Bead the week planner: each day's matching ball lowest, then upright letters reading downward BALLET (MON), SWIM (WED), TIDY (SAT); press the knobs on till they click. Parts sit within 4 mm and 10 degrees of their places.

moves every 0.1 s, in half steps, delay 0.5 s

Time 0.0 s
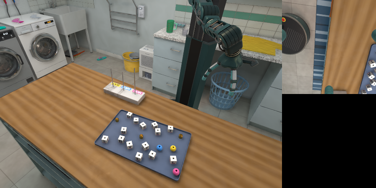C538 R596609413500600500417500444148t500416653i573542653m427542653e581548469

hold
R501500487494504500500t500506500i495497500m505497500
R505502465485512500500t500512500i490494500m510494500
R499504461482510499500t500511500i490494500m510494500
R486502471486502497500t500509500i491495500m509495500
R465498473485494500500t500506500i491495500m509495500
R446494468477490501500t500505500i491495500m509495500
R427490461471486503500t500505500i491495500m509495500
R419490460469482504500t500507500i491495500m509495500
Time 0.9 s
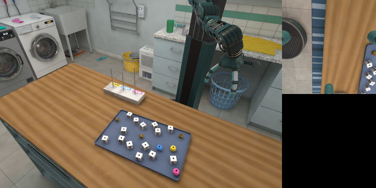C538 R597609408500600493415496448133t500425653i565538653m435538653e581548469

R414484460468482507500t500508500i490494500m510494500
R412484465467482509500t500508500i490494500m510494500
R410482470468480511500t500508500i490494500m510494500
R408480476470480512500t500508500i490494500m510494500
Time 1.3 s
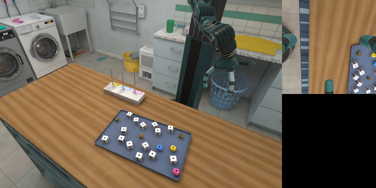C538 R588609401501598479417489445111t500433653i554531653m446531653e577550469

R408478482471480514500t500508500i489494500m511494500
R410478487472480516500t500509500i489494500m511494500
R408476493473478518500t500512500i489493500m511493500
R409476499475478519500t500512500i490494500m510494500
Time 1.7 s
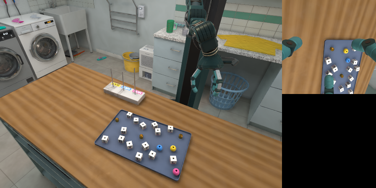C538 R569605392500590456427470439087t500443653i543525653m457525653e568553471

R412476506478478520500t500513499i495497499m505497499
R411476511479478522500t500513499i497498499m503498499
R412476517480478524500t500504499i494497498m506497498
R413476525482478525500t500509496i484491493m516491493
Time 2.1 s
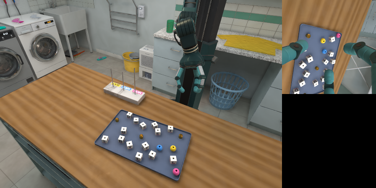C538 R549600387500578438441450437060t500454653i530517653m470517653e559556474

R414476532486478528500t500503500i500500501m500500501
R416480537488478529500i505503502m495503502
R418482543488478529500t500500502
R420482546491478530500
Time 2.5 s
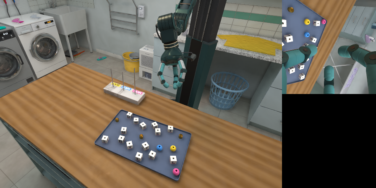C538 R530595389501567425461431439038t500470652i523513652m477513652e550559479

R423484554495478530500
R425486559497478529500
R427488565500478530500
R430490570502478532500
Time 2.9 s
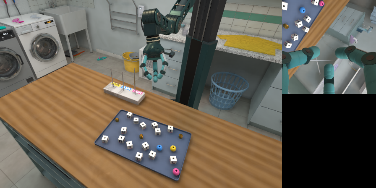C538 R511590396501558419487420442031t500474652i520511652m480511652e541563485

R432494576504478531500
R433496580507480532500
R438496584509480531500
R442498589512482530500
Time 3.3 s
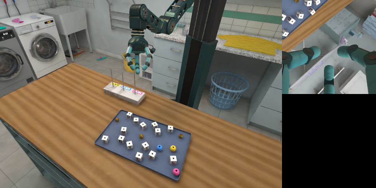C538 R494586408503555417514417446034t500474652i522513652m478513652e534566492

R443500593514482529500
R448502593518482527500
R451502596520484526500
R454502597519486525500
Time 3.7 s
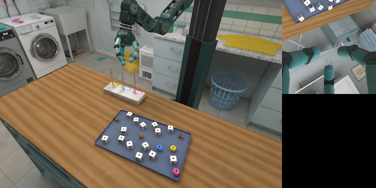C538 R479585425502559419542426447034t500474652i522513652m478513652e528570500

R459504599521486524500
R463502600524486522500
R467502603526488520500
R469504604525488518500
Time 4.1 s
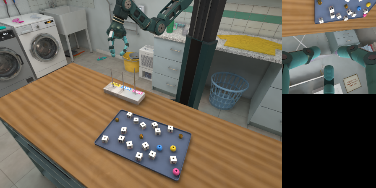C538 R467585445499568427563444447034t500474652i522513652m478513652e523573509

R474504604526490515500
R478502604528492514500
R483500605528492514500
R485498604529492512500
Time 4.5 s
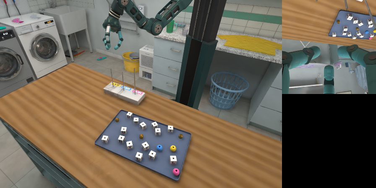C538 R458586467494579439577465447034t500474652i522513652m478513652e520576517

R487498605531492511500
R493498607530494509500
R497496607529494507500
R499494607531494507500
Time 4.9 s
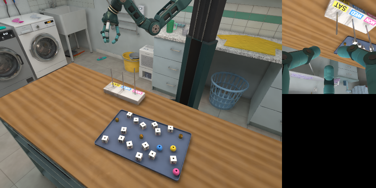C538 R452587491488588454584485448034t500474652i522513652m478513652e518578525

R503494601530496505500
R507494590528498504500
R508494570520498502500
R505494550515500500500
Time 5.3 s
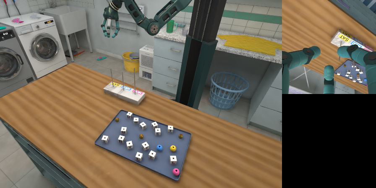C538 R450586515482595474587503451034t500474652i522513652m478513652e518581532

R504498526509500501500
R501500508
R500500500
hold
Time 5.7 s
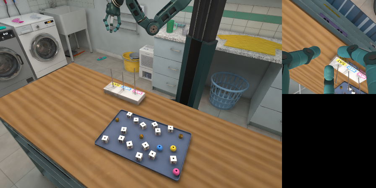C538 R450585536479598493588516455034t500474652i522513652m478513652e518583539

hold
B500500503
B500500511
B500500523
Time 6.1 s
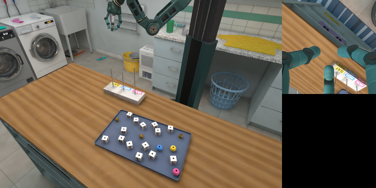C538 R451585541479598498588518457034t500474652i522513652m478513652e519584541

R501500497 B500500535
R500500496 B500500545
B500500553
R501500497 B500500561
B500500568
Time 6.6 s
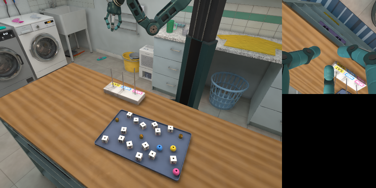C538 R451585540479598498589518458034t500474652i522513652m478513652e519584540

R502500499 B500500573
B500500576
B500500579
B500500579
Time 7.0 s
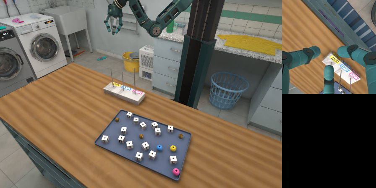C538 R455585521479598495593518469034t500474652i522513652m478513652e522584530

B500500577
B500500574
B500500569
B500500562
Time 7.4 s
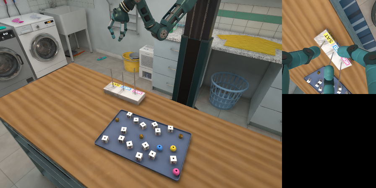C538 R468585491481598491598518490034t500474652i522513652m478513652e531584515

B500500554
B500500546
B500500536
R498500501 B500500525
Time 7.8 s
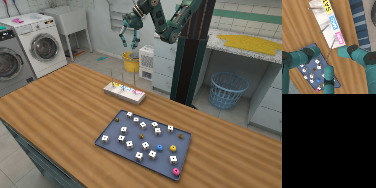C538 R488585463483598487597518513034t500474652i522513652m478513652e544584501

R496500502 B500500514
B502500504
B511500499
R498500501 B523500499
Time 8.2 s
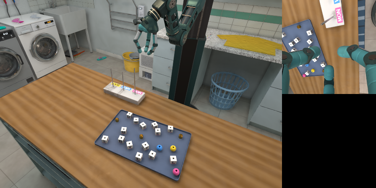C538 R506585446486598484594518529034t500474652i522513652m478513652e555584493

R500502494502500499500 B536500500
R499506487 B547500500
B555500500
B560500500
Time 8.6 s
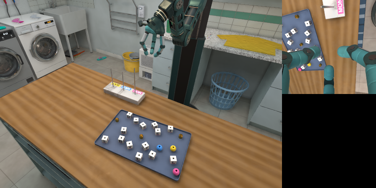C538 R512585442487598484592518534034t500474652i522513652m478513652e559584490

B563500500
B563500499
B561500500
B554500500
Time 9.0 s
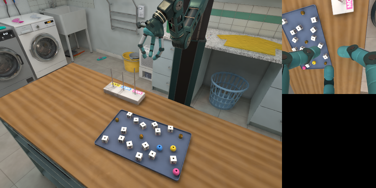C538 R509584429487598484592518534034t500474652i522513652m478513652e556584476

B546500500
B536500499
B525500500
B512500503
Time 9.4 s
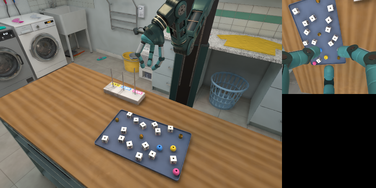C538 R507582404486598483592519534034t500474652i522513652m478513652e551583449

hold
hold
hold
hold
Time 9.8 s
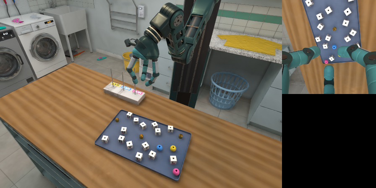C538 R499586381488598485593517533034t500474652i522513652m478513652e548583429

hold
hold
hold
hold
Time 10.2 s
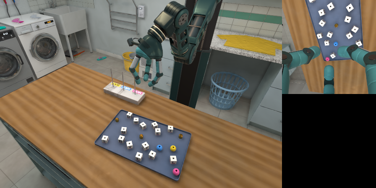C538 R503584379486598484592518534034t500474652i522513652m478513652e549583425

hold
R501518491
R512532486502498499500
R524554479503496497500
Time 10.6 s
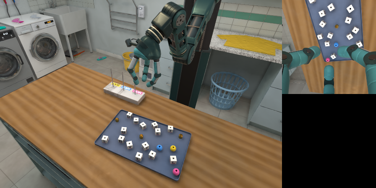C538 R501584379487598484592518534034t500474652i522513652m478513652e549583425

R533576471502494495500
R539590464503492492500
R542596461505490491500
R544598460505490491500
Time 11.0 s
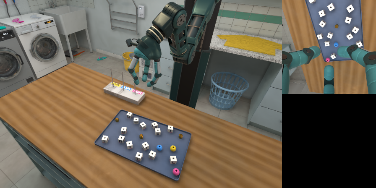C538 R502585379487598484592518534034t500474652i522513652m478513652e549583426

R544600460504490490500
R546598459504488490500
R546598459505488491500
R546600459505490491500
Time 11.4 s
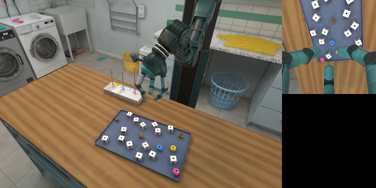C538 R509600374491599486591514539034t500474652i522513652m478513652e555589429

R544600460505490491500
R540596460505490491500
R534588462503492492500
R523566471500496496500
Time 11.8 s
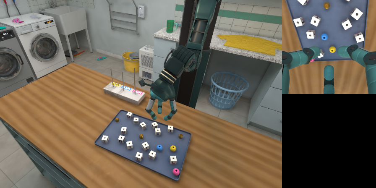C538 R520621367499599490588505547034t500474652i522513652m478513652e561593431

R514544481501498497500
R504524488
hold
hold
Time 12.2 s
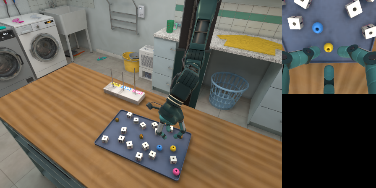C538 R530641359507600495584497554034t500474652i522513652m478513652e564592428

hold
hold
R498510490500500500500
R495512489
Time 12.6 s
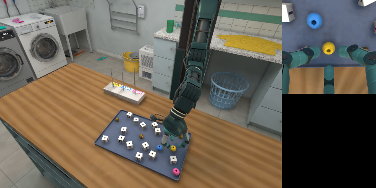C538 R534650356509599496583495556034t500474652i522513652m478513652e565590426

R495510489
hold
hold
R499514492
R499524492
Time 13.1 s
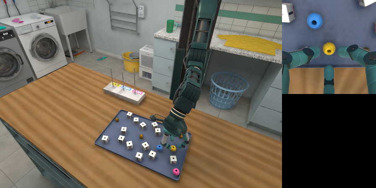C538 R534651356509599495583495556034t500474652i522513652m478513652e565590426

R499534492
R496538491
R496534491
R496526491
R496518491
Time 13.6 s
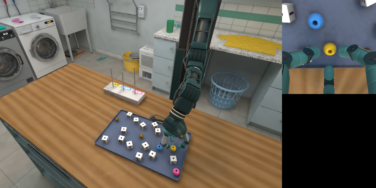C538 R534651356509599495583495556034t500474652i522513652m478513652e565590426

hold
hold
Rt500502500i498499500m502499500
Rt500508500i493496500m507496500
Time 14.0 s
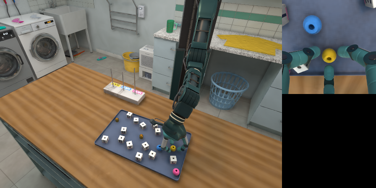C538 R534657356509599495583495556034t500474652i522513652m478513652e564589425

R498510490t500501500i498499500m502499500
Rt500504499i494497498m506497498
Rt500503500i497498500m503498500
hold
Rt500500499i499499500m501499500
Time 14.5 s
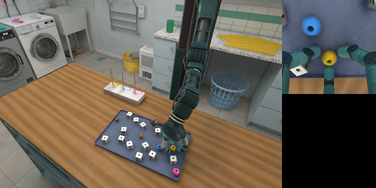C538 R534658356509599495583495556034t500475652i522513652m478513652e564589425

Rt500502498i495497497m505497497
hold
Rt500505499i494497497m506497497
Ri495497498m505497498
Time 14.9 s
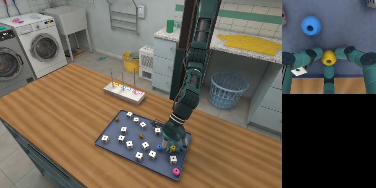C538 R534658356509599495583495556023t500480652i517510652m483510652e564589425

Rt500504499
R496506491
R496496491
R493484494
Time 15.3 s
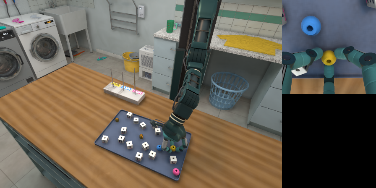C538 R534658356509599495583495556022t500480652i516509652m484509652e564589425

R482470510500504500500
R471460529500508500500
R456454551500514500500
R447450565502520499500
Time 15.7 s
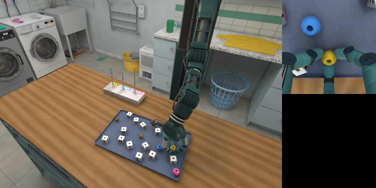C538 R534658356509599495583495556022t500480652i516509652m484509652e564589425

R442448574502526499500
R438448575502528499500
R438452575502530499500
R438454575502532499500
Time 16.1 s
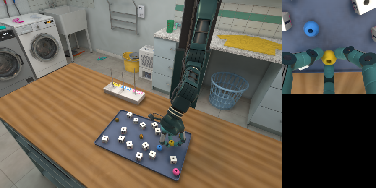C538 R531650360509599495585495553022t500480652i516509652m484509652e564593429

R437456578500532500500
R435458579503532501500
R434462581503534501500
R433462580502534499500
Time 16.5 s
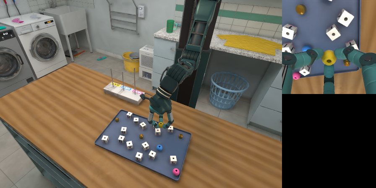C538 R520638377508599493593495537022t500480652i516509652m484509652e561598438

R434466581502534499500
R434466581502534499500
R435470583502532499500
R433472584500532500500
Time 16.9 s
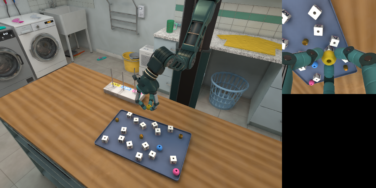C538 R506628395506599492599495514022t500480652i516509652m484509652e556599444

R431476585501534502500
R432480587503534501500
R432488587502532499500
R430490587502530499500
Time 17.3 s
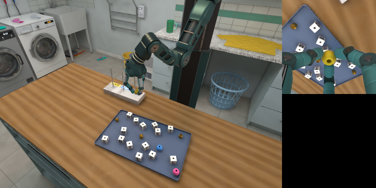C538 R493619413505599490599494489022t500480652i516509652m484509652e549598449

R430496587502528499500
R432502587501528502500
R437508583501526502500
R444510573500522500500
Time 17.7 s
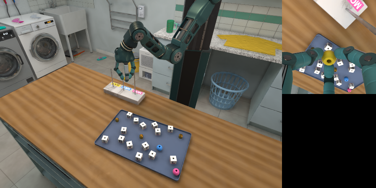C538 R478613433502599489593494464022t500480652i516509652m484509652e540595454

R457508553500516500500
R472506531501510502500
R488506512
hold
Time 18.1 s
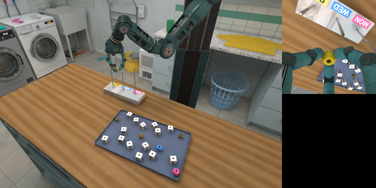C538 R464612452500599489583494445022t500480652i516509652m484509652e530590461

R498502496
hold
hold
hold
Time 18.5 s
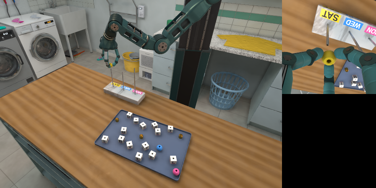C538 R454613465499599489576494435022t500480652i516509652m484509652e525587466

R500508500504500500500
R501516502506500500500
R503522501506500500500
R500526500506500500500
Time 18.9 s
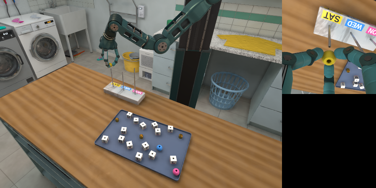C538 R454613465498599490575494434022t500480652i516509652m484509652e525587467

R499528498
R499530498
R497540499
R497552499
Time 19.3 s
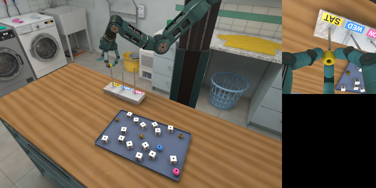C538 R454615466498600493575496434022t500480652i516509652m484509652e525587466

R499570498
R498578496
R498574496
R497560499
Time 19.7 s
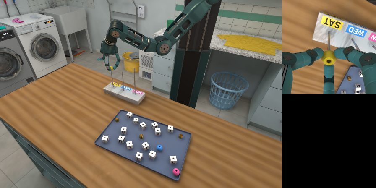C538 R455620466498600495576498435022t500480652i516509652m484509652e527589466

R497544499
R499528498
R498516496
hold
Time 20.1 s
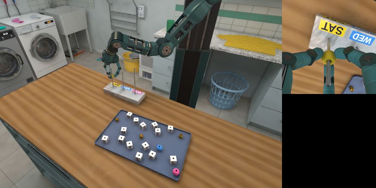C538 R455635467499600495576498435022t500480652i516509652m484509652e531592467

Rt500502499i495498498m504499499
Rm504499499
Ri496498499m503499499
Rt500501500i499499500m501500500
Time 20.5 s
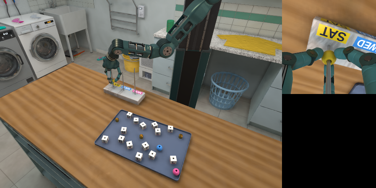C538 R455642467498600495576498434022t500480652i516509652m484509652e532593468

Rt500499500i501500500m500500499
Ri501501500m499501500
Rt500498500i502501500m498501500
Rt500498500i502501500m498501500
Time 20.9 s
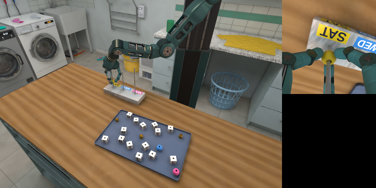C538 R455643467498600495576498434022t500480652i516509652m484509652e532593468

Rt500496500i504502500m496502500
Ri504502500m496502500
hold
Rt500499500m498501500
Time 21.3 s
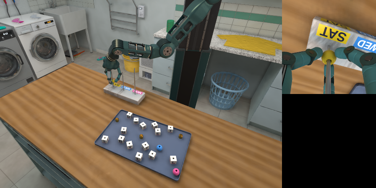C538 R455643467498600495576498434025t500479652i518510653m483510652e532593468

R497500497
R497490497
R498476496
R498462496
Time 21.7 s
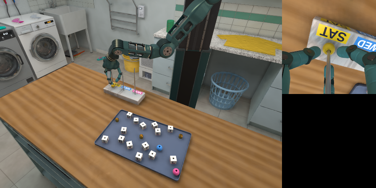C538 R455643467498600495576498434033t500475652i521512653m479512652e532593468

R498454494
R493464477500498500500
R490480454500496500500
R488494425499488503500
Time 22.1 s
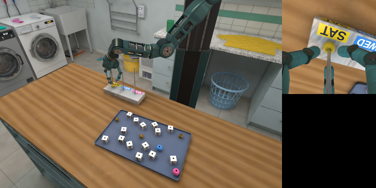C538 R455641467498600495575498434035t500474652i522513653m478513652e532593467

R489504401499480503500
R493510388498476505500
R497512389498476505500
R504514390496474506500
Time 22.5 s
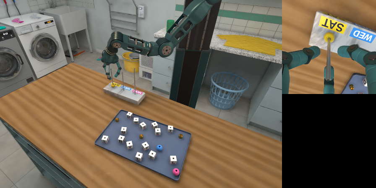C538 R454632464498600494576498435035t500474652i522513653m478513652e530592466

R508514388497472508500
R515514390497472508500
R519514390497472508500
R524514390497470508500
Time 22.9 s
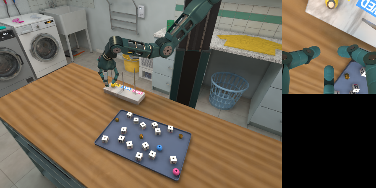C538 R453632443496600493585500447035t500474652i522513653m478513652e529589458

R528514391497470508500
R531514392496470506500
R535514392496470506500
R541512396497472508500
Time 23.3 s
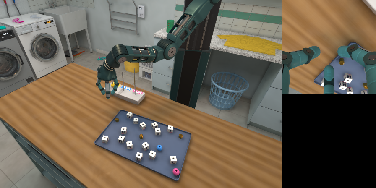C538 R456634419492599490594504466035t500474652i522513653m478513652e532587449

R546514397497472508500
R548514398498474505500
R550514401498474505500
R550514408498478505500
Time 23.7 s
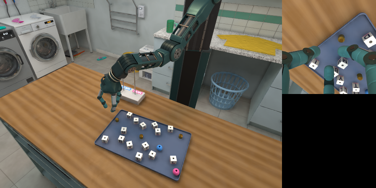C538 R463636397490599486599508489035t500474652i522513653m478513652e536586441

R547516420498482505500
R533512439497486503500
R518510460498492501500
R506510478
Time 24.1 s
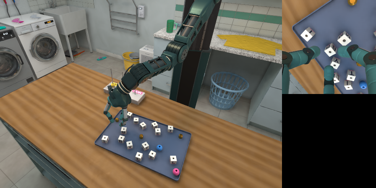C538 R475637375488598482599513509035t500474652i522513653m478513652e541584433

hold
hold
hold
R494512490
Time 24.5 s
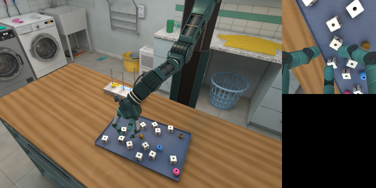C538 R485638361488597479596517522035t500474652i522513653m478513652e546582426

R494526490e509548527
R492542490e509568527
R492550492e510576528
R492546490e509568527
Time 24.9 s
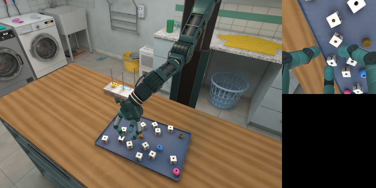C538 R486639361488597479596517523035t500474652i522513653m478513652e546582426

R494536490e511556526
hold
hold
hold
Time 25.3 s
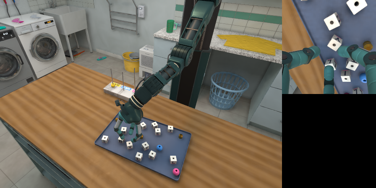C538 R486644361488597479596517523035t500474652i522513653m478513652e546586426

hold
R492518492501500502500
R492528492
R494538492
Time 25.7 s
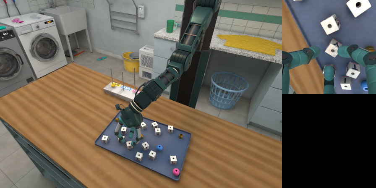C538 R486649360488597479596517523035t500474652i522513653m478513652e546592426

R494542490
R491538489
R491530489
R491520489
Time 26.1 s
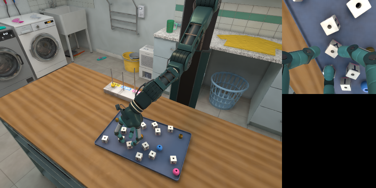C538 R485650361487597479596517523035t500474652i522513653m478513652e546592426

hold
hold
Rt500503500i497498500m502499500
Rt500505500i495497500m504498500
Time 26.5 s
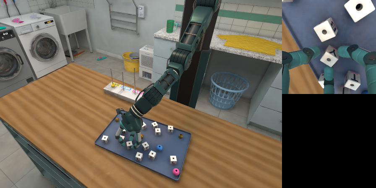C538 R486656361488597479596517523035t500474652i522513653m478513652e546591425

hold
Rt500505500i495497500m504498500
Rt500505500i500500499m499500500
Rt500502499i495497498m504498498
Rt500504497i490494495m510495495
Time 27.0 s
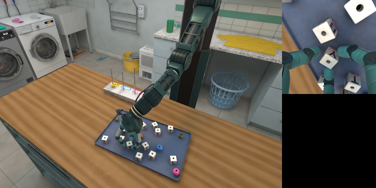C538 R486657361487597479596517523032t500476652i521512653m478512652e546590425

Rt500507496i486492493m515492493
hold
R493498488
R491484493
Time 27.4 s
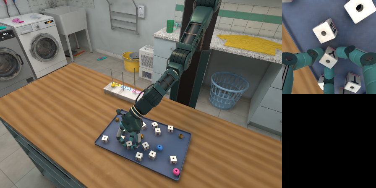C538 R486657361487597479596517523027t500481653i519511653m479512653e546590425

R487478510502504499500
R482476534502506499500
R476472562503510497500
R471468586503514492500
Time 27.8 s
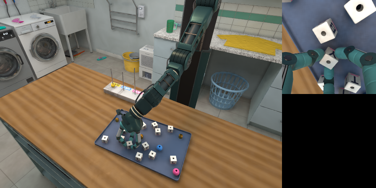C538 R486657361488597479596517523023t500482651i517510652m481511652e546590425

R468464596503518492500
R466464596505520491500
R464464595505522491500
R466462594504522490500
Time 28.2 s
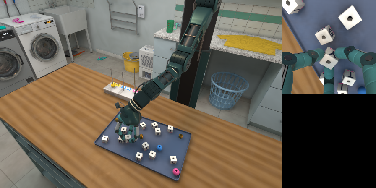C538 R483650367487597480596517520023t500482651i517510652m481511652e547595429

R466460594504522490500
R466460594507524491500
R466458594507524491500
R466456594506524489500
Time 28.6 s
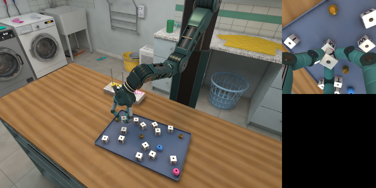C538 R477641389491598484599510507023t500482651i517510652m481511652e546602439

R467454592504524490500
R467454592505522491500i487494494m513494495
R467454594507522491500i487494494
R467454594506522489500i487494494m513494494
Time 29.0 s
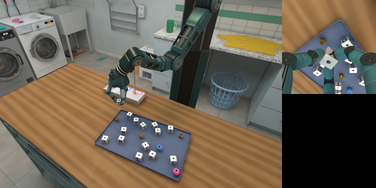C538 R471632411496599488599503490023t500482651i517510652m481511652e541602446

R467456594504522490500t500505498i487494494m513494494
R466460594505520491500i487494494m513494494
R469470591506518493500i487494494m513494494
R473482585504516494500i487494494m513494494
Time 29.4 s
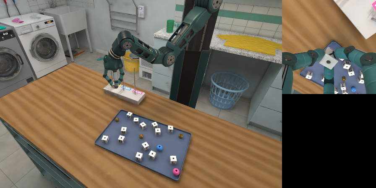C538 R464621432501600492596497474023t500482651i517510652m481511652e532599452

R479494563502510495500i487494494m513494494
R485500537501506497500i487494494m513494494
R493504514i486494494m513494494
Ri486495494m513494494
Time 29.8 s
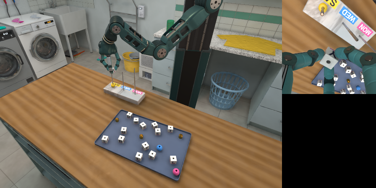C538 R458612453507600494591491459023t500482651i517510652m481511652e522592459

R498502496i486495494m513494494
Ri486495494m514494494
Ri486495494m514494494
Ri486495494m514494494
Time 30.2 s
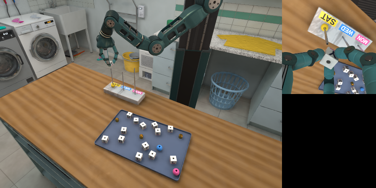C538 R454610465510599495587489452023t500482651i517510652m481511652e517589465

R497502497i486495494m514494494
Ri486495494m514494494
Ri486495494m514494494
Ri486495494m514494494
Ri486495494m514494494
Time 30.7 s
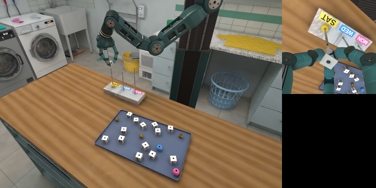C538 R454610465509599495587489452023t500482651i517510652m481511652e517589465

Ri486495494m514494494
R497506497501500502500i486495494m514494494
R499510498500500504500i486495494m514494494
R500512500499502509500i486495494m514495494
R500512500502502514500i486495494m514495494
R502510499501502517500i486495494m514495494
R502510499501500517500i486495494m514495494
R502510499500500515500i486495494m514495494
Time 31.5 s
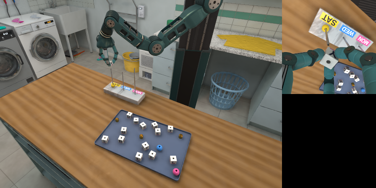C538 R454610465508600495587490452023t500482651i517510652m481511652e518589465

R502510499499502513500i486495494m514495494
R500510500501502513500i486495494m514495494
R500512500501502513500i486495494m514495494
R500516500500500511500i486495494m514495494
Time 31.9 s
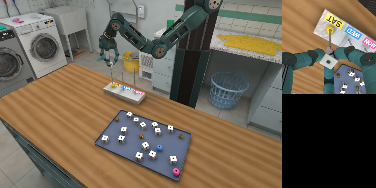C538 R454612466497600495587500451023t500482651i517510652m481511652e522594466

R500522500500500506500i486495494m514495494
R499528498i486495494m514495494
R498530496i486495493m514495493
R497536497498500494500i486495493m514495493
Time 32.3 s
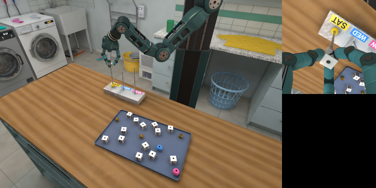C538 R454613467487599495586510451023t500482651i517510652m481511652e527599467

R496542500493500488500i486495493m514495494
R496548500488500481500i486496494m514495494
R494552500486500478500i486496494m514495494
R494554500486500476500i486496493m514495494
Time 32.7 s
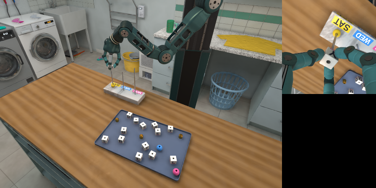C538 R455618467482598495586513451023t500482651i517510652m481511652e531603467

R494556500485502474500i485496494m515495494
R496558500486502478500t500504499i485496494m515495494
R496556500492500486500i485496494m514495494
R497548497495500493500t500503499i485496493m514495494
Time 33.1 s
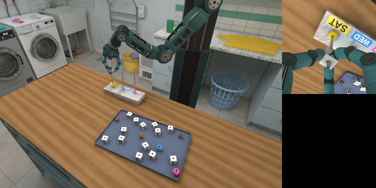C538 R454627467493599489587501450023t500483651i517510652m481511652e531603469

R498536496i485496493m515495494
R499522498i485496493m515495493
Ri486496494m515495494
Ri485496493m514495494
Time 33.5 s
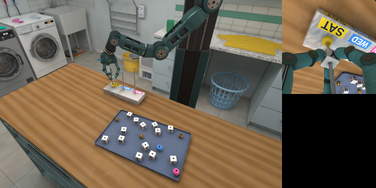C538 R454638467510597479585481451022t500483651i517510652m481511652e526599472

Ri485496493m514495494
Ri485496493m515495493
Ri485496493m516495493
R498502496499500498500i485496493m516495493
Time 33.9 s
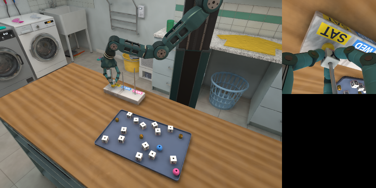C538 R454644467511597478585479451022t500483651i517510652m481511652e526599473

Ri485496493m515495493
Rt500502499i485496493m515495493
R501502497i485496493m515495493
Ri485496493m515495493
Ri485497493m514496494
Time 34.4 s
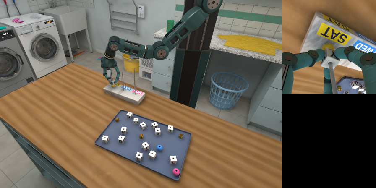C538 R454644467511597478585479451022t500483651i517510652m481511652e526599473

Rt500502499i489497495m511497495
R498504496t500501500i496499499m504499499
Rt500499500i501500500m499500500
Rt500498500i501501500
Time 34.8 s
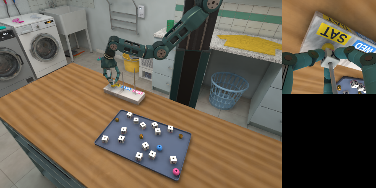C538 R454644467511597478585479451023t500483651i517510652m481511652e526599473

Rt500498500i501501500m499501500
Rt500497500i502501500m498501500
Rt500497500i502501500m497502500
hold
Rt500497501i502501500m499500500
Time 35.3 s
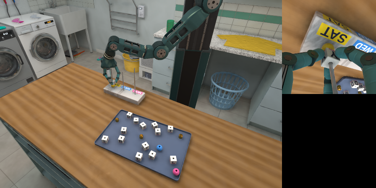C538 R454644467512597478585479451025t500482651i519511653m480512652e526599473

Rt500497501
Rt500497501
Rt500498501
R498500496
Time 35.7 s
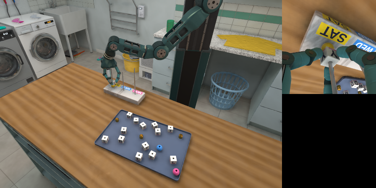C538 R454644467512597478585478451032t500478651i521512653m477513652e526599473

R499490498t500499500
R499476498
R497456499
R498442494
R498450484502500499500
R499468466
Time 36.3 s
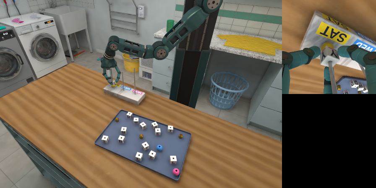C538 R454644467512597478584478451035t500475652i522513653m477513652e526599473

R499478435504498498500
R501486409504496500500
R507494391506494500500
R513500386506494500500
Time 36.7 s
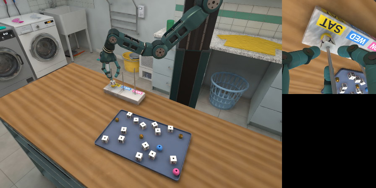C538 R454633467511597478585479451035t500474652i522513653m477513652e524597473

R520508388506494500500
R529514393506494500500
R540524399506494500500
R550534406506496500500
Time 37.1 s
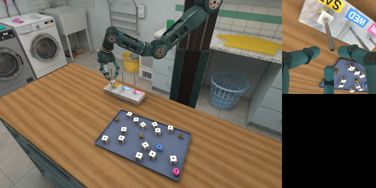C538 R455628452512597481586480452035t500474652i522513653m477513652e522594466

R559546417506496500500
R563554428506494500500
R563560443504494500500
R558558457504496500500
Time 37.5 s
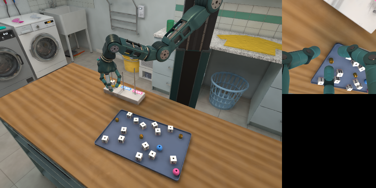C538 R461630429513598487588482455035t500474652i522513653m477513652e524592452

R542546470
R522532480502500499500
R506518489
hold
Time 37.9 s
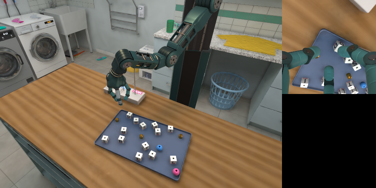C538 R475639413513599492590485458035t500474652i522513653m477513652e533595443

hold
hold
hold
hold
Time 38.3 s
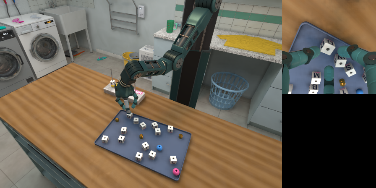C538 R483647408513599494590486459035t500474652i522513653m477513652e540599442

R496506495
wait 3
R495514493
R493524494501500502500
R493534494
R496538495
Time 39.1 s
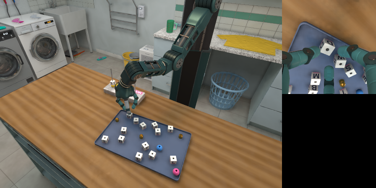C538 R483647408513599494590486459035t500474652i522513653m477513652e540599442

R496534495
R496526495
R496516495
hold
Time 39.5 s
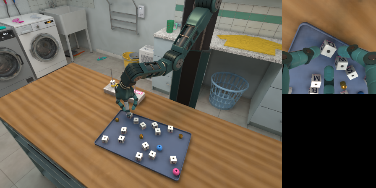C538 R483650407512599494590486459035t500474652i522513653m477513652e540600442

hold
hold
Rt500504500i495497499m504498500
Rm508495500
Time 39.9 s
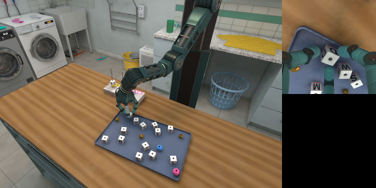C538 R483656407513599494590486459035t500474652i522513653m477513652e541600442

Rt500504500i495497500m504498500
Rt500504500i501500500m499500500
Rt500504501
Rt500502500i498499499m501499499
Rt500501499i494496498m506496498
Rt500504497i489494496m511494496
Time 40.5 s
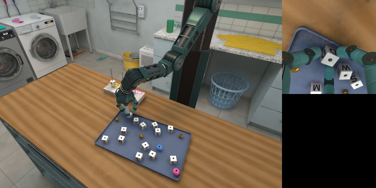C538 R483656407512599494590486459029t500477652i519511652m480512652e541600442

Rt500507496i486492494m514492494
hold
R496498495
R496488495
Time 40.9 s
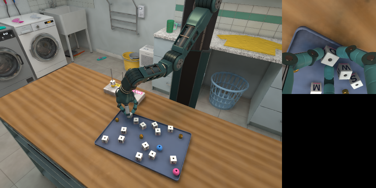C538 R483656407512599494590486459027t500481653i520511652m480512653e541600442

R491474504
R484460520
R476450540t500505498
R466446560499502498500
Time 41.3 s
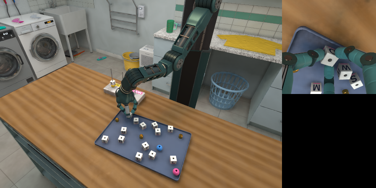C538 R483656407512599494590486459023t500483651i518510652m482511652e541600442

R460444571499504498500
R456444577502504499500
R457444579502504499500
R459446578
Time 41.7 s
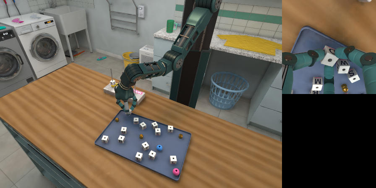C538 R482649409512599494590487459023t500483651i518510652m482511652e540600443

R459446578502504499500
R457444579
R457444579500504500500
R456446577500504500500i487493493
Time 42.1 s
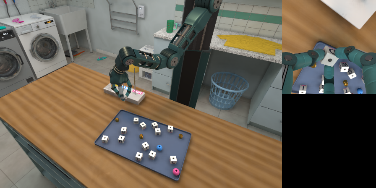C538 R474636425512599494589486457023t500483651i518510652m482511652e535600449

R459450573
R462454570502502499500
R469464556
R479480537500502500500m514493493
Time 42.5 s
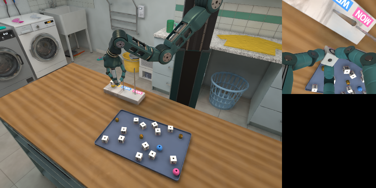C538 R465624443513599494588486455023t500483651i518510652m482511652e527596456

R488494518500502500500t500504498
R493500505
Rm513493494
Rm513493494
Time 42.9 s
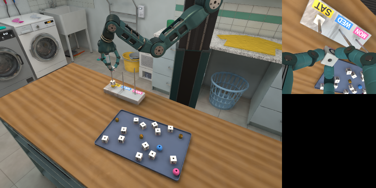C538 R457612459513599494587486453023t500483651i517510652m481511652e518589463

Rm513493494
R497510499499500498500m513493494
R499518503m513493494
R500526504497502497500m514493494
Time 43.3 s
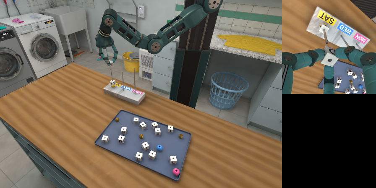C538 R454609465513599493587486452023t500483651i518510652m482511652e516587466

R500530504497502497500m514493494
R499532503m514493493
R497530499499500498500m514493493
R497532497m514493493
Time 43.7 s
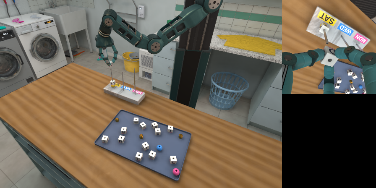C538 R454610465513599493587485452023t500483651i518510652m482511652e516587466

R498538496m514493493
R498548496t500504499
R498564496
R498570496i487493493m513493493
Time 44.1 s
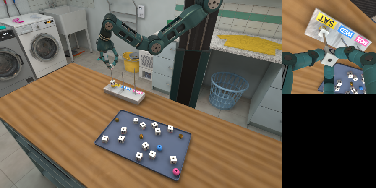C538 R454615467515599491586483452023t500483651i518510652m482511652e517589467

R499564498i486493493m513493493
R499548498i486493493m514493493
R498534496i487493493m514493493
R498520496
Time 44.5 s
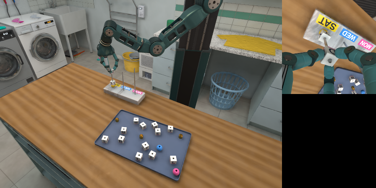C538 R454624467515598491586482452023t500482651i518510652m482511652e519591468

Rm514493493
Rm514493493
Rm514493493
Rm514493493
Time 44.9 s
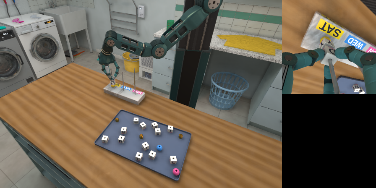C538 R454636467515598491586482452023t500482651i518510652m482511652e522595469

Rt500502499i493496497m507496497
Rt500500499i499500500m501500500
Rt500499500i501500500m499500500
Rt500498500i501501500m499501500
Rt500498501i502501500m498501500
Rt500497500i502501500m498501500
Rt500497500i503501500m497501500
Rt500497500i501501500m499501500
Rt500497501
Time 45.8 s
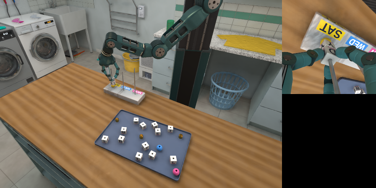C538 R454637467515598491586483452027t500481651i519511652m480512652e523596469

Rt500497501i501500500
R497496497
R497484497
R499474492t500499500
R499470481
R499472457500496500500
R502482426499490503500
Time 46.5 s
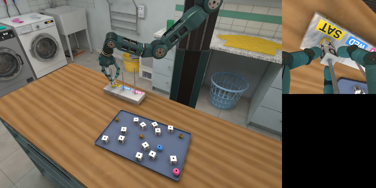C538 R454637467515598491586483452033t500476652i522513652m478513652e523596469

R507494402498484505500
R513500391499480507500
R520506388499478507500
R523512389498476505500
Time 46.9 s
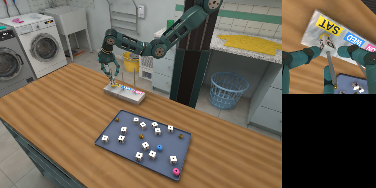C538 R454632465515598491586483452035t500474652i522513652m478513652e522594468

R526516392498476505500
R528518391497474508500
R533520391497474508500
R538522393499474507500
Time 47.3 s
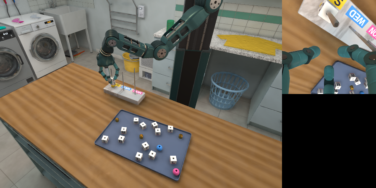C538 R456629446512599492591486462035t500474652i522513652m478513652e523594459

R541524394499474507500
R543526395497474508500
R545528399497472508500
R547528400497472508500
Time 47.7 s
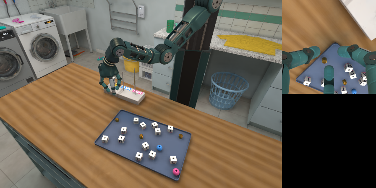C538 R463631423509599493598490480035t500474652i522513652m478513652e529595449

R550528401497474508500
R554530402497474508500
R557530403497474508500
R560530404497474508500
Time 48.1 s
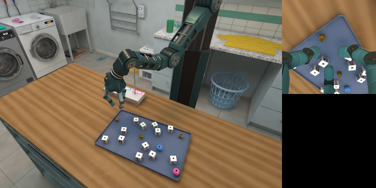C538 R472635401504600493600496500035t500474652i522513652m478513652e536596440

R560530406497476508500
R563530407497478508500
R563528411499480507500
R561526416498482505500
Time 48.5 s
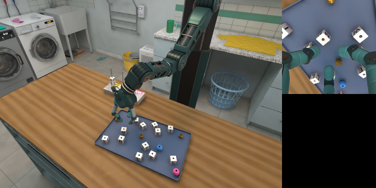C538 R484640380500600492598502521035t500474652i522513652m478513652e543596433

R549522430497484503500
R532516452499490503500
R516514472
hold
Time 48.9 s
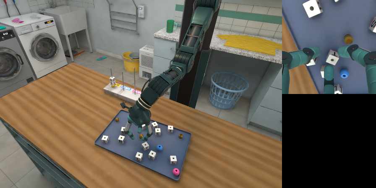C538 R498646361496599490592508539035t500474652i522513652m478513652e551594425

R496512491500500500500
hold
hold
hold
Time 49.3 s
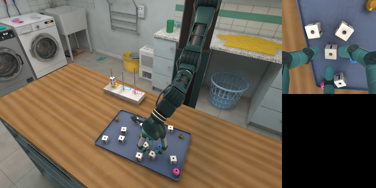C538 R510649348494599488586512549035t500474652i522513652m478513652e556590419

R495518489502500499500
R498530490
R498542490502500499500
R500552494504500500500
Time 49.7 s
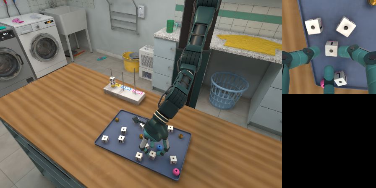C538 R511649348493599487586512550035t500474652i522513652m478513652e556590419

R497550493
R498544494504500498500
R496534495
hold
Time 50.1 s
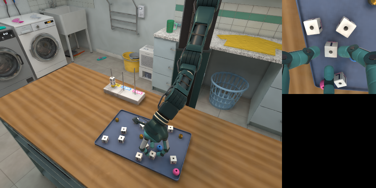C538 R511651347494599488586512550035t500474652i522513652m478513652e556590418

hold
hold
Rt500503500i498499500m502499500
Rt500505500i496498500m504498500
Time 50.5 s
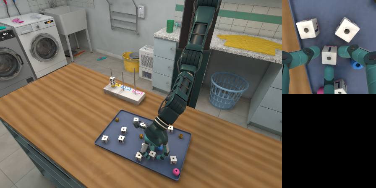C538 R511656347493599488585512550035t500474652i522513652m478513652e556588417

Rm504498500
Rt500505500i496498500m504498500
Rt500499500i501500500m504498500
Rt500502499i498499499m502499499
Rt500506497i493496496m505497497
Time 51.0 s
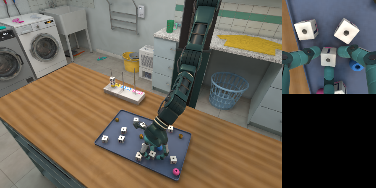C538 R511657348493599488585512551033t500476652i521512652m479512652e556588417

Rt500510496i488493495m509495495
R497520493t500510496i487492494m510494495
R497508493t500506498i491495497m505497498
R495492493
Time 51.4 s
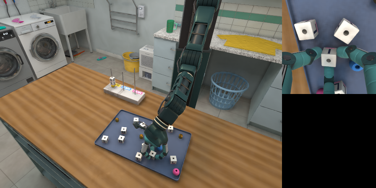C538 R511657348493599488585512551027t500477653i520512653m483510652e556588417

R485478506502502499500i491495496
R476470525500506500500
R467466551502514499500
R459458569504520498500t500508497i490494495m506497497
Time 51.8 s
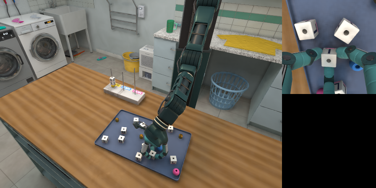C538 R511657348493599488586512550023t500479652i519511652m485508651e556588417

R456456581504524498500t500509496i489493494m507496496
R453458585504526498500t500510496i488493494m508495496
R453460585506528498500
R452460583506530498500
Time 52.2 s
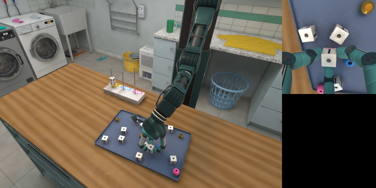C538 R509650353493599489587512548023t500479652i519511652m485509651e556593421

R450462583506532498500
R451462585506532498500
R451462585506532498500
R451464585506532498500
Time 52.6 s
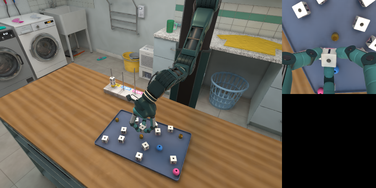C538 R500640372493599492594509532023t500480652i519511652m485508651e554600431

R451464585507532497500
R452464587507532497500t500508497i489494495m506497497
R452466587506532500500t500509496i488493494m507496496
R452466587506532500500t500506497i491495496m504498498
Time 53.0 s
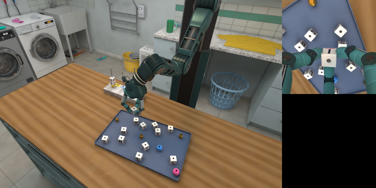C538 R490630392493600497599507509023t500480652i519511652m485508651e550602437

R452466587506532498500t500507497i490494496m505497498
R451470590506530498500i491495496m504498498
R451474590506530498500
R451476590506528498500
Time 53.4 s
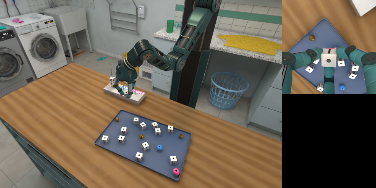C538 R480622412495600502599505485023t500479652i519511652m485509651e543601441

R449480591504528498500
R451486592504526498500
R454492586504524498500
R458498576504520498500
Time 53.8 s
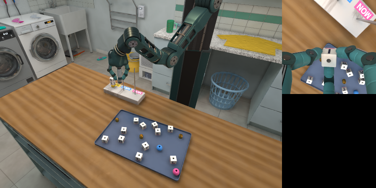C538 R470614432497600506593505463023t500479652i519511652m485509651e534597445

R468504554504514498500
R481504532503508501500
R490504513
hold
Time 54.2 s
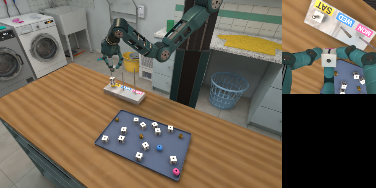C538 R460610452500600509584504445023t500479652i519511652m485509651e525593453

hold
R497510499499502503500
R499518503497502508500
R500522506496500512500
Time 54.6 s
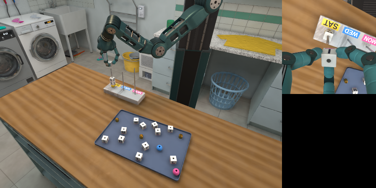C538 R454610463502599510578505438023t500479652i519511652m485509651e520589458

R499520509495502513500
R500522506496504510500
R499524503497504508500
R497524499499506503500
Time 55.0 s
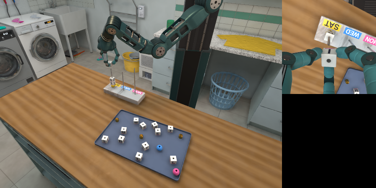C538 R454611464500600510578506437023t500479652i519511652m485509651e520590459

R497522497500510500500
R498522496500510500500
R498522496500512500500
R498524496500514500500
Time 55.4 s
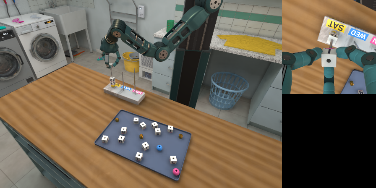C538 R455615466491599506576511436023t500479652i519511652m485509651e525596461

R497526497500516500500
R497534497500522500500
R497538497500526500500m504498499
R498538496500522500500
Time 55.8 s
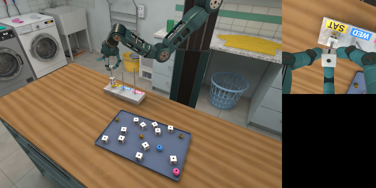C538 R455619466491599507571511431023t500479652i519511652m485509651e527597462

R498534496502518499500
R498530496500512500500
R497524497500508500500
R497516497
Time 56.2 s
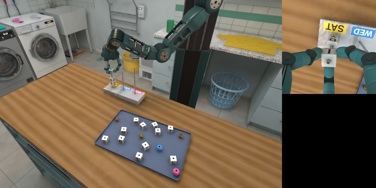C538 R454625466492599508560511421023t500479652i519511652m485509651e527597461

hold
R498504496
hold
hold
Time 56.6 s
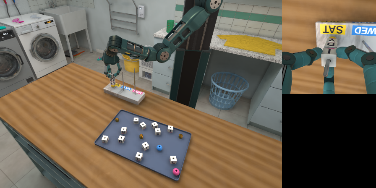C538 R454631466493599509551511415023t500479652i519511652m485509651e527597460

Rt500505498i493496497m503499499
Rt500502500i497498499m501500500
Rt500499500i501500500m499500500
Rt500499500i501501500m499501500
Rt500498500i502501500m498501500
Rt500498500i502501500m497501500
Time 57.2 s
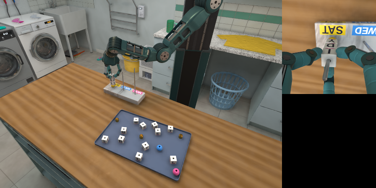C538 R454632466493599509550511414023t500479652i519511652m485509651e527597460

Rt500498500i502501500
Rm496502500
Rt500499500m496502501
hold
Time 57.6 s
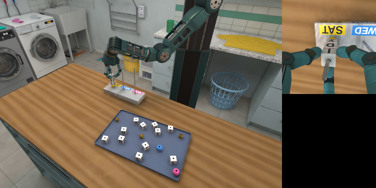C538 R455632466493599509550511414027t500477653i520512653m484509652e527597460

R497502497t500499500
R497490497m499501500
R497478497
R495468489
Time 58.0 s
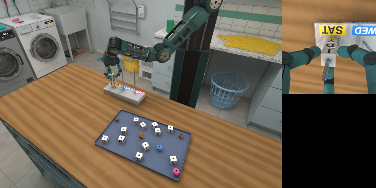C538 R455632466493599509550511414032t500475653i522513653m481511652e527597460

R494468474500498500500
R499478444499490498500
R507492417499482498500
R519506401499474498500
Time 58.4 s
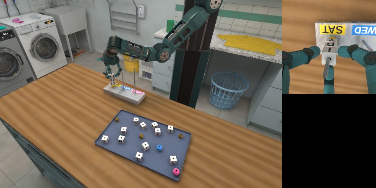C538 R454630466493599509550511414035t500474653i522513653m478513652e527597460

R531514396499470498500
R537518396499468498500
R542520398499466498500
R546524403497464499500
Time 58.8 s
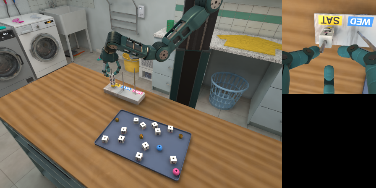C538 R455624458493599508554511417035t500474653i522513653m478513652e525594457

R549524404497464499500
R551524405499464498500
R553526404499464498500
R553526409497462499500
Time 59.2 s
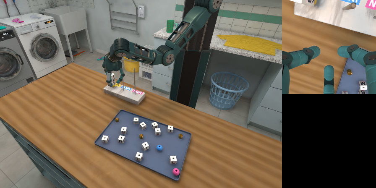C538 R462626436492599506572510431035t500474653i522513653m478513652e530596448

R554526411497462499500
R556526412497464499500
R558530411498464496500
R558530411498462496500
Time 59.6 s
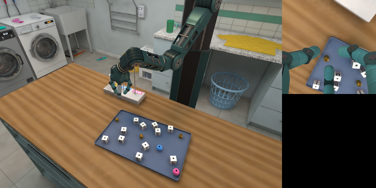C538 R474631416492600504588509453035t500474653i522513653m478513652e539599442

R560530410497462499500
R563530411497464499500
R563532413499466498500
R563530413497466499500
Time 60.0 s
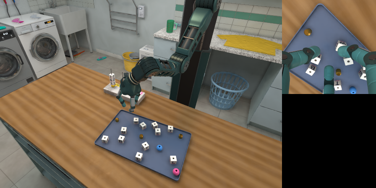C538 R487636397492600500598508480035t500474653i522513653m478513652e547601438

R562532414497468499500
R557532418497472499500
R552532427499476498500
R538528445499484498500
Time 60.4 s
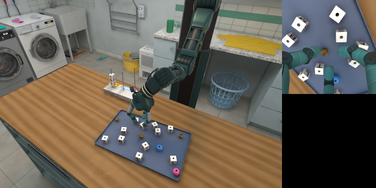C538 R501641379494600497599507508035t500474653i522513653m478513652e554602433

R521520463497490499500
R507514480
hold
hold
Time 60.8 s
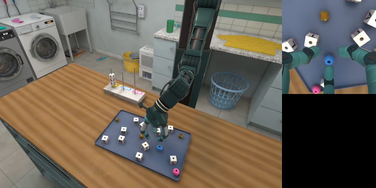C538 R515647362495600495595506531035t500474653i522513653m478513652e559599427

R495514493
R495526493501500502500
R495536493
R496540491
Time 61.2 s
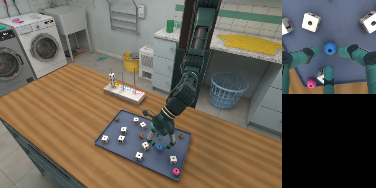C538 R520650357496600494593506537035t500474653i522513653m478513652e561597423

R496536491
R496528491
R496518491
hold
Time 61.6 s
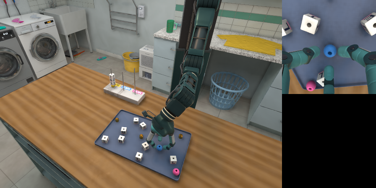C538 R519652357496600494593506537035t500474653i522513653m478513652e562597424

hold
hold
hold
hold
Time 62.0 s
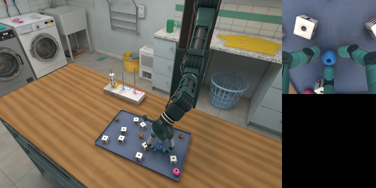C538 R519658357496600494593506537035t500474653i522513653m478513652e562597423

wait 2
Rt500505500i496497500m504497500
Rm509495500
Rt500505500i495497500m504498500
Rt500505500i495497500m504497500
Rt500505500i495497500m503498500
Rt500502498i497498498m504498498
Rt500504497i494497496m506496496
Rm506497497
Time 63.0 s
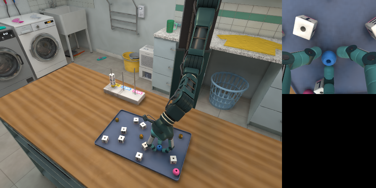C538 R519658357496600494593506537028t500478653i520511653m481511653e562597423

R496508491t500503499i496498498m503498499
Ri497498499
hold
hold
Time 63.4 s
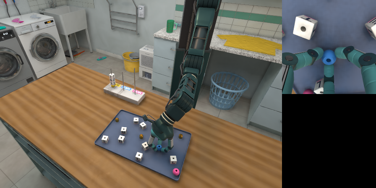C538 R519658357495600494593506537022t500480653i517510653m484509653e562597423

R496502491
R496490491
R491480499500502500500
R479472511
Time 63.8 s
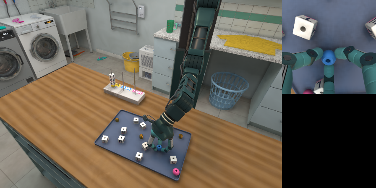C538 R519658357496600494593506537022t500480652i517510652m484509652e562597423

R463468531502504499500
R448460547502510499500
R438458560500512500500
R436458565500514500500
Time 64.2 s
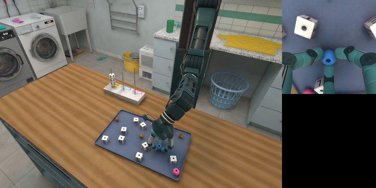C538 R519656357495600494593506537022t500480652i517510652m484509652e562597424

R437460567502514499500i496497498m504497498
R437460567502514499500t500504499i495497498
R439460571502516499500t500503499i496497498
R440460575502516499500i497498499m503498498
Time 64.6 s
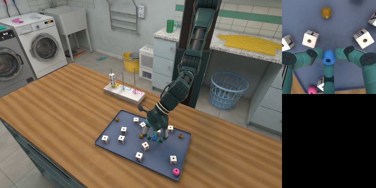C538 R513648365495600495594506533022t500480652i517510652m484509652e559600428

R443462576502516499500
R445462577501516502500m503498498
R451462579501518502500
R454464582502518499500
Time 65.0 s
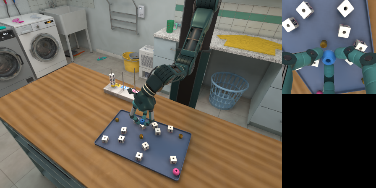C538 R499638380495600495597506523022t500480652i517510652m484509652e554603435

R455464584502516499500
R458466587502516499500
R466468590502516499500
R472470594500516500500
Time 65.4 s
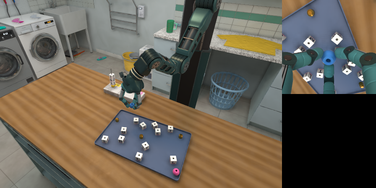C538 R487628398494600495599506512022t500480652i517510652m484509652e548603441

R477474596500516500500
R484480598502514499500
R490488595502512499500
R494496589502512499500
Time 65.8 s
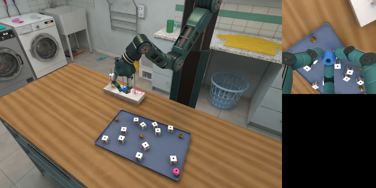C538 R478620417494600496600506499022t500480652i517510652m484509652e541603447

R497502571502510499500
R499504546500506500500i497497498m503498499
R498506522
R498504505502502499500
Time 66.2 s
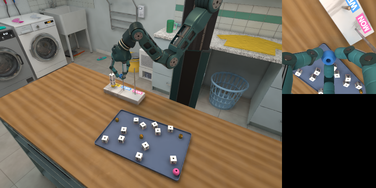C538 R473613439494600497599506488022t500480652i517510652m484509652e537603455

hold
hold
hold
hold
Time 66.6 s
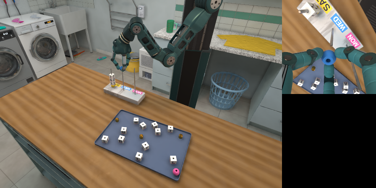C538 R473613455494600497598506481022t500480652i517510652m484509652e536605463

R497512499499500503500
R498520501498500505500
R498524501
R500528500499500503500
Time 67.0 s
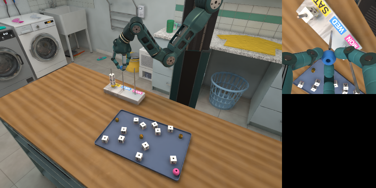C538 R473613456494600498598506480022t500480652i517510652m484509652e536605463

R499530498498500501500
R498532496
R497542497
R499556498
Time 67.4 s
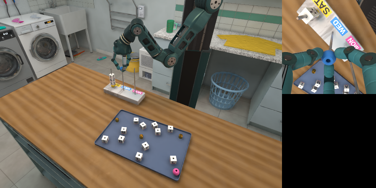C538 R473615456492600497598508480022t500480652i517510652m484509652e538607464

R499568498
R499576498
R499570498
R499558498
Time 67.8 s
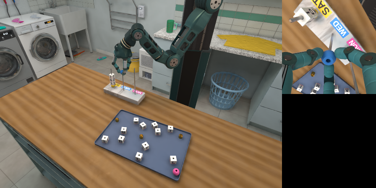C538 R473621456491600496598508480022t500480652i517510652m484509652e542609465

R498542496t500504498i497497498m504497498
R498526496i497497499m503497499
R498514496t500503499i498497499m503497499
Ri497497499
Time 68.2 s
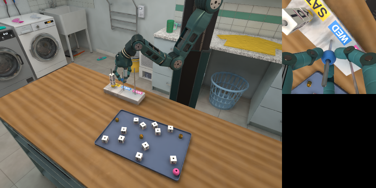C538 R473635457491600496598508480022t500480652i517510652m484509652e548613468

Ri497497499
hold
Rt500503499i498498499m502498499
Rt500501500i499499500m501499500
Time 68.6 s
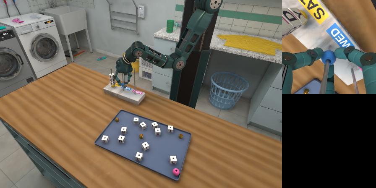C538 R473643456491600496598508480022t500480652i517510652m484509652e552615469

Rt500499500i501500500m499500500
Rt500499500i501501500m499501500
Rt500498500i502501500m498501500
Rt500497500i502501500m498501500
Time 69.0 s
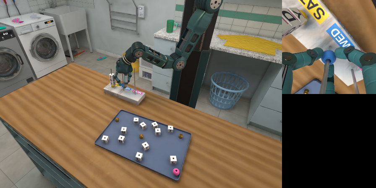C538 R473643456491600496598508480022t500480653i517510653m484509653e552615469

Rt500495500i504502500m495503500
Rt500497500m495503500
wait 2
R497502499
R497492499
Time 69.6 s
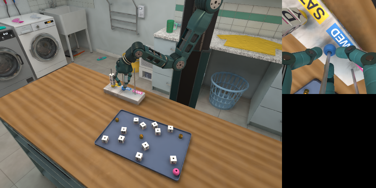C538 R473643456491600496598508480027t500477653i519511653m482510653e552615469

R498476496
R498452496
R498430496
R498412494500494500500
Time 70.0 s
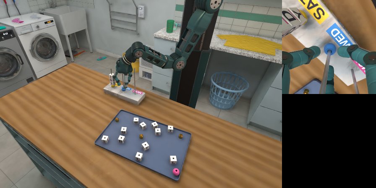C538 R473643456491600496598508480035t500474653i522513653m478513653e552615469

R499406487497488499500
R501420476496486500500
R500444463497486499500
R501478441497486499500
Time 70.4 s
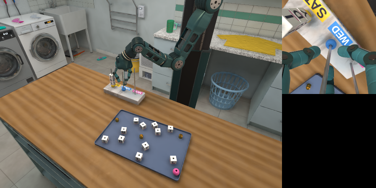C538 R473634457491600496598508480035t500474653i522513653m477513653e550614468

R503506423496486500500
R504532412494484500500
R503548408494480500500
R505556407494480500500
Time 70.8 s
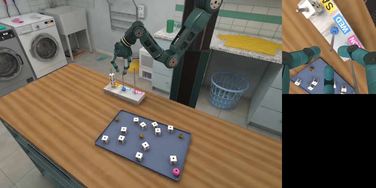C538 R473616453491599493599509488035t500474653i522513653m477513653e541609465

R504558410494480500500
R503560408494480500500
R503560408494480500500
R504560410492480501500
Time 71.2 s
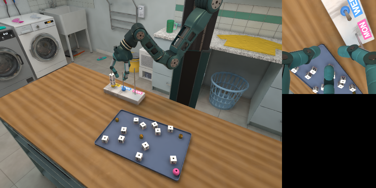C538 R474618437492599489600508500035t500474653i522513653m477513653e540607459

R503560408492480501500
R501558409494480502500
R501554409494482502500
R502548410494484500500
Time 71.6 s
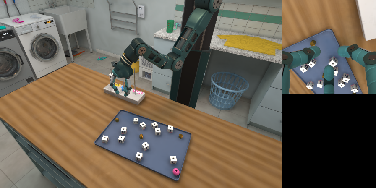C538 R476630417494599485598509515035t500474653i522513653m477513653e544608455

R501540419494486500500
R497528441496492502500
R497516460498496501500
R496508480498498501500
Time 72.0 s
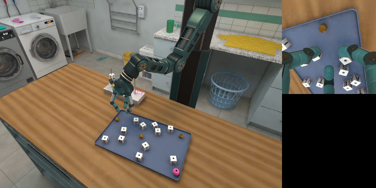C538 R477642398496598480595510530035t500474653i522513653m477513653e546607450

R496506491
hold
hold
hold
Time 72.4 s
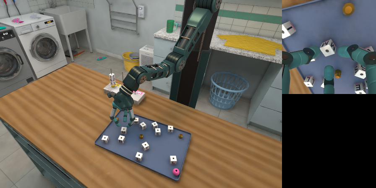C538 R478648383498597477592511538035t500474653i522513653m477513653e544603443

hold
R493506494
hold
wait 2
R496514495
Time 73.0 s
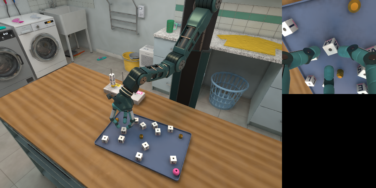C538 R478649382498597476592512538035t500474653i522513653m477513653e544602442

R498524494
R498534494
R496538495
R496536495
R496528495
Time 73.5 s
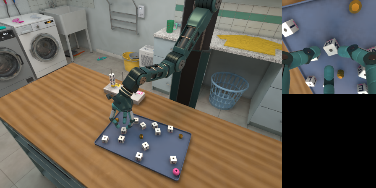C538 R478649382498597476592512538035t500474653i522513653m477513653e543602442

R496516495
hold
hold
Rt500506500i495497500m505497500
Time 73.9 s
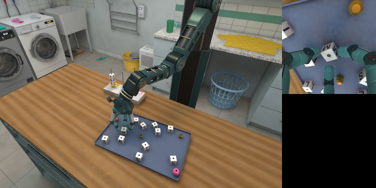C538 R478654382498597476592511538035t500474653i522513653m477513653e543602442

hold
Rt500506500i495497500m505497500
Rt500502499i499499499m502499499
Rt500505497i495497497m507496496
Rt500509496i491495495m512493494
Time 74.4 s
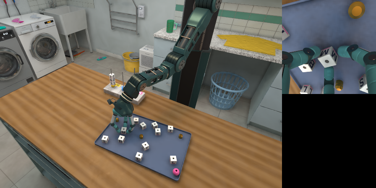C538 R478657382498597476592512538035t500474653i522513653m477513653e543602442

Rt500511495i489494494m514492493
Ri491495496
R496500495t500507497i496497498m509495496
R496488495
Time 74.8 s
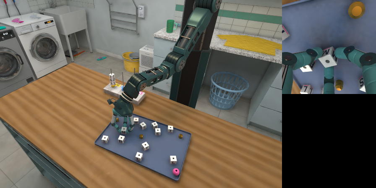C538 R478657382498597476592512538026t500479653i517510653m480512654e543602443

R495476504500502500500
R495464519500504500500m509494496
R493454542500506500500
R494448563502508499500
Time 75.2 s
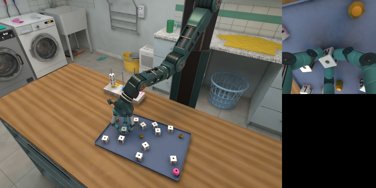C538 R478657382498597476592512538022t500480652i515508651m481511652e544602442

R494446578502512499500t500509497i494496497m511493495
R491446584502514499500t500510496i492496496m512492494
R491446584502514499500i492495496m513492494
R493446583504514498500m513492494
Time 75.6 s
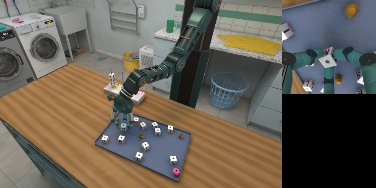C538 R478651384497597476592512537023t500480652i515509651m481511652e544603444

R494446585503516497500m513492494
R492446586501516497500m513492494
R490448586502514499500
R491448588504514498500
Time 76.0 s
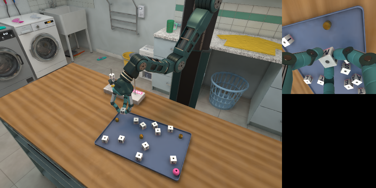C538 R477638401495597476595512529023t500480652i515509651m481511652e546608452

R491450588504516498500
R491454588504514498500
R493462587502512499500m512491494
R493472583501512497500m512491494
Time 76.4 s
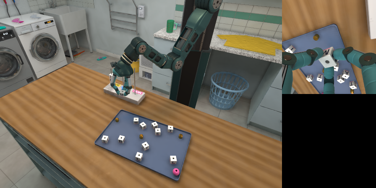C538 R475625420493597478598511519022t500480652i515508651m481511652e545609458

R493486568501510497500t500507497i496498499m509493496
R494496544m509493496
R496502521502502499500i496498498m509493496
R496504506i495497498m509493496
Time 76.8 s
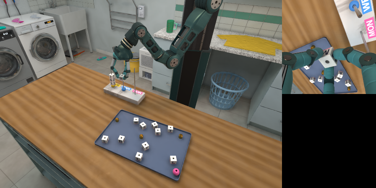C538 R474614440491598480599511508022t500480652i515508651m481511652e540608463

Rm509493496
Rm509493496
Rm509493496
R498508496m509493495
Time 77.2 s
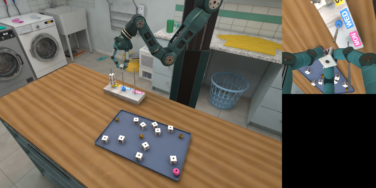C538 R473609455490598481599510502023t500480652i515509651m481511653e537607469

R497520499498500501500m509493495
R498530501496500502500m509493495
R498534501m509493496
R497532499m508493496
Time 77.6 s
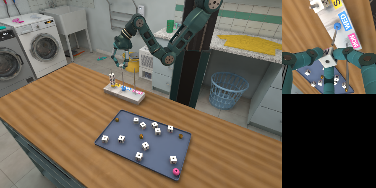C538 R473610456490598482599510502023t500480652i515509651m481511653e537607470

R499532498m508493496
R498538496m509492496
R498552496498500501500m509492496
R498566496496500502500m509492496
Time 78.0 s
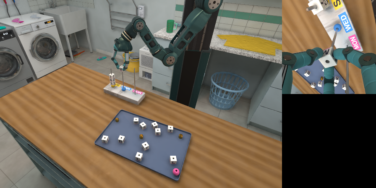C538 R473614457490597480599511501023t500480652i515509651m481511652e539609471

R499582498494500502500m509492496
R499582498m509492495
R498574496499500503500i496498498m509492495
R498558496m509492495
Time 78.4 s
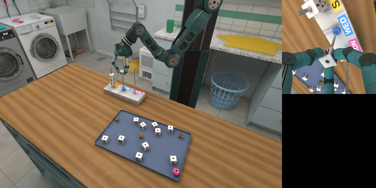C538 R473621457490597480599511501023t500480652i515509651m481511653e543611472

R499540498m509492495
R498522496m508492495
Rm508492495
Rm508492495
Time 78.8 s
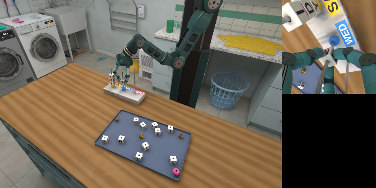C538 R473637457489597477599512501023t500480652i515509651m481511653e553615474

Rm508492496
Rm508492496
Rm508492496
Rm509492496
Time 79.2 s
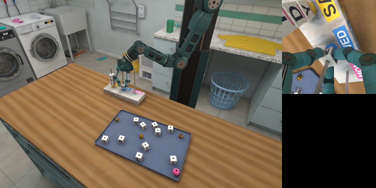C538 R473644457488597477599513501023t500480652i515509651m481511652e557617475

R500502496m509492496
Rm509492495
Rm508492495
Rm508492495
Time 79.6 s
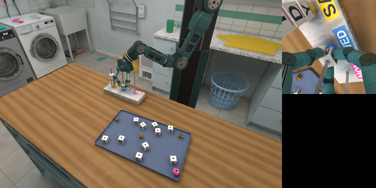C538 R473644457488597477599513501023t500480652i515509651m481511652e557617475

Rm508492496
Rt500506498i497498499m506494497
R498504496t500502499i499499499m502498499
Rt500499500i501500500m499500500
Rt500499500i501501500
R499502498t500498500i502501500m499501500
R498492496t500498500i502501500m498501500
R498476496t500497499i503502500m497502499
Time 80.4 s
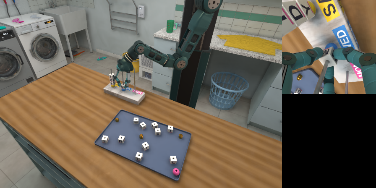C538 R473644457488597477599513501023t500479653i515509651m481511652e557617475

R498448496i503502500
R498426496t500498500i504502501m499501500
R500408494500498500500
R501400491502494499500i502501501
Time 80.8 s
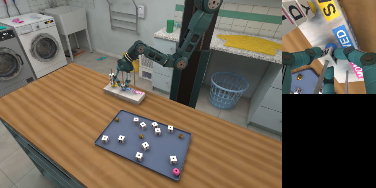C538 R473643457488597477599513502028t500477653i517510651m480512653e557617475

R503400481504492500500i502501500
R506404467504490500500i501501500
R513416447504490500500
R518432430504490500500
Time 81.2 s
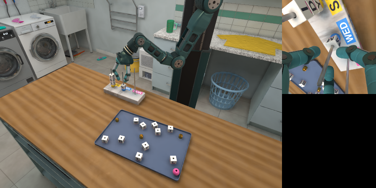C538 R473630457487596477599513501034t500474652i520512652m477513652e552615474

R524458412504490500500
R526484400504490500500
R528508395505488502500
R528524395505488502500
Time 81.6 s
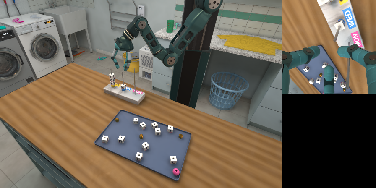C538 R474608452488597479599514508036t500474653i522513652m477513652e540609470

R528536400504488500500
R527542402504488500500
R525548405505488502500
R526554407505488502500
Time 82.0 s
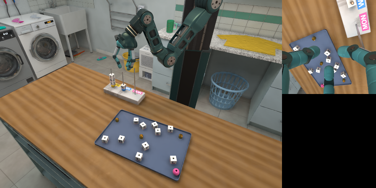C538 R480600433488598481598515516036t500474653i522513652m477513652e535604458

R525558409503488503500
R525560409503488503500
R523560410503490503500
R522562413503490503500
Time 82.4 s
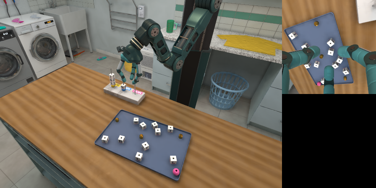C538 R487607412489598485595515526036t500474653i522513652m477513652e543605448

R522566413503488503500
R522568413503488503500
R522570413503490501500
R521572415503492501500
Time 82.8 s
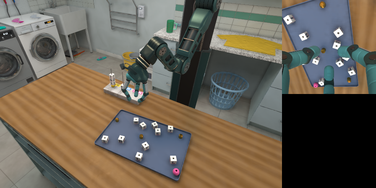C538 R493619393488599488592515535036t500474653i522513652m477513652e550606443

R517568421503492503500
R515564431503492503500
R509550449
R501534467500498500500
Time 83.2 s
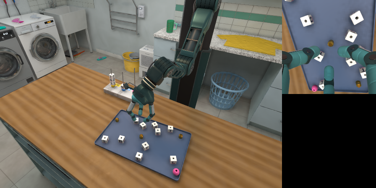C538 R499633375487599490589516544036t500474653i522513652m477513652e554604436

R497518482
R495510489
R496506491
hold
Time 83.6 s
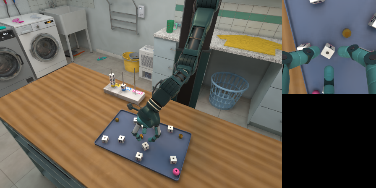C538 R503646361487599493586515550036t500474653i522513652m477513652e556599428

R497508493
R495516493
R495526493
R494536492
R494540492498500501500
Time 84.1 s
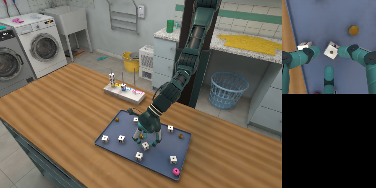C538 R504649358487599492585515550036t500474653i522513652m477513652e556597426

R494536492
R496528491
R496518491
hold
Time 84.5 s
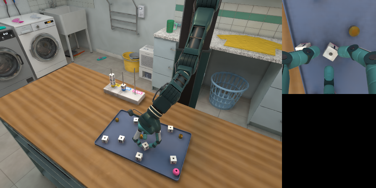C538 R504652359487599492585515550036t500474653i522513652m477513652e556597426

hold
hold
hold
hold
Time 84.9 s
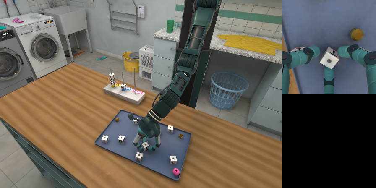C538 R503657359487599491585516550036t500474653i522513652m477513652e556597426

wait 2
Rt500505500i496498500m504498500
hold
Rt500505500m504497500
Rt500505500i496498500m505497500
Rt500502499i498499499m503498499
Rt500504498i494496497m506496497
Rt500507496i489494494m511494494
Rt500507496i488493494m512493493
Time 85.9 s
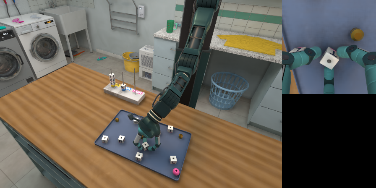C538 R504657359487599491585516550030t500477653i520512652m479512653e556597426

R495502493t500506497
R495490493
R492482501500502500500m511494495
R486478519502504499500
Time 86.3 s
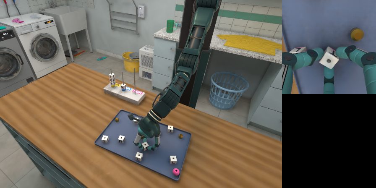C538 R504657359487599491585516550025t500481652i519511652m481511653e556597426

R475474545501508497500
R463470567500516496500
R457470583502522495500
R454470588501524493500
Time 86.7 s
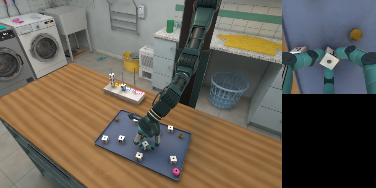C538 R503655359487599491585516550023t500482651i518511652m482510652e556597426

R454468588501524493500
R454468588501526493500
R454466588501528493500
R454466586501530493500
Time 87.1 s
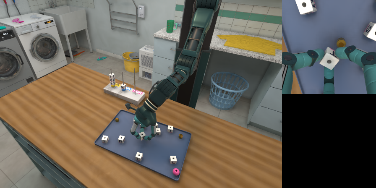C538 R499648369488599492588515544023t500482651i518511652m482510652e555602433

R454464586503530492500
R454462586502530490500
R454460588501530491500
R454460588501530493500
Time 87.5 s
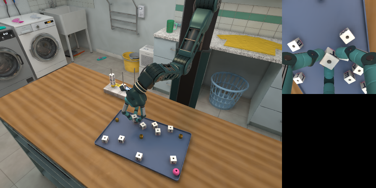C538 R490641390491599494596510527023t500482651i518511652m482510652e552606441

R454460588501528493500
R454458586501528493500
R455458586502528490500
R455458586502528490500
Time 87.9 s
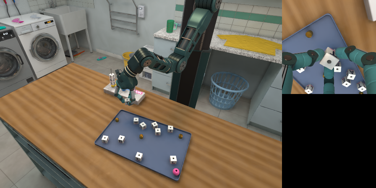C538 R480632409497600496600504506023t500482651i518511652m482510652e545605446

R454460588501528493500t500505498i487494494m512495494
R455462590501526493500i487494494m512495494
R456470587501524493500i487494494m512495494
R458480582500520496500i487494494m512495495
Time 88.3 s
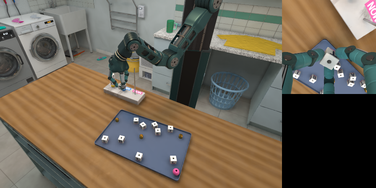C538 R471622429501600496599498484023t500482651i518511652m482510652e536601452

R465490567501516497500i487494494m512495495
R475500543501510497500i487494494m512495495
R487504521501506497500i487494494m512495495
Ri487494494m512495494
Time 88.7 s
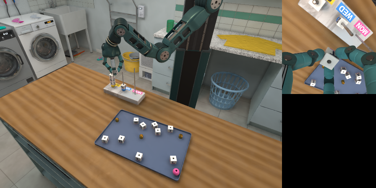C538 R462613449507600496593492464023t500482651i518511652m482510652e524594458

R497502499i487494494m512495495
R498502496501500502500i487494494m512495495
Ri487494494m512495495
Ri487494494m512495495
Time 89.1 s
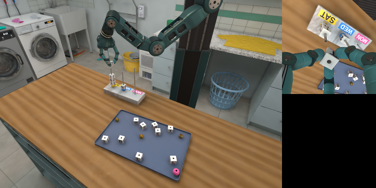C538 R455610464509599495588489453023t500482651i518511652m482510652e518589465

R497506497501500502500i487494494m512495495
R497512499503500503500i487494494m512495495
R499514498505498507500i487494494m512495495
R499514498507498512500t500504499i487494494m512495495
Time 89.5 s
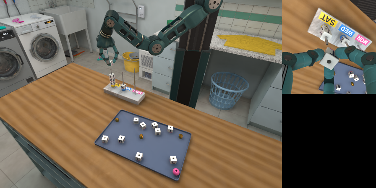C538 R455610465509599495587489452023t500482651i518511652m482510652e517589465

R500514500508500514500i487494494m512495495
R500512500508500514500i487494494m512495495
R499512498507498512500t500505498i487494494m512495495
R499514498506498510500i487494494m512495495
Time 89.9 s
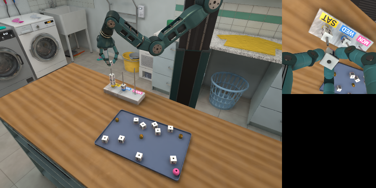C538 R454610466508600496587491452023t500482651i518510652m482510652e518590465

R499516498504500509500i487494494m512495495
R499522498502500506500i487494494m512495495
R499526498i487494494m512495495
R499530498i487494494m512495495
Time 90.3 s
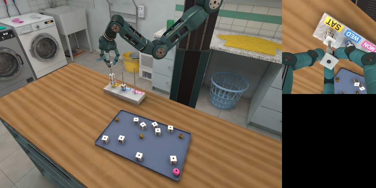C538 R454613466498600501588502452023t500482651i518510652m482510652e523595464

R497534497i487494494m512495495
R497540497i487494494m512495495
R498536496i487494494m512495495
R498530496i487495494m512495495
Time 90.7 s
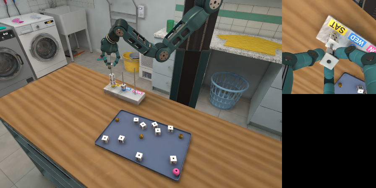C538 R454616466491600505588510453023t500482651i518510652m482510652e527598464

R499520498i487495494m512495495
Ri487495494m512495495
Ri487495494m512495495
R498504496i487495494m512495495
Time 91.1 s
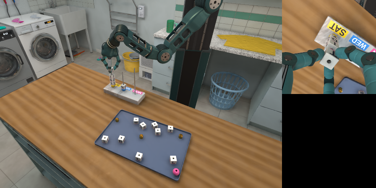C538 R454622467492600505588510454023t500482651i518510652m482510652e530601465

Ri487495493m512495494
Ri487495493m513495494
Rt500503499i490496496m510497496
Rt500501500i496499499m503499499
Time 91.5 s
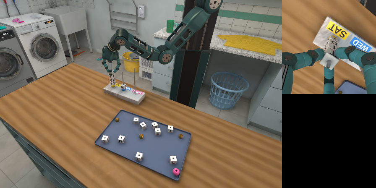C538 R454626467491600505588510453023t500482651i518510652m482510652e531602465

R499504498t500499500i500500501m499500500
Rt500499500i501501500m499501500
Rt500498500i501501500m499501500
Rt500497500i502501500m498501500
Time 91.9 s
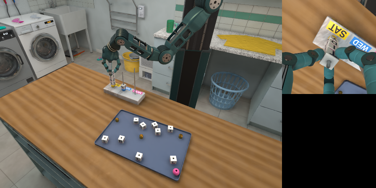C538 R454626466491600505588510453023t500482651i518510651m482510652e531602465

Ri503501500m498501500
Rm498501500
Rt500497500i501500500
Rt500497500
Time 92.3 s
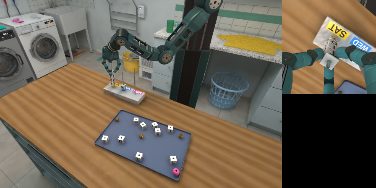C538 R455626467491600505588510453026t500481652i519511652m480511652e531602465

Rt500497501
hold
R497500497i501500500
R497490497
R498480496
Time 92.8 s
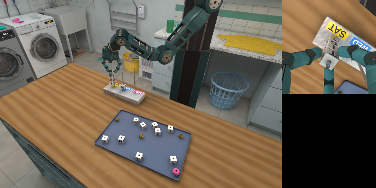C538 R455626467491600505588510453032t500477652i522513652m478513652e531602465

R502472488
R510472476
R524476453500498500500
R537480428498496501500
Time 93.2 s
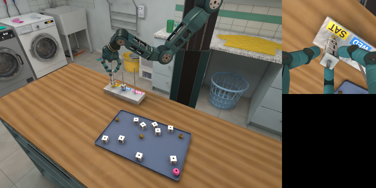C538 R455626467491600505588510453035t500474653i522513652m478513652e531602465

R546484412497494499500
R551486405495492498500
R553488402495492498500
R553492402495492498500
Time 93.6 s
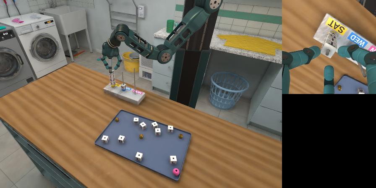C538 R456619464491599505588510454035t500474653i523513652m478513652e530601464

R553492402495490498500
R551494405495490498500
R551494403493490499500
R552496401493490499500
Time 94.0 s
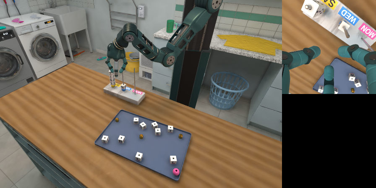C538 R467615445491600502590509458035t500474653i523513652m478513652e534601456

R553496402492490497500
R553498402492490497500
R550498401495490498500
R552500401495490498500
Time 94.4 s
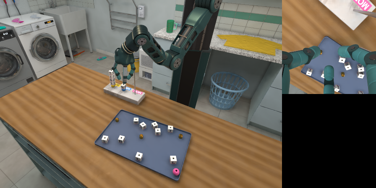C538 R479613424491600497593507464035t500474653i523513652m478513652e539601446

R552500401493490499500
R552502401493490499500
R550502401493490499500
R550504401493490499500
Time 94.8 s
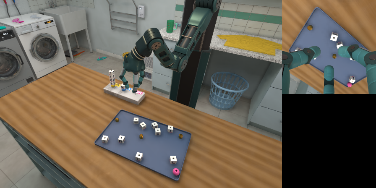C538 R491611404493599492596504471035t500474653i523513652m478513652e544599437

R552506401493490499500
R552508401493490499500
R551508399494490500500
R550508397494490500500
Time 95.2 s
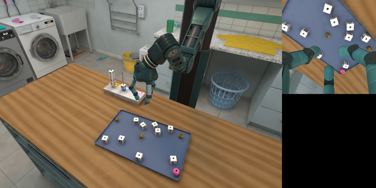C538 R503611383495599487598503479035t500474653i523513652m478513652e550596428

R550510397493490499500
R548512398493492499500
R545512401496494500500
R540516410497494499500
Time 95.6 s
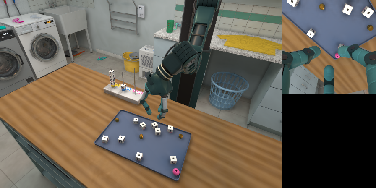C538 R515611362497598482599501486035t500474653i523513652m478513652e556590419

R529520434500494500500
R518526460
R505526481
R498524490
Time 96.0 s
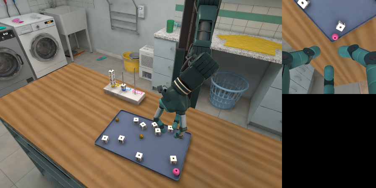C538 R527613341499598478600500493035t500474653i523513652m478513652e562581409

hold
hold
hold
hold
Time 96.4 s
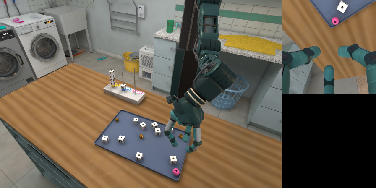C538 R533613330499597475600500496035t500474653i523513652m478513652e565570402

R497522493
R497530493e502548516
R496544491e502562516
R496556491e502574516
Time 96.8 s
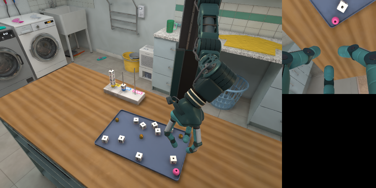C538 R533614330499597476600500496035t500474653i523513652m478513652e565569402

R498564490504500498500e502580516
R498566490e503580518
R496560491e502578516
R496558491e502578516
R496556491e502578516
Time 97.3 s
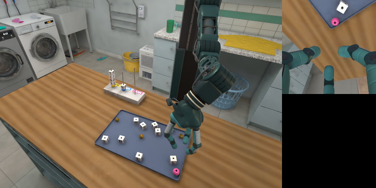C538 R533617330499597476600500496035t500474653i523513652m478513652e566572402

R495556489e502578516
R497556488503500501500e502578516
R497552488e502576516
R497550488e502576516
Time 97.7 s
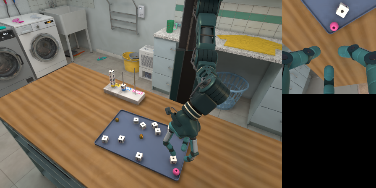C538 R533627330499597475600500496035t500474653i523513652m478513652e565582403

R495550489e502576516
R495548489e502576516
R495540489500500500500e502574514
R496526486e502558514
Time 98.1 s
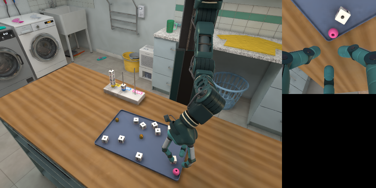C538 R533637330499597476600500496035t500474653i523513652m478513652e565592403

Re502540514
hold
hold
hold
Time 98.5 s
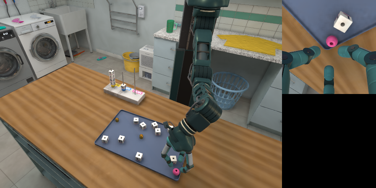C538 R533646330499597476600500496035t500474653i523513652m478513652e566601403

R497518488502502499500
R497528488
R495538489
R495544489
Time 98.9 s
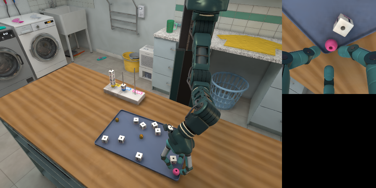C538 R533649330499597476600500497035t500474653i523513652m478513652e566605403

R495542489
R498534490504502500500
R498524490
hold
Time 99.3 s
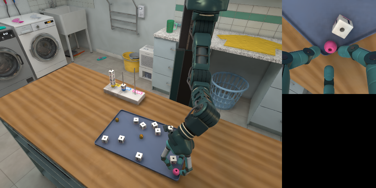C538 R533651330499597476600500496035t500474653i523513652m478513652e566605403

R496516491
hold
hold
hold
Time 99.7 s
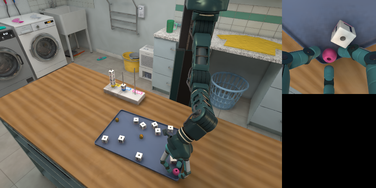C538 R533657330499597476600500495035t500474653i523513652m478513652e566606403

Rt500505500i496498500m504497500
Ri491495500m509495500
Rt500505500m504498500
Rt500505500i496498500m504497500
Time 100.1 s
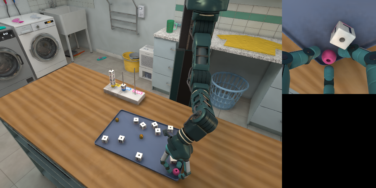C538 R533657330499597476600500495035t500474653i523513652m478513652e566606403

Rt500501499m502499499
Rt500504498i495497497m507496497
hold
hold
R495514489
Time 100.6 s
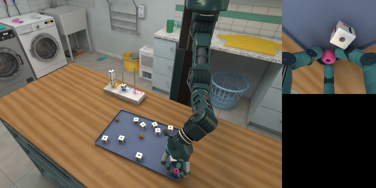C538 R533657330499597476600500495023t500479653i516509652m482510653e566606403

hold
hold
R495512489
R495510489
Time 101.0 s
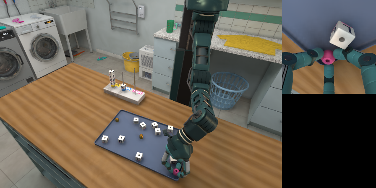C538 R533657330499597476600500495021t500481652i515509652m483510652e566606403

R496508486
R494504485
R488500486
R480498489
R471498493
R467502499502500499500
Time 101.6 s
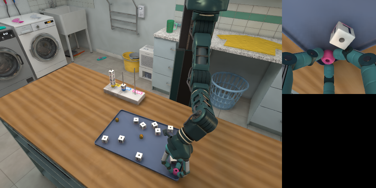C538 R533657331499597476600500495020t500481652i515509652m484509652e566606403

R466506501
R467508503
R467508503
R471512508500500500500
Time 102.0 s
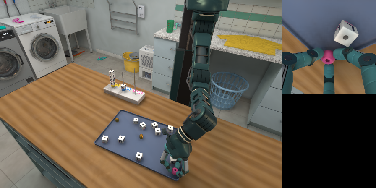C538 R532655330499597476600500495020t500481652i515509652m484509652e565604403

R474518511
R480520510
R489518509
R494518502504500500500
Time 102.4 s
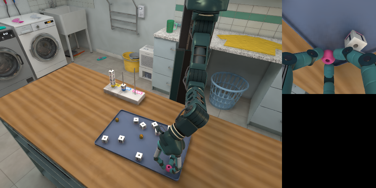C538 R525653333499597476600500495020t500481652i515509652m484509652e561605404

R495520493509500501500
R494518485511500500500
R495522487514500498500
R497524488514500498500
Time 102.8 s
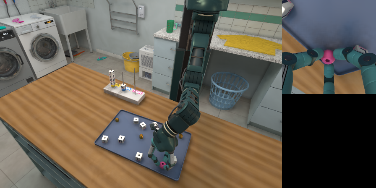C538 R520655337499597476600500495020t500481652i515509652m484509652e559611407

hold
hold
Rt500504498i497497499
hold
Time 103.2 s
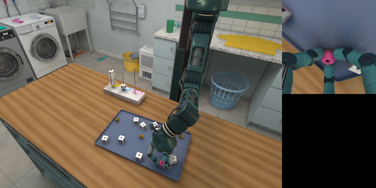C538 R520657339499598480600500496020t500481652i515508652m484509652e559609407

hold
R495514489e502528516
R495504489e502516516
R495492489e502506516
R497478488504500500500e504496516
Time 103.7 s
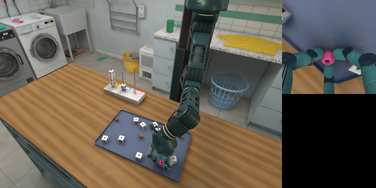C538 R520658339499599485600500496020t500480652i515508652m484509652e558605404

R498470490i497497498e504492516
R496464491i497496498e502492516
R496468491i497496498m505497498e501494517
R497474493t500505499i497496498e502494516
R497478493506500498500i497496498e502492516
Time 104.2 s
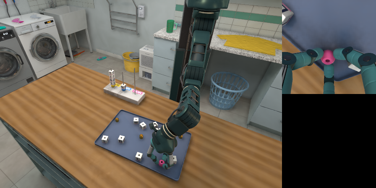C538 R520655339500599485600500496020t500480652i515509652m484509652e558601405

R497480493i497496498e501492517
R497478493i497496498e502492516
R498476494i497496498e502494516
R498478494i497496498e502492516
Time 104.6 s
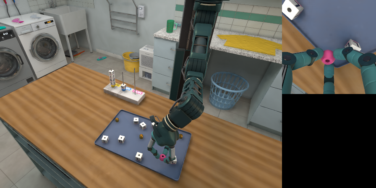C538 R520644339499599485600500496020t500480652i515508652m484509652e558591404

R498482494508502499500i497496498e502492516
R496486495i497496498e502496516
R496488495507500497500i497496498e501500519
R496488495i497496498e501500519
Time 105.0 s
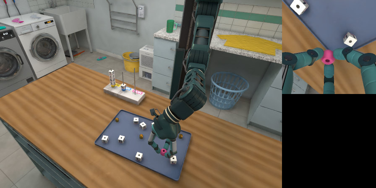C538 R520635339500599485600500496020t500481652i515508652m484509652e558581404

R498488494i497496498e503500518
R498488496i497496498e503500518
R498488496510500498500i497496498e504500520
R498494496i497496498e503502518
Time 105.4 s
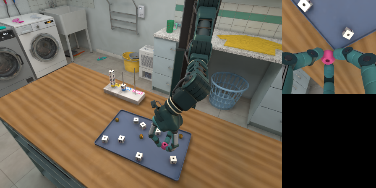C538 R520625339499599485600500495020t500481652i515508652m484509652e558571404

R499496498i497496498e504506520
R499494498t500505498i497496498e504504520
R497492499i497496498e502500521
R497494499i497496498m505497498e502500521
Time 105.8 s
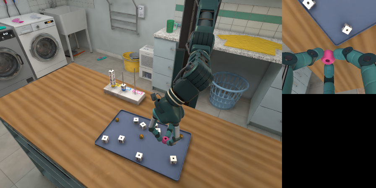C538 R520616339500599485600500496020t500481652i515508652m484509652e558562404

R497500499i497496498e502500521
R499512498i497496498e504508520
R499522498i497496498
Ri497496498
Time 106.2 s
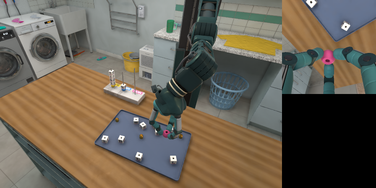C538 R520608339499599485600500496020t500481652i515508652m484509652e558554404

Ri497496498
Ri497496498
R498538501i497496498
Ri497496498
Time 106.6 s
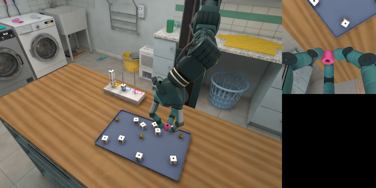C538 R520600339499599484600500496020t500481652i515508652m484509652e558544404

R497536503i497496498
R494530511i497496498
R489522526507502497500i497496498
R481510547504502498500i497496498
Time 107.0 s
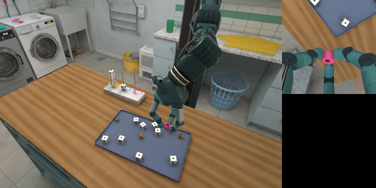C538 R520599339499599484600500496020t500481652i515508652m484509652e558544404

R473504572502502499500i497496498
R470498590500504500500i497496498
R468494600500504500500i497496498
R467496603502504499500i497496498
R468496600500504500500i497496498
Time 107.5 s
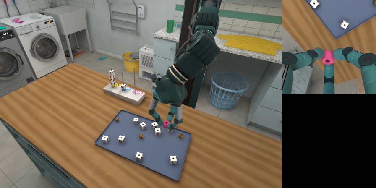C538 R519599342499599485600500495020t500481652i515508652m484509652e558549406

R468498600501506502500i497496498
R466500601503506501500i497496498
R466500601502504499500i497496498
R466500601500504500500i497496498
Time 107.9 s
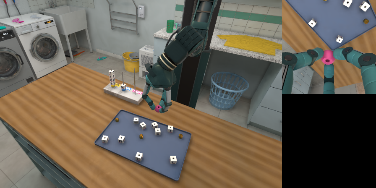C538 R514598362499599486600500493020t500481652i515508652m484509652e557567420

R469500602500506500500i497496498
R469502602502506499500i497496498
R469504602502504499500i497496498
R467506603503504501500i497496498
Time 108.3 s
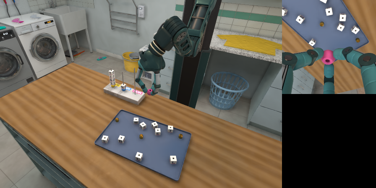C538 R508598386499599486599500489020t500481652i515508652m484509652e555578434

R467506603501506502500i497496498
R468508600500506500500i497496498
R470508595i497496498
R474508582502502499500i497496498
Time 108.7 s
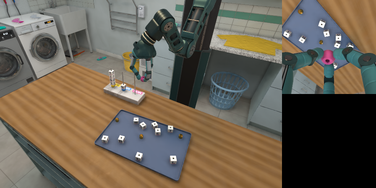C538 R501597409499599486599499486020t500481652i515508652m484509652e553584446

R483508557i497496498
R488508533i497496498
R494506511500502500500i497496498
Ri497496498
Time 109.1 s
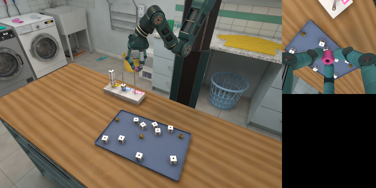C538 R494598432498599485598500482020t500481652i515508652m484509652e552588458

R498504496i497496498
Ri497496498
R497506497i497496499
R497512499497500499500i497496499
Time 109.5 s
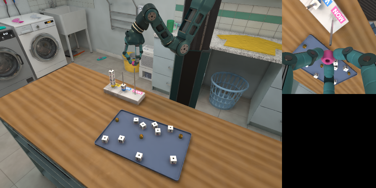C538 R490599446498599486598500481020t500481652i515508652m484509652e552589465

R500518500494500500500i497496498
R500524500492500501500i497496498
R500530500i497496498
R499534498497500499500i497496498
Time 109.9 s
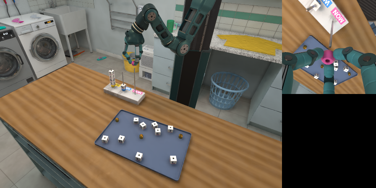C538 R490599446497599486598500481020t500481652i515508652m484509652e552589465

R498536496i497496498
R499552498i497496498
R499568498i497496498
R499582498i497496498
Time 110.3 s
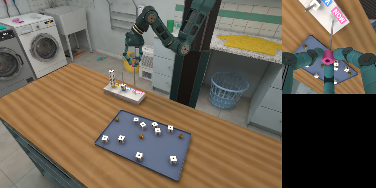C538 R490602447497598482598499481020t500481652i515508652m484509652e554591467

R501586497499502503500i497496498
R502568499493502514500i497496498
R502544499486500523500i497496498
R504530500483500527500i497496498
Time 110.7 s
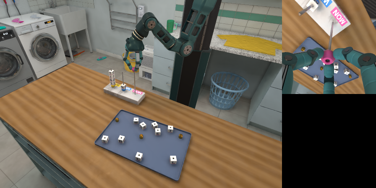C538 R491610447498598481598499481020t500481652i515508652m484509652e559592469

R504528500484500528500i497496498
R504536498487500525500t500504498i499498499m503498499
R503546497489500520500t500501500i498499500m502499500
R502560495494500511500m501499500
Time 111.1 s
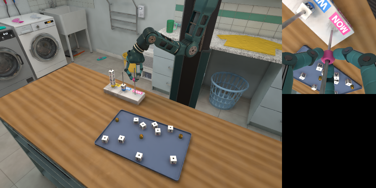C538 R491626447494598479598502480020t500481652i515508652m484509652e569595473

R500562494t500499502i502501502m499500502
R500540494t500500501i499500500m501499500
Rt500499501i502501501m499501501
Rt500501500
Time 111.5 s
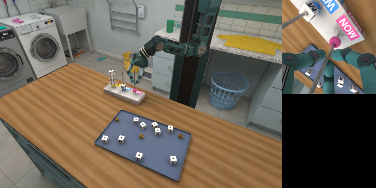C538 R491632448476591468596519480012t500485651i512507650m487507651e583597479

Rt500498500i503502501m497502501
Rt500493500i507504500m493504500
Rt500490500i509505500m491505500
hold
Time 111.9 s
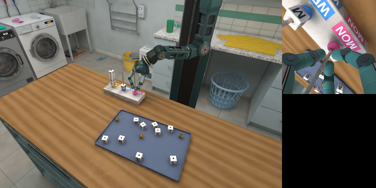C538 R491643448471589465595523479013t500484652i512507652m487507652e587596480

hold
hold
hold
R500494494
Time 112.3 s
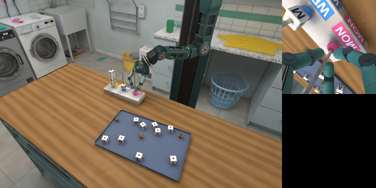C538 R492643448471589465595523479023t500480652i517510652m483510652e587596480

R500478494
R500450494
R500426496
R500418496
R500426494
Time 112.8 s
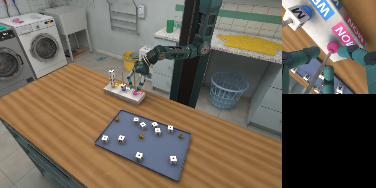C538 R492643448471589465595523479035t500474652i522513652m478513652e587596480

R500446480
R504466462502498499500
R509482433507492497500
R515492407510486494500
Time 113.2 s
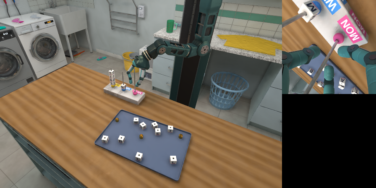C538 R492632448471589465595523479035t500474652i522513652m478513652e586596480

R522500391514482492500
R526508390517480493500
R533518391516480491500
R540526393516478491500
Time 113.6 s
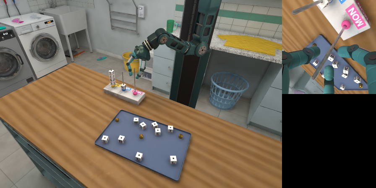C538 R492618444471589465595523480035t500474652i522513652m478513652e582597478

R547534400516478491500
R552542407518478490500
R558550415518478490500
R564558424516478491500
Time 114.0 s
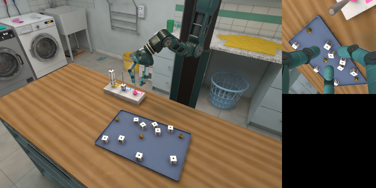C538 R497617423478594472598521494035t500474652i522513652m478513652e573596471

R568566435515478494500
R573570446515480494500
R570570456514482492500
R564566462512484493500
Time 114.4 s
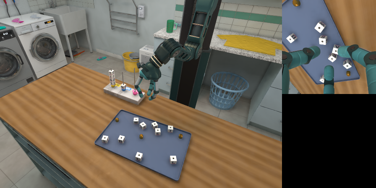C538 R508624402488598482598514512035t500474652i522513652m478513652e569593460

R549554471508488494500
R531538481503492497500
R515522489
R504510494500500500500
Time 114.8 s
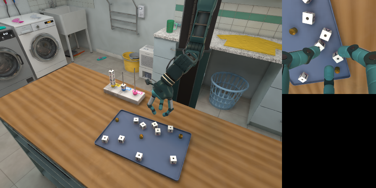C538 R523636389496600493595506530035t500474652i522513652m478513652e570591452

hold
hold
hold
hold
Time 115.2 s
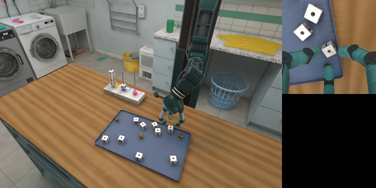C538 R535647384500600500592500539035t500474652i522513652m478513652e572590448

hold
R497508493
hold
R498506494
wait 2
R498516496
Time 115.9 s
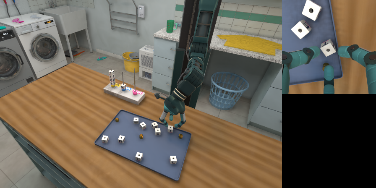C538 R535647384500600500592500539035t500474652i522513652m478513652e573590448

R498526496502498499500
R498534496
R498538494
R498534494
R498526494
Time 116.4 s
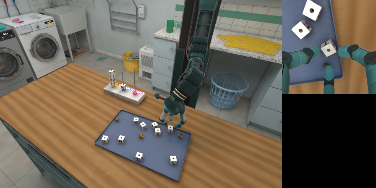C538 R535648383500600500592500539035t500474652i522513652m478513652e573590448

R498516494
hold
hold
Rt500505500i496498500m504498500
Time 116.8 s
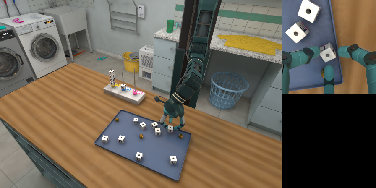C538 R535653384500600501592500540035t500474652i522513652m478513652e572590447

R498508494
Rt500505500i496498500m504497500
Rt500499500i496498500m501500500
Rt500499500i496498500
Rt500502499i499499499m503498499
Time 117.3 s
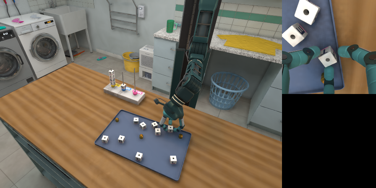C538 R535656384500600501592500540035t500474652i522513652m478513652e572590447

Rt500507498i495497497m507496497
Rt500511496i491495495m512493494
R498500494t500511496i491495495m513492494
R500490494t500509496i494496497m511494495
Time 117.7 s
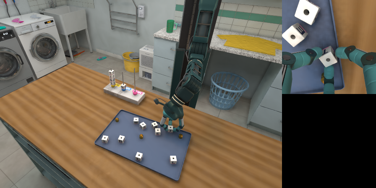C538 R535656384500600501592500540027t500478653i518510652m480511653e572590447

R494478502t500507497i496498498m509495496
R486468514500502500500
R474460530498506501500
R463452548498508501500
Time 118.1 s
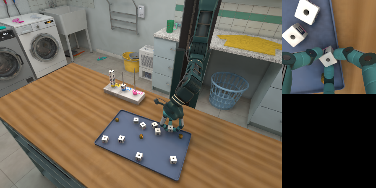C538 R535656384500600501592500540023t500479652i515508651m481511652e572590447

R455444558498510501500
R453442563498512501500t500509496i494496497m510493495
R453442563498512501500t500510496i493496497m511493495
R453442563498512501500i493495496m512492494
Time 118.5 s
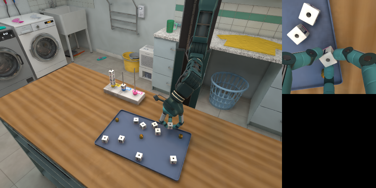C538 R534650385500600500592500539023t500479652i514508650m482511652e572590449

R452440561498514501500m512492494
R452438561498514501500m512492494
R454438560498514501500m512492494
R454438560498514501500
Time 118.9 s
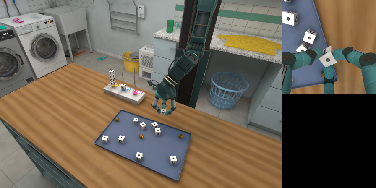C538 R525637398499600498595502532023t500479652i514508650m482511652e572593458

R454438560498512501500
R454438560498512501500
R452438561498514501500t500509496i495497498m510493495
R451442564498514501500t500510496i494496497m511492494
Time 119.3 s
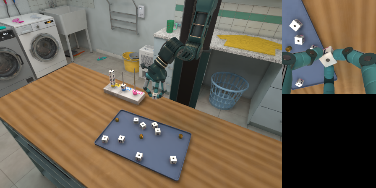C538 R515623412498600495597503523022t500479652i514508650m482511652e570594462

R451450564499512503500t500509496i495497498m510493495
R454464560498510501500t500507497i497497498m508494496
R461480551498506501500m508494496
R473494535500504500500m508494496
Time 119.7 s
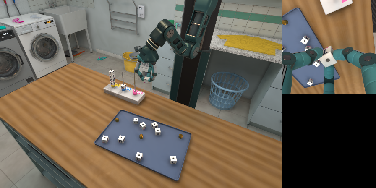C538 R505609426497600493599504513022t500479652i514508650m482511652e564593462

R483502516m508494496
R493504503i497497499m508494496
Ri497497499m508494496
Ri497497498m508494496
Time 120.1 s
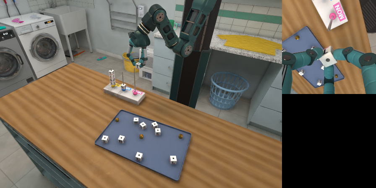C538 R495597441495600491600505504022t500479652i514508651m482511652e555590463

Ri496497498m508494496
R497508497502502499500i497497498m508494496
R495516498504502498500i497497498m508493496
R494524496507502497500i497497498m508493496
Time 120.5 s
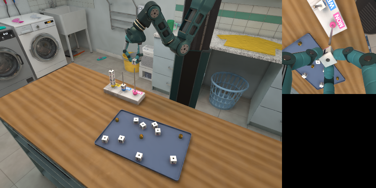C538 R491596446495599491600505502023t500479652i515508651m482511652e552589465

R494528496511500495500i497497498m508493496
R495528498509500496500i497497499m508493496
R495528498i497497499m508493496
R497530497i497497499m508493496
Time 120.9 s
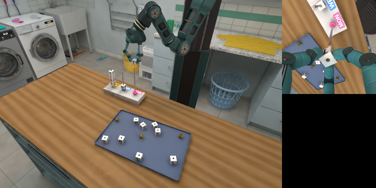C538 R491596446495600492600505502023t500479652i515508651m482511652e552589465

R499532498496500502500i497497498m508493496
R500534500491500504500i497497498m508493496
R500538500486502508500i497497498m508493496
R500542500480502510500i497497498m508493496
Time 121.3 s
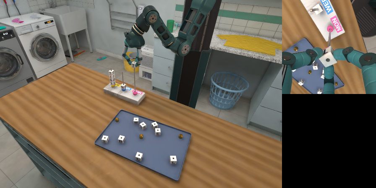C538 R491601447497600498600503502023t500479652i515508651m482511652e553590464

R503544501475500513500i497497499m507493497
R501544502474500515500i497497499m507493496
R501544502474500515500i498497499m508493496
R503548501476500514500t500509496i497496498m509492495
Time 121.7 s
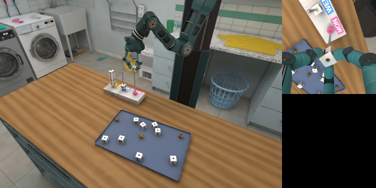C538 R491607447496600495600504502023t500479652i515508651m482511652e557592467

R503554501476500514500t500508497i497497499m509492496
R503566501480500510500t500509496i497497499m510491495
R502580499490502506500t500510496i496496499m511491494
R498580496t500511495i496496498m512490493
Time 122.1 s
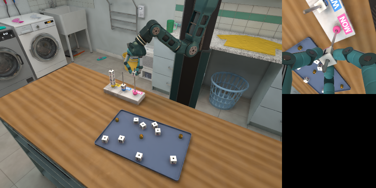C538 R491616447487597479599513500023t500479652i514508650m481511652e569595474

R498572496500500500500i496496498m512490493
R498556496t500509496i498497499m510491495
R498538496t500508497i501499501m508492496
R500522496i501499501m508492496
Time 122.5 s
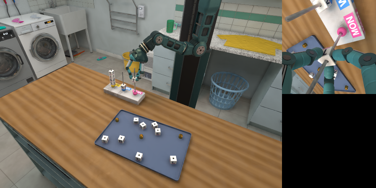C538 R491627448479590462598522497022t500479652i513508650m481511653e582597479

Ri500499500m508492495
Ri500498499m508492495
Ri500498499m508492495
Ri500498500m508492496
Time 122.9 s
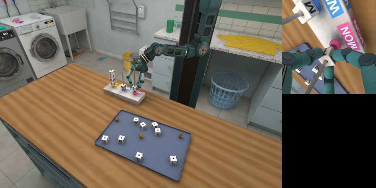C538 R491641448477589461597523497021t500479652i513507650m482511652e585596479

Rt500504498i500499500m504496498
Rt500499500m500500501
Ri501500500m499500500
Rt500499500i502501500m499501500
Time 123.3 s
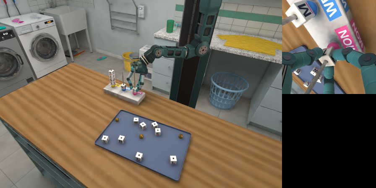C538 R491643448477589461597523497022t500479652i514508650m481511652e585596479

Rt500498500i503501500m498501499
Rt500497500i503502500m498501499
Rm498501500
Ri504502501
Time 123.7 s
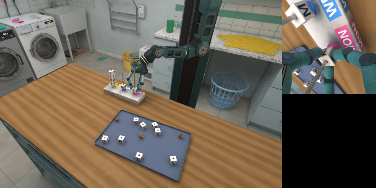C538 R491643448477589461597523497024t500478652i514508650m480511653e585596479

R500496494t500499500i504502502
R498484494i504502502
R498460494i503502501
R498430494
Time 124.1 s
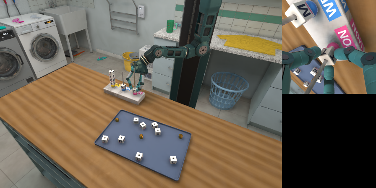C538 R491643448477589461597523497029t500475653i517510650m478512652e585596479

R500408494
R500396496
R501392493503500497500
R501392487507498495500
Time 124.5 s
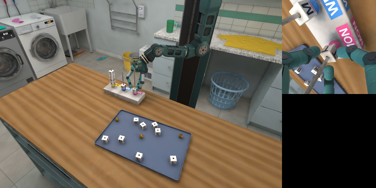C538 R491640448477589461597523497034t500474653i521512652m478513653e585596479

R506406474510498494500
R513428458510498494500
R521458435510498494500
R529490414510498492500
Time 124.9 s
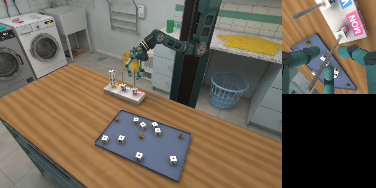C538 R491619448477589461597523496035t500474653i522513652m478513653e582596479

R537518400511498491500
R538538398514498492500
R537548400512496493500
R535556403512496493500
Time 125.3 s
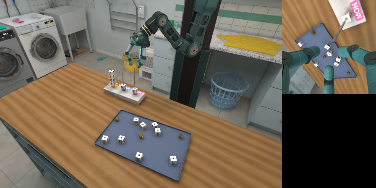C538 R494600442480592467598521499035t500474653i522513652m478513653e569595474

R533562406512498493500
R531566409512498493500
R530572412514496492500
R530576416514496492500
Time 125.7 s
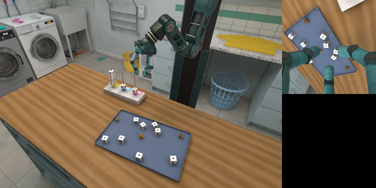C538 R502604422486596476599515503035t500474653i522513652m478513653e566594465

R528582421512498493500
R527590424510498494500
R524592432510498494500
R519592440508498494500
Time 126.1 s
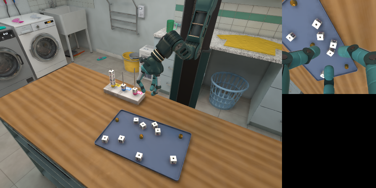C538 R510617402492599486599509506035t500474653i522513652m478513653e567592457

R511580454507498495500
R507560469
R501538482502500499500
hold
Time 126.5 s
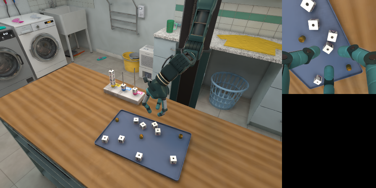C538 R517634386497600495600503509035t500474653i522513652m478513653e566588446

hold
R498508494
hold
hold
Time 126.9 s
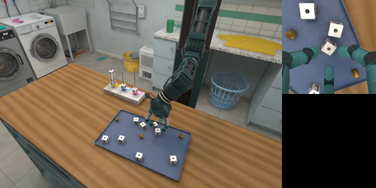C538 R520648379500600500599500510035t500474653i522513652m478513653e564582436

R497520493502498499500
R497532493
R497540493
R496540491500498500500
R496532491500494500500
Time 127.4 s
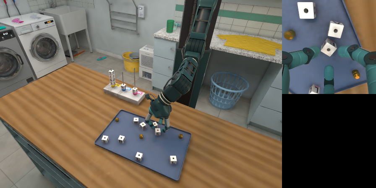C538 R520648379500600500600500510035t500474653i522513652m478513653e563582435

R496522491500492500500
R494516492500486500500
R495514493500480500500
R495512493500480500500
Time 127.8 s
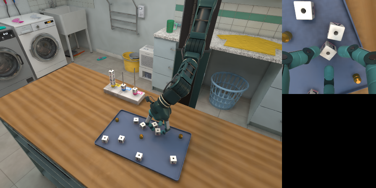C538 R520653379500600500599500511035t500474653i522513652m478513653e563581434

R495510493500482500500
R495510493500480500500
R495508493498476501500
R496508495501474502500
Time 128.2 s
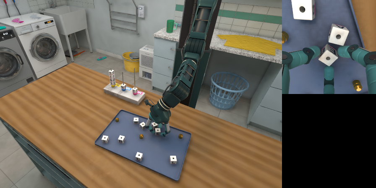C538 R520656379501600501598499518035t500474653i522513652m478513653e563581434

R496508495500476500500
R495508493500482500500
R496510495500490500500
R498508494500496500500
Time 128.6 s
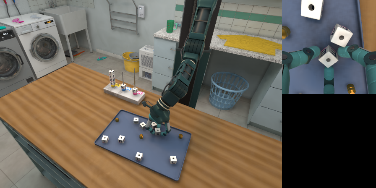C538 R520657379500600501594499533035t500474653i522513652m478513653e563583437

hold
R497508493
hold
R497508493500500500500t500503500i498499500m503498500
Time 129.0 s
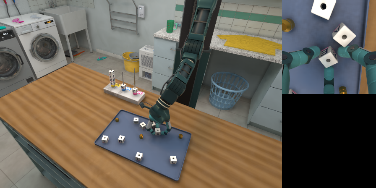C538 R519656380500600500587500549035t500474653i522513652m478513653e563584440

Rt500505500i496498500m505497500
Rt500505500
Rt500505500i496498500m505497500
Rt500500499i496498500m501500499
Ri496498500
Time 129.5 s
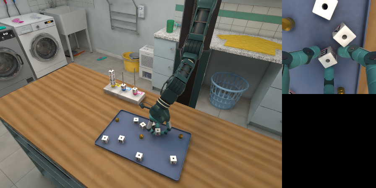C538 R519656380500600500586500551035t500474653i522513652m478513653e563585440

Rt500506498i496498498m507496497
Rt500510497i493496496m512493495
R495506493t500512496i490494494m515491494
R495496493t500508497i495497497m510494496
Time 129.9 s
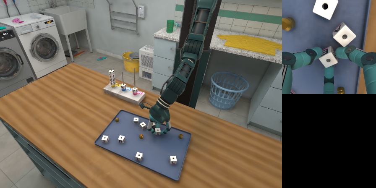C538 R519656380500600500586500551027t500478653i518510652m481511654e563585440

R497482497t500508497
R492468512500502500500
R484458530500506500500
R476448551500510500500
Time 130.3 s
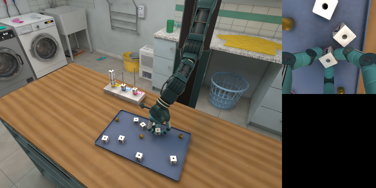C538 R519656380500600500586500551023t500479653i515509651m482510653e563585440

R467440568498514501500t500509496i494496497m511493494
R466436575496516500500t500510496i493496497m513493494
R466434575496518500500t500511495i492495496m514492493
R465432573498520501500
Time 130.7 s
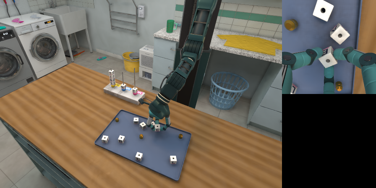C538 R518650382500600500587500550023t500479653i515509651m482510653e564586443

R465432573498520501500
R465432573498520501500
R465430573498520501500
R465430571498520501500
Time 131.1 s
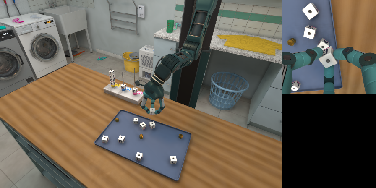C538 R512636398499600497592502540023t500479653i515508651m482510653e566591453

R465430571498520501500
R463430574498520501500
R463434574498518501500
R463446574498516501500
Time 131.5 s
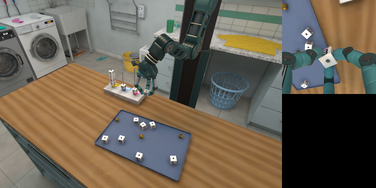C538 R505620414498600495597503526022t500479652i515508651m482510653e565592459

R466462568498514501500
R475482554500510500500t500510496i495496497m512493494
R483496533500506500500t500508497i497497498m510494495
R492502512i497497498
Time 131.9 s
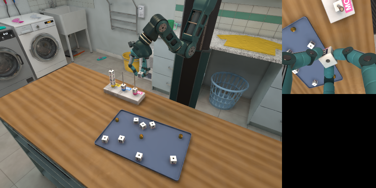C538 R498604431496600492599505511022t500479652i515508651m482510653e560591461

R496504500i496497498
Ri496497498
hold
R498506496
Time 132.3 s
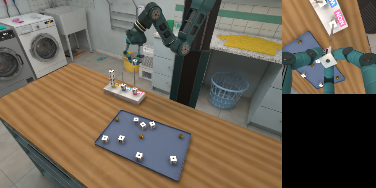C538 R492597445495599491600505503022t500479652i515509651m482510653e553590464

R497516497504500498500
R496526500507500497500
R493532499505502496500
R495534498503502497500
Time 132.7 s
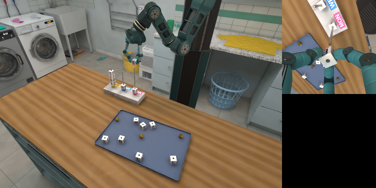C538 R491597446495599491600505502023t500479653i515509651m482510653e553590465

R497534497
R497534497i497497499
R499538498493500505500
R500542500484500509500
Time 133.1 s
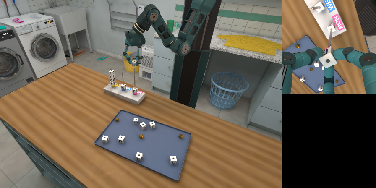C538 R491600446496600494600504502023t500479653i515509651m482510653e553590465

R501546502478500514500
R501548502474500515500
R503550501472500516500
R503552501472500516500t500510496i496496498m512493494
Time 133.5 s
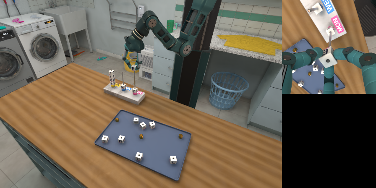C538 R490607447497600495600503502023t500479653i515509651m482510653e556591466

R503560501474502515500t500511495i495496497m513493493
R500566500477502512500t500512495i494495497m515492493
R499570498486500508500i495496498
R498570496t500511495i497497499m513493494
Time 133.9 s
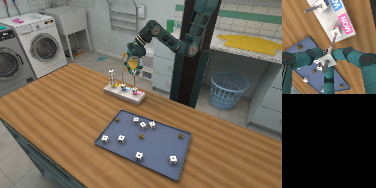C538 R491616447488597478599513501023t500479653i515509651m482510653e568595473

R498556496t500510496i499498500m512494494
R498534494t500509496i499498500
R500518494i499498500
Ri499498500m511494495
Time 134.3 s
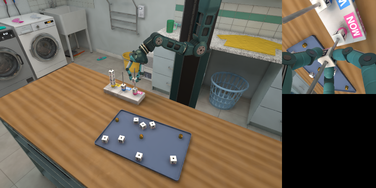C538 R491628447478589461597522497022t500479653i514508650m482510653e582596479

hold
Ri498497499
hold
hold
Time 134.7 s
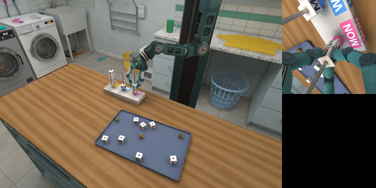C538 R491638448478589460597523497022t500479653i514508650m482510653e584596479

hold
R500502494
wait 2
Rt500507497i498498499m508495496
Rt500502499i499499500m503498499
R498502496t500499500i501500500m499500500
Rt500499500i501501500m499501500
Rt500498500i502501500m499501500
R498504494t500498500i503501500m498501500
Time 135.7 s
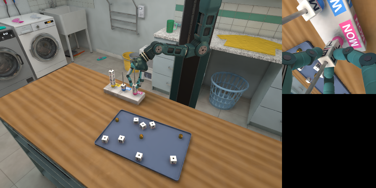C538 R491638447478589460597523497023t500479653i515509651m482510653e585597479

Rt500496499i503502500m497502499
Rt500498499i503502500
Rt500499500i503502501
Ri503502501
hold
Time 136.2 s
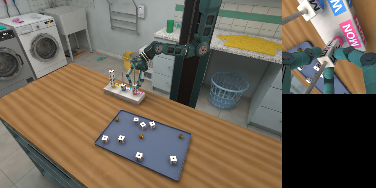C538 R491637448477589460597523497027t500476653i516510651m480512653e585596479

Ri502501501
R500502496
R500492496
R500476494
R500454494
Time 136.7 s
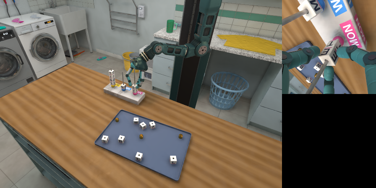C538 R491637448477589460597523497035t500474653i521512652m477513652e585597479

R500434494
R500434496
R501446491
R506466474
R512480452501498497500
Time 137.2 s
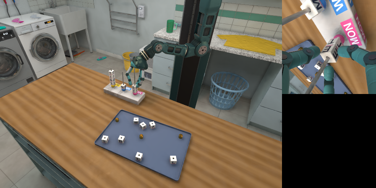C538 R491635448477589460597523497036t500474653i522513653m477513652e584597479

R517488426501496497500
R517490406500494500500
R515494396500492500500
R507494393501490497500
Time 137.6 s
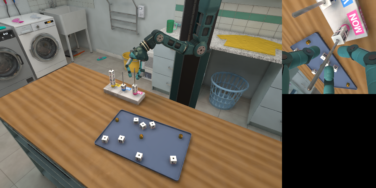C538 R491621447477589460597524497036t500474653i522513653m477513652e582596479

R499496392501490497500
R488494392499490498500
R478494394500490500500
R470492396502490499500
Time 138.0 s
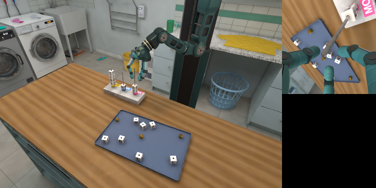C538 R495616433479589460597523500036t500474653i522513653m477513652e579596477

R459492400502490499500
R448490407500490500500
R436490414500490500500
R426490420500490500500
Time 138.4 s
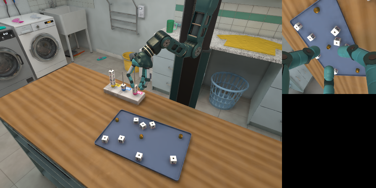C538 R495614410482590459597522507036t500474653i522513653m477513652e569595468

R414490429500490500500
R409490438500492500500
R408492451500494500500
R412496461500494500500
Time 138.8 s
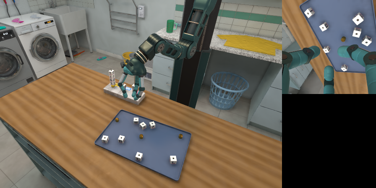C538 R487611389486590459596522515036t500474653i522513653m477513652e557588453

R431502475498496501500
R454506484
R475510491
hold
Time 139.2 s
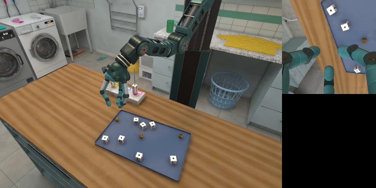C538 R471608374490591459595521523036t500474653i522513653m477513652e541574440

hold
hold
hold
R491508495
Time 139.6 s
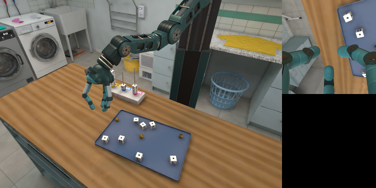C538 R458607369492591459594521526036t500474653i522513653m477513652e530560434

R491508495
hold
hold
R492510492
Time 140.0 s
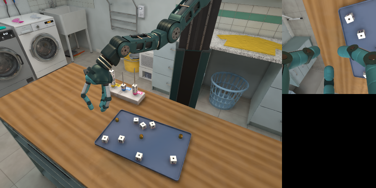C538 R457607369491590458594521526036t500474653i522513653m477513652e529560434

R492518492e507538523
R492532492e507552523
R492544492e507562523
R492552492e507564523
R492552492e507564523
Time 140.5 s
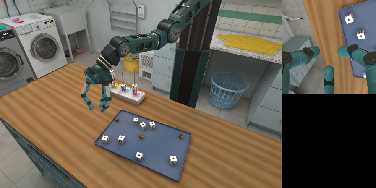C538 R457608369491590458594521526036t500474653i522513653m477513652e529560434

R491548493e507564523
R491544493e505564522
R492544492e507564521
R492542492e507564521
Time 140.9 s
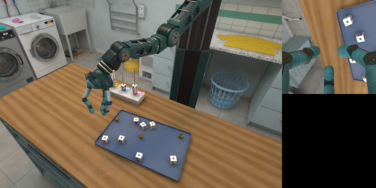C538 R457614369491590458594521526036t500474653i522513653m477513652e529565435

R492544492e507564521
R492544492e507564521
R492546492e507564521
R492544492e507564521
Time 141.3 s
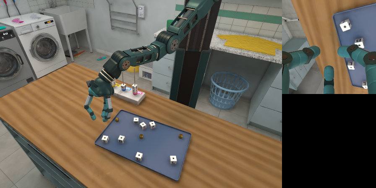C538 R457623369491590458594521526036t500474653i522513653m477513652e529573435

R492544492e507564521
R492544492e507564521
R492544492e507564521
R492544492e507566521
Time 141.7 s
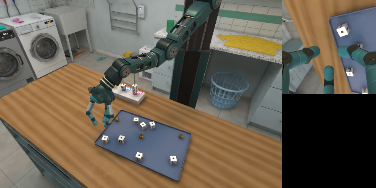C538 R457631369491590458594521526036t500474653i522513653m477513652e529581435

R493544494e507566521
R493538494e507564521
R492526492e506554519
hold
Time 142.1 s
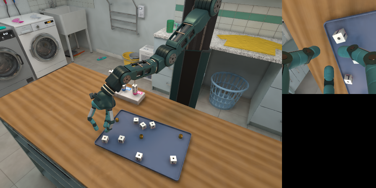C538 R457640369491590458594521526036t500474653i522513653m477513652e529590435

hold
hold
hold
R493510494
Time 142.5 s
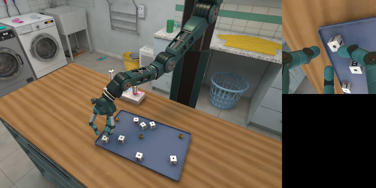C538 R457647369491590458594521526036t500474653i522513653m477513652e529599435

R493518494502500499500
R494528496
R493536494
R493542494500500500500
R492536492
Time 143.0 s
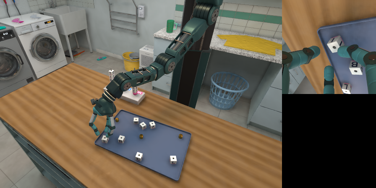C538 R457647369491590458594521526036t500474653i522513653m477513652e529601435

R491528493
R490518491
hold
hold
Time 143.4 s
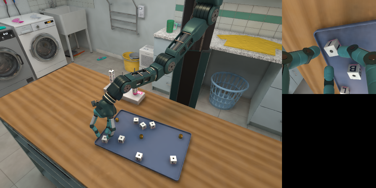C538 R457651370491591459594521526036t500474653i522513653m477513652e529600435

R492508492
Rt500503500i497498500m502499500
Rt500505500i495497500m504498500
Rt500505500
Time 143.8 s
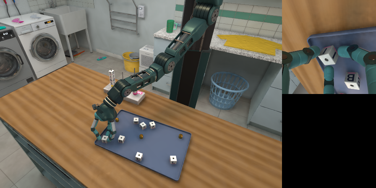C538 R457656370491591459594521526036t500474653i522513653m477513652e529600435

Rt500505500i495497500m504498500
Rt500501499i499499499m501499499
Rt500504498i495497497m506496497
Rt500508496i491495495m511494495
Rt500510496i489494495m513493494
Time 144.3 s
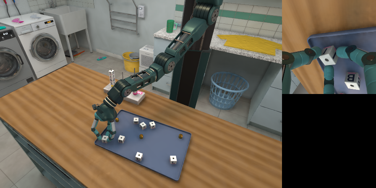C538 R457656370491591459594521526029t500477653i519511653m479512652e529600435

R492506490t500508497i493496497m510494496
R492496492t500506498i496497498m508496497
R493482494
R496470510
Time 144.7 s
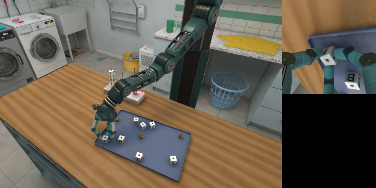C538 R457656370491591459594521526024t500479652i516509651m481511652e529600435

R502464532502502499500
R509456559502504499500
R513450577502508499500t500508497i493496497m510494496
R514448585504508498500t500509496i492496496m511493495
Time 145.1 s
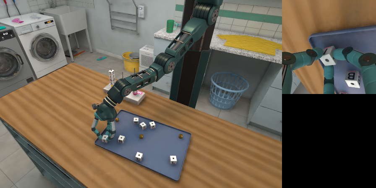C538 R457654370491591459594521526023t500479652i515508651m481511652e529600435

R515450587504508498500i492495496m512493494
R513452590504510498500
R513452590503510497500
R513452590503510497500
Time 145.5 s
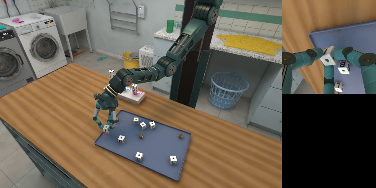C538 R459645380490591460595521524023t500479652i515508651m481511652e532608440

R513452590504510498500
R513452590504510498500
R513452590504512498500
R514454592506512498500
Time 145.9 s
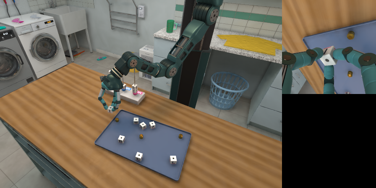C538 R463633400488592462596520518022t500480652i514508651m481511652e536616449

R514456592505510496500
R513460594503508497500
R514464596504510498500
R513472590504508498500
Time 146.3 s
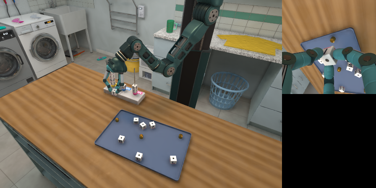C538 R467622420486592465598519511022t500480652i514508651m481511652e536618456

R511482580502506499500m511492494
R507494558502506499500t500507497i494497497m509493496
R505502533t500506497i496498498m507494496
R501504513m507494496
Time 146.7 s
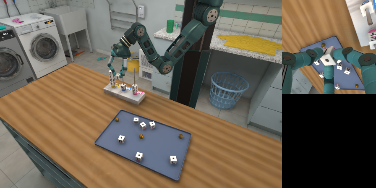C538 R470612441484593468598518504022t500480652i514508651m481511652e532618464

Rm507494496
Rm507494497
Rt500506498m507494497
Rm507494497
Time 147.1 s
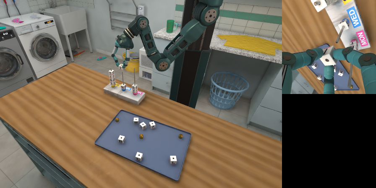C538 R473609456483594470598518499023t500480652i514508651m481511652e530617472

Rm507494496
R498502496m507494496
R498500496m507494496
Rm507494496
Rm507494496
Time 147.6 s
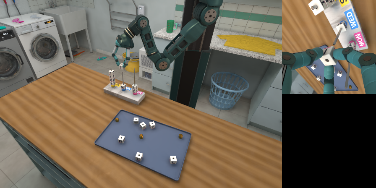C538 R473609458483594470598517499023t500480652i515508651m481511652e530617473

Rm507494497
Rm507494497
R496510495m507494497
R498518494498500501500m507493496
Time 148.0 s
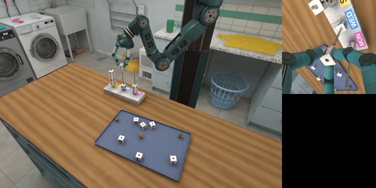C538 R473609458483594470598517499023t500479652i515508651m481511652e530617473

R498526496497500503500m507493496
R499532498495500504500m507493496
R499532498t500507497m507493496
R498530496m507493497
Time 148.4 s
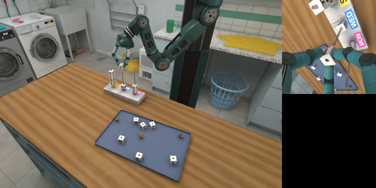C538 R473608458483594470598517499023t500479652i515508651m481511652e530617473

R498532496m507493497
R498538496m507493496
R498550496i496498498m507493496
R498564496m507493496
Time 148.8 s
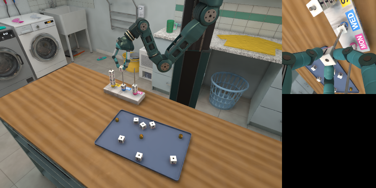C538 R473613457481593468598519499023t500479652i515508651m481511652e534621474

R498570496m507493496
R498562496m507493496
R498548496m507493496
R498532496m507493496
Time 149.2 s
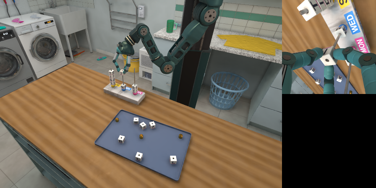C538 R473620457481593468598519499023t500480652i515508651m481511652e539624475

R498520496m507493496
Rm507493496
Rm507493496
Rm507493496
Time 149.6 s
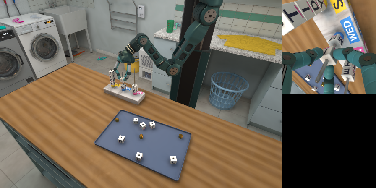C538 R473633457481593468598519499023t500480652i515509651m481511652e548629476

Rm507493496
Rt500503498i498499499m504496498
Rt500499500i499500500m501500500
Ri501500500m499500500
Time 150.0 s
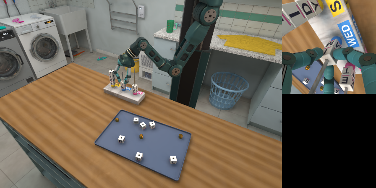C538 R473637457481593468598520499023t500480652i515509651m481511651e551630476

Rt500499500i502501500m499501500
Rt500498500i502501500m498501500
Rt500498500i503501500m498501500
Rt500498500m498501500
Ri504502500
R499498498t500499500i504502501
R499486498t500499500
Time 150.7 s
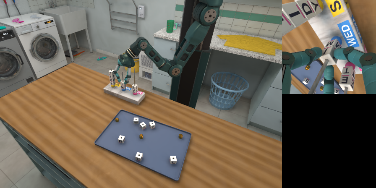C538 R473637457481593468598520499027t500478652i516509651m480512652e551630476

R498462496i502501501
R498434494
R499416492
R500404485
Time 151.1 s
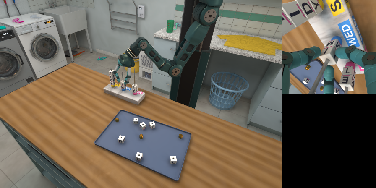C538 R473637457481593468598519499032t500475652i519511651m478513652e551630476

R504402472500500500500
R508406456
R511424437497500503500
R516448418494498507500
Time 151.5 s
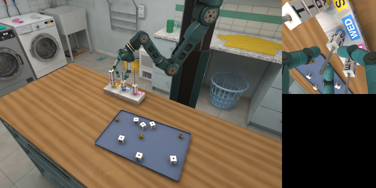C538 R473626457481593468598520499034t500475652i522513652m477513652e546628475

R520478403491496510500
R522504396490496513500
R522526396489496511500
R521538398489496511500
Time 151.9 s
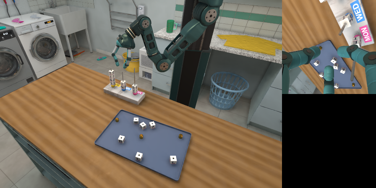C538 R474604450480592467598521499035t500475652i522513652m477513652e531618470

R518546402491496510500
R518552402493496509500
R517556406494496507500
R518560408496496506500
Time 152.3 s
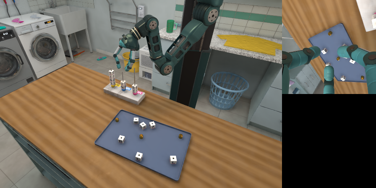C538 R479601430474588461596529500035t500475652i522513652m477513652e532616458

R518562408499496503500
R518562408502496499500
R516562409503496497500
R514562410504496494500
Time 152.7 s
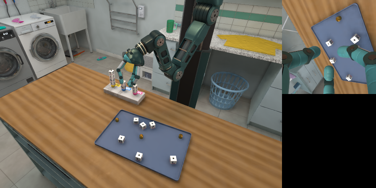C538 R484610409469584456594535501035t500474652i522513652m477513652e546623452

R515564407507496491500
R515564407511496489500
R515562407512496488500
R515560405512496486500
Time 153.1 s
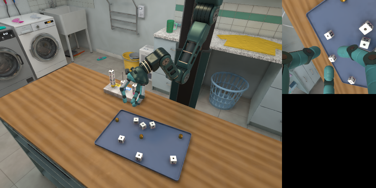C538 R488623389470584455593536504035t500474652i522513652m477513652e555626449

R515556407510496487500
R514550410508496488500
R510538424507498491500
R505524444506500493500
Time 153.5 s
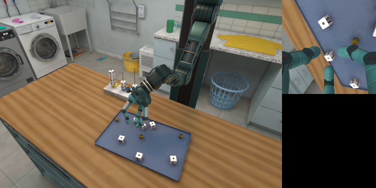C538 R492636370477589460595529510035t500475652i522513652m477513652e556622440

R499512466
hold
R496506491
hold
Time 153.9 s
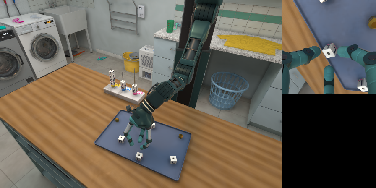C538 R496646352486593466597519514035t500475652i522513652m477513652e553612427

hold
hold
hold
R495508493
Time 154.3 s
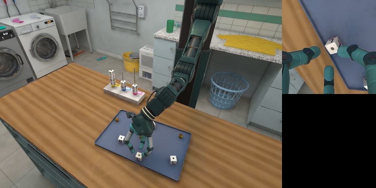C538 R497648347488594468597517515035t500475652i522513652m477513652e552605421

hold
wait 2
R497514493
R495524493
R494534492
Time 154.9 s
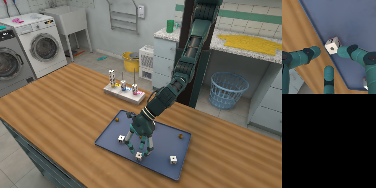C538 R497648347488594468597517515035t500475652i522513652m477513652e552606421

R494538490
R494534492500500500500
R494526492
hold
hold
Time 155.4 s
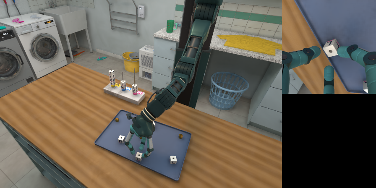C538 R497651347488594468597517515035t500474652i522513652m477513652e552606421

hold
R496508491
Rt500502500i498499500m501499500
Rt500504500i496498500m506496500
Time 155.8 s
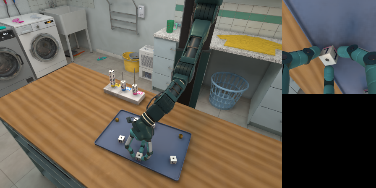C538 R497656347489594468597517515035t500475652i522513652m477513652e552606422

Ri496497500m508495500
Rt500504500i496497500m503498500
Rt500500501i498499500
Rt500504499i496498498m504497498
Rt500508496i492495495m510494495
Rt500510495i489494494m513493494
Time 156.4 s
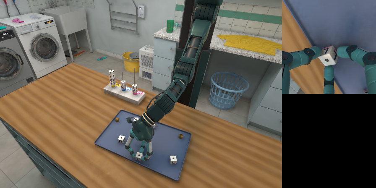C538 R497656347489594468597517515031t500476652i520512653m479512652e552606422

Ri491495495
Rt500506497i496497498m508495496
hold
hold
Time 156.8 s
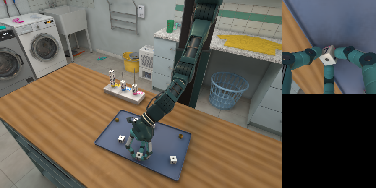C538 R497656347489594468597517515026t500477653i517510652m481511653e552606422

R494502490t500506498
R494492490e505512522
R494478492e505496522
R494466492e507484523
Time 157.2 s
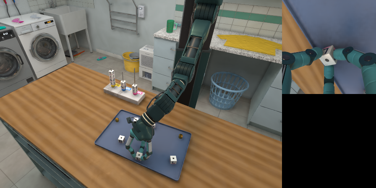C538 R497656347489594468597517515023t500478652i515509651m482510652e552606422

R496456491e507482523
R496454491e507482521
R496462491e506484524
R494466492e506484524
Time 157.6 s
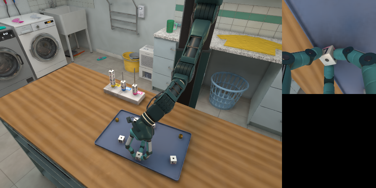C538 R497655347489594468597517515023t500478652i515509651m482510652e552605422

R494468492e506484524
R494462490e505482522
R494464490e506484524
R495466489e506486524
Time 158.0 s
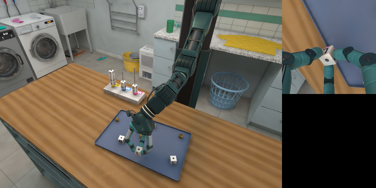C538 R497644347488594468597517515023t500478652i515509651m482510652e552596421

R496470491i497498498m508494496e506488526
R494476492e506488526
R494490492m508494496e506500526
Ri496497499m508494496
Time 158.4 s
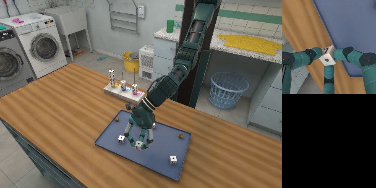C538 R497635347489594468597517515023t500478652i515509651m482510652e552586421

Rt500507497i496498499m508494496
Rm508494496
Rm508494496
Rm508494496
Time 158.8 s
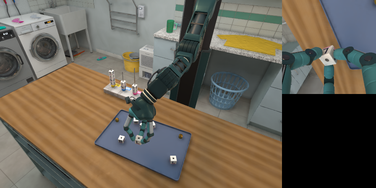C538 R497627347489594468597517515023t500478652i515509651m482510652e552577421

R494504496m508494496
R493500509m508494496
R494494533m508494496
R493486557502502499500m508494496
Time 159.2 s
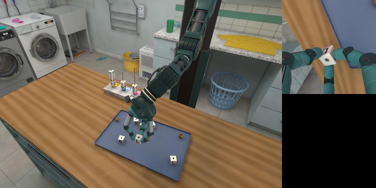C538 R497626347489594468597517515023t500478652i515509651m482510652e552576421

R493480577502504499500i496497498m508493496
R492474590502504499500t500508497i495496498m510493495
R492472594502504499500t500509496i494496497m511492494
R490470595504504498500i493495497m511491494
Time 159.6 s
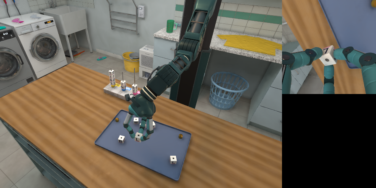C538 R497625350488594468597517515023t500478652i515509651m482510652e552577423

R492470594504506498500m511491494
R492472594502506499500t500509496m511491494
R490472595502506499500i494496497m511491494
R490470595504506498500m511491494
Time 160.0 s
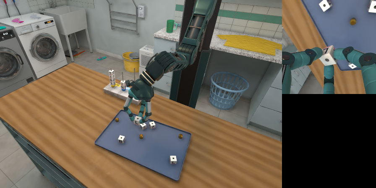C538 R496620368488594469598517513023t500478652i515509651m482510652e554588434

R490470595504506498500m511491494
R490472595504506498500m511491494
R492472594m511491494
R492472596502504499500m511491494
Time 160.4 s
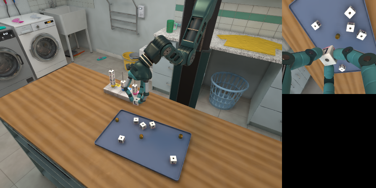C538 R495613390487595470598516509023t500479652i515508651m482510652e556595446

R491472597504506498500i494496497m511491494
R491474597503506497500i494496497m511491494
R492476590501504497500i494496497m511491494
R493480583502504499500t500508497i496497498m509492495
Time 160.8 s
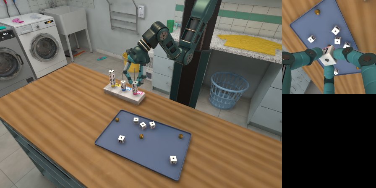C538 R493606412487595472599515505023t500479652i515508651m482510652e556598455

R494488563t500509496i494496497m510491494
R495496541502502499500t500506498i498498499m507493496
R497500519i498498499m507493496
Rm507493496
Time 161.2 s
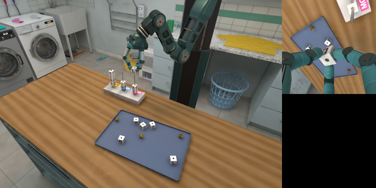C538 R491599434487596474599514502023t500479652i515508651m482510652e553599462

Rt500507497i497498498m507493496
Rm507493496
Rm507493496
Rm507493496
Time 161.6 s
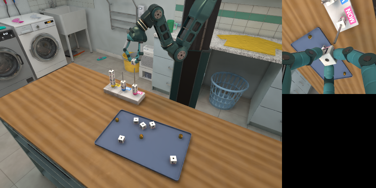C538 R491596447486596475599514500023t500478652i515509652m482510652e551599468

Rm507493496
R496502495m507493496
Ri498498499m507493496
Ri498498499m508493496
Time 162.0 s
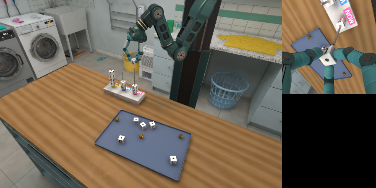C538 R491596447486596475599514501023t500478652i515509651m482510652e551599468

R498504496i498498499m508493496
Ri497498499m507493496
R498506496m507493496
R501516497498504501500m507493496
R501528497496506502500m508493496
R501534497496504502500m508493496
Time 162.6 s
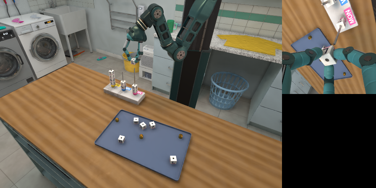C538 R490596447486596475599514500023t500478652i515509651m482510652e550599468

R501534497496502500500i498498499m507493496
R498534496i498498499m507493496
R498536496i498498499m507493496
R498544496i498498499m508493496
R498558494i498498499m508493496
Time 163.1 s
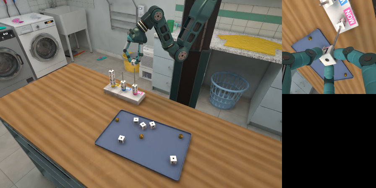C538 R491599447485595474599515498023t500478652i515509651m482510652e554601469

R498576496i498498499m507493496
R498584496i498498499m507493496
R498580496i498498499m507493496
R498566496t500508497i496497498m509492495
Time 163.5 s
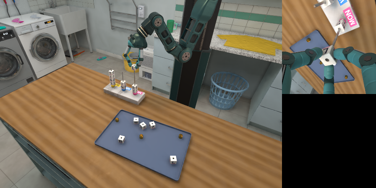C538 R491606447485595472599515497023t500478652i515509651m482510652e560603471

R498548496t500507497i498498499m508493496
R498530496i498498499m507493496
R498514496i498498499m507493496
Ri498498499m508493496
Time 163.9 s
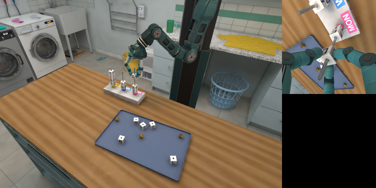C538 R491620447485595472599515497023t500478652i515509651m482510652e569605474

R500504496i498498499m508493496
Ri498498499m508493496
R498504496t500505498i498498499m505495497
Rt500502500i499500500m502498500
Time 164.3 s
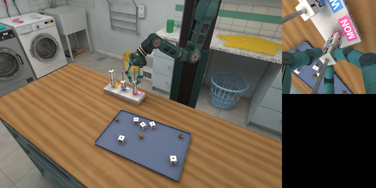C538 R491630447485595472599515497023t500478652i515509651m482510652e574606476

Rt500499500i501500500m499500500
Rt500499500i501501500m499501500
Rt500498500i502501500m499501500
Rt500498500i503501500m498501500
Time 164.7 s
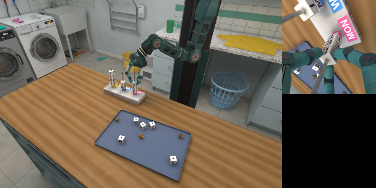C538 R491631447485595472599515497023t500478652i515509651m482510652e574606476

hold
Ri503501500
R499500498i503502501m499501500
R499488498i503502501
R498474496t500499500m499501500
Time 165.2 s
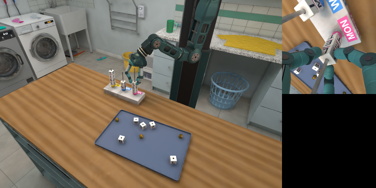C538 R491631447485595472599515497027t500476652i517510652m480511652e574606476

R498458496i502501500
R501450491
R507464475
R515484457500498500500
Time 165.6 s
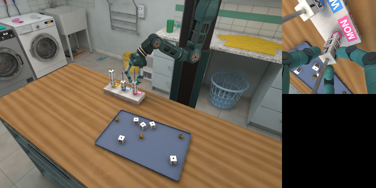C538 R491630447485595472599515497032t500475652i520512652m479512652e574606476

R525500429500494500500
R533510408500490500500
R537518396500488500500
R538520393499486498500
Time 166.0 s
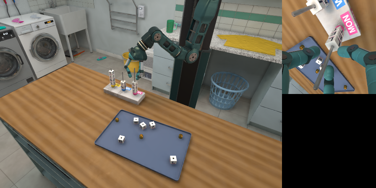C538 R491620446484595472599515497035t500474652i522513652m478513652e570605475

R538522393497484499500
R539524395498484501500
R539526395498484501500
R538526393497482499500
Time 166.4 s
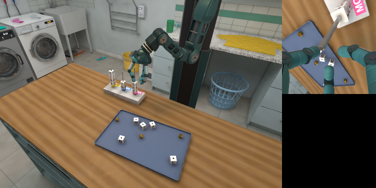C538 R498620431486595472599516503035t500474652i522513652m478513652e570605472

R539528395497482499500
R537528396498484501500
R537530396498484501500
R539532395497482499500
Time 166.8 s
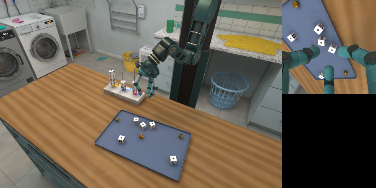C538 R507624408489595470598516514035t500474652i522513652m478513652e570605466

R539536395497482499500
R537540396498484501500
R535544397498486501500
R534548399498486501500
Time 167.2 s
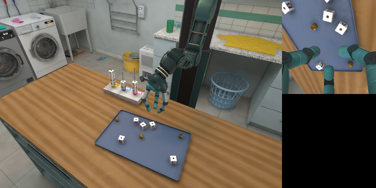C538 R515629386493594468595516526035t500474652i522513652m478513652e569603458

R530552405498486501500
R526552416498490501500
R517542437498494501500
R507530460498496501500
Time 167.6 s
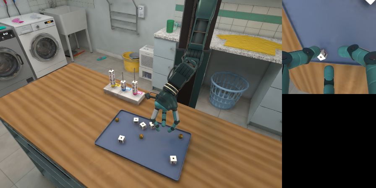C538 R524636364497594467591517538035t500474652i522513652m478513652e568598446

R500520478
R497512488500500500500
R497508493
hold
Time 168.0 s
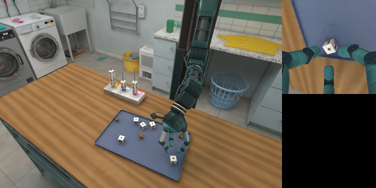C538 R531646346500594466587517546035t500474652i522513652m478513652e567591432

R496512491
R496520491
R495528493
R495538493
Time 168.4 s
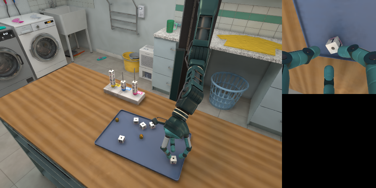C538 R532648343500594466586517548035t500474652i522513652m478513652e567588428

R496544491
R495538489
R495530487
hold
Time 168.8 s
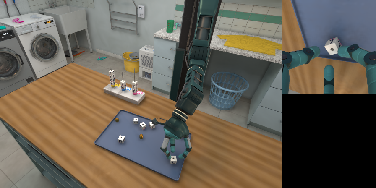C538 R532649343500594466586517548035t500474652i522513652m478513652e567588428

R497514488
hold
hold
hold
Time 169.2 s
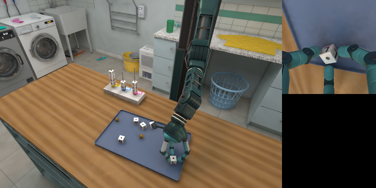C538 R532655344500594466586517548035t500474652i522513652m478513652e566587427

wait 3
Rt500503500i497499500m503498500
Rt500505500i496498500m504498500
Ri496498500m504498500
Rt500505500i496498500m504497500
Rt500499500i496498500m500500499
Rt500501500i499500500m502499499
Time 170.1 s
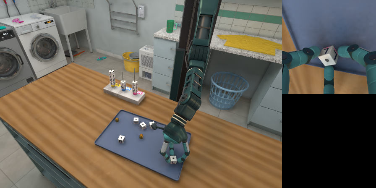C538 R532656343500594466586517548035t500474652i522513652m478513652e566586426

Rt500505498i496498498m507496497
Rt500510496i492495495m511494495
R495510489t500511495i489494494m513492494
R495500489i491495495
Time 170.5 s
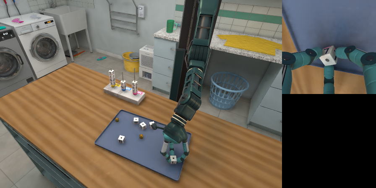C538 R532656343500594465586517548027t500478653i518510652m481511653e566586426

R495486493t500507497i496498498m509495496
R491476510500502500500
R483468533502504499500
R474460558502506499500
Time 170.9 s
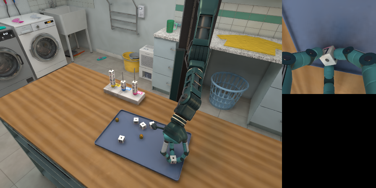C538 R532656343500594466586517548023t500479652i515509651m482511652e566586426

R466454575502510499500t500508497i494497498m510494496
R463454583502512499500t500509496i493496497m511493495
R464452584502512499500t500510496i492495496m512492494
R463452583502512499500m512492494
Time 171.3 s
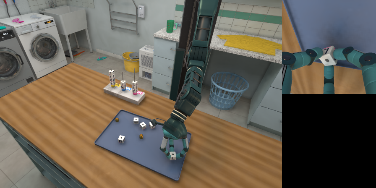C538 R531651346500594466587517547023t500479652i515509651m482511652e567589430

R461452583502514499500m512492494
R461452583503516501500m512492494
R462452585503516501500
R462450585502514499500
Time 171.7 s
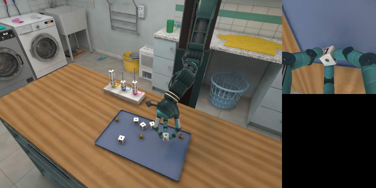C538 R524640364498594467590516540023t500479652i515508651m482511652e568597443

R461448583502514499500
R463448583504516498500
R463450583504516500500
R460448581503516501500
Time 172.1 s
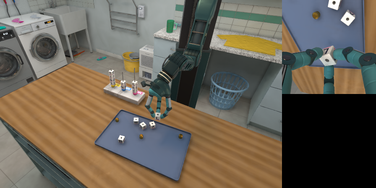C538 R517629383494595468594516531022t500479652i515508651m482511652e568601454

R460448581502516499500
R461448583504514498500i493495496m512492494
R462450585504514498500m512491494
R461456588502514499500m512491494
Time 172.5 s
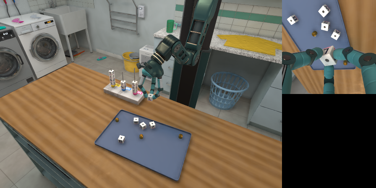C538 R509617402492595470597515521022t500479652i515508651m482511652e567603460

R460462586502512499500m512491494
R463472583502510499500t500509496i495497497m510492495
R468484574503510501500t500507497i497498498m508493496
R477496553m508493496
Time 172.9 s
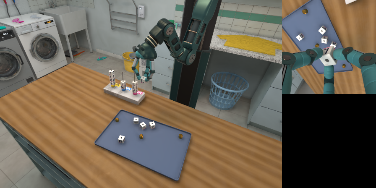C538 R501605422489595472598514511022t500479652i515508651m482511652e562602462

R484502530502504499500m508493496
R492504512i496497499m508493496
Ri496497499m508493496
Rm508493496
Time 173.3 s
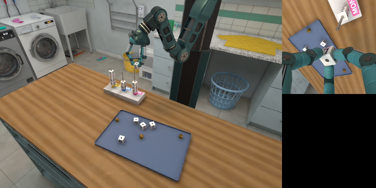C538 R494597441487596474599514503023t500479652i515509651m482511652e553600465

Ri496497498m508493496
Ri496497498m508493496
Ri496497498m508493496
R498502494i497497498m508493496
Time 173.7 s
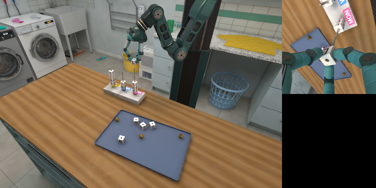C538 R491596447486596475599514500023t500479652i515509651m482511652e551599468

Ri497497498m508493496
Ri497497498m508493496
Ri497497498m508493496
Ri497497498m508493496
Ri497497498m508493496
R497508497498500501500i497497498m508493496
R497518497494500502500i497497498m508493496
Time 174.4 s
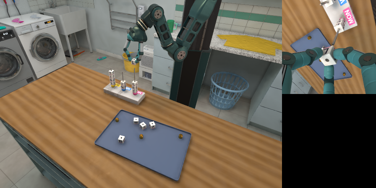C538 R491596447486596475599514500023t500479652i515509651m482511652e551599468

R498526496493502503500t500508497i497497499m508493496
R499530498494502502500i497497499m508493496
R499530498496500502500i497497499m508493496
R498530496i497497498m508493496
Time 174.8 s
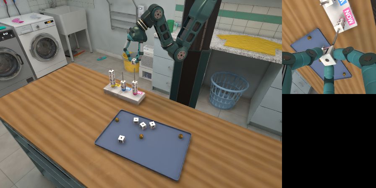C538 R491596447486596475599514500023t500479652i515509651m482511652e551599468

R498534494i497497498m508493496
R498538496i497497498m508493496
R498550496i497497498m508493496
R498566496i497497499m508493496
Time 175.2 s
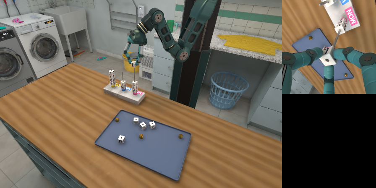C538 R491601447484595472599516499023t500479652i515509651m482511652e556602470

R498570496i497497499m508492496
R498562496498502501500i497497499m508492496
R498548496i497497498m508492496
R498532496i497497498m508492496
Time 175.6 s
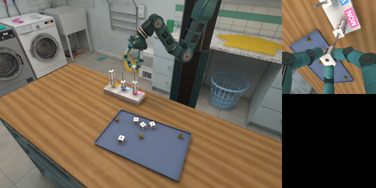C538 R491607447484594471599516499023t500479652i515509651m482511652e562603472

R498520496i497497498m508492496
Ri497497499m508492496
Ri497497499m508492496
Ri497497499m508492496
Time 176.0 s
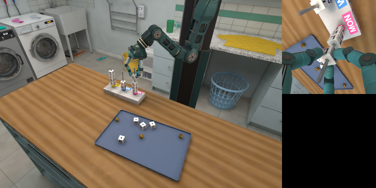C538 R491620447484594470599516499023t500479652i515509651m482511652e570605475

Ri497497498m507493496
Rt500504498i499499499m504496498
Rt500499500i501500500m500500501
Rm499500500
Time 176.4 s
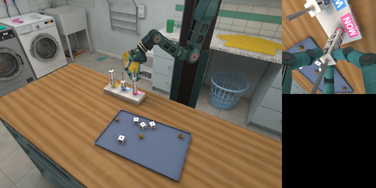C538 R491625447484594470599517498023t500479652i515509651m482511652e573606476

Rt500498500i502501500m499501500
Rt500498500i502501500m498501499
Rt500497500i503502500m497502499
hold
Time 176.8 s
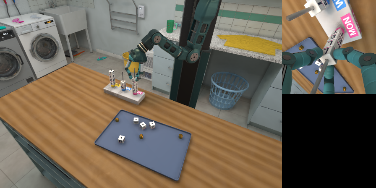C538 R491625447484594470599517498023t500479652i515509651m481511652e573606476

Ri504502500
R499496498i503502501
R499484498i503502501
R499472492
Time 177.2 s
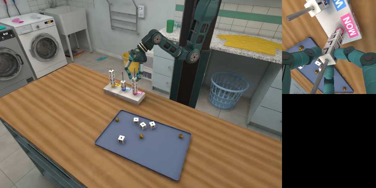C538 R491625447484594470599517499028t500476652i517510651m480512653e573606476

R502468484502502499500
R511476465502508499500
R524494438500516500500
R532514415500524500500
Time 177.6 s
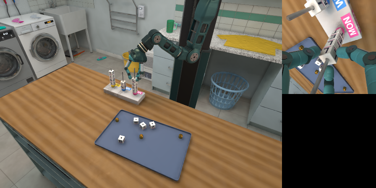C538 R491624447484594470599517499034t500474652i521512652m477513652e572606476

R535534407499530498500
R535548407499534498500
R533556408500536500500
R532562411500536500500
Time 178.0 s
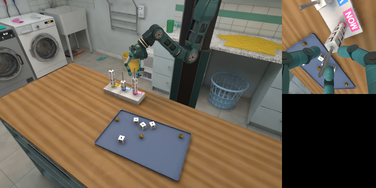C538 R492617444483594471599517496035t500474652i522513652m477513652e569605474

R531564413498536501500
R532566415498536501500
R532568415499534498500
R529564419499532498500
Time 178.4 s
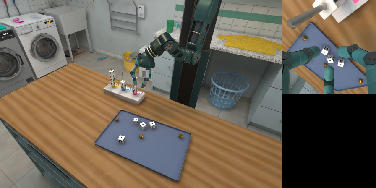C538 R500623426477594475596517476035t500474652i522513652m477513652e572605469

R526558422500528500500
R521546435500520500500
R514530455499512498500
R509516475499506498500
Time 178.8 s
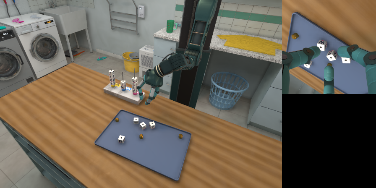C538 R507636408470594482585518451035t500474652i522513652m477513652e571603459

hold
hold
hold
hold
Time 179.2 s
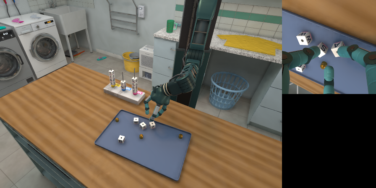C538 R513646393467594489573518435035t500474652i522513652m477513652e569598444

hold
R498508494
R498510494
hold
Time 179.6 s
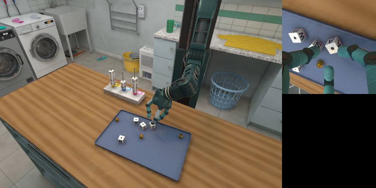C538 R514648390467594489572517433035t500474652i522513652m477513652e569596441

hold
R497506493
R497514493
R499524492
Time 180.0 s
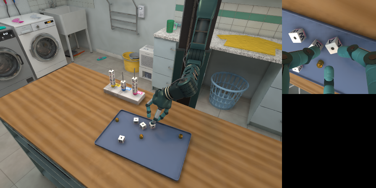C538 R514648390467594489572517433035t500474652i522513652m477513652e569596441

R499534492
R499538492
R497536493
R498528494
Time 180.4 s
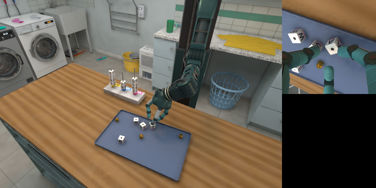C538 R514648390467594489572517433035t500474652i522513652m477513652e569596441

R498518494
hold
hold
hold
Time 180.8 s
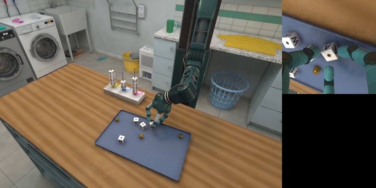C538 R514654390467594489572517433035t500474652i522513652m477513652e569596440

hold
Rt500505500i496498500m504498500
Rm508495500
Rt500505500i496498500m505497500
Rt500499500i496497500m499500500
Rt500501500i498499500m501499500
Rt500505498i496498498m507496498
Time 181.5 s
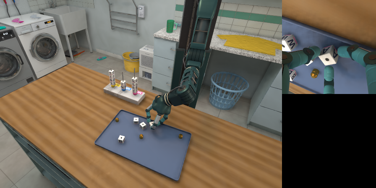C538 R514656390467594489572517433035t500474652i522513652m477513652e568596440

Rt500509496i492496495m512493495
Rt500508497i493496496m510494495
R498502494
R498490494
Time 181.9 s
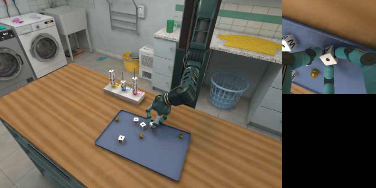C538 R514656390467594489572517433027t500477653i517510653m480512653e568596440

R494476502m509495496
R490464513502496499500
R483454531502490499500
R477444549502482499500
R471436562502476499500
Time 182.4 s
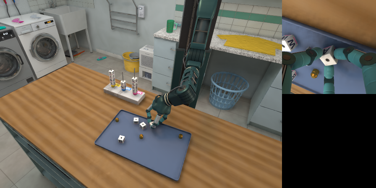C538 R514656390467594489572517433024t500479652i516509651m482511652e568596440

R470432564501474497500t500509497i493496497m511494495
R470432564501474497500t500510496i491495496m512493494
R470432562502472499500m513492494
R470430562502470499500t500509496i493496497m511494495
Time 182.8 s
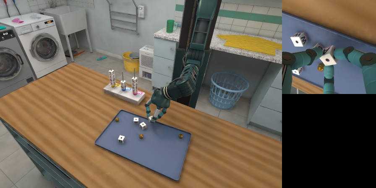C538 R513647394468594488574517435024t500479652i516509651m482511652e569598445

R470430562502470499500t500508497i494497498m510494496
R470428562502470499500
R471428562502470499500t500507497m509495496
R470430562502470499500t500508497i493496497m511494495
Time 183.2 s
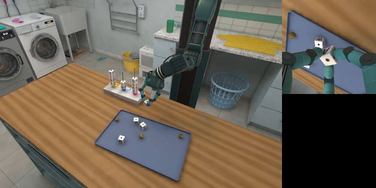C538 R507632408473595483585516450023t500479653i516509651m482510652e570603457

R470432564504472498500t500509496i492496496m512493494
R470440564504476498500t500510495i491495495m513492493
R470454564502478499500t500509496i493496496m511493494
R475472554502484499500t500507497i495497497m509495495
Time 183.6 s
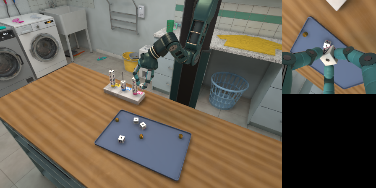C538 R501616423478595479594515471024t500479652i516509652m482511653e567603463

R481490538501490497500m509495496
R488500518i495497498
R495504504
hold
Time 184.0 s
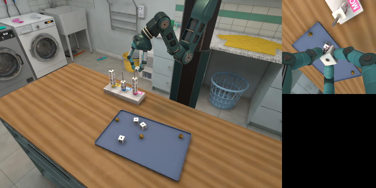C538 R495600437483596476598515491023t500479652i516509652m482510652e557601464

R500504494500500500500
R498504494
R497510497498500501500
R497518499496502502500
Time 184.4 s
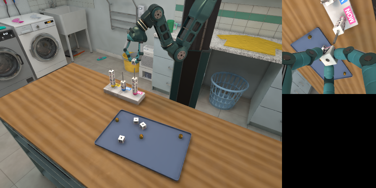C538 R491596447487596475599514500024t500479652i516509651m482511652e551599468

R499526498494504502500
R498532496495504504500
R498534496
R498532496498502501500
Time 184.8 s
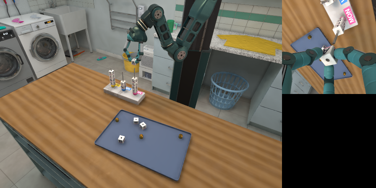C538 R491596446486596475599514500024t500479652i516509652m482511652e551599468

R497534497
R497542497
R498550496
R498556496
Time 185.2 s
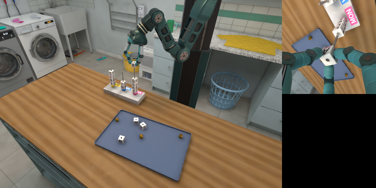C538 R491601447484595472599516498024t500479652i516509652m482511652e556602470

R498552496
R498538496
R498522496
hold
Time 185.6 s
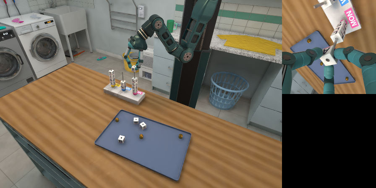C538 R491608447483594472599516497024t500479652i516509652m482511652e562604472

hold
hold
hold
hold
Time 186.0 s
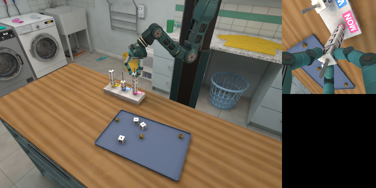C538 R491618447483594472599516497024t500479652i516509652m482511652e569605474

R498502496
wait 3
Rt500504499i497499499m505497498
Rt500501500i499500500m501500500
Rt500499500i501500500m499500500
Rt500499500i502501500m499501500
Rt500498500i502501500m498501500
Rt500497500i503502500m498501500
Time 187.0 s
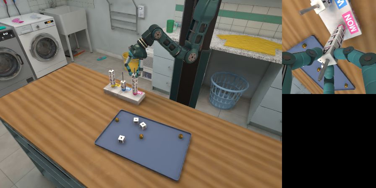C538 R491618447483594472599517497024t500479652i516509652m482511652e569605474

Rm498501500
Ri503502500
hold
Ri502501501
R498496496
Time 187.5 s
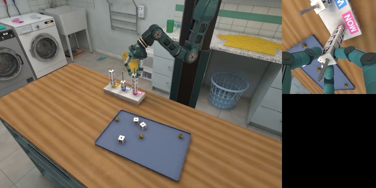C538 R491618447483594472599517497029t500476653i518510652m479512653e569605474

R498486496i501501500
R501476493
R503468486
R508474468500498500500
R515486442498496501500
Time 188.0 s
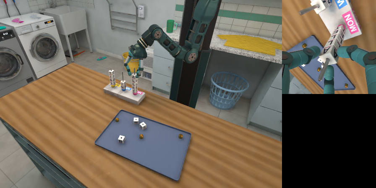C538 R491618447483594472599517497034t500474653i521512652m478513653e569605474

R517502417497494499500
R513516401497494499500
R503526397496494502500
R496534398496492502500
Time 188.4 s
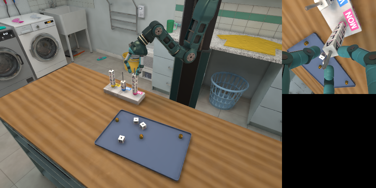C538 R491613446483594472599517497035t500474653i522513652m478513653e566605473

R489542401496492502500
R483546401496492502500
R478550405496492500500
R472552408494490502500
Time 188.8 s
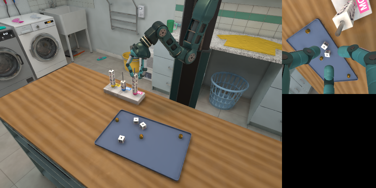C538 R495612430484594470599517501035t500474653i522513652m478513653e565604468

R469554409494490502500
R466556412494492502500
R460560415496494502500
R457564416496494502500
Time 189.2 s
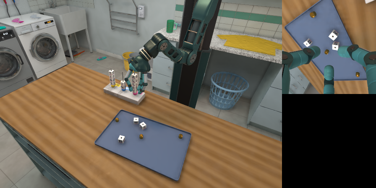C538 R493620409485593467598518506035t500474653i522513652m478513653e563602461

R454562421494494502500
R454562430496494502500
R462554444497496503500
R471540462
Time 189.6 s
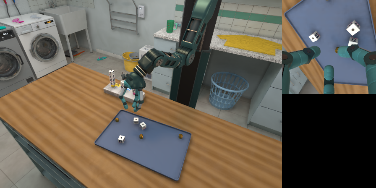C538 R488630389487592463597519513035t500474653i522513652m478513653e557598453

R482528477498500501500
hold
hold
hold
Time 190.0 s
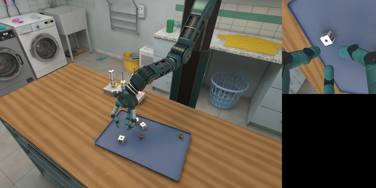C538 R479643373489591460596520518035t500474653i522513652m478513653e548589442

R492510492
R492516492
R493524494
R491534495503500501500
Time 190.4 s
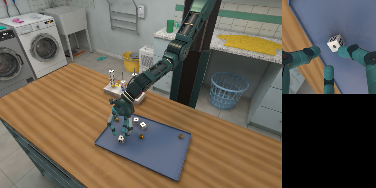C538 R477647369488591459596521519035t500474653i522513652m478513653e543584437

R491544493
R492546490
R491542489
R490532487
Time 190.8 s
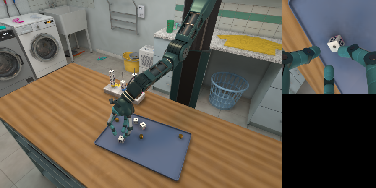C538 R476647369488590459596521519035t500474653i522513652m478513653e543584437

hold
hold
hold
hold
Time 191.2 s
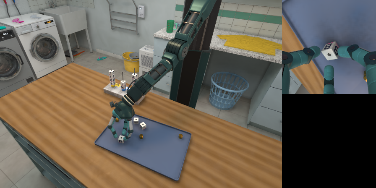C538 R477654370488591460596521519035t500474653i522513652m478513653e542582436

hold
hold
R487520484
R487522484
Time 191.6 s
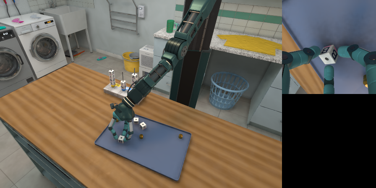C538 R477655370488591460596521519035t500474653i522513652m478513653e541581435

hold
R488518486
hold
Rt500503500i498499500m503499500
Rt500506500i496498500m505497500
hold
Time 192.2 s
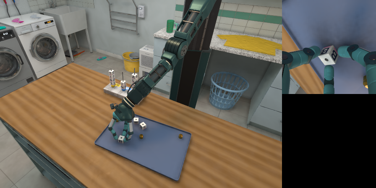C538 R477656370488591460596521519035t500474653i522513652m478513653e540580434

Ri496498500m502499500
Rt500500499i496498500m500500499
Ri496498500
Rt500505498i497498498m507496497
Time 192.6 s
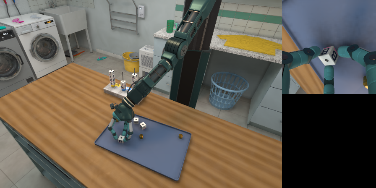C538 R476656370488591460596521519034t500475653i522513652m478513653e540580434

Rt500510497i494496496m512493495
Rt500512495i490494494m515491493
Ri492495496m514492494
hold
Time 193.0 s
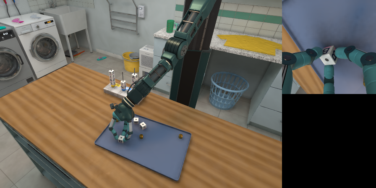C538 R476656370488591460596521519027t500478653i518510652m480512653e540580434

Rt500508497i497498499m510494496
hold
hold
R489510483e512518523
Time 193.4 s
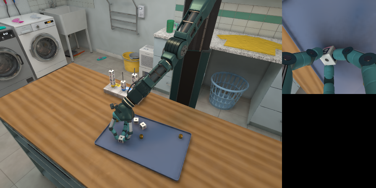C538 R476656370488591460596521519022t500479652i514508650m482511652e540580434

R489498483e512504523
R489490485e512494523
R489494485e510498524
Re510514524
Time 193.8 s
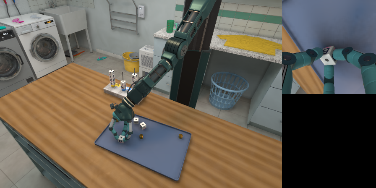C538 R476656370488591460596521519022t500479652i514508651m481511653e540580434

hold
hold
hold
hold
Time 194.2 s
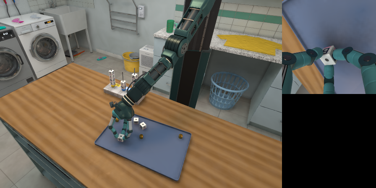C538 R476652370488591460596521519022t500479652i514508651m481511653e540576434

R492508497
R494496511500502500500
R501476534500504500500
R507456553502506499500
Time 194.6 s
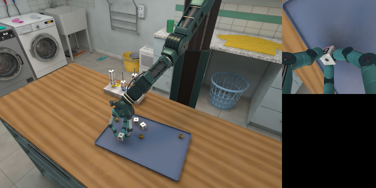C538 R476651370488591460596521519022t500479652i514508651m481511653e540575434

R516444569504506498500
R516436576504506498500t500510496i495497497m512493494
R514436581504506498500t500511496i494496497m513492494
R514438581504508498500i493496496m514491493
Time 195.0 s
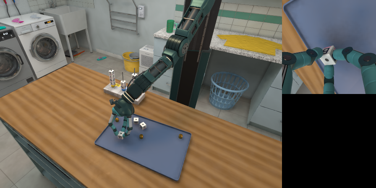C538 R476649372488591460596521519022t500479652i514508651m481511653e543579438

R514440581504508498500
R513440583504508498500t500511495
R514440585503510497500i494496497
R514442585505510496500
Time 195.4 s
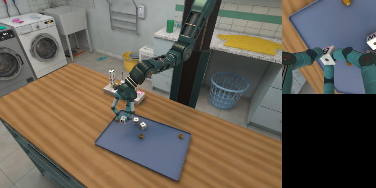C538 R479637387487591462597521515022t500480652i514508651m481511653e552591451

R514444585506508498500
R514444585506508498500
R515446587504508498500
R515448587503508497500
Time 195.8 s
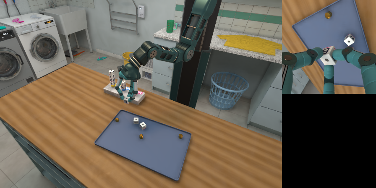C538 R483622405485592464597520510022t500480653i514508650m482511653e558596460

R513454583503508497500
R512460575504508498500
R508476555
R502490532501504497500
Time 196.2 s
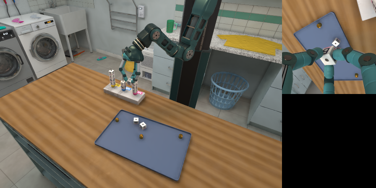C538 R486609424484593467598519505022t500480653i514508650m482511653e560597466

R499498513501502497500t500510496i496498498m512492494
R498502501t500508496i498499499m510493495
Rm510493495
Rm510493495
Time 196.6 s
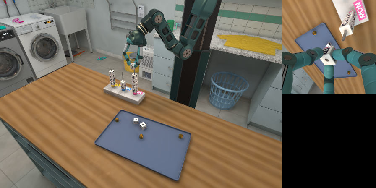C538 R490598443483594469598518501022t500480653i514508650m482511653e558597470

Rt500509497m510493495
hold
R498502496
R499500498
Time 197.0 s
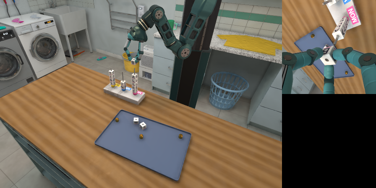C538 R491596448483594470599517500022t500480653i514508651m482511653e557597471

hold
hold
hold
R498510496498500501500
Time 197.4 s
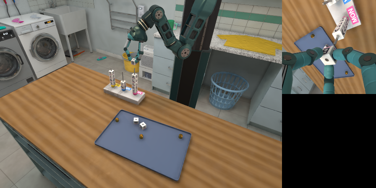C538 R491596448483594470599517499022t500480653i514508651m482511653e557597471

R498520496495500504500
R500526496493500505500
R500526496492500506500
R500528496493500505500
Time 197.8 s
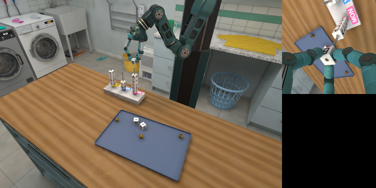C538 R491596448483594470599517499022t500480653i514508651m482511653e557597471

R498530496
R498530496
R498530496
R498534496
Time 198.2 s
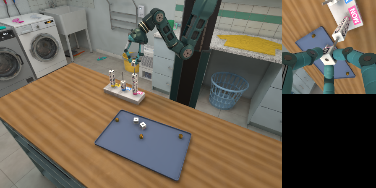C538 R491599448481592467598520499022t500480653i514508651m482511653e561599473

R498538496
R498534496
R498524496
R498514496
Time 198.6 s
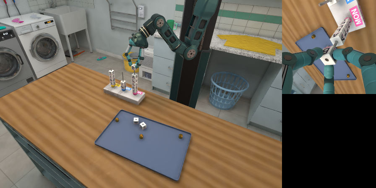C538 R491605448479591465598521499022t500480653i514508651m482511653e567600475

hold
hold
hold
Rt500505498i499499500m505496498
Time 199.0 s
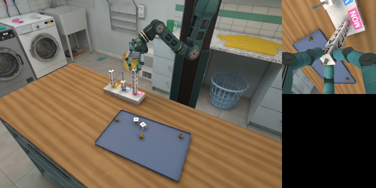C538 R491611448479591465598521499022t500480653i514508651m482511653e572601476

Rt500501500i499500500m501500500
Rt500499500i501500500m499500500
Rt500498500i502501500m499501500
Rt500498500i502501500m498501500
Rt500497500i503502500
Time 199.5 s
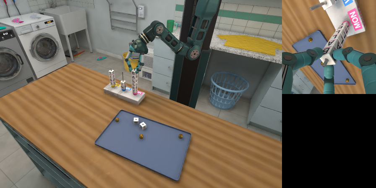C538 R491612448479591465598522499022t500480653i514508651m482511653e573601476

Rt500496500i503502500m497502500
Rt500497499i504502500m498501499
Ri504502501
Ri503502501
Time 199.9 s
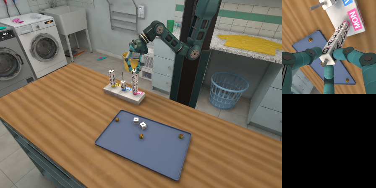C538 R491612448479591465598522499026t500477653i516509651m480512653e573601476

R498496496
R498484496t500501500i502501501
R501474491
R504470483
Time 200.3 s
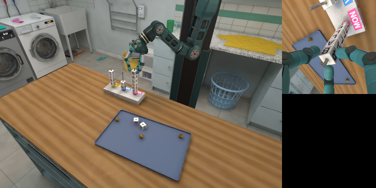C538 R491612448479591465598522499033t500473653i519511651m477513653e573601476

R511478465503504497500
R523494434503512492500
R526514411504518488500
R522538402506522484500
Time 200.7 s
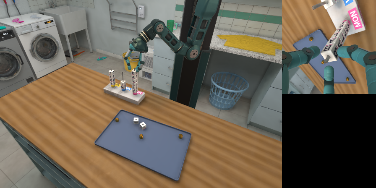C538 R491609448479591465598522498035t500474652i522513652m477513652e572601476

R514554403506524482500
R507566406506526482500
R499574414506526482500
R493582421506526482500
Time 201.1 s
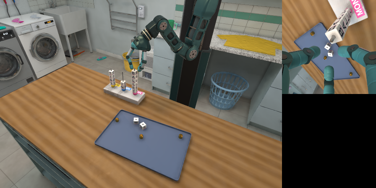C538 R495605438480592467598518493036t500474652i522513652m477513652e568600472

R486588426506526482500
R482592430506524484500
R480592437506522484500
R478590446505520487500
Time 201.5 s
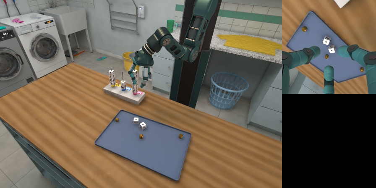C538 R498617418487596475597507476036t500474652i522513652m477513652e565598463

R479576461502516490500
R486556476501510493500
R490534487501506497500
R495518493
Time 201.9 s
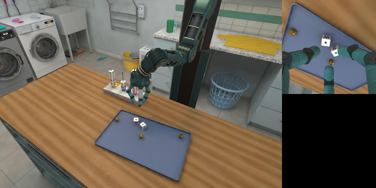C538 R496635403495598482591497458036t500474652i522513652m477513652e558593451

hold
hold
hold
R495516493502500499500
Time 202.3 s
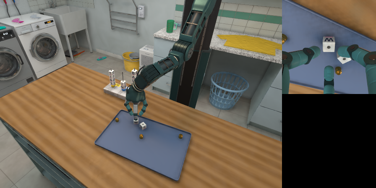C538 R493648397500599484586492449036t500474652i522513652m477513652e551586442

R495526493
R495536493
R495542493
R495538493
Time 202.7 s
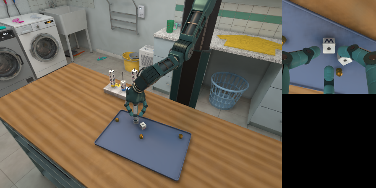C538 R493649397499599484585492449036t500474652i522513652m477513652e550586441

R495528493
R494518492
hold
R495508493
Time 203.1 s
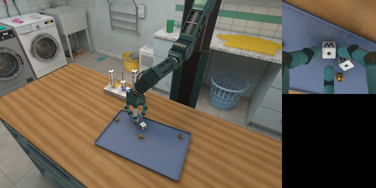C538 R493654397500599485585492449036t500474652i522513652m477513652e550585440

hold
Rt500502500i498499500m502499500
Rt500505500i496497500m507496500
Rm506497500
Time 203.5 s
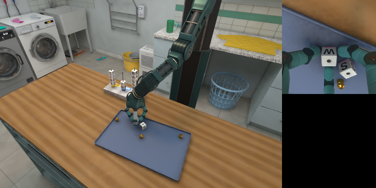C538 R493657396500599485585492449036t500474652i522513652m477513652e549584440

Rt500505500i495497500
Rt500501500i498499500m501500500
Rt500504498i494496497m504497498
Rt500508496i489494494m509495495
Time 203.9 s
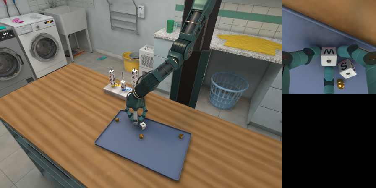C538 R493657397500599485585492449034t500475652i522513653m478513652e549584440

Rt500510495i487493493m511494494
R493506494
R493496494t500506497i492495496m504497498
R494482496t500506498
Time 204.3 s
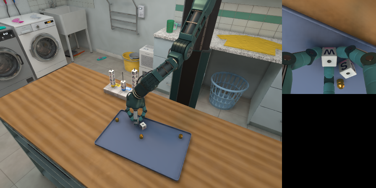C538 R493657397500599485585492449026t500478653i519511653m483510652e549584440

R485468506502500499500
R471456519504502498500
R456444535506504500500
R446436548510504498500
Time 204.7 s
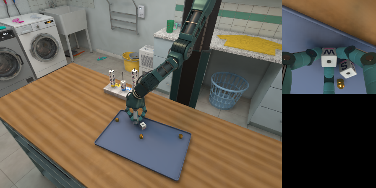C538 R492657397500599485585492449023t500479652i518511652m485508650e549584440

R443434556512504497500
R445434560513506499500
R449434565513506499500
R454434567513506499500t500507497i492494496
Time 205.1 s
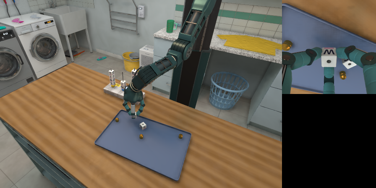C538 R489647400500599486585493448023t500479652i518511652m485509651e549585442

R458436571513506499500i492494496m503497499
R467438577513506499500i492494496
R477442581513506499500i492494496
R489450587511506500500t500508497i491493496m505496498
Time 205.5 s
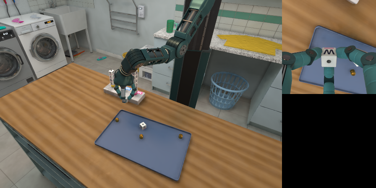C538 R478632414500600494583497444023t500479652i518511652m485509651e543583444

R501468586510506498500i490492495m507495497
R510482580508504499500t500510496i489492494m508495496
R510494561506504500500i489491494m507495496
R506504534t500507497i492493496m503497498
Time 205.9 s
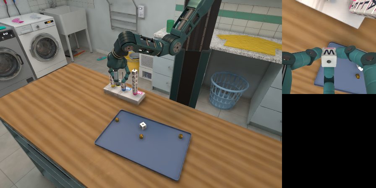C538 R470617431501600503580501441023t500479652i518511652m485509651e537581448

R501506513504500498500i493493496
Ri493493496
Ri493493496m504497498
Ri492493496m504497498
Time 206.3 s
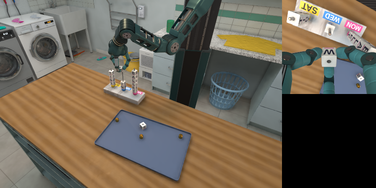C538 R471610450501600509578505438023t500479652i518511652m485508651e536583455

R498504496i492493496m503497498
R499508498496502502500i493493496m503497498
R499514503492502501500i493493496m503497498
R498514505486500502500i493493496m503497499
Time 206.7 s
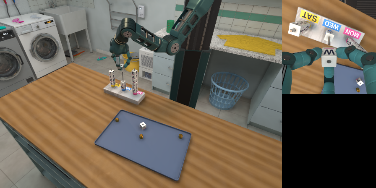C538 R472610453502599511578505438023t500479652i518511652m485509651e537585457

R498512505484500502500i492493496m503497499
R500512504484500504500i492493496m503497499
R500512506484500504500i493493496m504497498
R500512504486500502500i493493496m503497498
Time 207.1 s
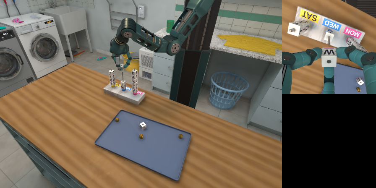C538 R472611454501600509577505437023t500479652i518511652m485509651e538585457

R499514503487500501500i493493496m503497498
R498518501490504502500i493493496m503497499
R498522501494506502500i493493496m503497499
R499522498498508501500i493493496m503497499
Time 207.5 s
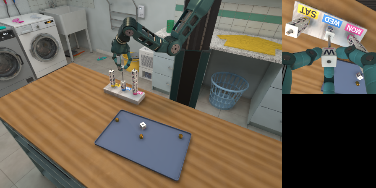C538 R472613455499600497578499437023t500479652i518511652m485509651e540587461

R498520496500510500500i493493496m503497498
R498520496502510499500i493493496m503497498
R497522497500510500500i493493496m503497498
R497524497500514500500i493493496m503497499
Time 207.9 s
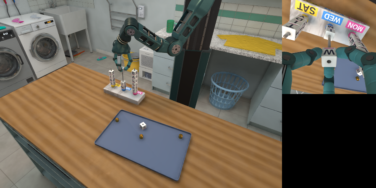C538 R472615456497599488577495436023t500479652i519511652m485509651e542589465

R499528498500518500500i493492496m503497499
R498534496500522500500i493492496m503497499
R498538496500524500500i493492496m503497498
R498536496500522500500i493492496m503497498
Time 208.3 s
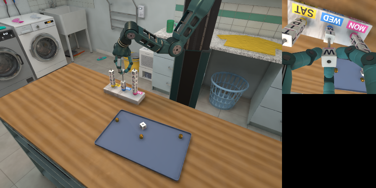C538 R472619456496599489572495431023t500479652i519511652m485509651e543590465

R498534496500518500500i493492496m503497498
R497528497502512499500i493492496m503497499
R497524497i493492496m503497499
R498514496500502500500i493492496m503497499
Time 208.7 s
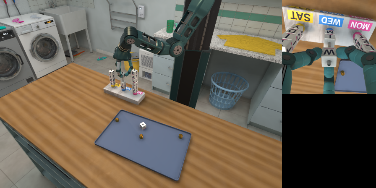C538 R472625456494599489561495421023t500479652i519511652m485509651e544591465

Ri493492496m502497499
R498504496i493492496m503497499
Ri493492496m503497498
Rt500506498i495494497m502498499
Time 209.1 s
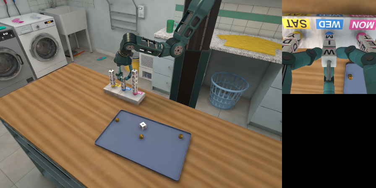C538 R472631456493599490552495415023t500479652i519511652m485509651e544591464

Rt500502499i498498499m501499499
Rt500499500i501500500m499500500
Rt500499500m499501500
Rt500498500i501501500m498501500
Rt500498500i502501500m497502500
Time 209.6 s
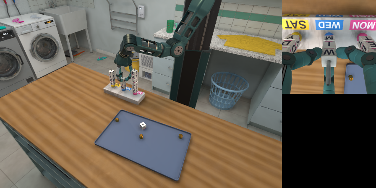C538 R472632456493599490552495414023t500479652i519511652m485509651e545591464

Rt500497500i503501500
Rt500498500i502501500m497502501
R497502497m497502501
R497492497m497502501
R497478497
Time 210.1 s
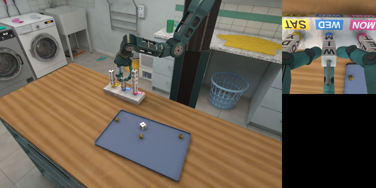C538 R472632456493599490552495415028t500477652i520512652m483510651e545591464

R494464490500498500500
R486454478500494500500
R479452450502484499500
R477460425504474498500
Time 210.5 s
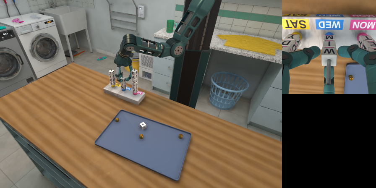C538 R472632456493599490552495415033t500474652i522513652m480512652e545591464

R487478406504466498500
R501498398504464498500
R514514399504464500500
R524524406504464500500
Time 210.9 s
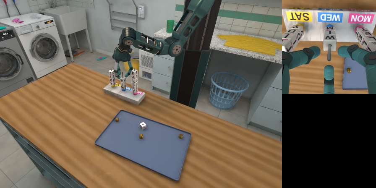C538 R471623453493599490555495416035t500474652i522513652m478513653e542589463

R531534413504462500500
R533538419502462499500
R538542424502464499500
R540546425503464501500
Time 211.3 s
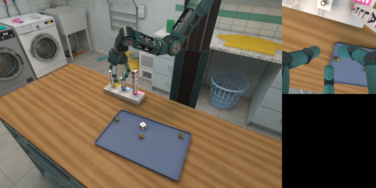C538 R470619433497600492574497433035t500474652i522513652m478513653e538584454

R544550428504462500500
R546554429504462498500
R550558432502464499500
R552562433503464501500
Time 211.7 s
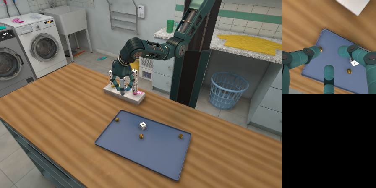C538 R477625416499600494590499456035t500474652i522513652m478513653e542584447

R552562437503468501500
R547558446502472499500
R534546462502480499500
R520532476500488500500
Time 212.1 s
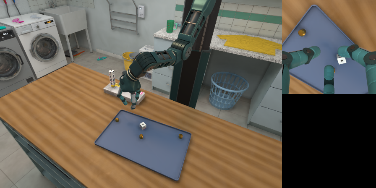C538 R488635401500600498599500483035t500474652i522513652m478513653e549585443

R507520486
hold
hold
hold
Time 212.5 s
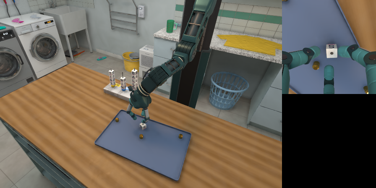C538 R499647390500600500600500507035t500474652i522513652m478513653e554586440

R498514494
R498524494502500499500
R495536493
R494540492
R494536492
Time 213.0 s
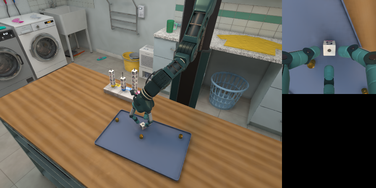C538 R502649388500600500600500510035t500474652i522513652m478513653e556587439

R494528492
R495518493
hold
hold
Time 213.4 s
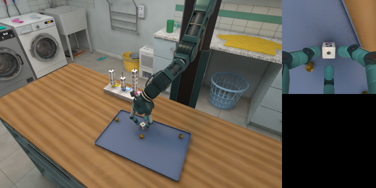C538 R502653388500600500599500510035t500474652i522513652m478513653e555586438

hold
hold
R497510493
hold
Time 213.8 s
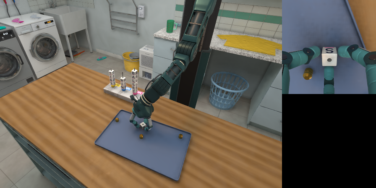C538 R502657388500600500599500510035t500474652i522513652m478513653e555585437

hold
hold
Rt500505500i496498500m505497500
hold
Rt500505500i496498500m505497500
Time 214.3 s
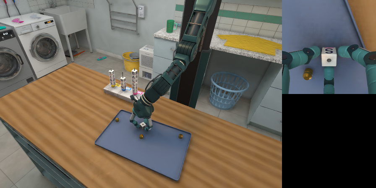C538 R502657388500600500599500510035t500474652i522513652m478513653e555585438

Rt500501500i499499500m501499500
Rt500504498i494497497m505497497
Rt500507497i489494495m509495495
Rt500510496i487493494m511494494
Rt500508496i490494495m507496496
R495502493t500506498i492495497m505497498
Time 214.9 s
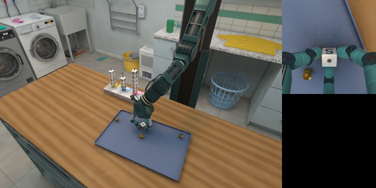C538 R502657388500600500599500510027t500478653i520512653m483510653e555585438

R495488493i492495496
R489476500500502500500
R477466512500506500500t500506497
R461456527502512499500
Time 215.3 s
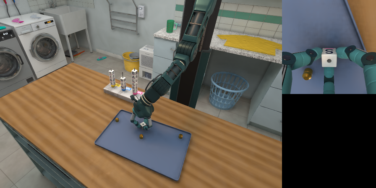C538 R502657388500600500599500510023t500479652i519511652m485509651e555585438

R446446542504518500500
R437442552504524500500
R435442557504526500500
R437442561504528500500
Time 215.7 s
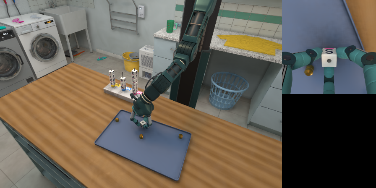C538 R501653389500600500600500509023t500479652i519511652m485509651e555586439

R439440562504530500500
R445442566505532502500
R449444571507532501500
R454446577506530500500
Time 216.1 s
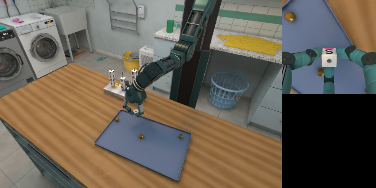C538 R491641398500600502600500497023t500479652i519511652m485509651e551586442

R463446583504530500500t500508497i490494496m506496497
R473452587504530500500t500507497i492494496m505497497
R485458593504528500500i492494496
R495470591504526500500i490493495m506496497
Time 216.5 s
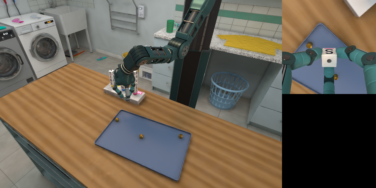C538 R479627413500600504597501475023t500479652i519511652m485509651e544584444

R505484589506522500500t500508497i489493495m507496497
R508494572504518500500t500509496i489492494m508495496
R505502548503512501500t500507497i491493495m506496497
R501506523i492494496m505497498
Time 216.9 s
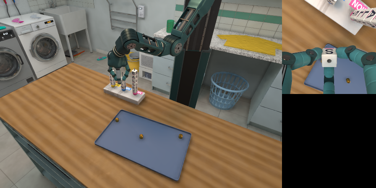C538 R471615432501600507588503453023t500479652i519511652m485509651e538582448

Rt500506498i493494497m504498499
R497504497502500499500i492494497
Ri492494496
Ri492494496
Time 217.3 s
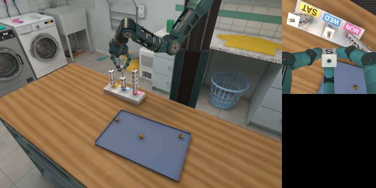C538 R472610451502600509579504439023t500479652i519511652m485509651e537584456

R498504496i492494496
Ri493494496
Ri493494496
R496504495i493494496
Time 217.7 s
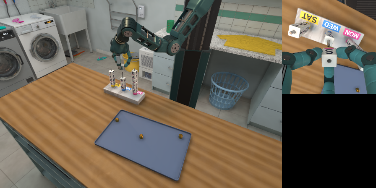C538 R472610455502599510578505438023t500479652i519511652m485509652e538585457

Ri493494496
Ri493494496
Ri493494496
R499504498i493494497m504497498
R498510501496502502500i493494497
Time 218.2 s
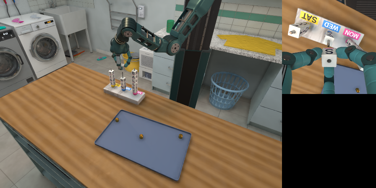C538 R472610454502599510578505438023t500479652i519511652m485509652e538585457

R499518503493502503500i493494497
R498522505489500505500i492494496
R499522507489502505500i492494496
R500520504491504504500i493494496
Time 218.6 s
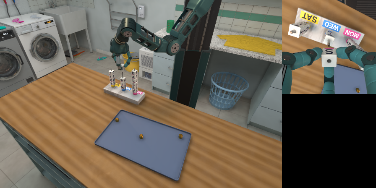C538 R472610454502599510578505438023t500479652i519511652m485509652e538585457

R498520501496506500500i493494496
R497518497497508499500i493494497
R496516495500508500500i493494497
R498514496500508500500i493494497
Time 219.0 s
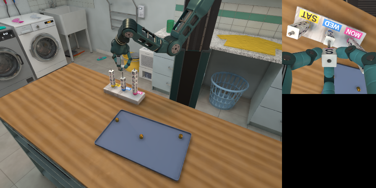C538 R472612455500600505578504437023t500479652i519511652m485509652e539587459

R498512496500510500500i493494496
R499512498500510500500i493493496
R498512496500508500500i493493496
R498512496500510500500i493494497
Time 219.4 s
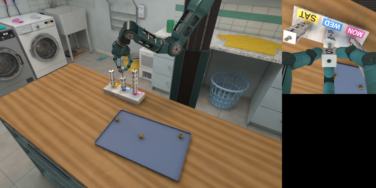C538 R472616456499600501575502433023t500479652i519511652m485509652e541588461

R497512497502512499500i493494497
R497514497502512499500i493494497
R497516497500514500500i493493496
R498518496500516500500i493493496
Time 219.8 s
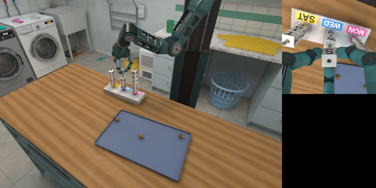C538 R472618456498600501570502429023t500479652i519511652m485509652e541588461

R498518496500516500500i493493496
R497518497500516500500i493493496
R497518497500514500500t500507497i493494497
R497518497500508500500i493493497
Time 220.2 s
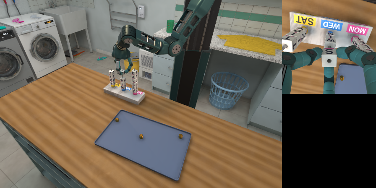C538 R472620456498600502564502423023t500479652i519511652m485509652e541588461

R498518496500504500500i493493497
Ri493493496
Ri493493496
Ri493493496
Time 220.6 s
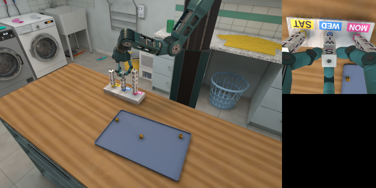C538 R472623456498600502554502416023t500479652i519511652m485509652e540587460

Ri493493496
Rt500505498i495495498m503498499
Rt500502499i498498499m501499499
Rt500499500i501500500m499500500
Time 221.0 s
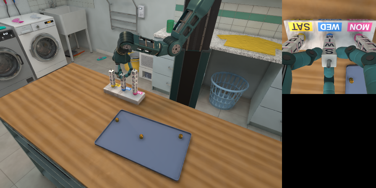C538 R472626456498600502551502414023t500479652i519511652m485509652e540587460

Rt500499500i501501500m499501500
Rt500498500i501501500m498501500
Rt500498500i502501500m498501500
Rt500497500i502501500m497502500
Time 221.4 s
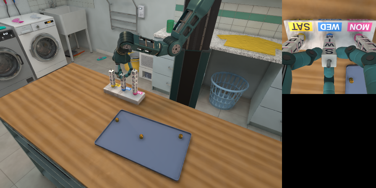C538 R472626456498600502551502414024t500479652i519511652m485509652e540587460

Rt500499500m496502500
Rt500499500m496502500
hold
R497502497t500499500m498501501
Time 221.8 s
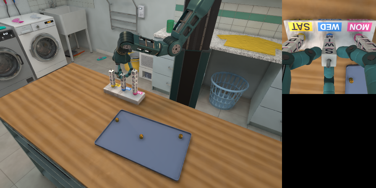C538 R472626456498600502551502414028t500477652i521512652m483510652e540587460

R497492497
R497480497
R494472490
R488472477
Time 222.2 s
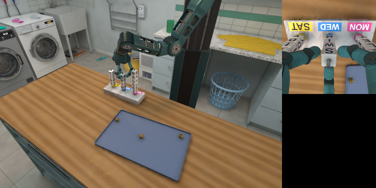C538 R472626456498600502551502414033t500475652i522513652m479512652e540587460

R482480451499490498500
R481490423499480498500
R492502404500472500500
R506512396500466500500
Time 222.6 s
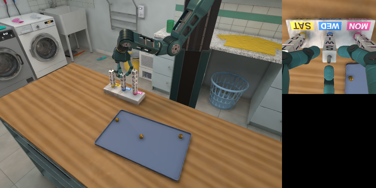C538 R472622456498600502551502414035t500474652i522513652m478513653e539587460

R521518398500462500500
R533522406500464500500
R542526413499464498500
R547528420499464498500
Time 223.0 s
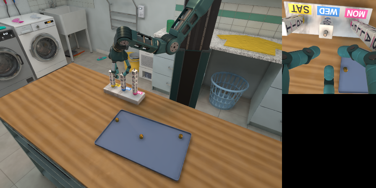C538 R469618444499600501559502419035t500474652i522513652m478513653e536583455

R550528427498462501500
R553528430498462501500
R557528435499464498500
R561530438499464498500
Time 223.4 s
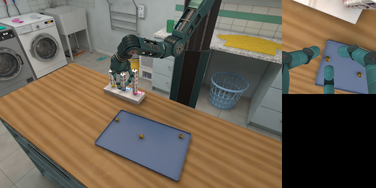C538 R476621424499600501579502438035t500474652i522513652m478513653e539582446

R562530442499464498500
R561530444500464500500
R564530445500464500500
R567532446499464498500
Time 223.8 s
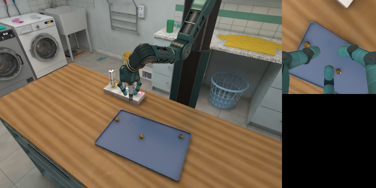C538 R487626409499600501593502463035t500474652i522513652m478513653e548585443

R569532447499462498500
R572532449499462498500
R574534450499464498500
R578536453499464498500
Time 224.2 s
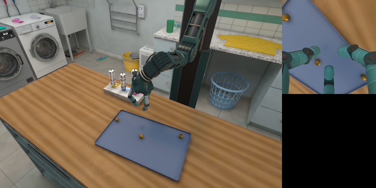C538 R502632397499600501599501490035t500474652i522513652m478513653e556589442

R580536454499464498500
R584538452499464498500
R581538455500468500500
R573536461500472500500
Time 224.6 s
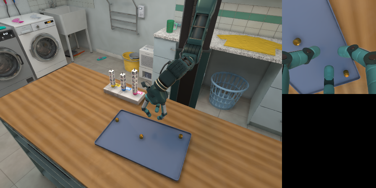C538 R518638387499600500598500519035t500474652i522513652m478513653e564591443

R551528472499482498500
R529522481499490498500
R511514489
R501510493499498498500
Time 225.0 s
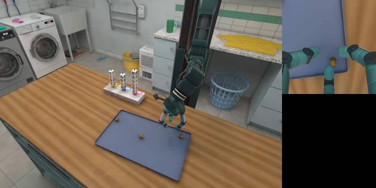C538 R536645377500600500590500544035t500474652i522513652m478513653e571593443

hold
R498506494
Rt500502500i498499500m503498500
R498514494501500502500i497498499m503498499
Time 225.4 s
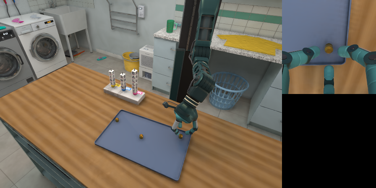C538 R546649373500600500583500555035t500474652i522513652m478513653e575593442

R498526494t500505498i493496497m508496497
R500536494t500501500i499500500m501499500
R500540494t500503499i497498499m504498499
R500536494t500499501i502501501m497502501
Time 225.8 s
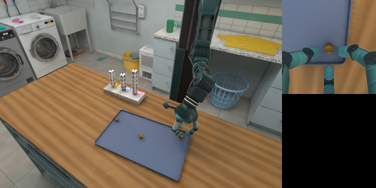C538 R546649373501600500583499556035t500474652i522513652m478513653e575593442

R497528493t500501500i499499500m501499500
R497518493t500499501i502501501m497502501
Rm498501501
hold
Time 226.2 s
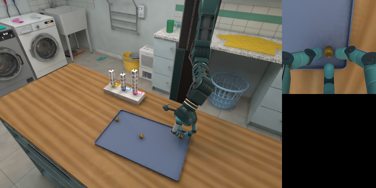C538 R546654373500600500583500556026t500477652i518510651m483510651e575593442

hold
Rt500505500i496498501m505497500
Rt500511500i491495501m509495500
Rt500506498i493496497m508495497
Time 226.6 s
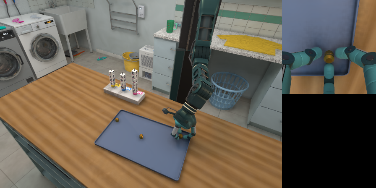C538 R546658373500600500583500556027t500477652i518511652m482511652e575593442

Rt500501500i498499500m502499500
Rt500506497i493496496m507496496
Rt500515493i482490490m517490490
Rt500523487i472484480m527484480
Rt500524486i471483478m529483478
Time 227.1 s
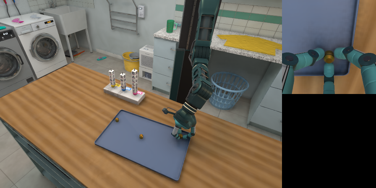C538 R546658373500600500583500556016t500484653i515508653m486508653e575593442

R500500494t500522487i472484479m528483479
R498488494t500521488i473484481m528484480
R491476504500502500500i474485481m527484480
R479466522500506500500m526484481
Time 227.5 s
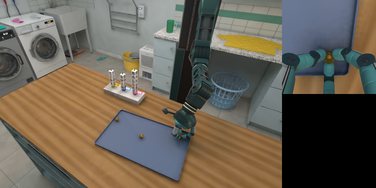C538 R546658373500600500583500556013t500486651i513507652m487507652e575593442

R465458541500510500500t500520489i474485482
R451452559500516500500i475485482
R443448571500520500500m526485482
R439446573502524499500
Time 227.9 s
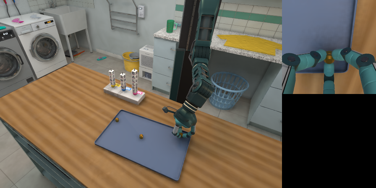C538 R546655373500600500583500556012t500486651i512507652m487507652e575593442

R441446572502526499500
R440444570503526501500t500519489i475486483m525485482
R441444572503526501500
R439442573502526499500
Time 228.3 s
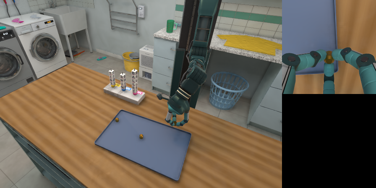C538 R538644384500600499588501547012t500486651i512507652m487507652e574596449

R441442572502528499500
R440440570502528499500
R440440568502526499500
R440440568503526501500
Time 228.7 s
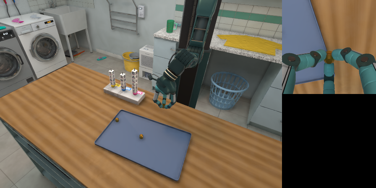C538 R525631401500600500595500530012t500486651i512507652m487507652e571598456

R440440570503526501500
R439444573502526499500
R439452573500524500500
R439464573500520500500
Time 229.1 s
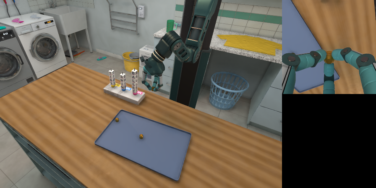C538 R513617418501600499600500510012t500486651i512507652m487507652e566597457

R449480560503514501500
R467496540503510501500
R482502518
R491504504500502500500
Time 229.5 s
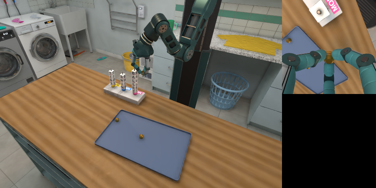C538 R500604434500600500600500491012t500486651i512507652m487507652e556594456

hold
hold
hold
R499512498
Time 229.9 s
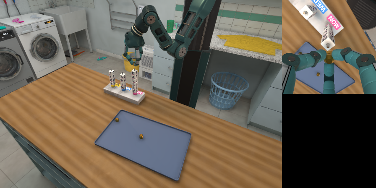C538 R491600446500600500598500481012t500486651i512507652m487507652e548591459

R499522498
R497526497
R497526497i476487484
R498524496
R498520496
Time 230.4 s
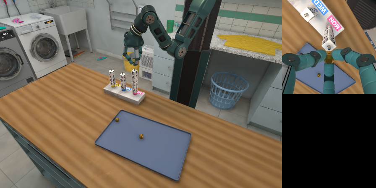C538 R490600446500600500598500481012t500486651i512507652m487507652e547591459

R498518496498500501500
R499516498
R498516496
R498518496
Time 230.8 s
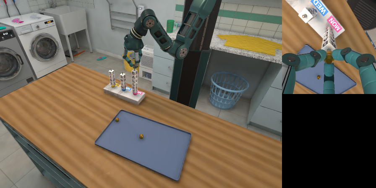C538 R490604446500600500598500481012t500486651i512507652m487507652e550593461

hold
Rt500520489i475486483m525484482
hold
hold
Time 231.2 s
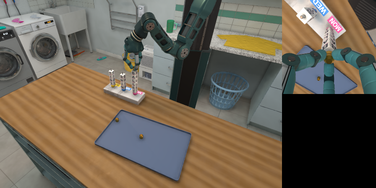C538 R490607446499600499598500481012t500486651i512507652m487507652e552594462

R498512496
R498506496
R498502496
R498498496
R498498496
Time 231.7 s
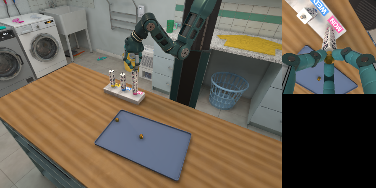C538 R490607446499600499598501481012t500486651i512507652m487507651e552594462

hold
Rt500519489i475487483m525484482
Ri476487484m525484482
R500502496i476487484m524485482
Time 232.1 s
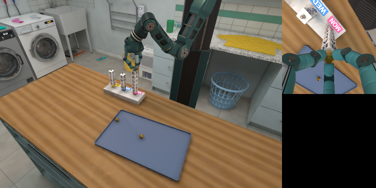C538 R490607446500600499598500481012t500486651i512507652m487507652e552594462

Ri476487484m524485482
Ri476487484m524485482
Ri476487484m524484482
Ri476487484m524484482
R500502496i476487484m524484482
Ri476487484m524484482
Ri476487484m524484482
Rt499518490i477488485m523485484
Rt500509496i488494494m512492494
Rt500499500i499500500m501500500
Ri501500500m499500500
R500504496t500499499i501501499m499501499
Rt500499499i501501499m498501499
Rt500498500i502501500m497502500
Rt500495500i505503500m496502500
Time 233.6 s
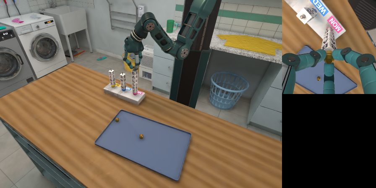C538 R490607446499600499598500481013t500485652i513507652m487508652e552594462

Rt500495500m496502500
Rt500497500m497502500
Rm498501501
Ri501500501
hold
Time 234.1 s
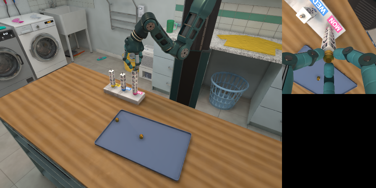C538 R491607446500600499598500481020t500482652i515509652m484509652e552594462

R497494497
R497478497
R492468492
R489466483502498499500
R479482461503492501500
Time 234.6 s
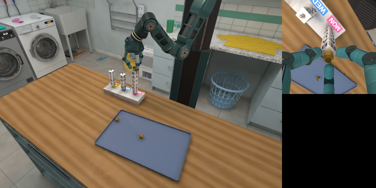C538 R491607446500600499598500481029t500478652i520511652m480511653e552594462

R469508437505482502500
R463536420507474506500
R460558415508470508500
R462572418508466508500
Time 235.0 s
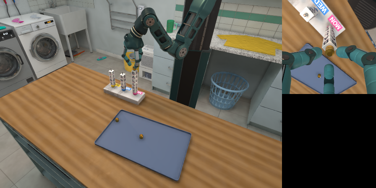C538 R490601446499600499598500481029t500478652i520511653m480511653e549592460

R463580422508464508500
R466586428508462508500
R465590432508462510500
R467594436506464510500
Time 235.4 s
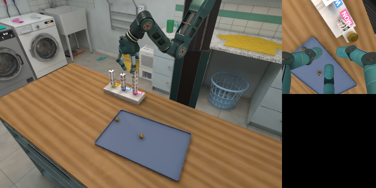C538 R484604432497600503600504496029t500478652i520511653m480511653e546589454

R469598435506464510500
R470596439506466508500
R470592443505470507500
R474578452502478506500
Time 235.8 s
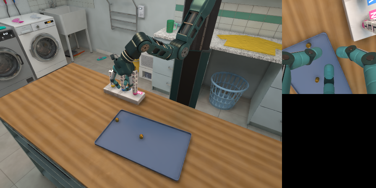C538 R476621417490599509597507524029t500478652i520511653m480511653e547588450

R480556467502486504500
R485534480
R491518489499498503500
hold
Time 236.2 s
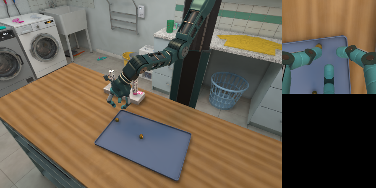C538 R470640405482598511587511548029t500478652i520511653m480511653e546586446

hold
hold
hold
R493518494502502499500
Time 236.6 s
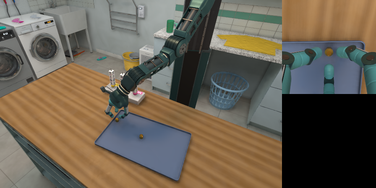C538 R468649399479597511582512556029t500478652i520511653m480511653e541580441

R495528493
R494538492
R492546490
R490542491
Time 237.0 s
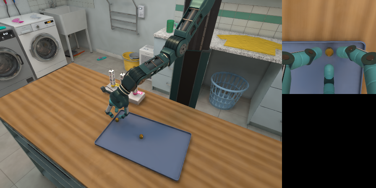C538 R468649399478597510582513557029t500478652i520511653m480511653e541581441

R490534491
hold
R491516489
hold
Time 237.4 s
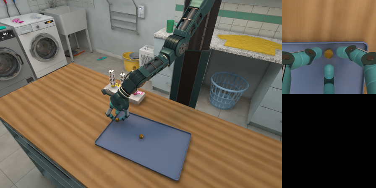C538 R468653400479597511582512556029t500478652i520511653m480511653e540579440

hold
Rt500502501i497498500m503498500
Rt500507501i495497500m508496500
Rt500510501i495497500m505497500
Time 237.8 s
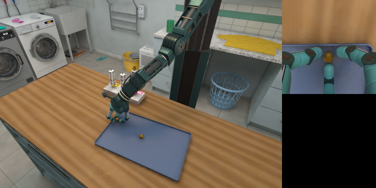C538 R468657400478597511582512556029t500478652i520511653m480511653e538576438

Rt500506500i495497500m505497500
Rt500501499i495497499m502499499
Rt500507496i491495495m510494495
R489512489t500513493i486492491m516491490
R489502489
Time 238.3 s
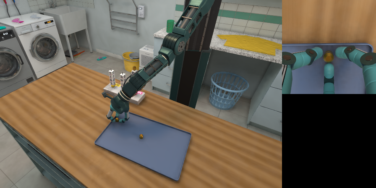C538 R468657400478597511582512556023t500480653i518510653m483510653e538576438

R491488493500504500500
R494470507499508498500i486492492m515491491
R497456525499516498500t500512494m516491491
R501446543497524497500t500513494i485491491m517490490
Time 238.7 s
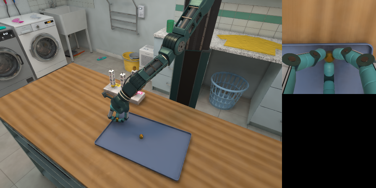C538 R468657400479597511582512556015t500485653i514508653m486508653e538576438

R501442556494532496500t500515492i482490489m519489488
R502442558493536494500t500516491i480489487m521487486
R501446556493538494500t500517491m522487486
R499450555494538496500i480489487
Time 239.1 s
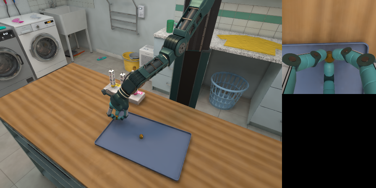C538 R468652401479597511583512554013t500486652i513508652m487508652e541580441

R499452555494538496500i480489487
R501452556493538494500
R501454556493538494500
R500454558496536495500
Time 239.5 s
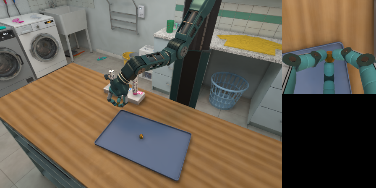C538 R469639413485598510593511534012t500487652i513507652m487507652e545587449

R500454558496536495500
R502456562493538494500
R502460566493536494500
R503468570493534494500
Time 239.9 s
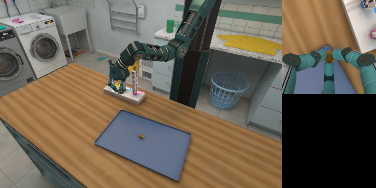C538 R470627425491599508599509507012t500487652i513507652m487507652e546589453

R502480568496530495500
R503494553498522496500t500514493i482490489m519488488
R501502534499512498500t500512494i484492491m517490490
R499504513499506498500t500511495i486493492m515491491
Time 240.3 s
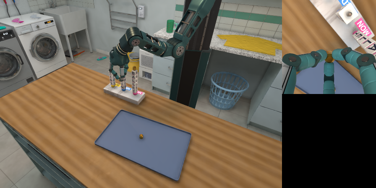C538 R471617439496600504598505479012t500487652i513507652m487507652e543588457

R498504501i486493492m515491491
Ri486493492m515491491
Ri486493493m515491491
hold
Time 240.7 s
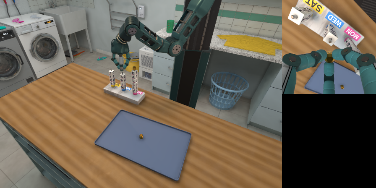C538 R473611454499600501591501458012t500487652i513508652m487507652e541589462

R497506497504500500500
R497508497508500499500
R496510495511500500500t500510495i487493493m514491492
R496510495513500499500
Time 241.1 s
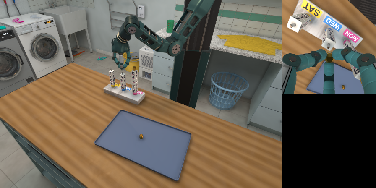C538 R473611456500600500590500455012t500486652i513508652m487507652e541589463

R497510497514500498500
R497508497514500498500i487494493m514491492
R497508497513500499500i487494493m514491492
R497510497511500500500i487494493m514491492
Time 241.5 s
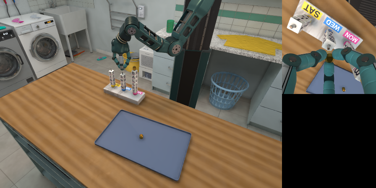C538 R473612456500600503590501456013t500487652i513508652m487507652e541589462

R498516494508500499500i487494493m514491492
R498522496504500500500
R497522497
R497522497
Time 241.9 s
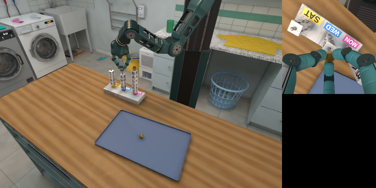C538 R472613456501599513590505456013t500486652i513508652m487507652e541588460

R498520496
R498518496
R498518496i486493492m515491491
R498520496t500512494i484492491m516490490
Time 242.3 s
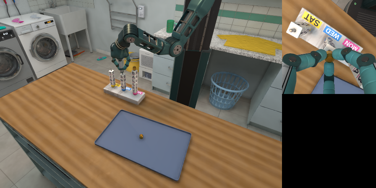C538 R472616456501598519590508457013t500486652i513508652m487508652e541588459

Rt500514493i481491489m518488488
Rt500516492i480489488m520488487
Ri479489487m520487487
Ri479489487m520487487
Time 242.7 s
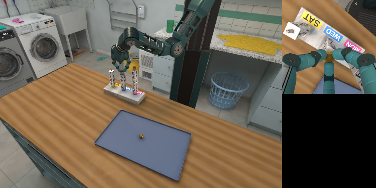C538 R472619456501598519590508457013t500486652i514508652m487507652e542589459

Ri479489487m520487487
R498512496
R498508496
R497504497
R498500496
R498500496
Rt500514493i482491490m517489489
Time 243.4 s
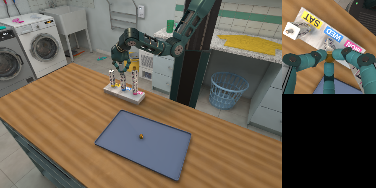C538 R472619456500598519590508457012t500487652i513508652m488507651e543589459

R498500496t500512494i485492491m515490490
Rt500511495i486493493m514491492
Rt500509496i489494494m512492493
Rt500503499i496498498m504497498
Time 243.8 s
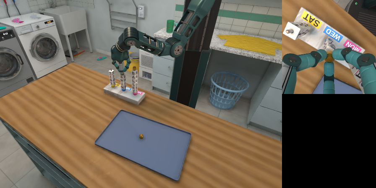C538 R472619456501598519590508457012t500487652i513508652m487507652e542589459

Rt500499500i501500500m500500499
Rm499501500
Rt500499499i501501499m499501499
Rt500498499i502501499m498501499
Rt500493500i505503500m496503500
hold
Ri503502501m497502501
hold
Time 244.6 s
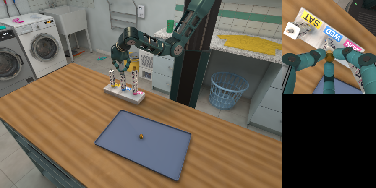C538 R472618456501598519590508457016t500484653i515509652m485508652e542589459

R497502497
R497492497
R498480494
R496474486
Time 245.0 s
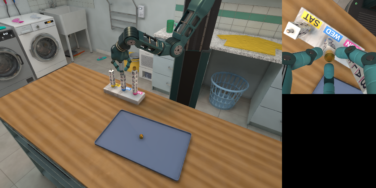C538 R472618456501598519590508457027t500478653i519511652m482510652e542589459

R495478472502498499500
R493494442499490498500
R493510414496480500500
R495520398494472502500
R500528390494468500500
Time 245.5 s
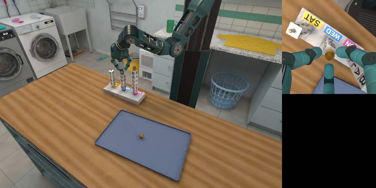C538 R472615456501598519590508457028t500477653i520511653m481511652e541588459

R503534388494466500500
R505538387492464501500
R511542391492462501500
R516544394492462501500
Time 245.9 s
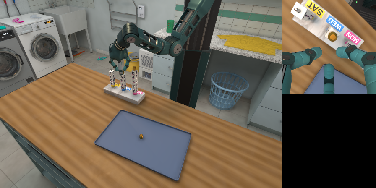C538 R471613445500598518593507464028t500477653i520511653m481511652e540585453

R522546398492462501500
R530548401492462501500
R538554404490462502500
R544558408492464501500
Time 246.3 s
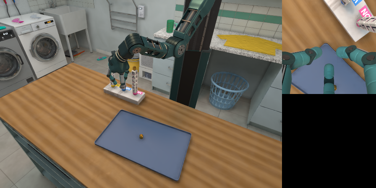C538 R472619422495599513599507488028t500477653i520511653m481511652e542583446

R552562416492464501500
R556566421492466501500
R556566431494470500500
R551562440494474500500
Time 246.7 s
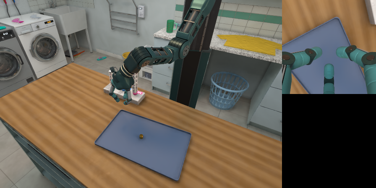C538 R478628400492599506598507517028t500477653i520511653m481511652e546583441

R536550457494482502500
R521534472496490502500
R506520482
hold
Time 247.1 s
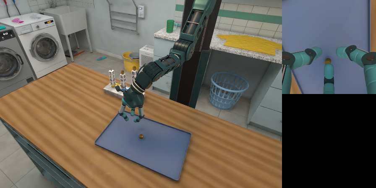C538 R490640382490599498590510542028t500477653i520511653m481511652e551584438

hold
hold
hold
hold
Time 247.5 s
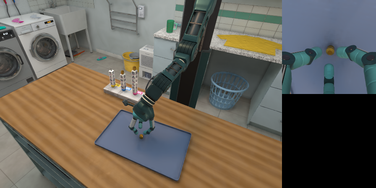C538 R499649373490599493583512555028t500477653i520511653m481511652e555584436

R498508494
hold
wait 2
R494516492
R494526492
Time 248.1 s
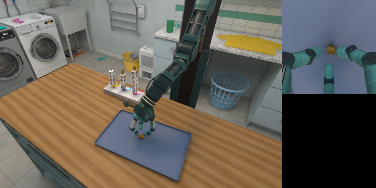C538 R499650373490599493583512555028t500477653i520511653m481511652e555584436

R494536492502500499500
R494542492
R494540492500500500500
R494532492
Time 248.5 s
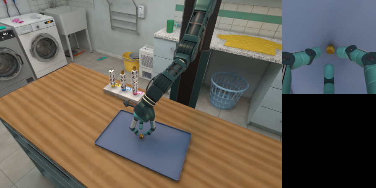C538 R499650373490599493583512555028t500477653i520511653m481511652e555585436

R494520490
hold
hold
hold
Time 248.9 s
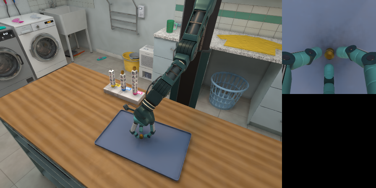C538 R499656373490599494583511555028t500477653i520511653m481511652e554583434

Rt500505500i495497500m504497500
Ri491495500
Rt500505500i495497500m505497500
Rt500505500i495497500m505497500
Rt500505500m505497500
Rt500508496i488493494m511494494
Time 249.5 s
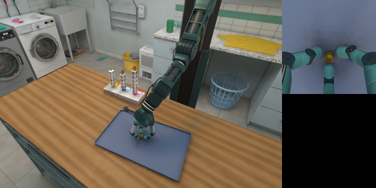C538 R499658373490599493582512555028t500477653i520511653m481511652e553582434

Rt500516491i478487485m521488486
Rt500517490i477487484m522488484
R494506490t500514492i481489487m518489488
R494492492t500512494i484491490m515492491
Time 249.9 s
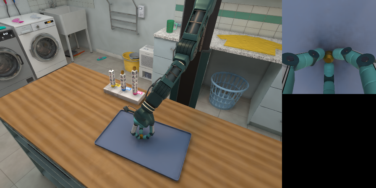C538 R499658373490599493582512555016t500483653i514508653m485508653e553582434

R492480501500502500500t500510495i487492492m512493493
R485472515500506500500i486492492m514492492
R477466538501514497500i485491491m514492491
R466458560501526497500t500511494
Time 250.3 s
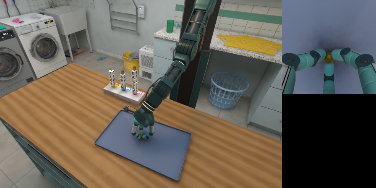C538 R499658373490599493582512555012t500485652i512507652m487507652e553582434

R462458570501534497500t500512494i484491490m516491491
R460460571499538498500t500514493i481489488m518490489
R461462568500538496500t500517491i478487485m521488486
R462464566500538496500t500518490i477487483m522487484
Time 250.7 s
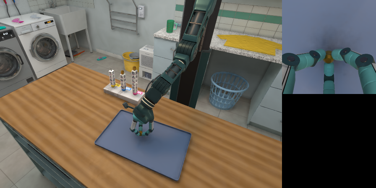C538 R498652375490599493583512554013t500485652i512507652m487507652e554585437

R463466563501536497500i477487484m522487485
R463468563501536497500
R465468562501538497500i477486483m523487484
R464470560501538497500t500513493i483490489m517490490
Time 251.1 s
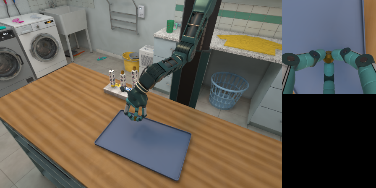C538 R491642390491599495594511533013t500485652i512507652m487507652e555589445

R464470560501536497500m516491490
R465472562500536496500
R465472562500538496500
R465472562501538497500m517490490
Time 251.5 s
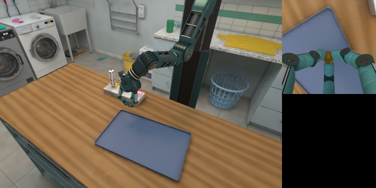C538 R484633406492600497599508506012t500485652i512507652m487507652e552590449

R465472562501536497500
R463472563501536497500
R462474566500536496500
R462476570500536496500
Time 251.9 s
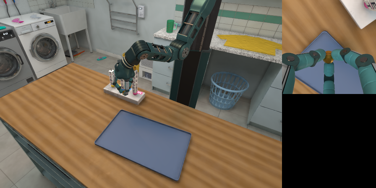C538 R477626420494600498598506479012t500485652i512507652m487507652e547589451

R461478573500538496500
R458480576501538497500
R457486579501536497500
R460494575501532497500
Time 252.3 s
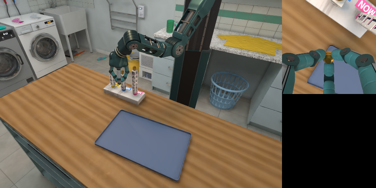C538 R470619434496600499588503452012t500485652i512507652m487507652e541586453

R467500561501524497500
R476504540499516498500
R485504521500508500500
hold
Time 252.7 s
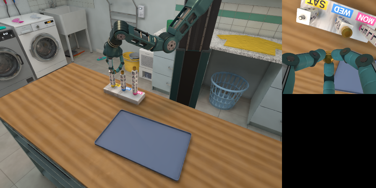C538 R462613451498600500571501430012t500485652i512507652m487507652e531581457

hold
hold
hold
R497504497
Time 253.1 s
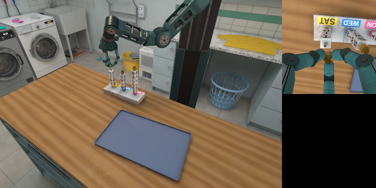C538 R455612465501600499557499418012t500485652i512507652m487507652e525576462

R496504495500502500500
R496504495
hold
hold
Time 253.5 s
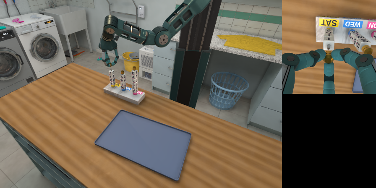C538 R455612466500600500556500417012t500485652i512507652m487507652e524576463

R497508497503500501500
R499512498506500504500
R501514497509500505500
R501514497509500505500
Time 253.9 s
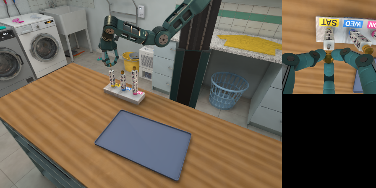C538 R454612466500600500555500417012t500485652i512507652m487507652e524576463

R499520498507500501500
R497524499504500500500
R497524497
R497522497
R497518497
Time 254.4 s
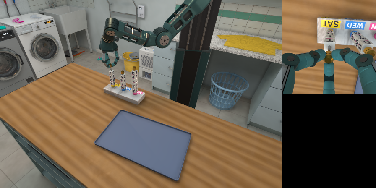C538 R455614466498600504555504417012t500485652i512507652m487507652e526577462

R497516497i482489488
R498516496t500514493i481488487m518489489
R497518497t500516492i478487485m520488487
R497518497t500519490i476485483m523486484
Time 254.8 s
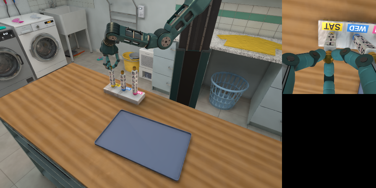C538 R455618466496600507555508417012t500485652i512507652m487507652e527578461

Rt500520489i475485482m524485483
Rm524485483
Rm524485483
Ri475485481m524485483
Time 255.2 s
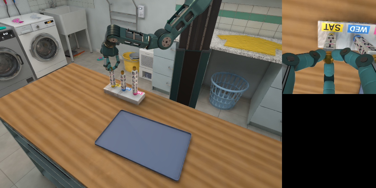C538 R455619466496600507555508417012t500485652i512507652m487507652e528579462

R496512495
R496506495
R497502497
R497498497
hold
R497498497t500518490i477486484m522486485
Rt500520488i475484481m524485482
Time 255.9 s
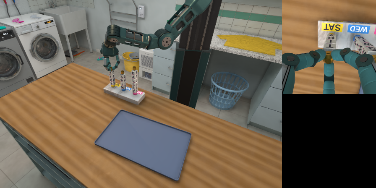C538 R455620466496600507555508417012t500485652i511507651m487507651e528579462

Ri475484481m524485482
R498502496t500520489i475484481m524485483
Ri475484481m524485483
hold
hold
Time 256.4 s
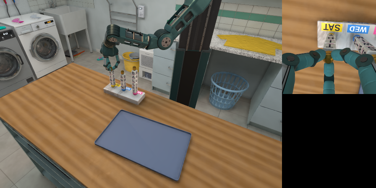C538 R455619466496600507555508417012t500485651i511507652m487507651e528579462

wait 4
Rt500519489i476485482m523485483
Rt500509496i488492493m512493494
Rt500499500i500500501m500500501
Ri501500500m499500500
R498504496t500499499i501501499m499501499
Rt500499499i501501499m499501499
Rt500498499i502501499m498501499
Rt500492500i508504500m494504500
hold
Rt500496501m495503501
hold
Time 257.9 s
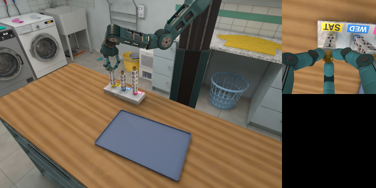C538 R455619466496600507555508417017t500482652i513508652m485508652e528579462

hold
hold
R497494497
R497480497i501500500
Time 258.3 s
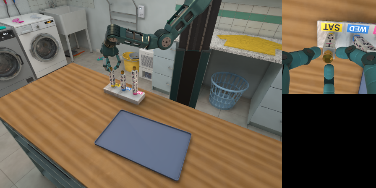C538 R455619466496600507555508417031t500475652i520511652m480511652e528579462

R500470500
R509472505
R527478519
R553486534
R574490547
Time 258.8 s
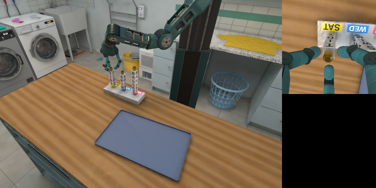C538 R455618466496600507555508417033t500475652i521512652m479512652e528579462

R586490555
R588492555
R582496552
R563500541
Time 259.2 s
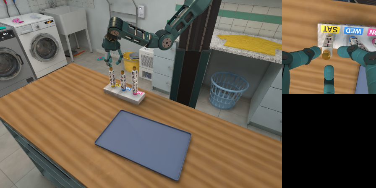C538 R459611470496600507555508417033t500475652i522513652m479512652e529580462

R540504524
R519506509
R505506502
hold
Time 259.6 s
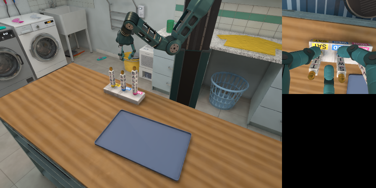C538 R478609482496600507555508417033t500475652i522513652m479512652e541590469

hold
hold
hold
hold
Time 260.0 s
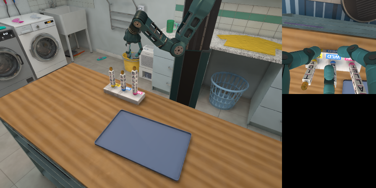C538 R486609487496600507555508417033t500475652i522513652m479512652e549594473

hold
hold
hold
hold
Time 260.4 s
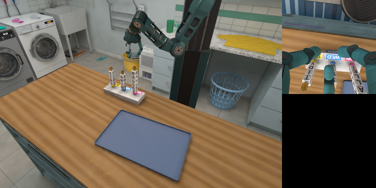C538 R486609487496600507555508417033t500475652i522513652m479512652e549594473

hold
hold
hold
hold
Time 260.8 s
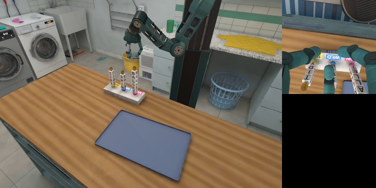C538 R486609487496600507555508417033t500475652i522513652m479512652e549594473

done
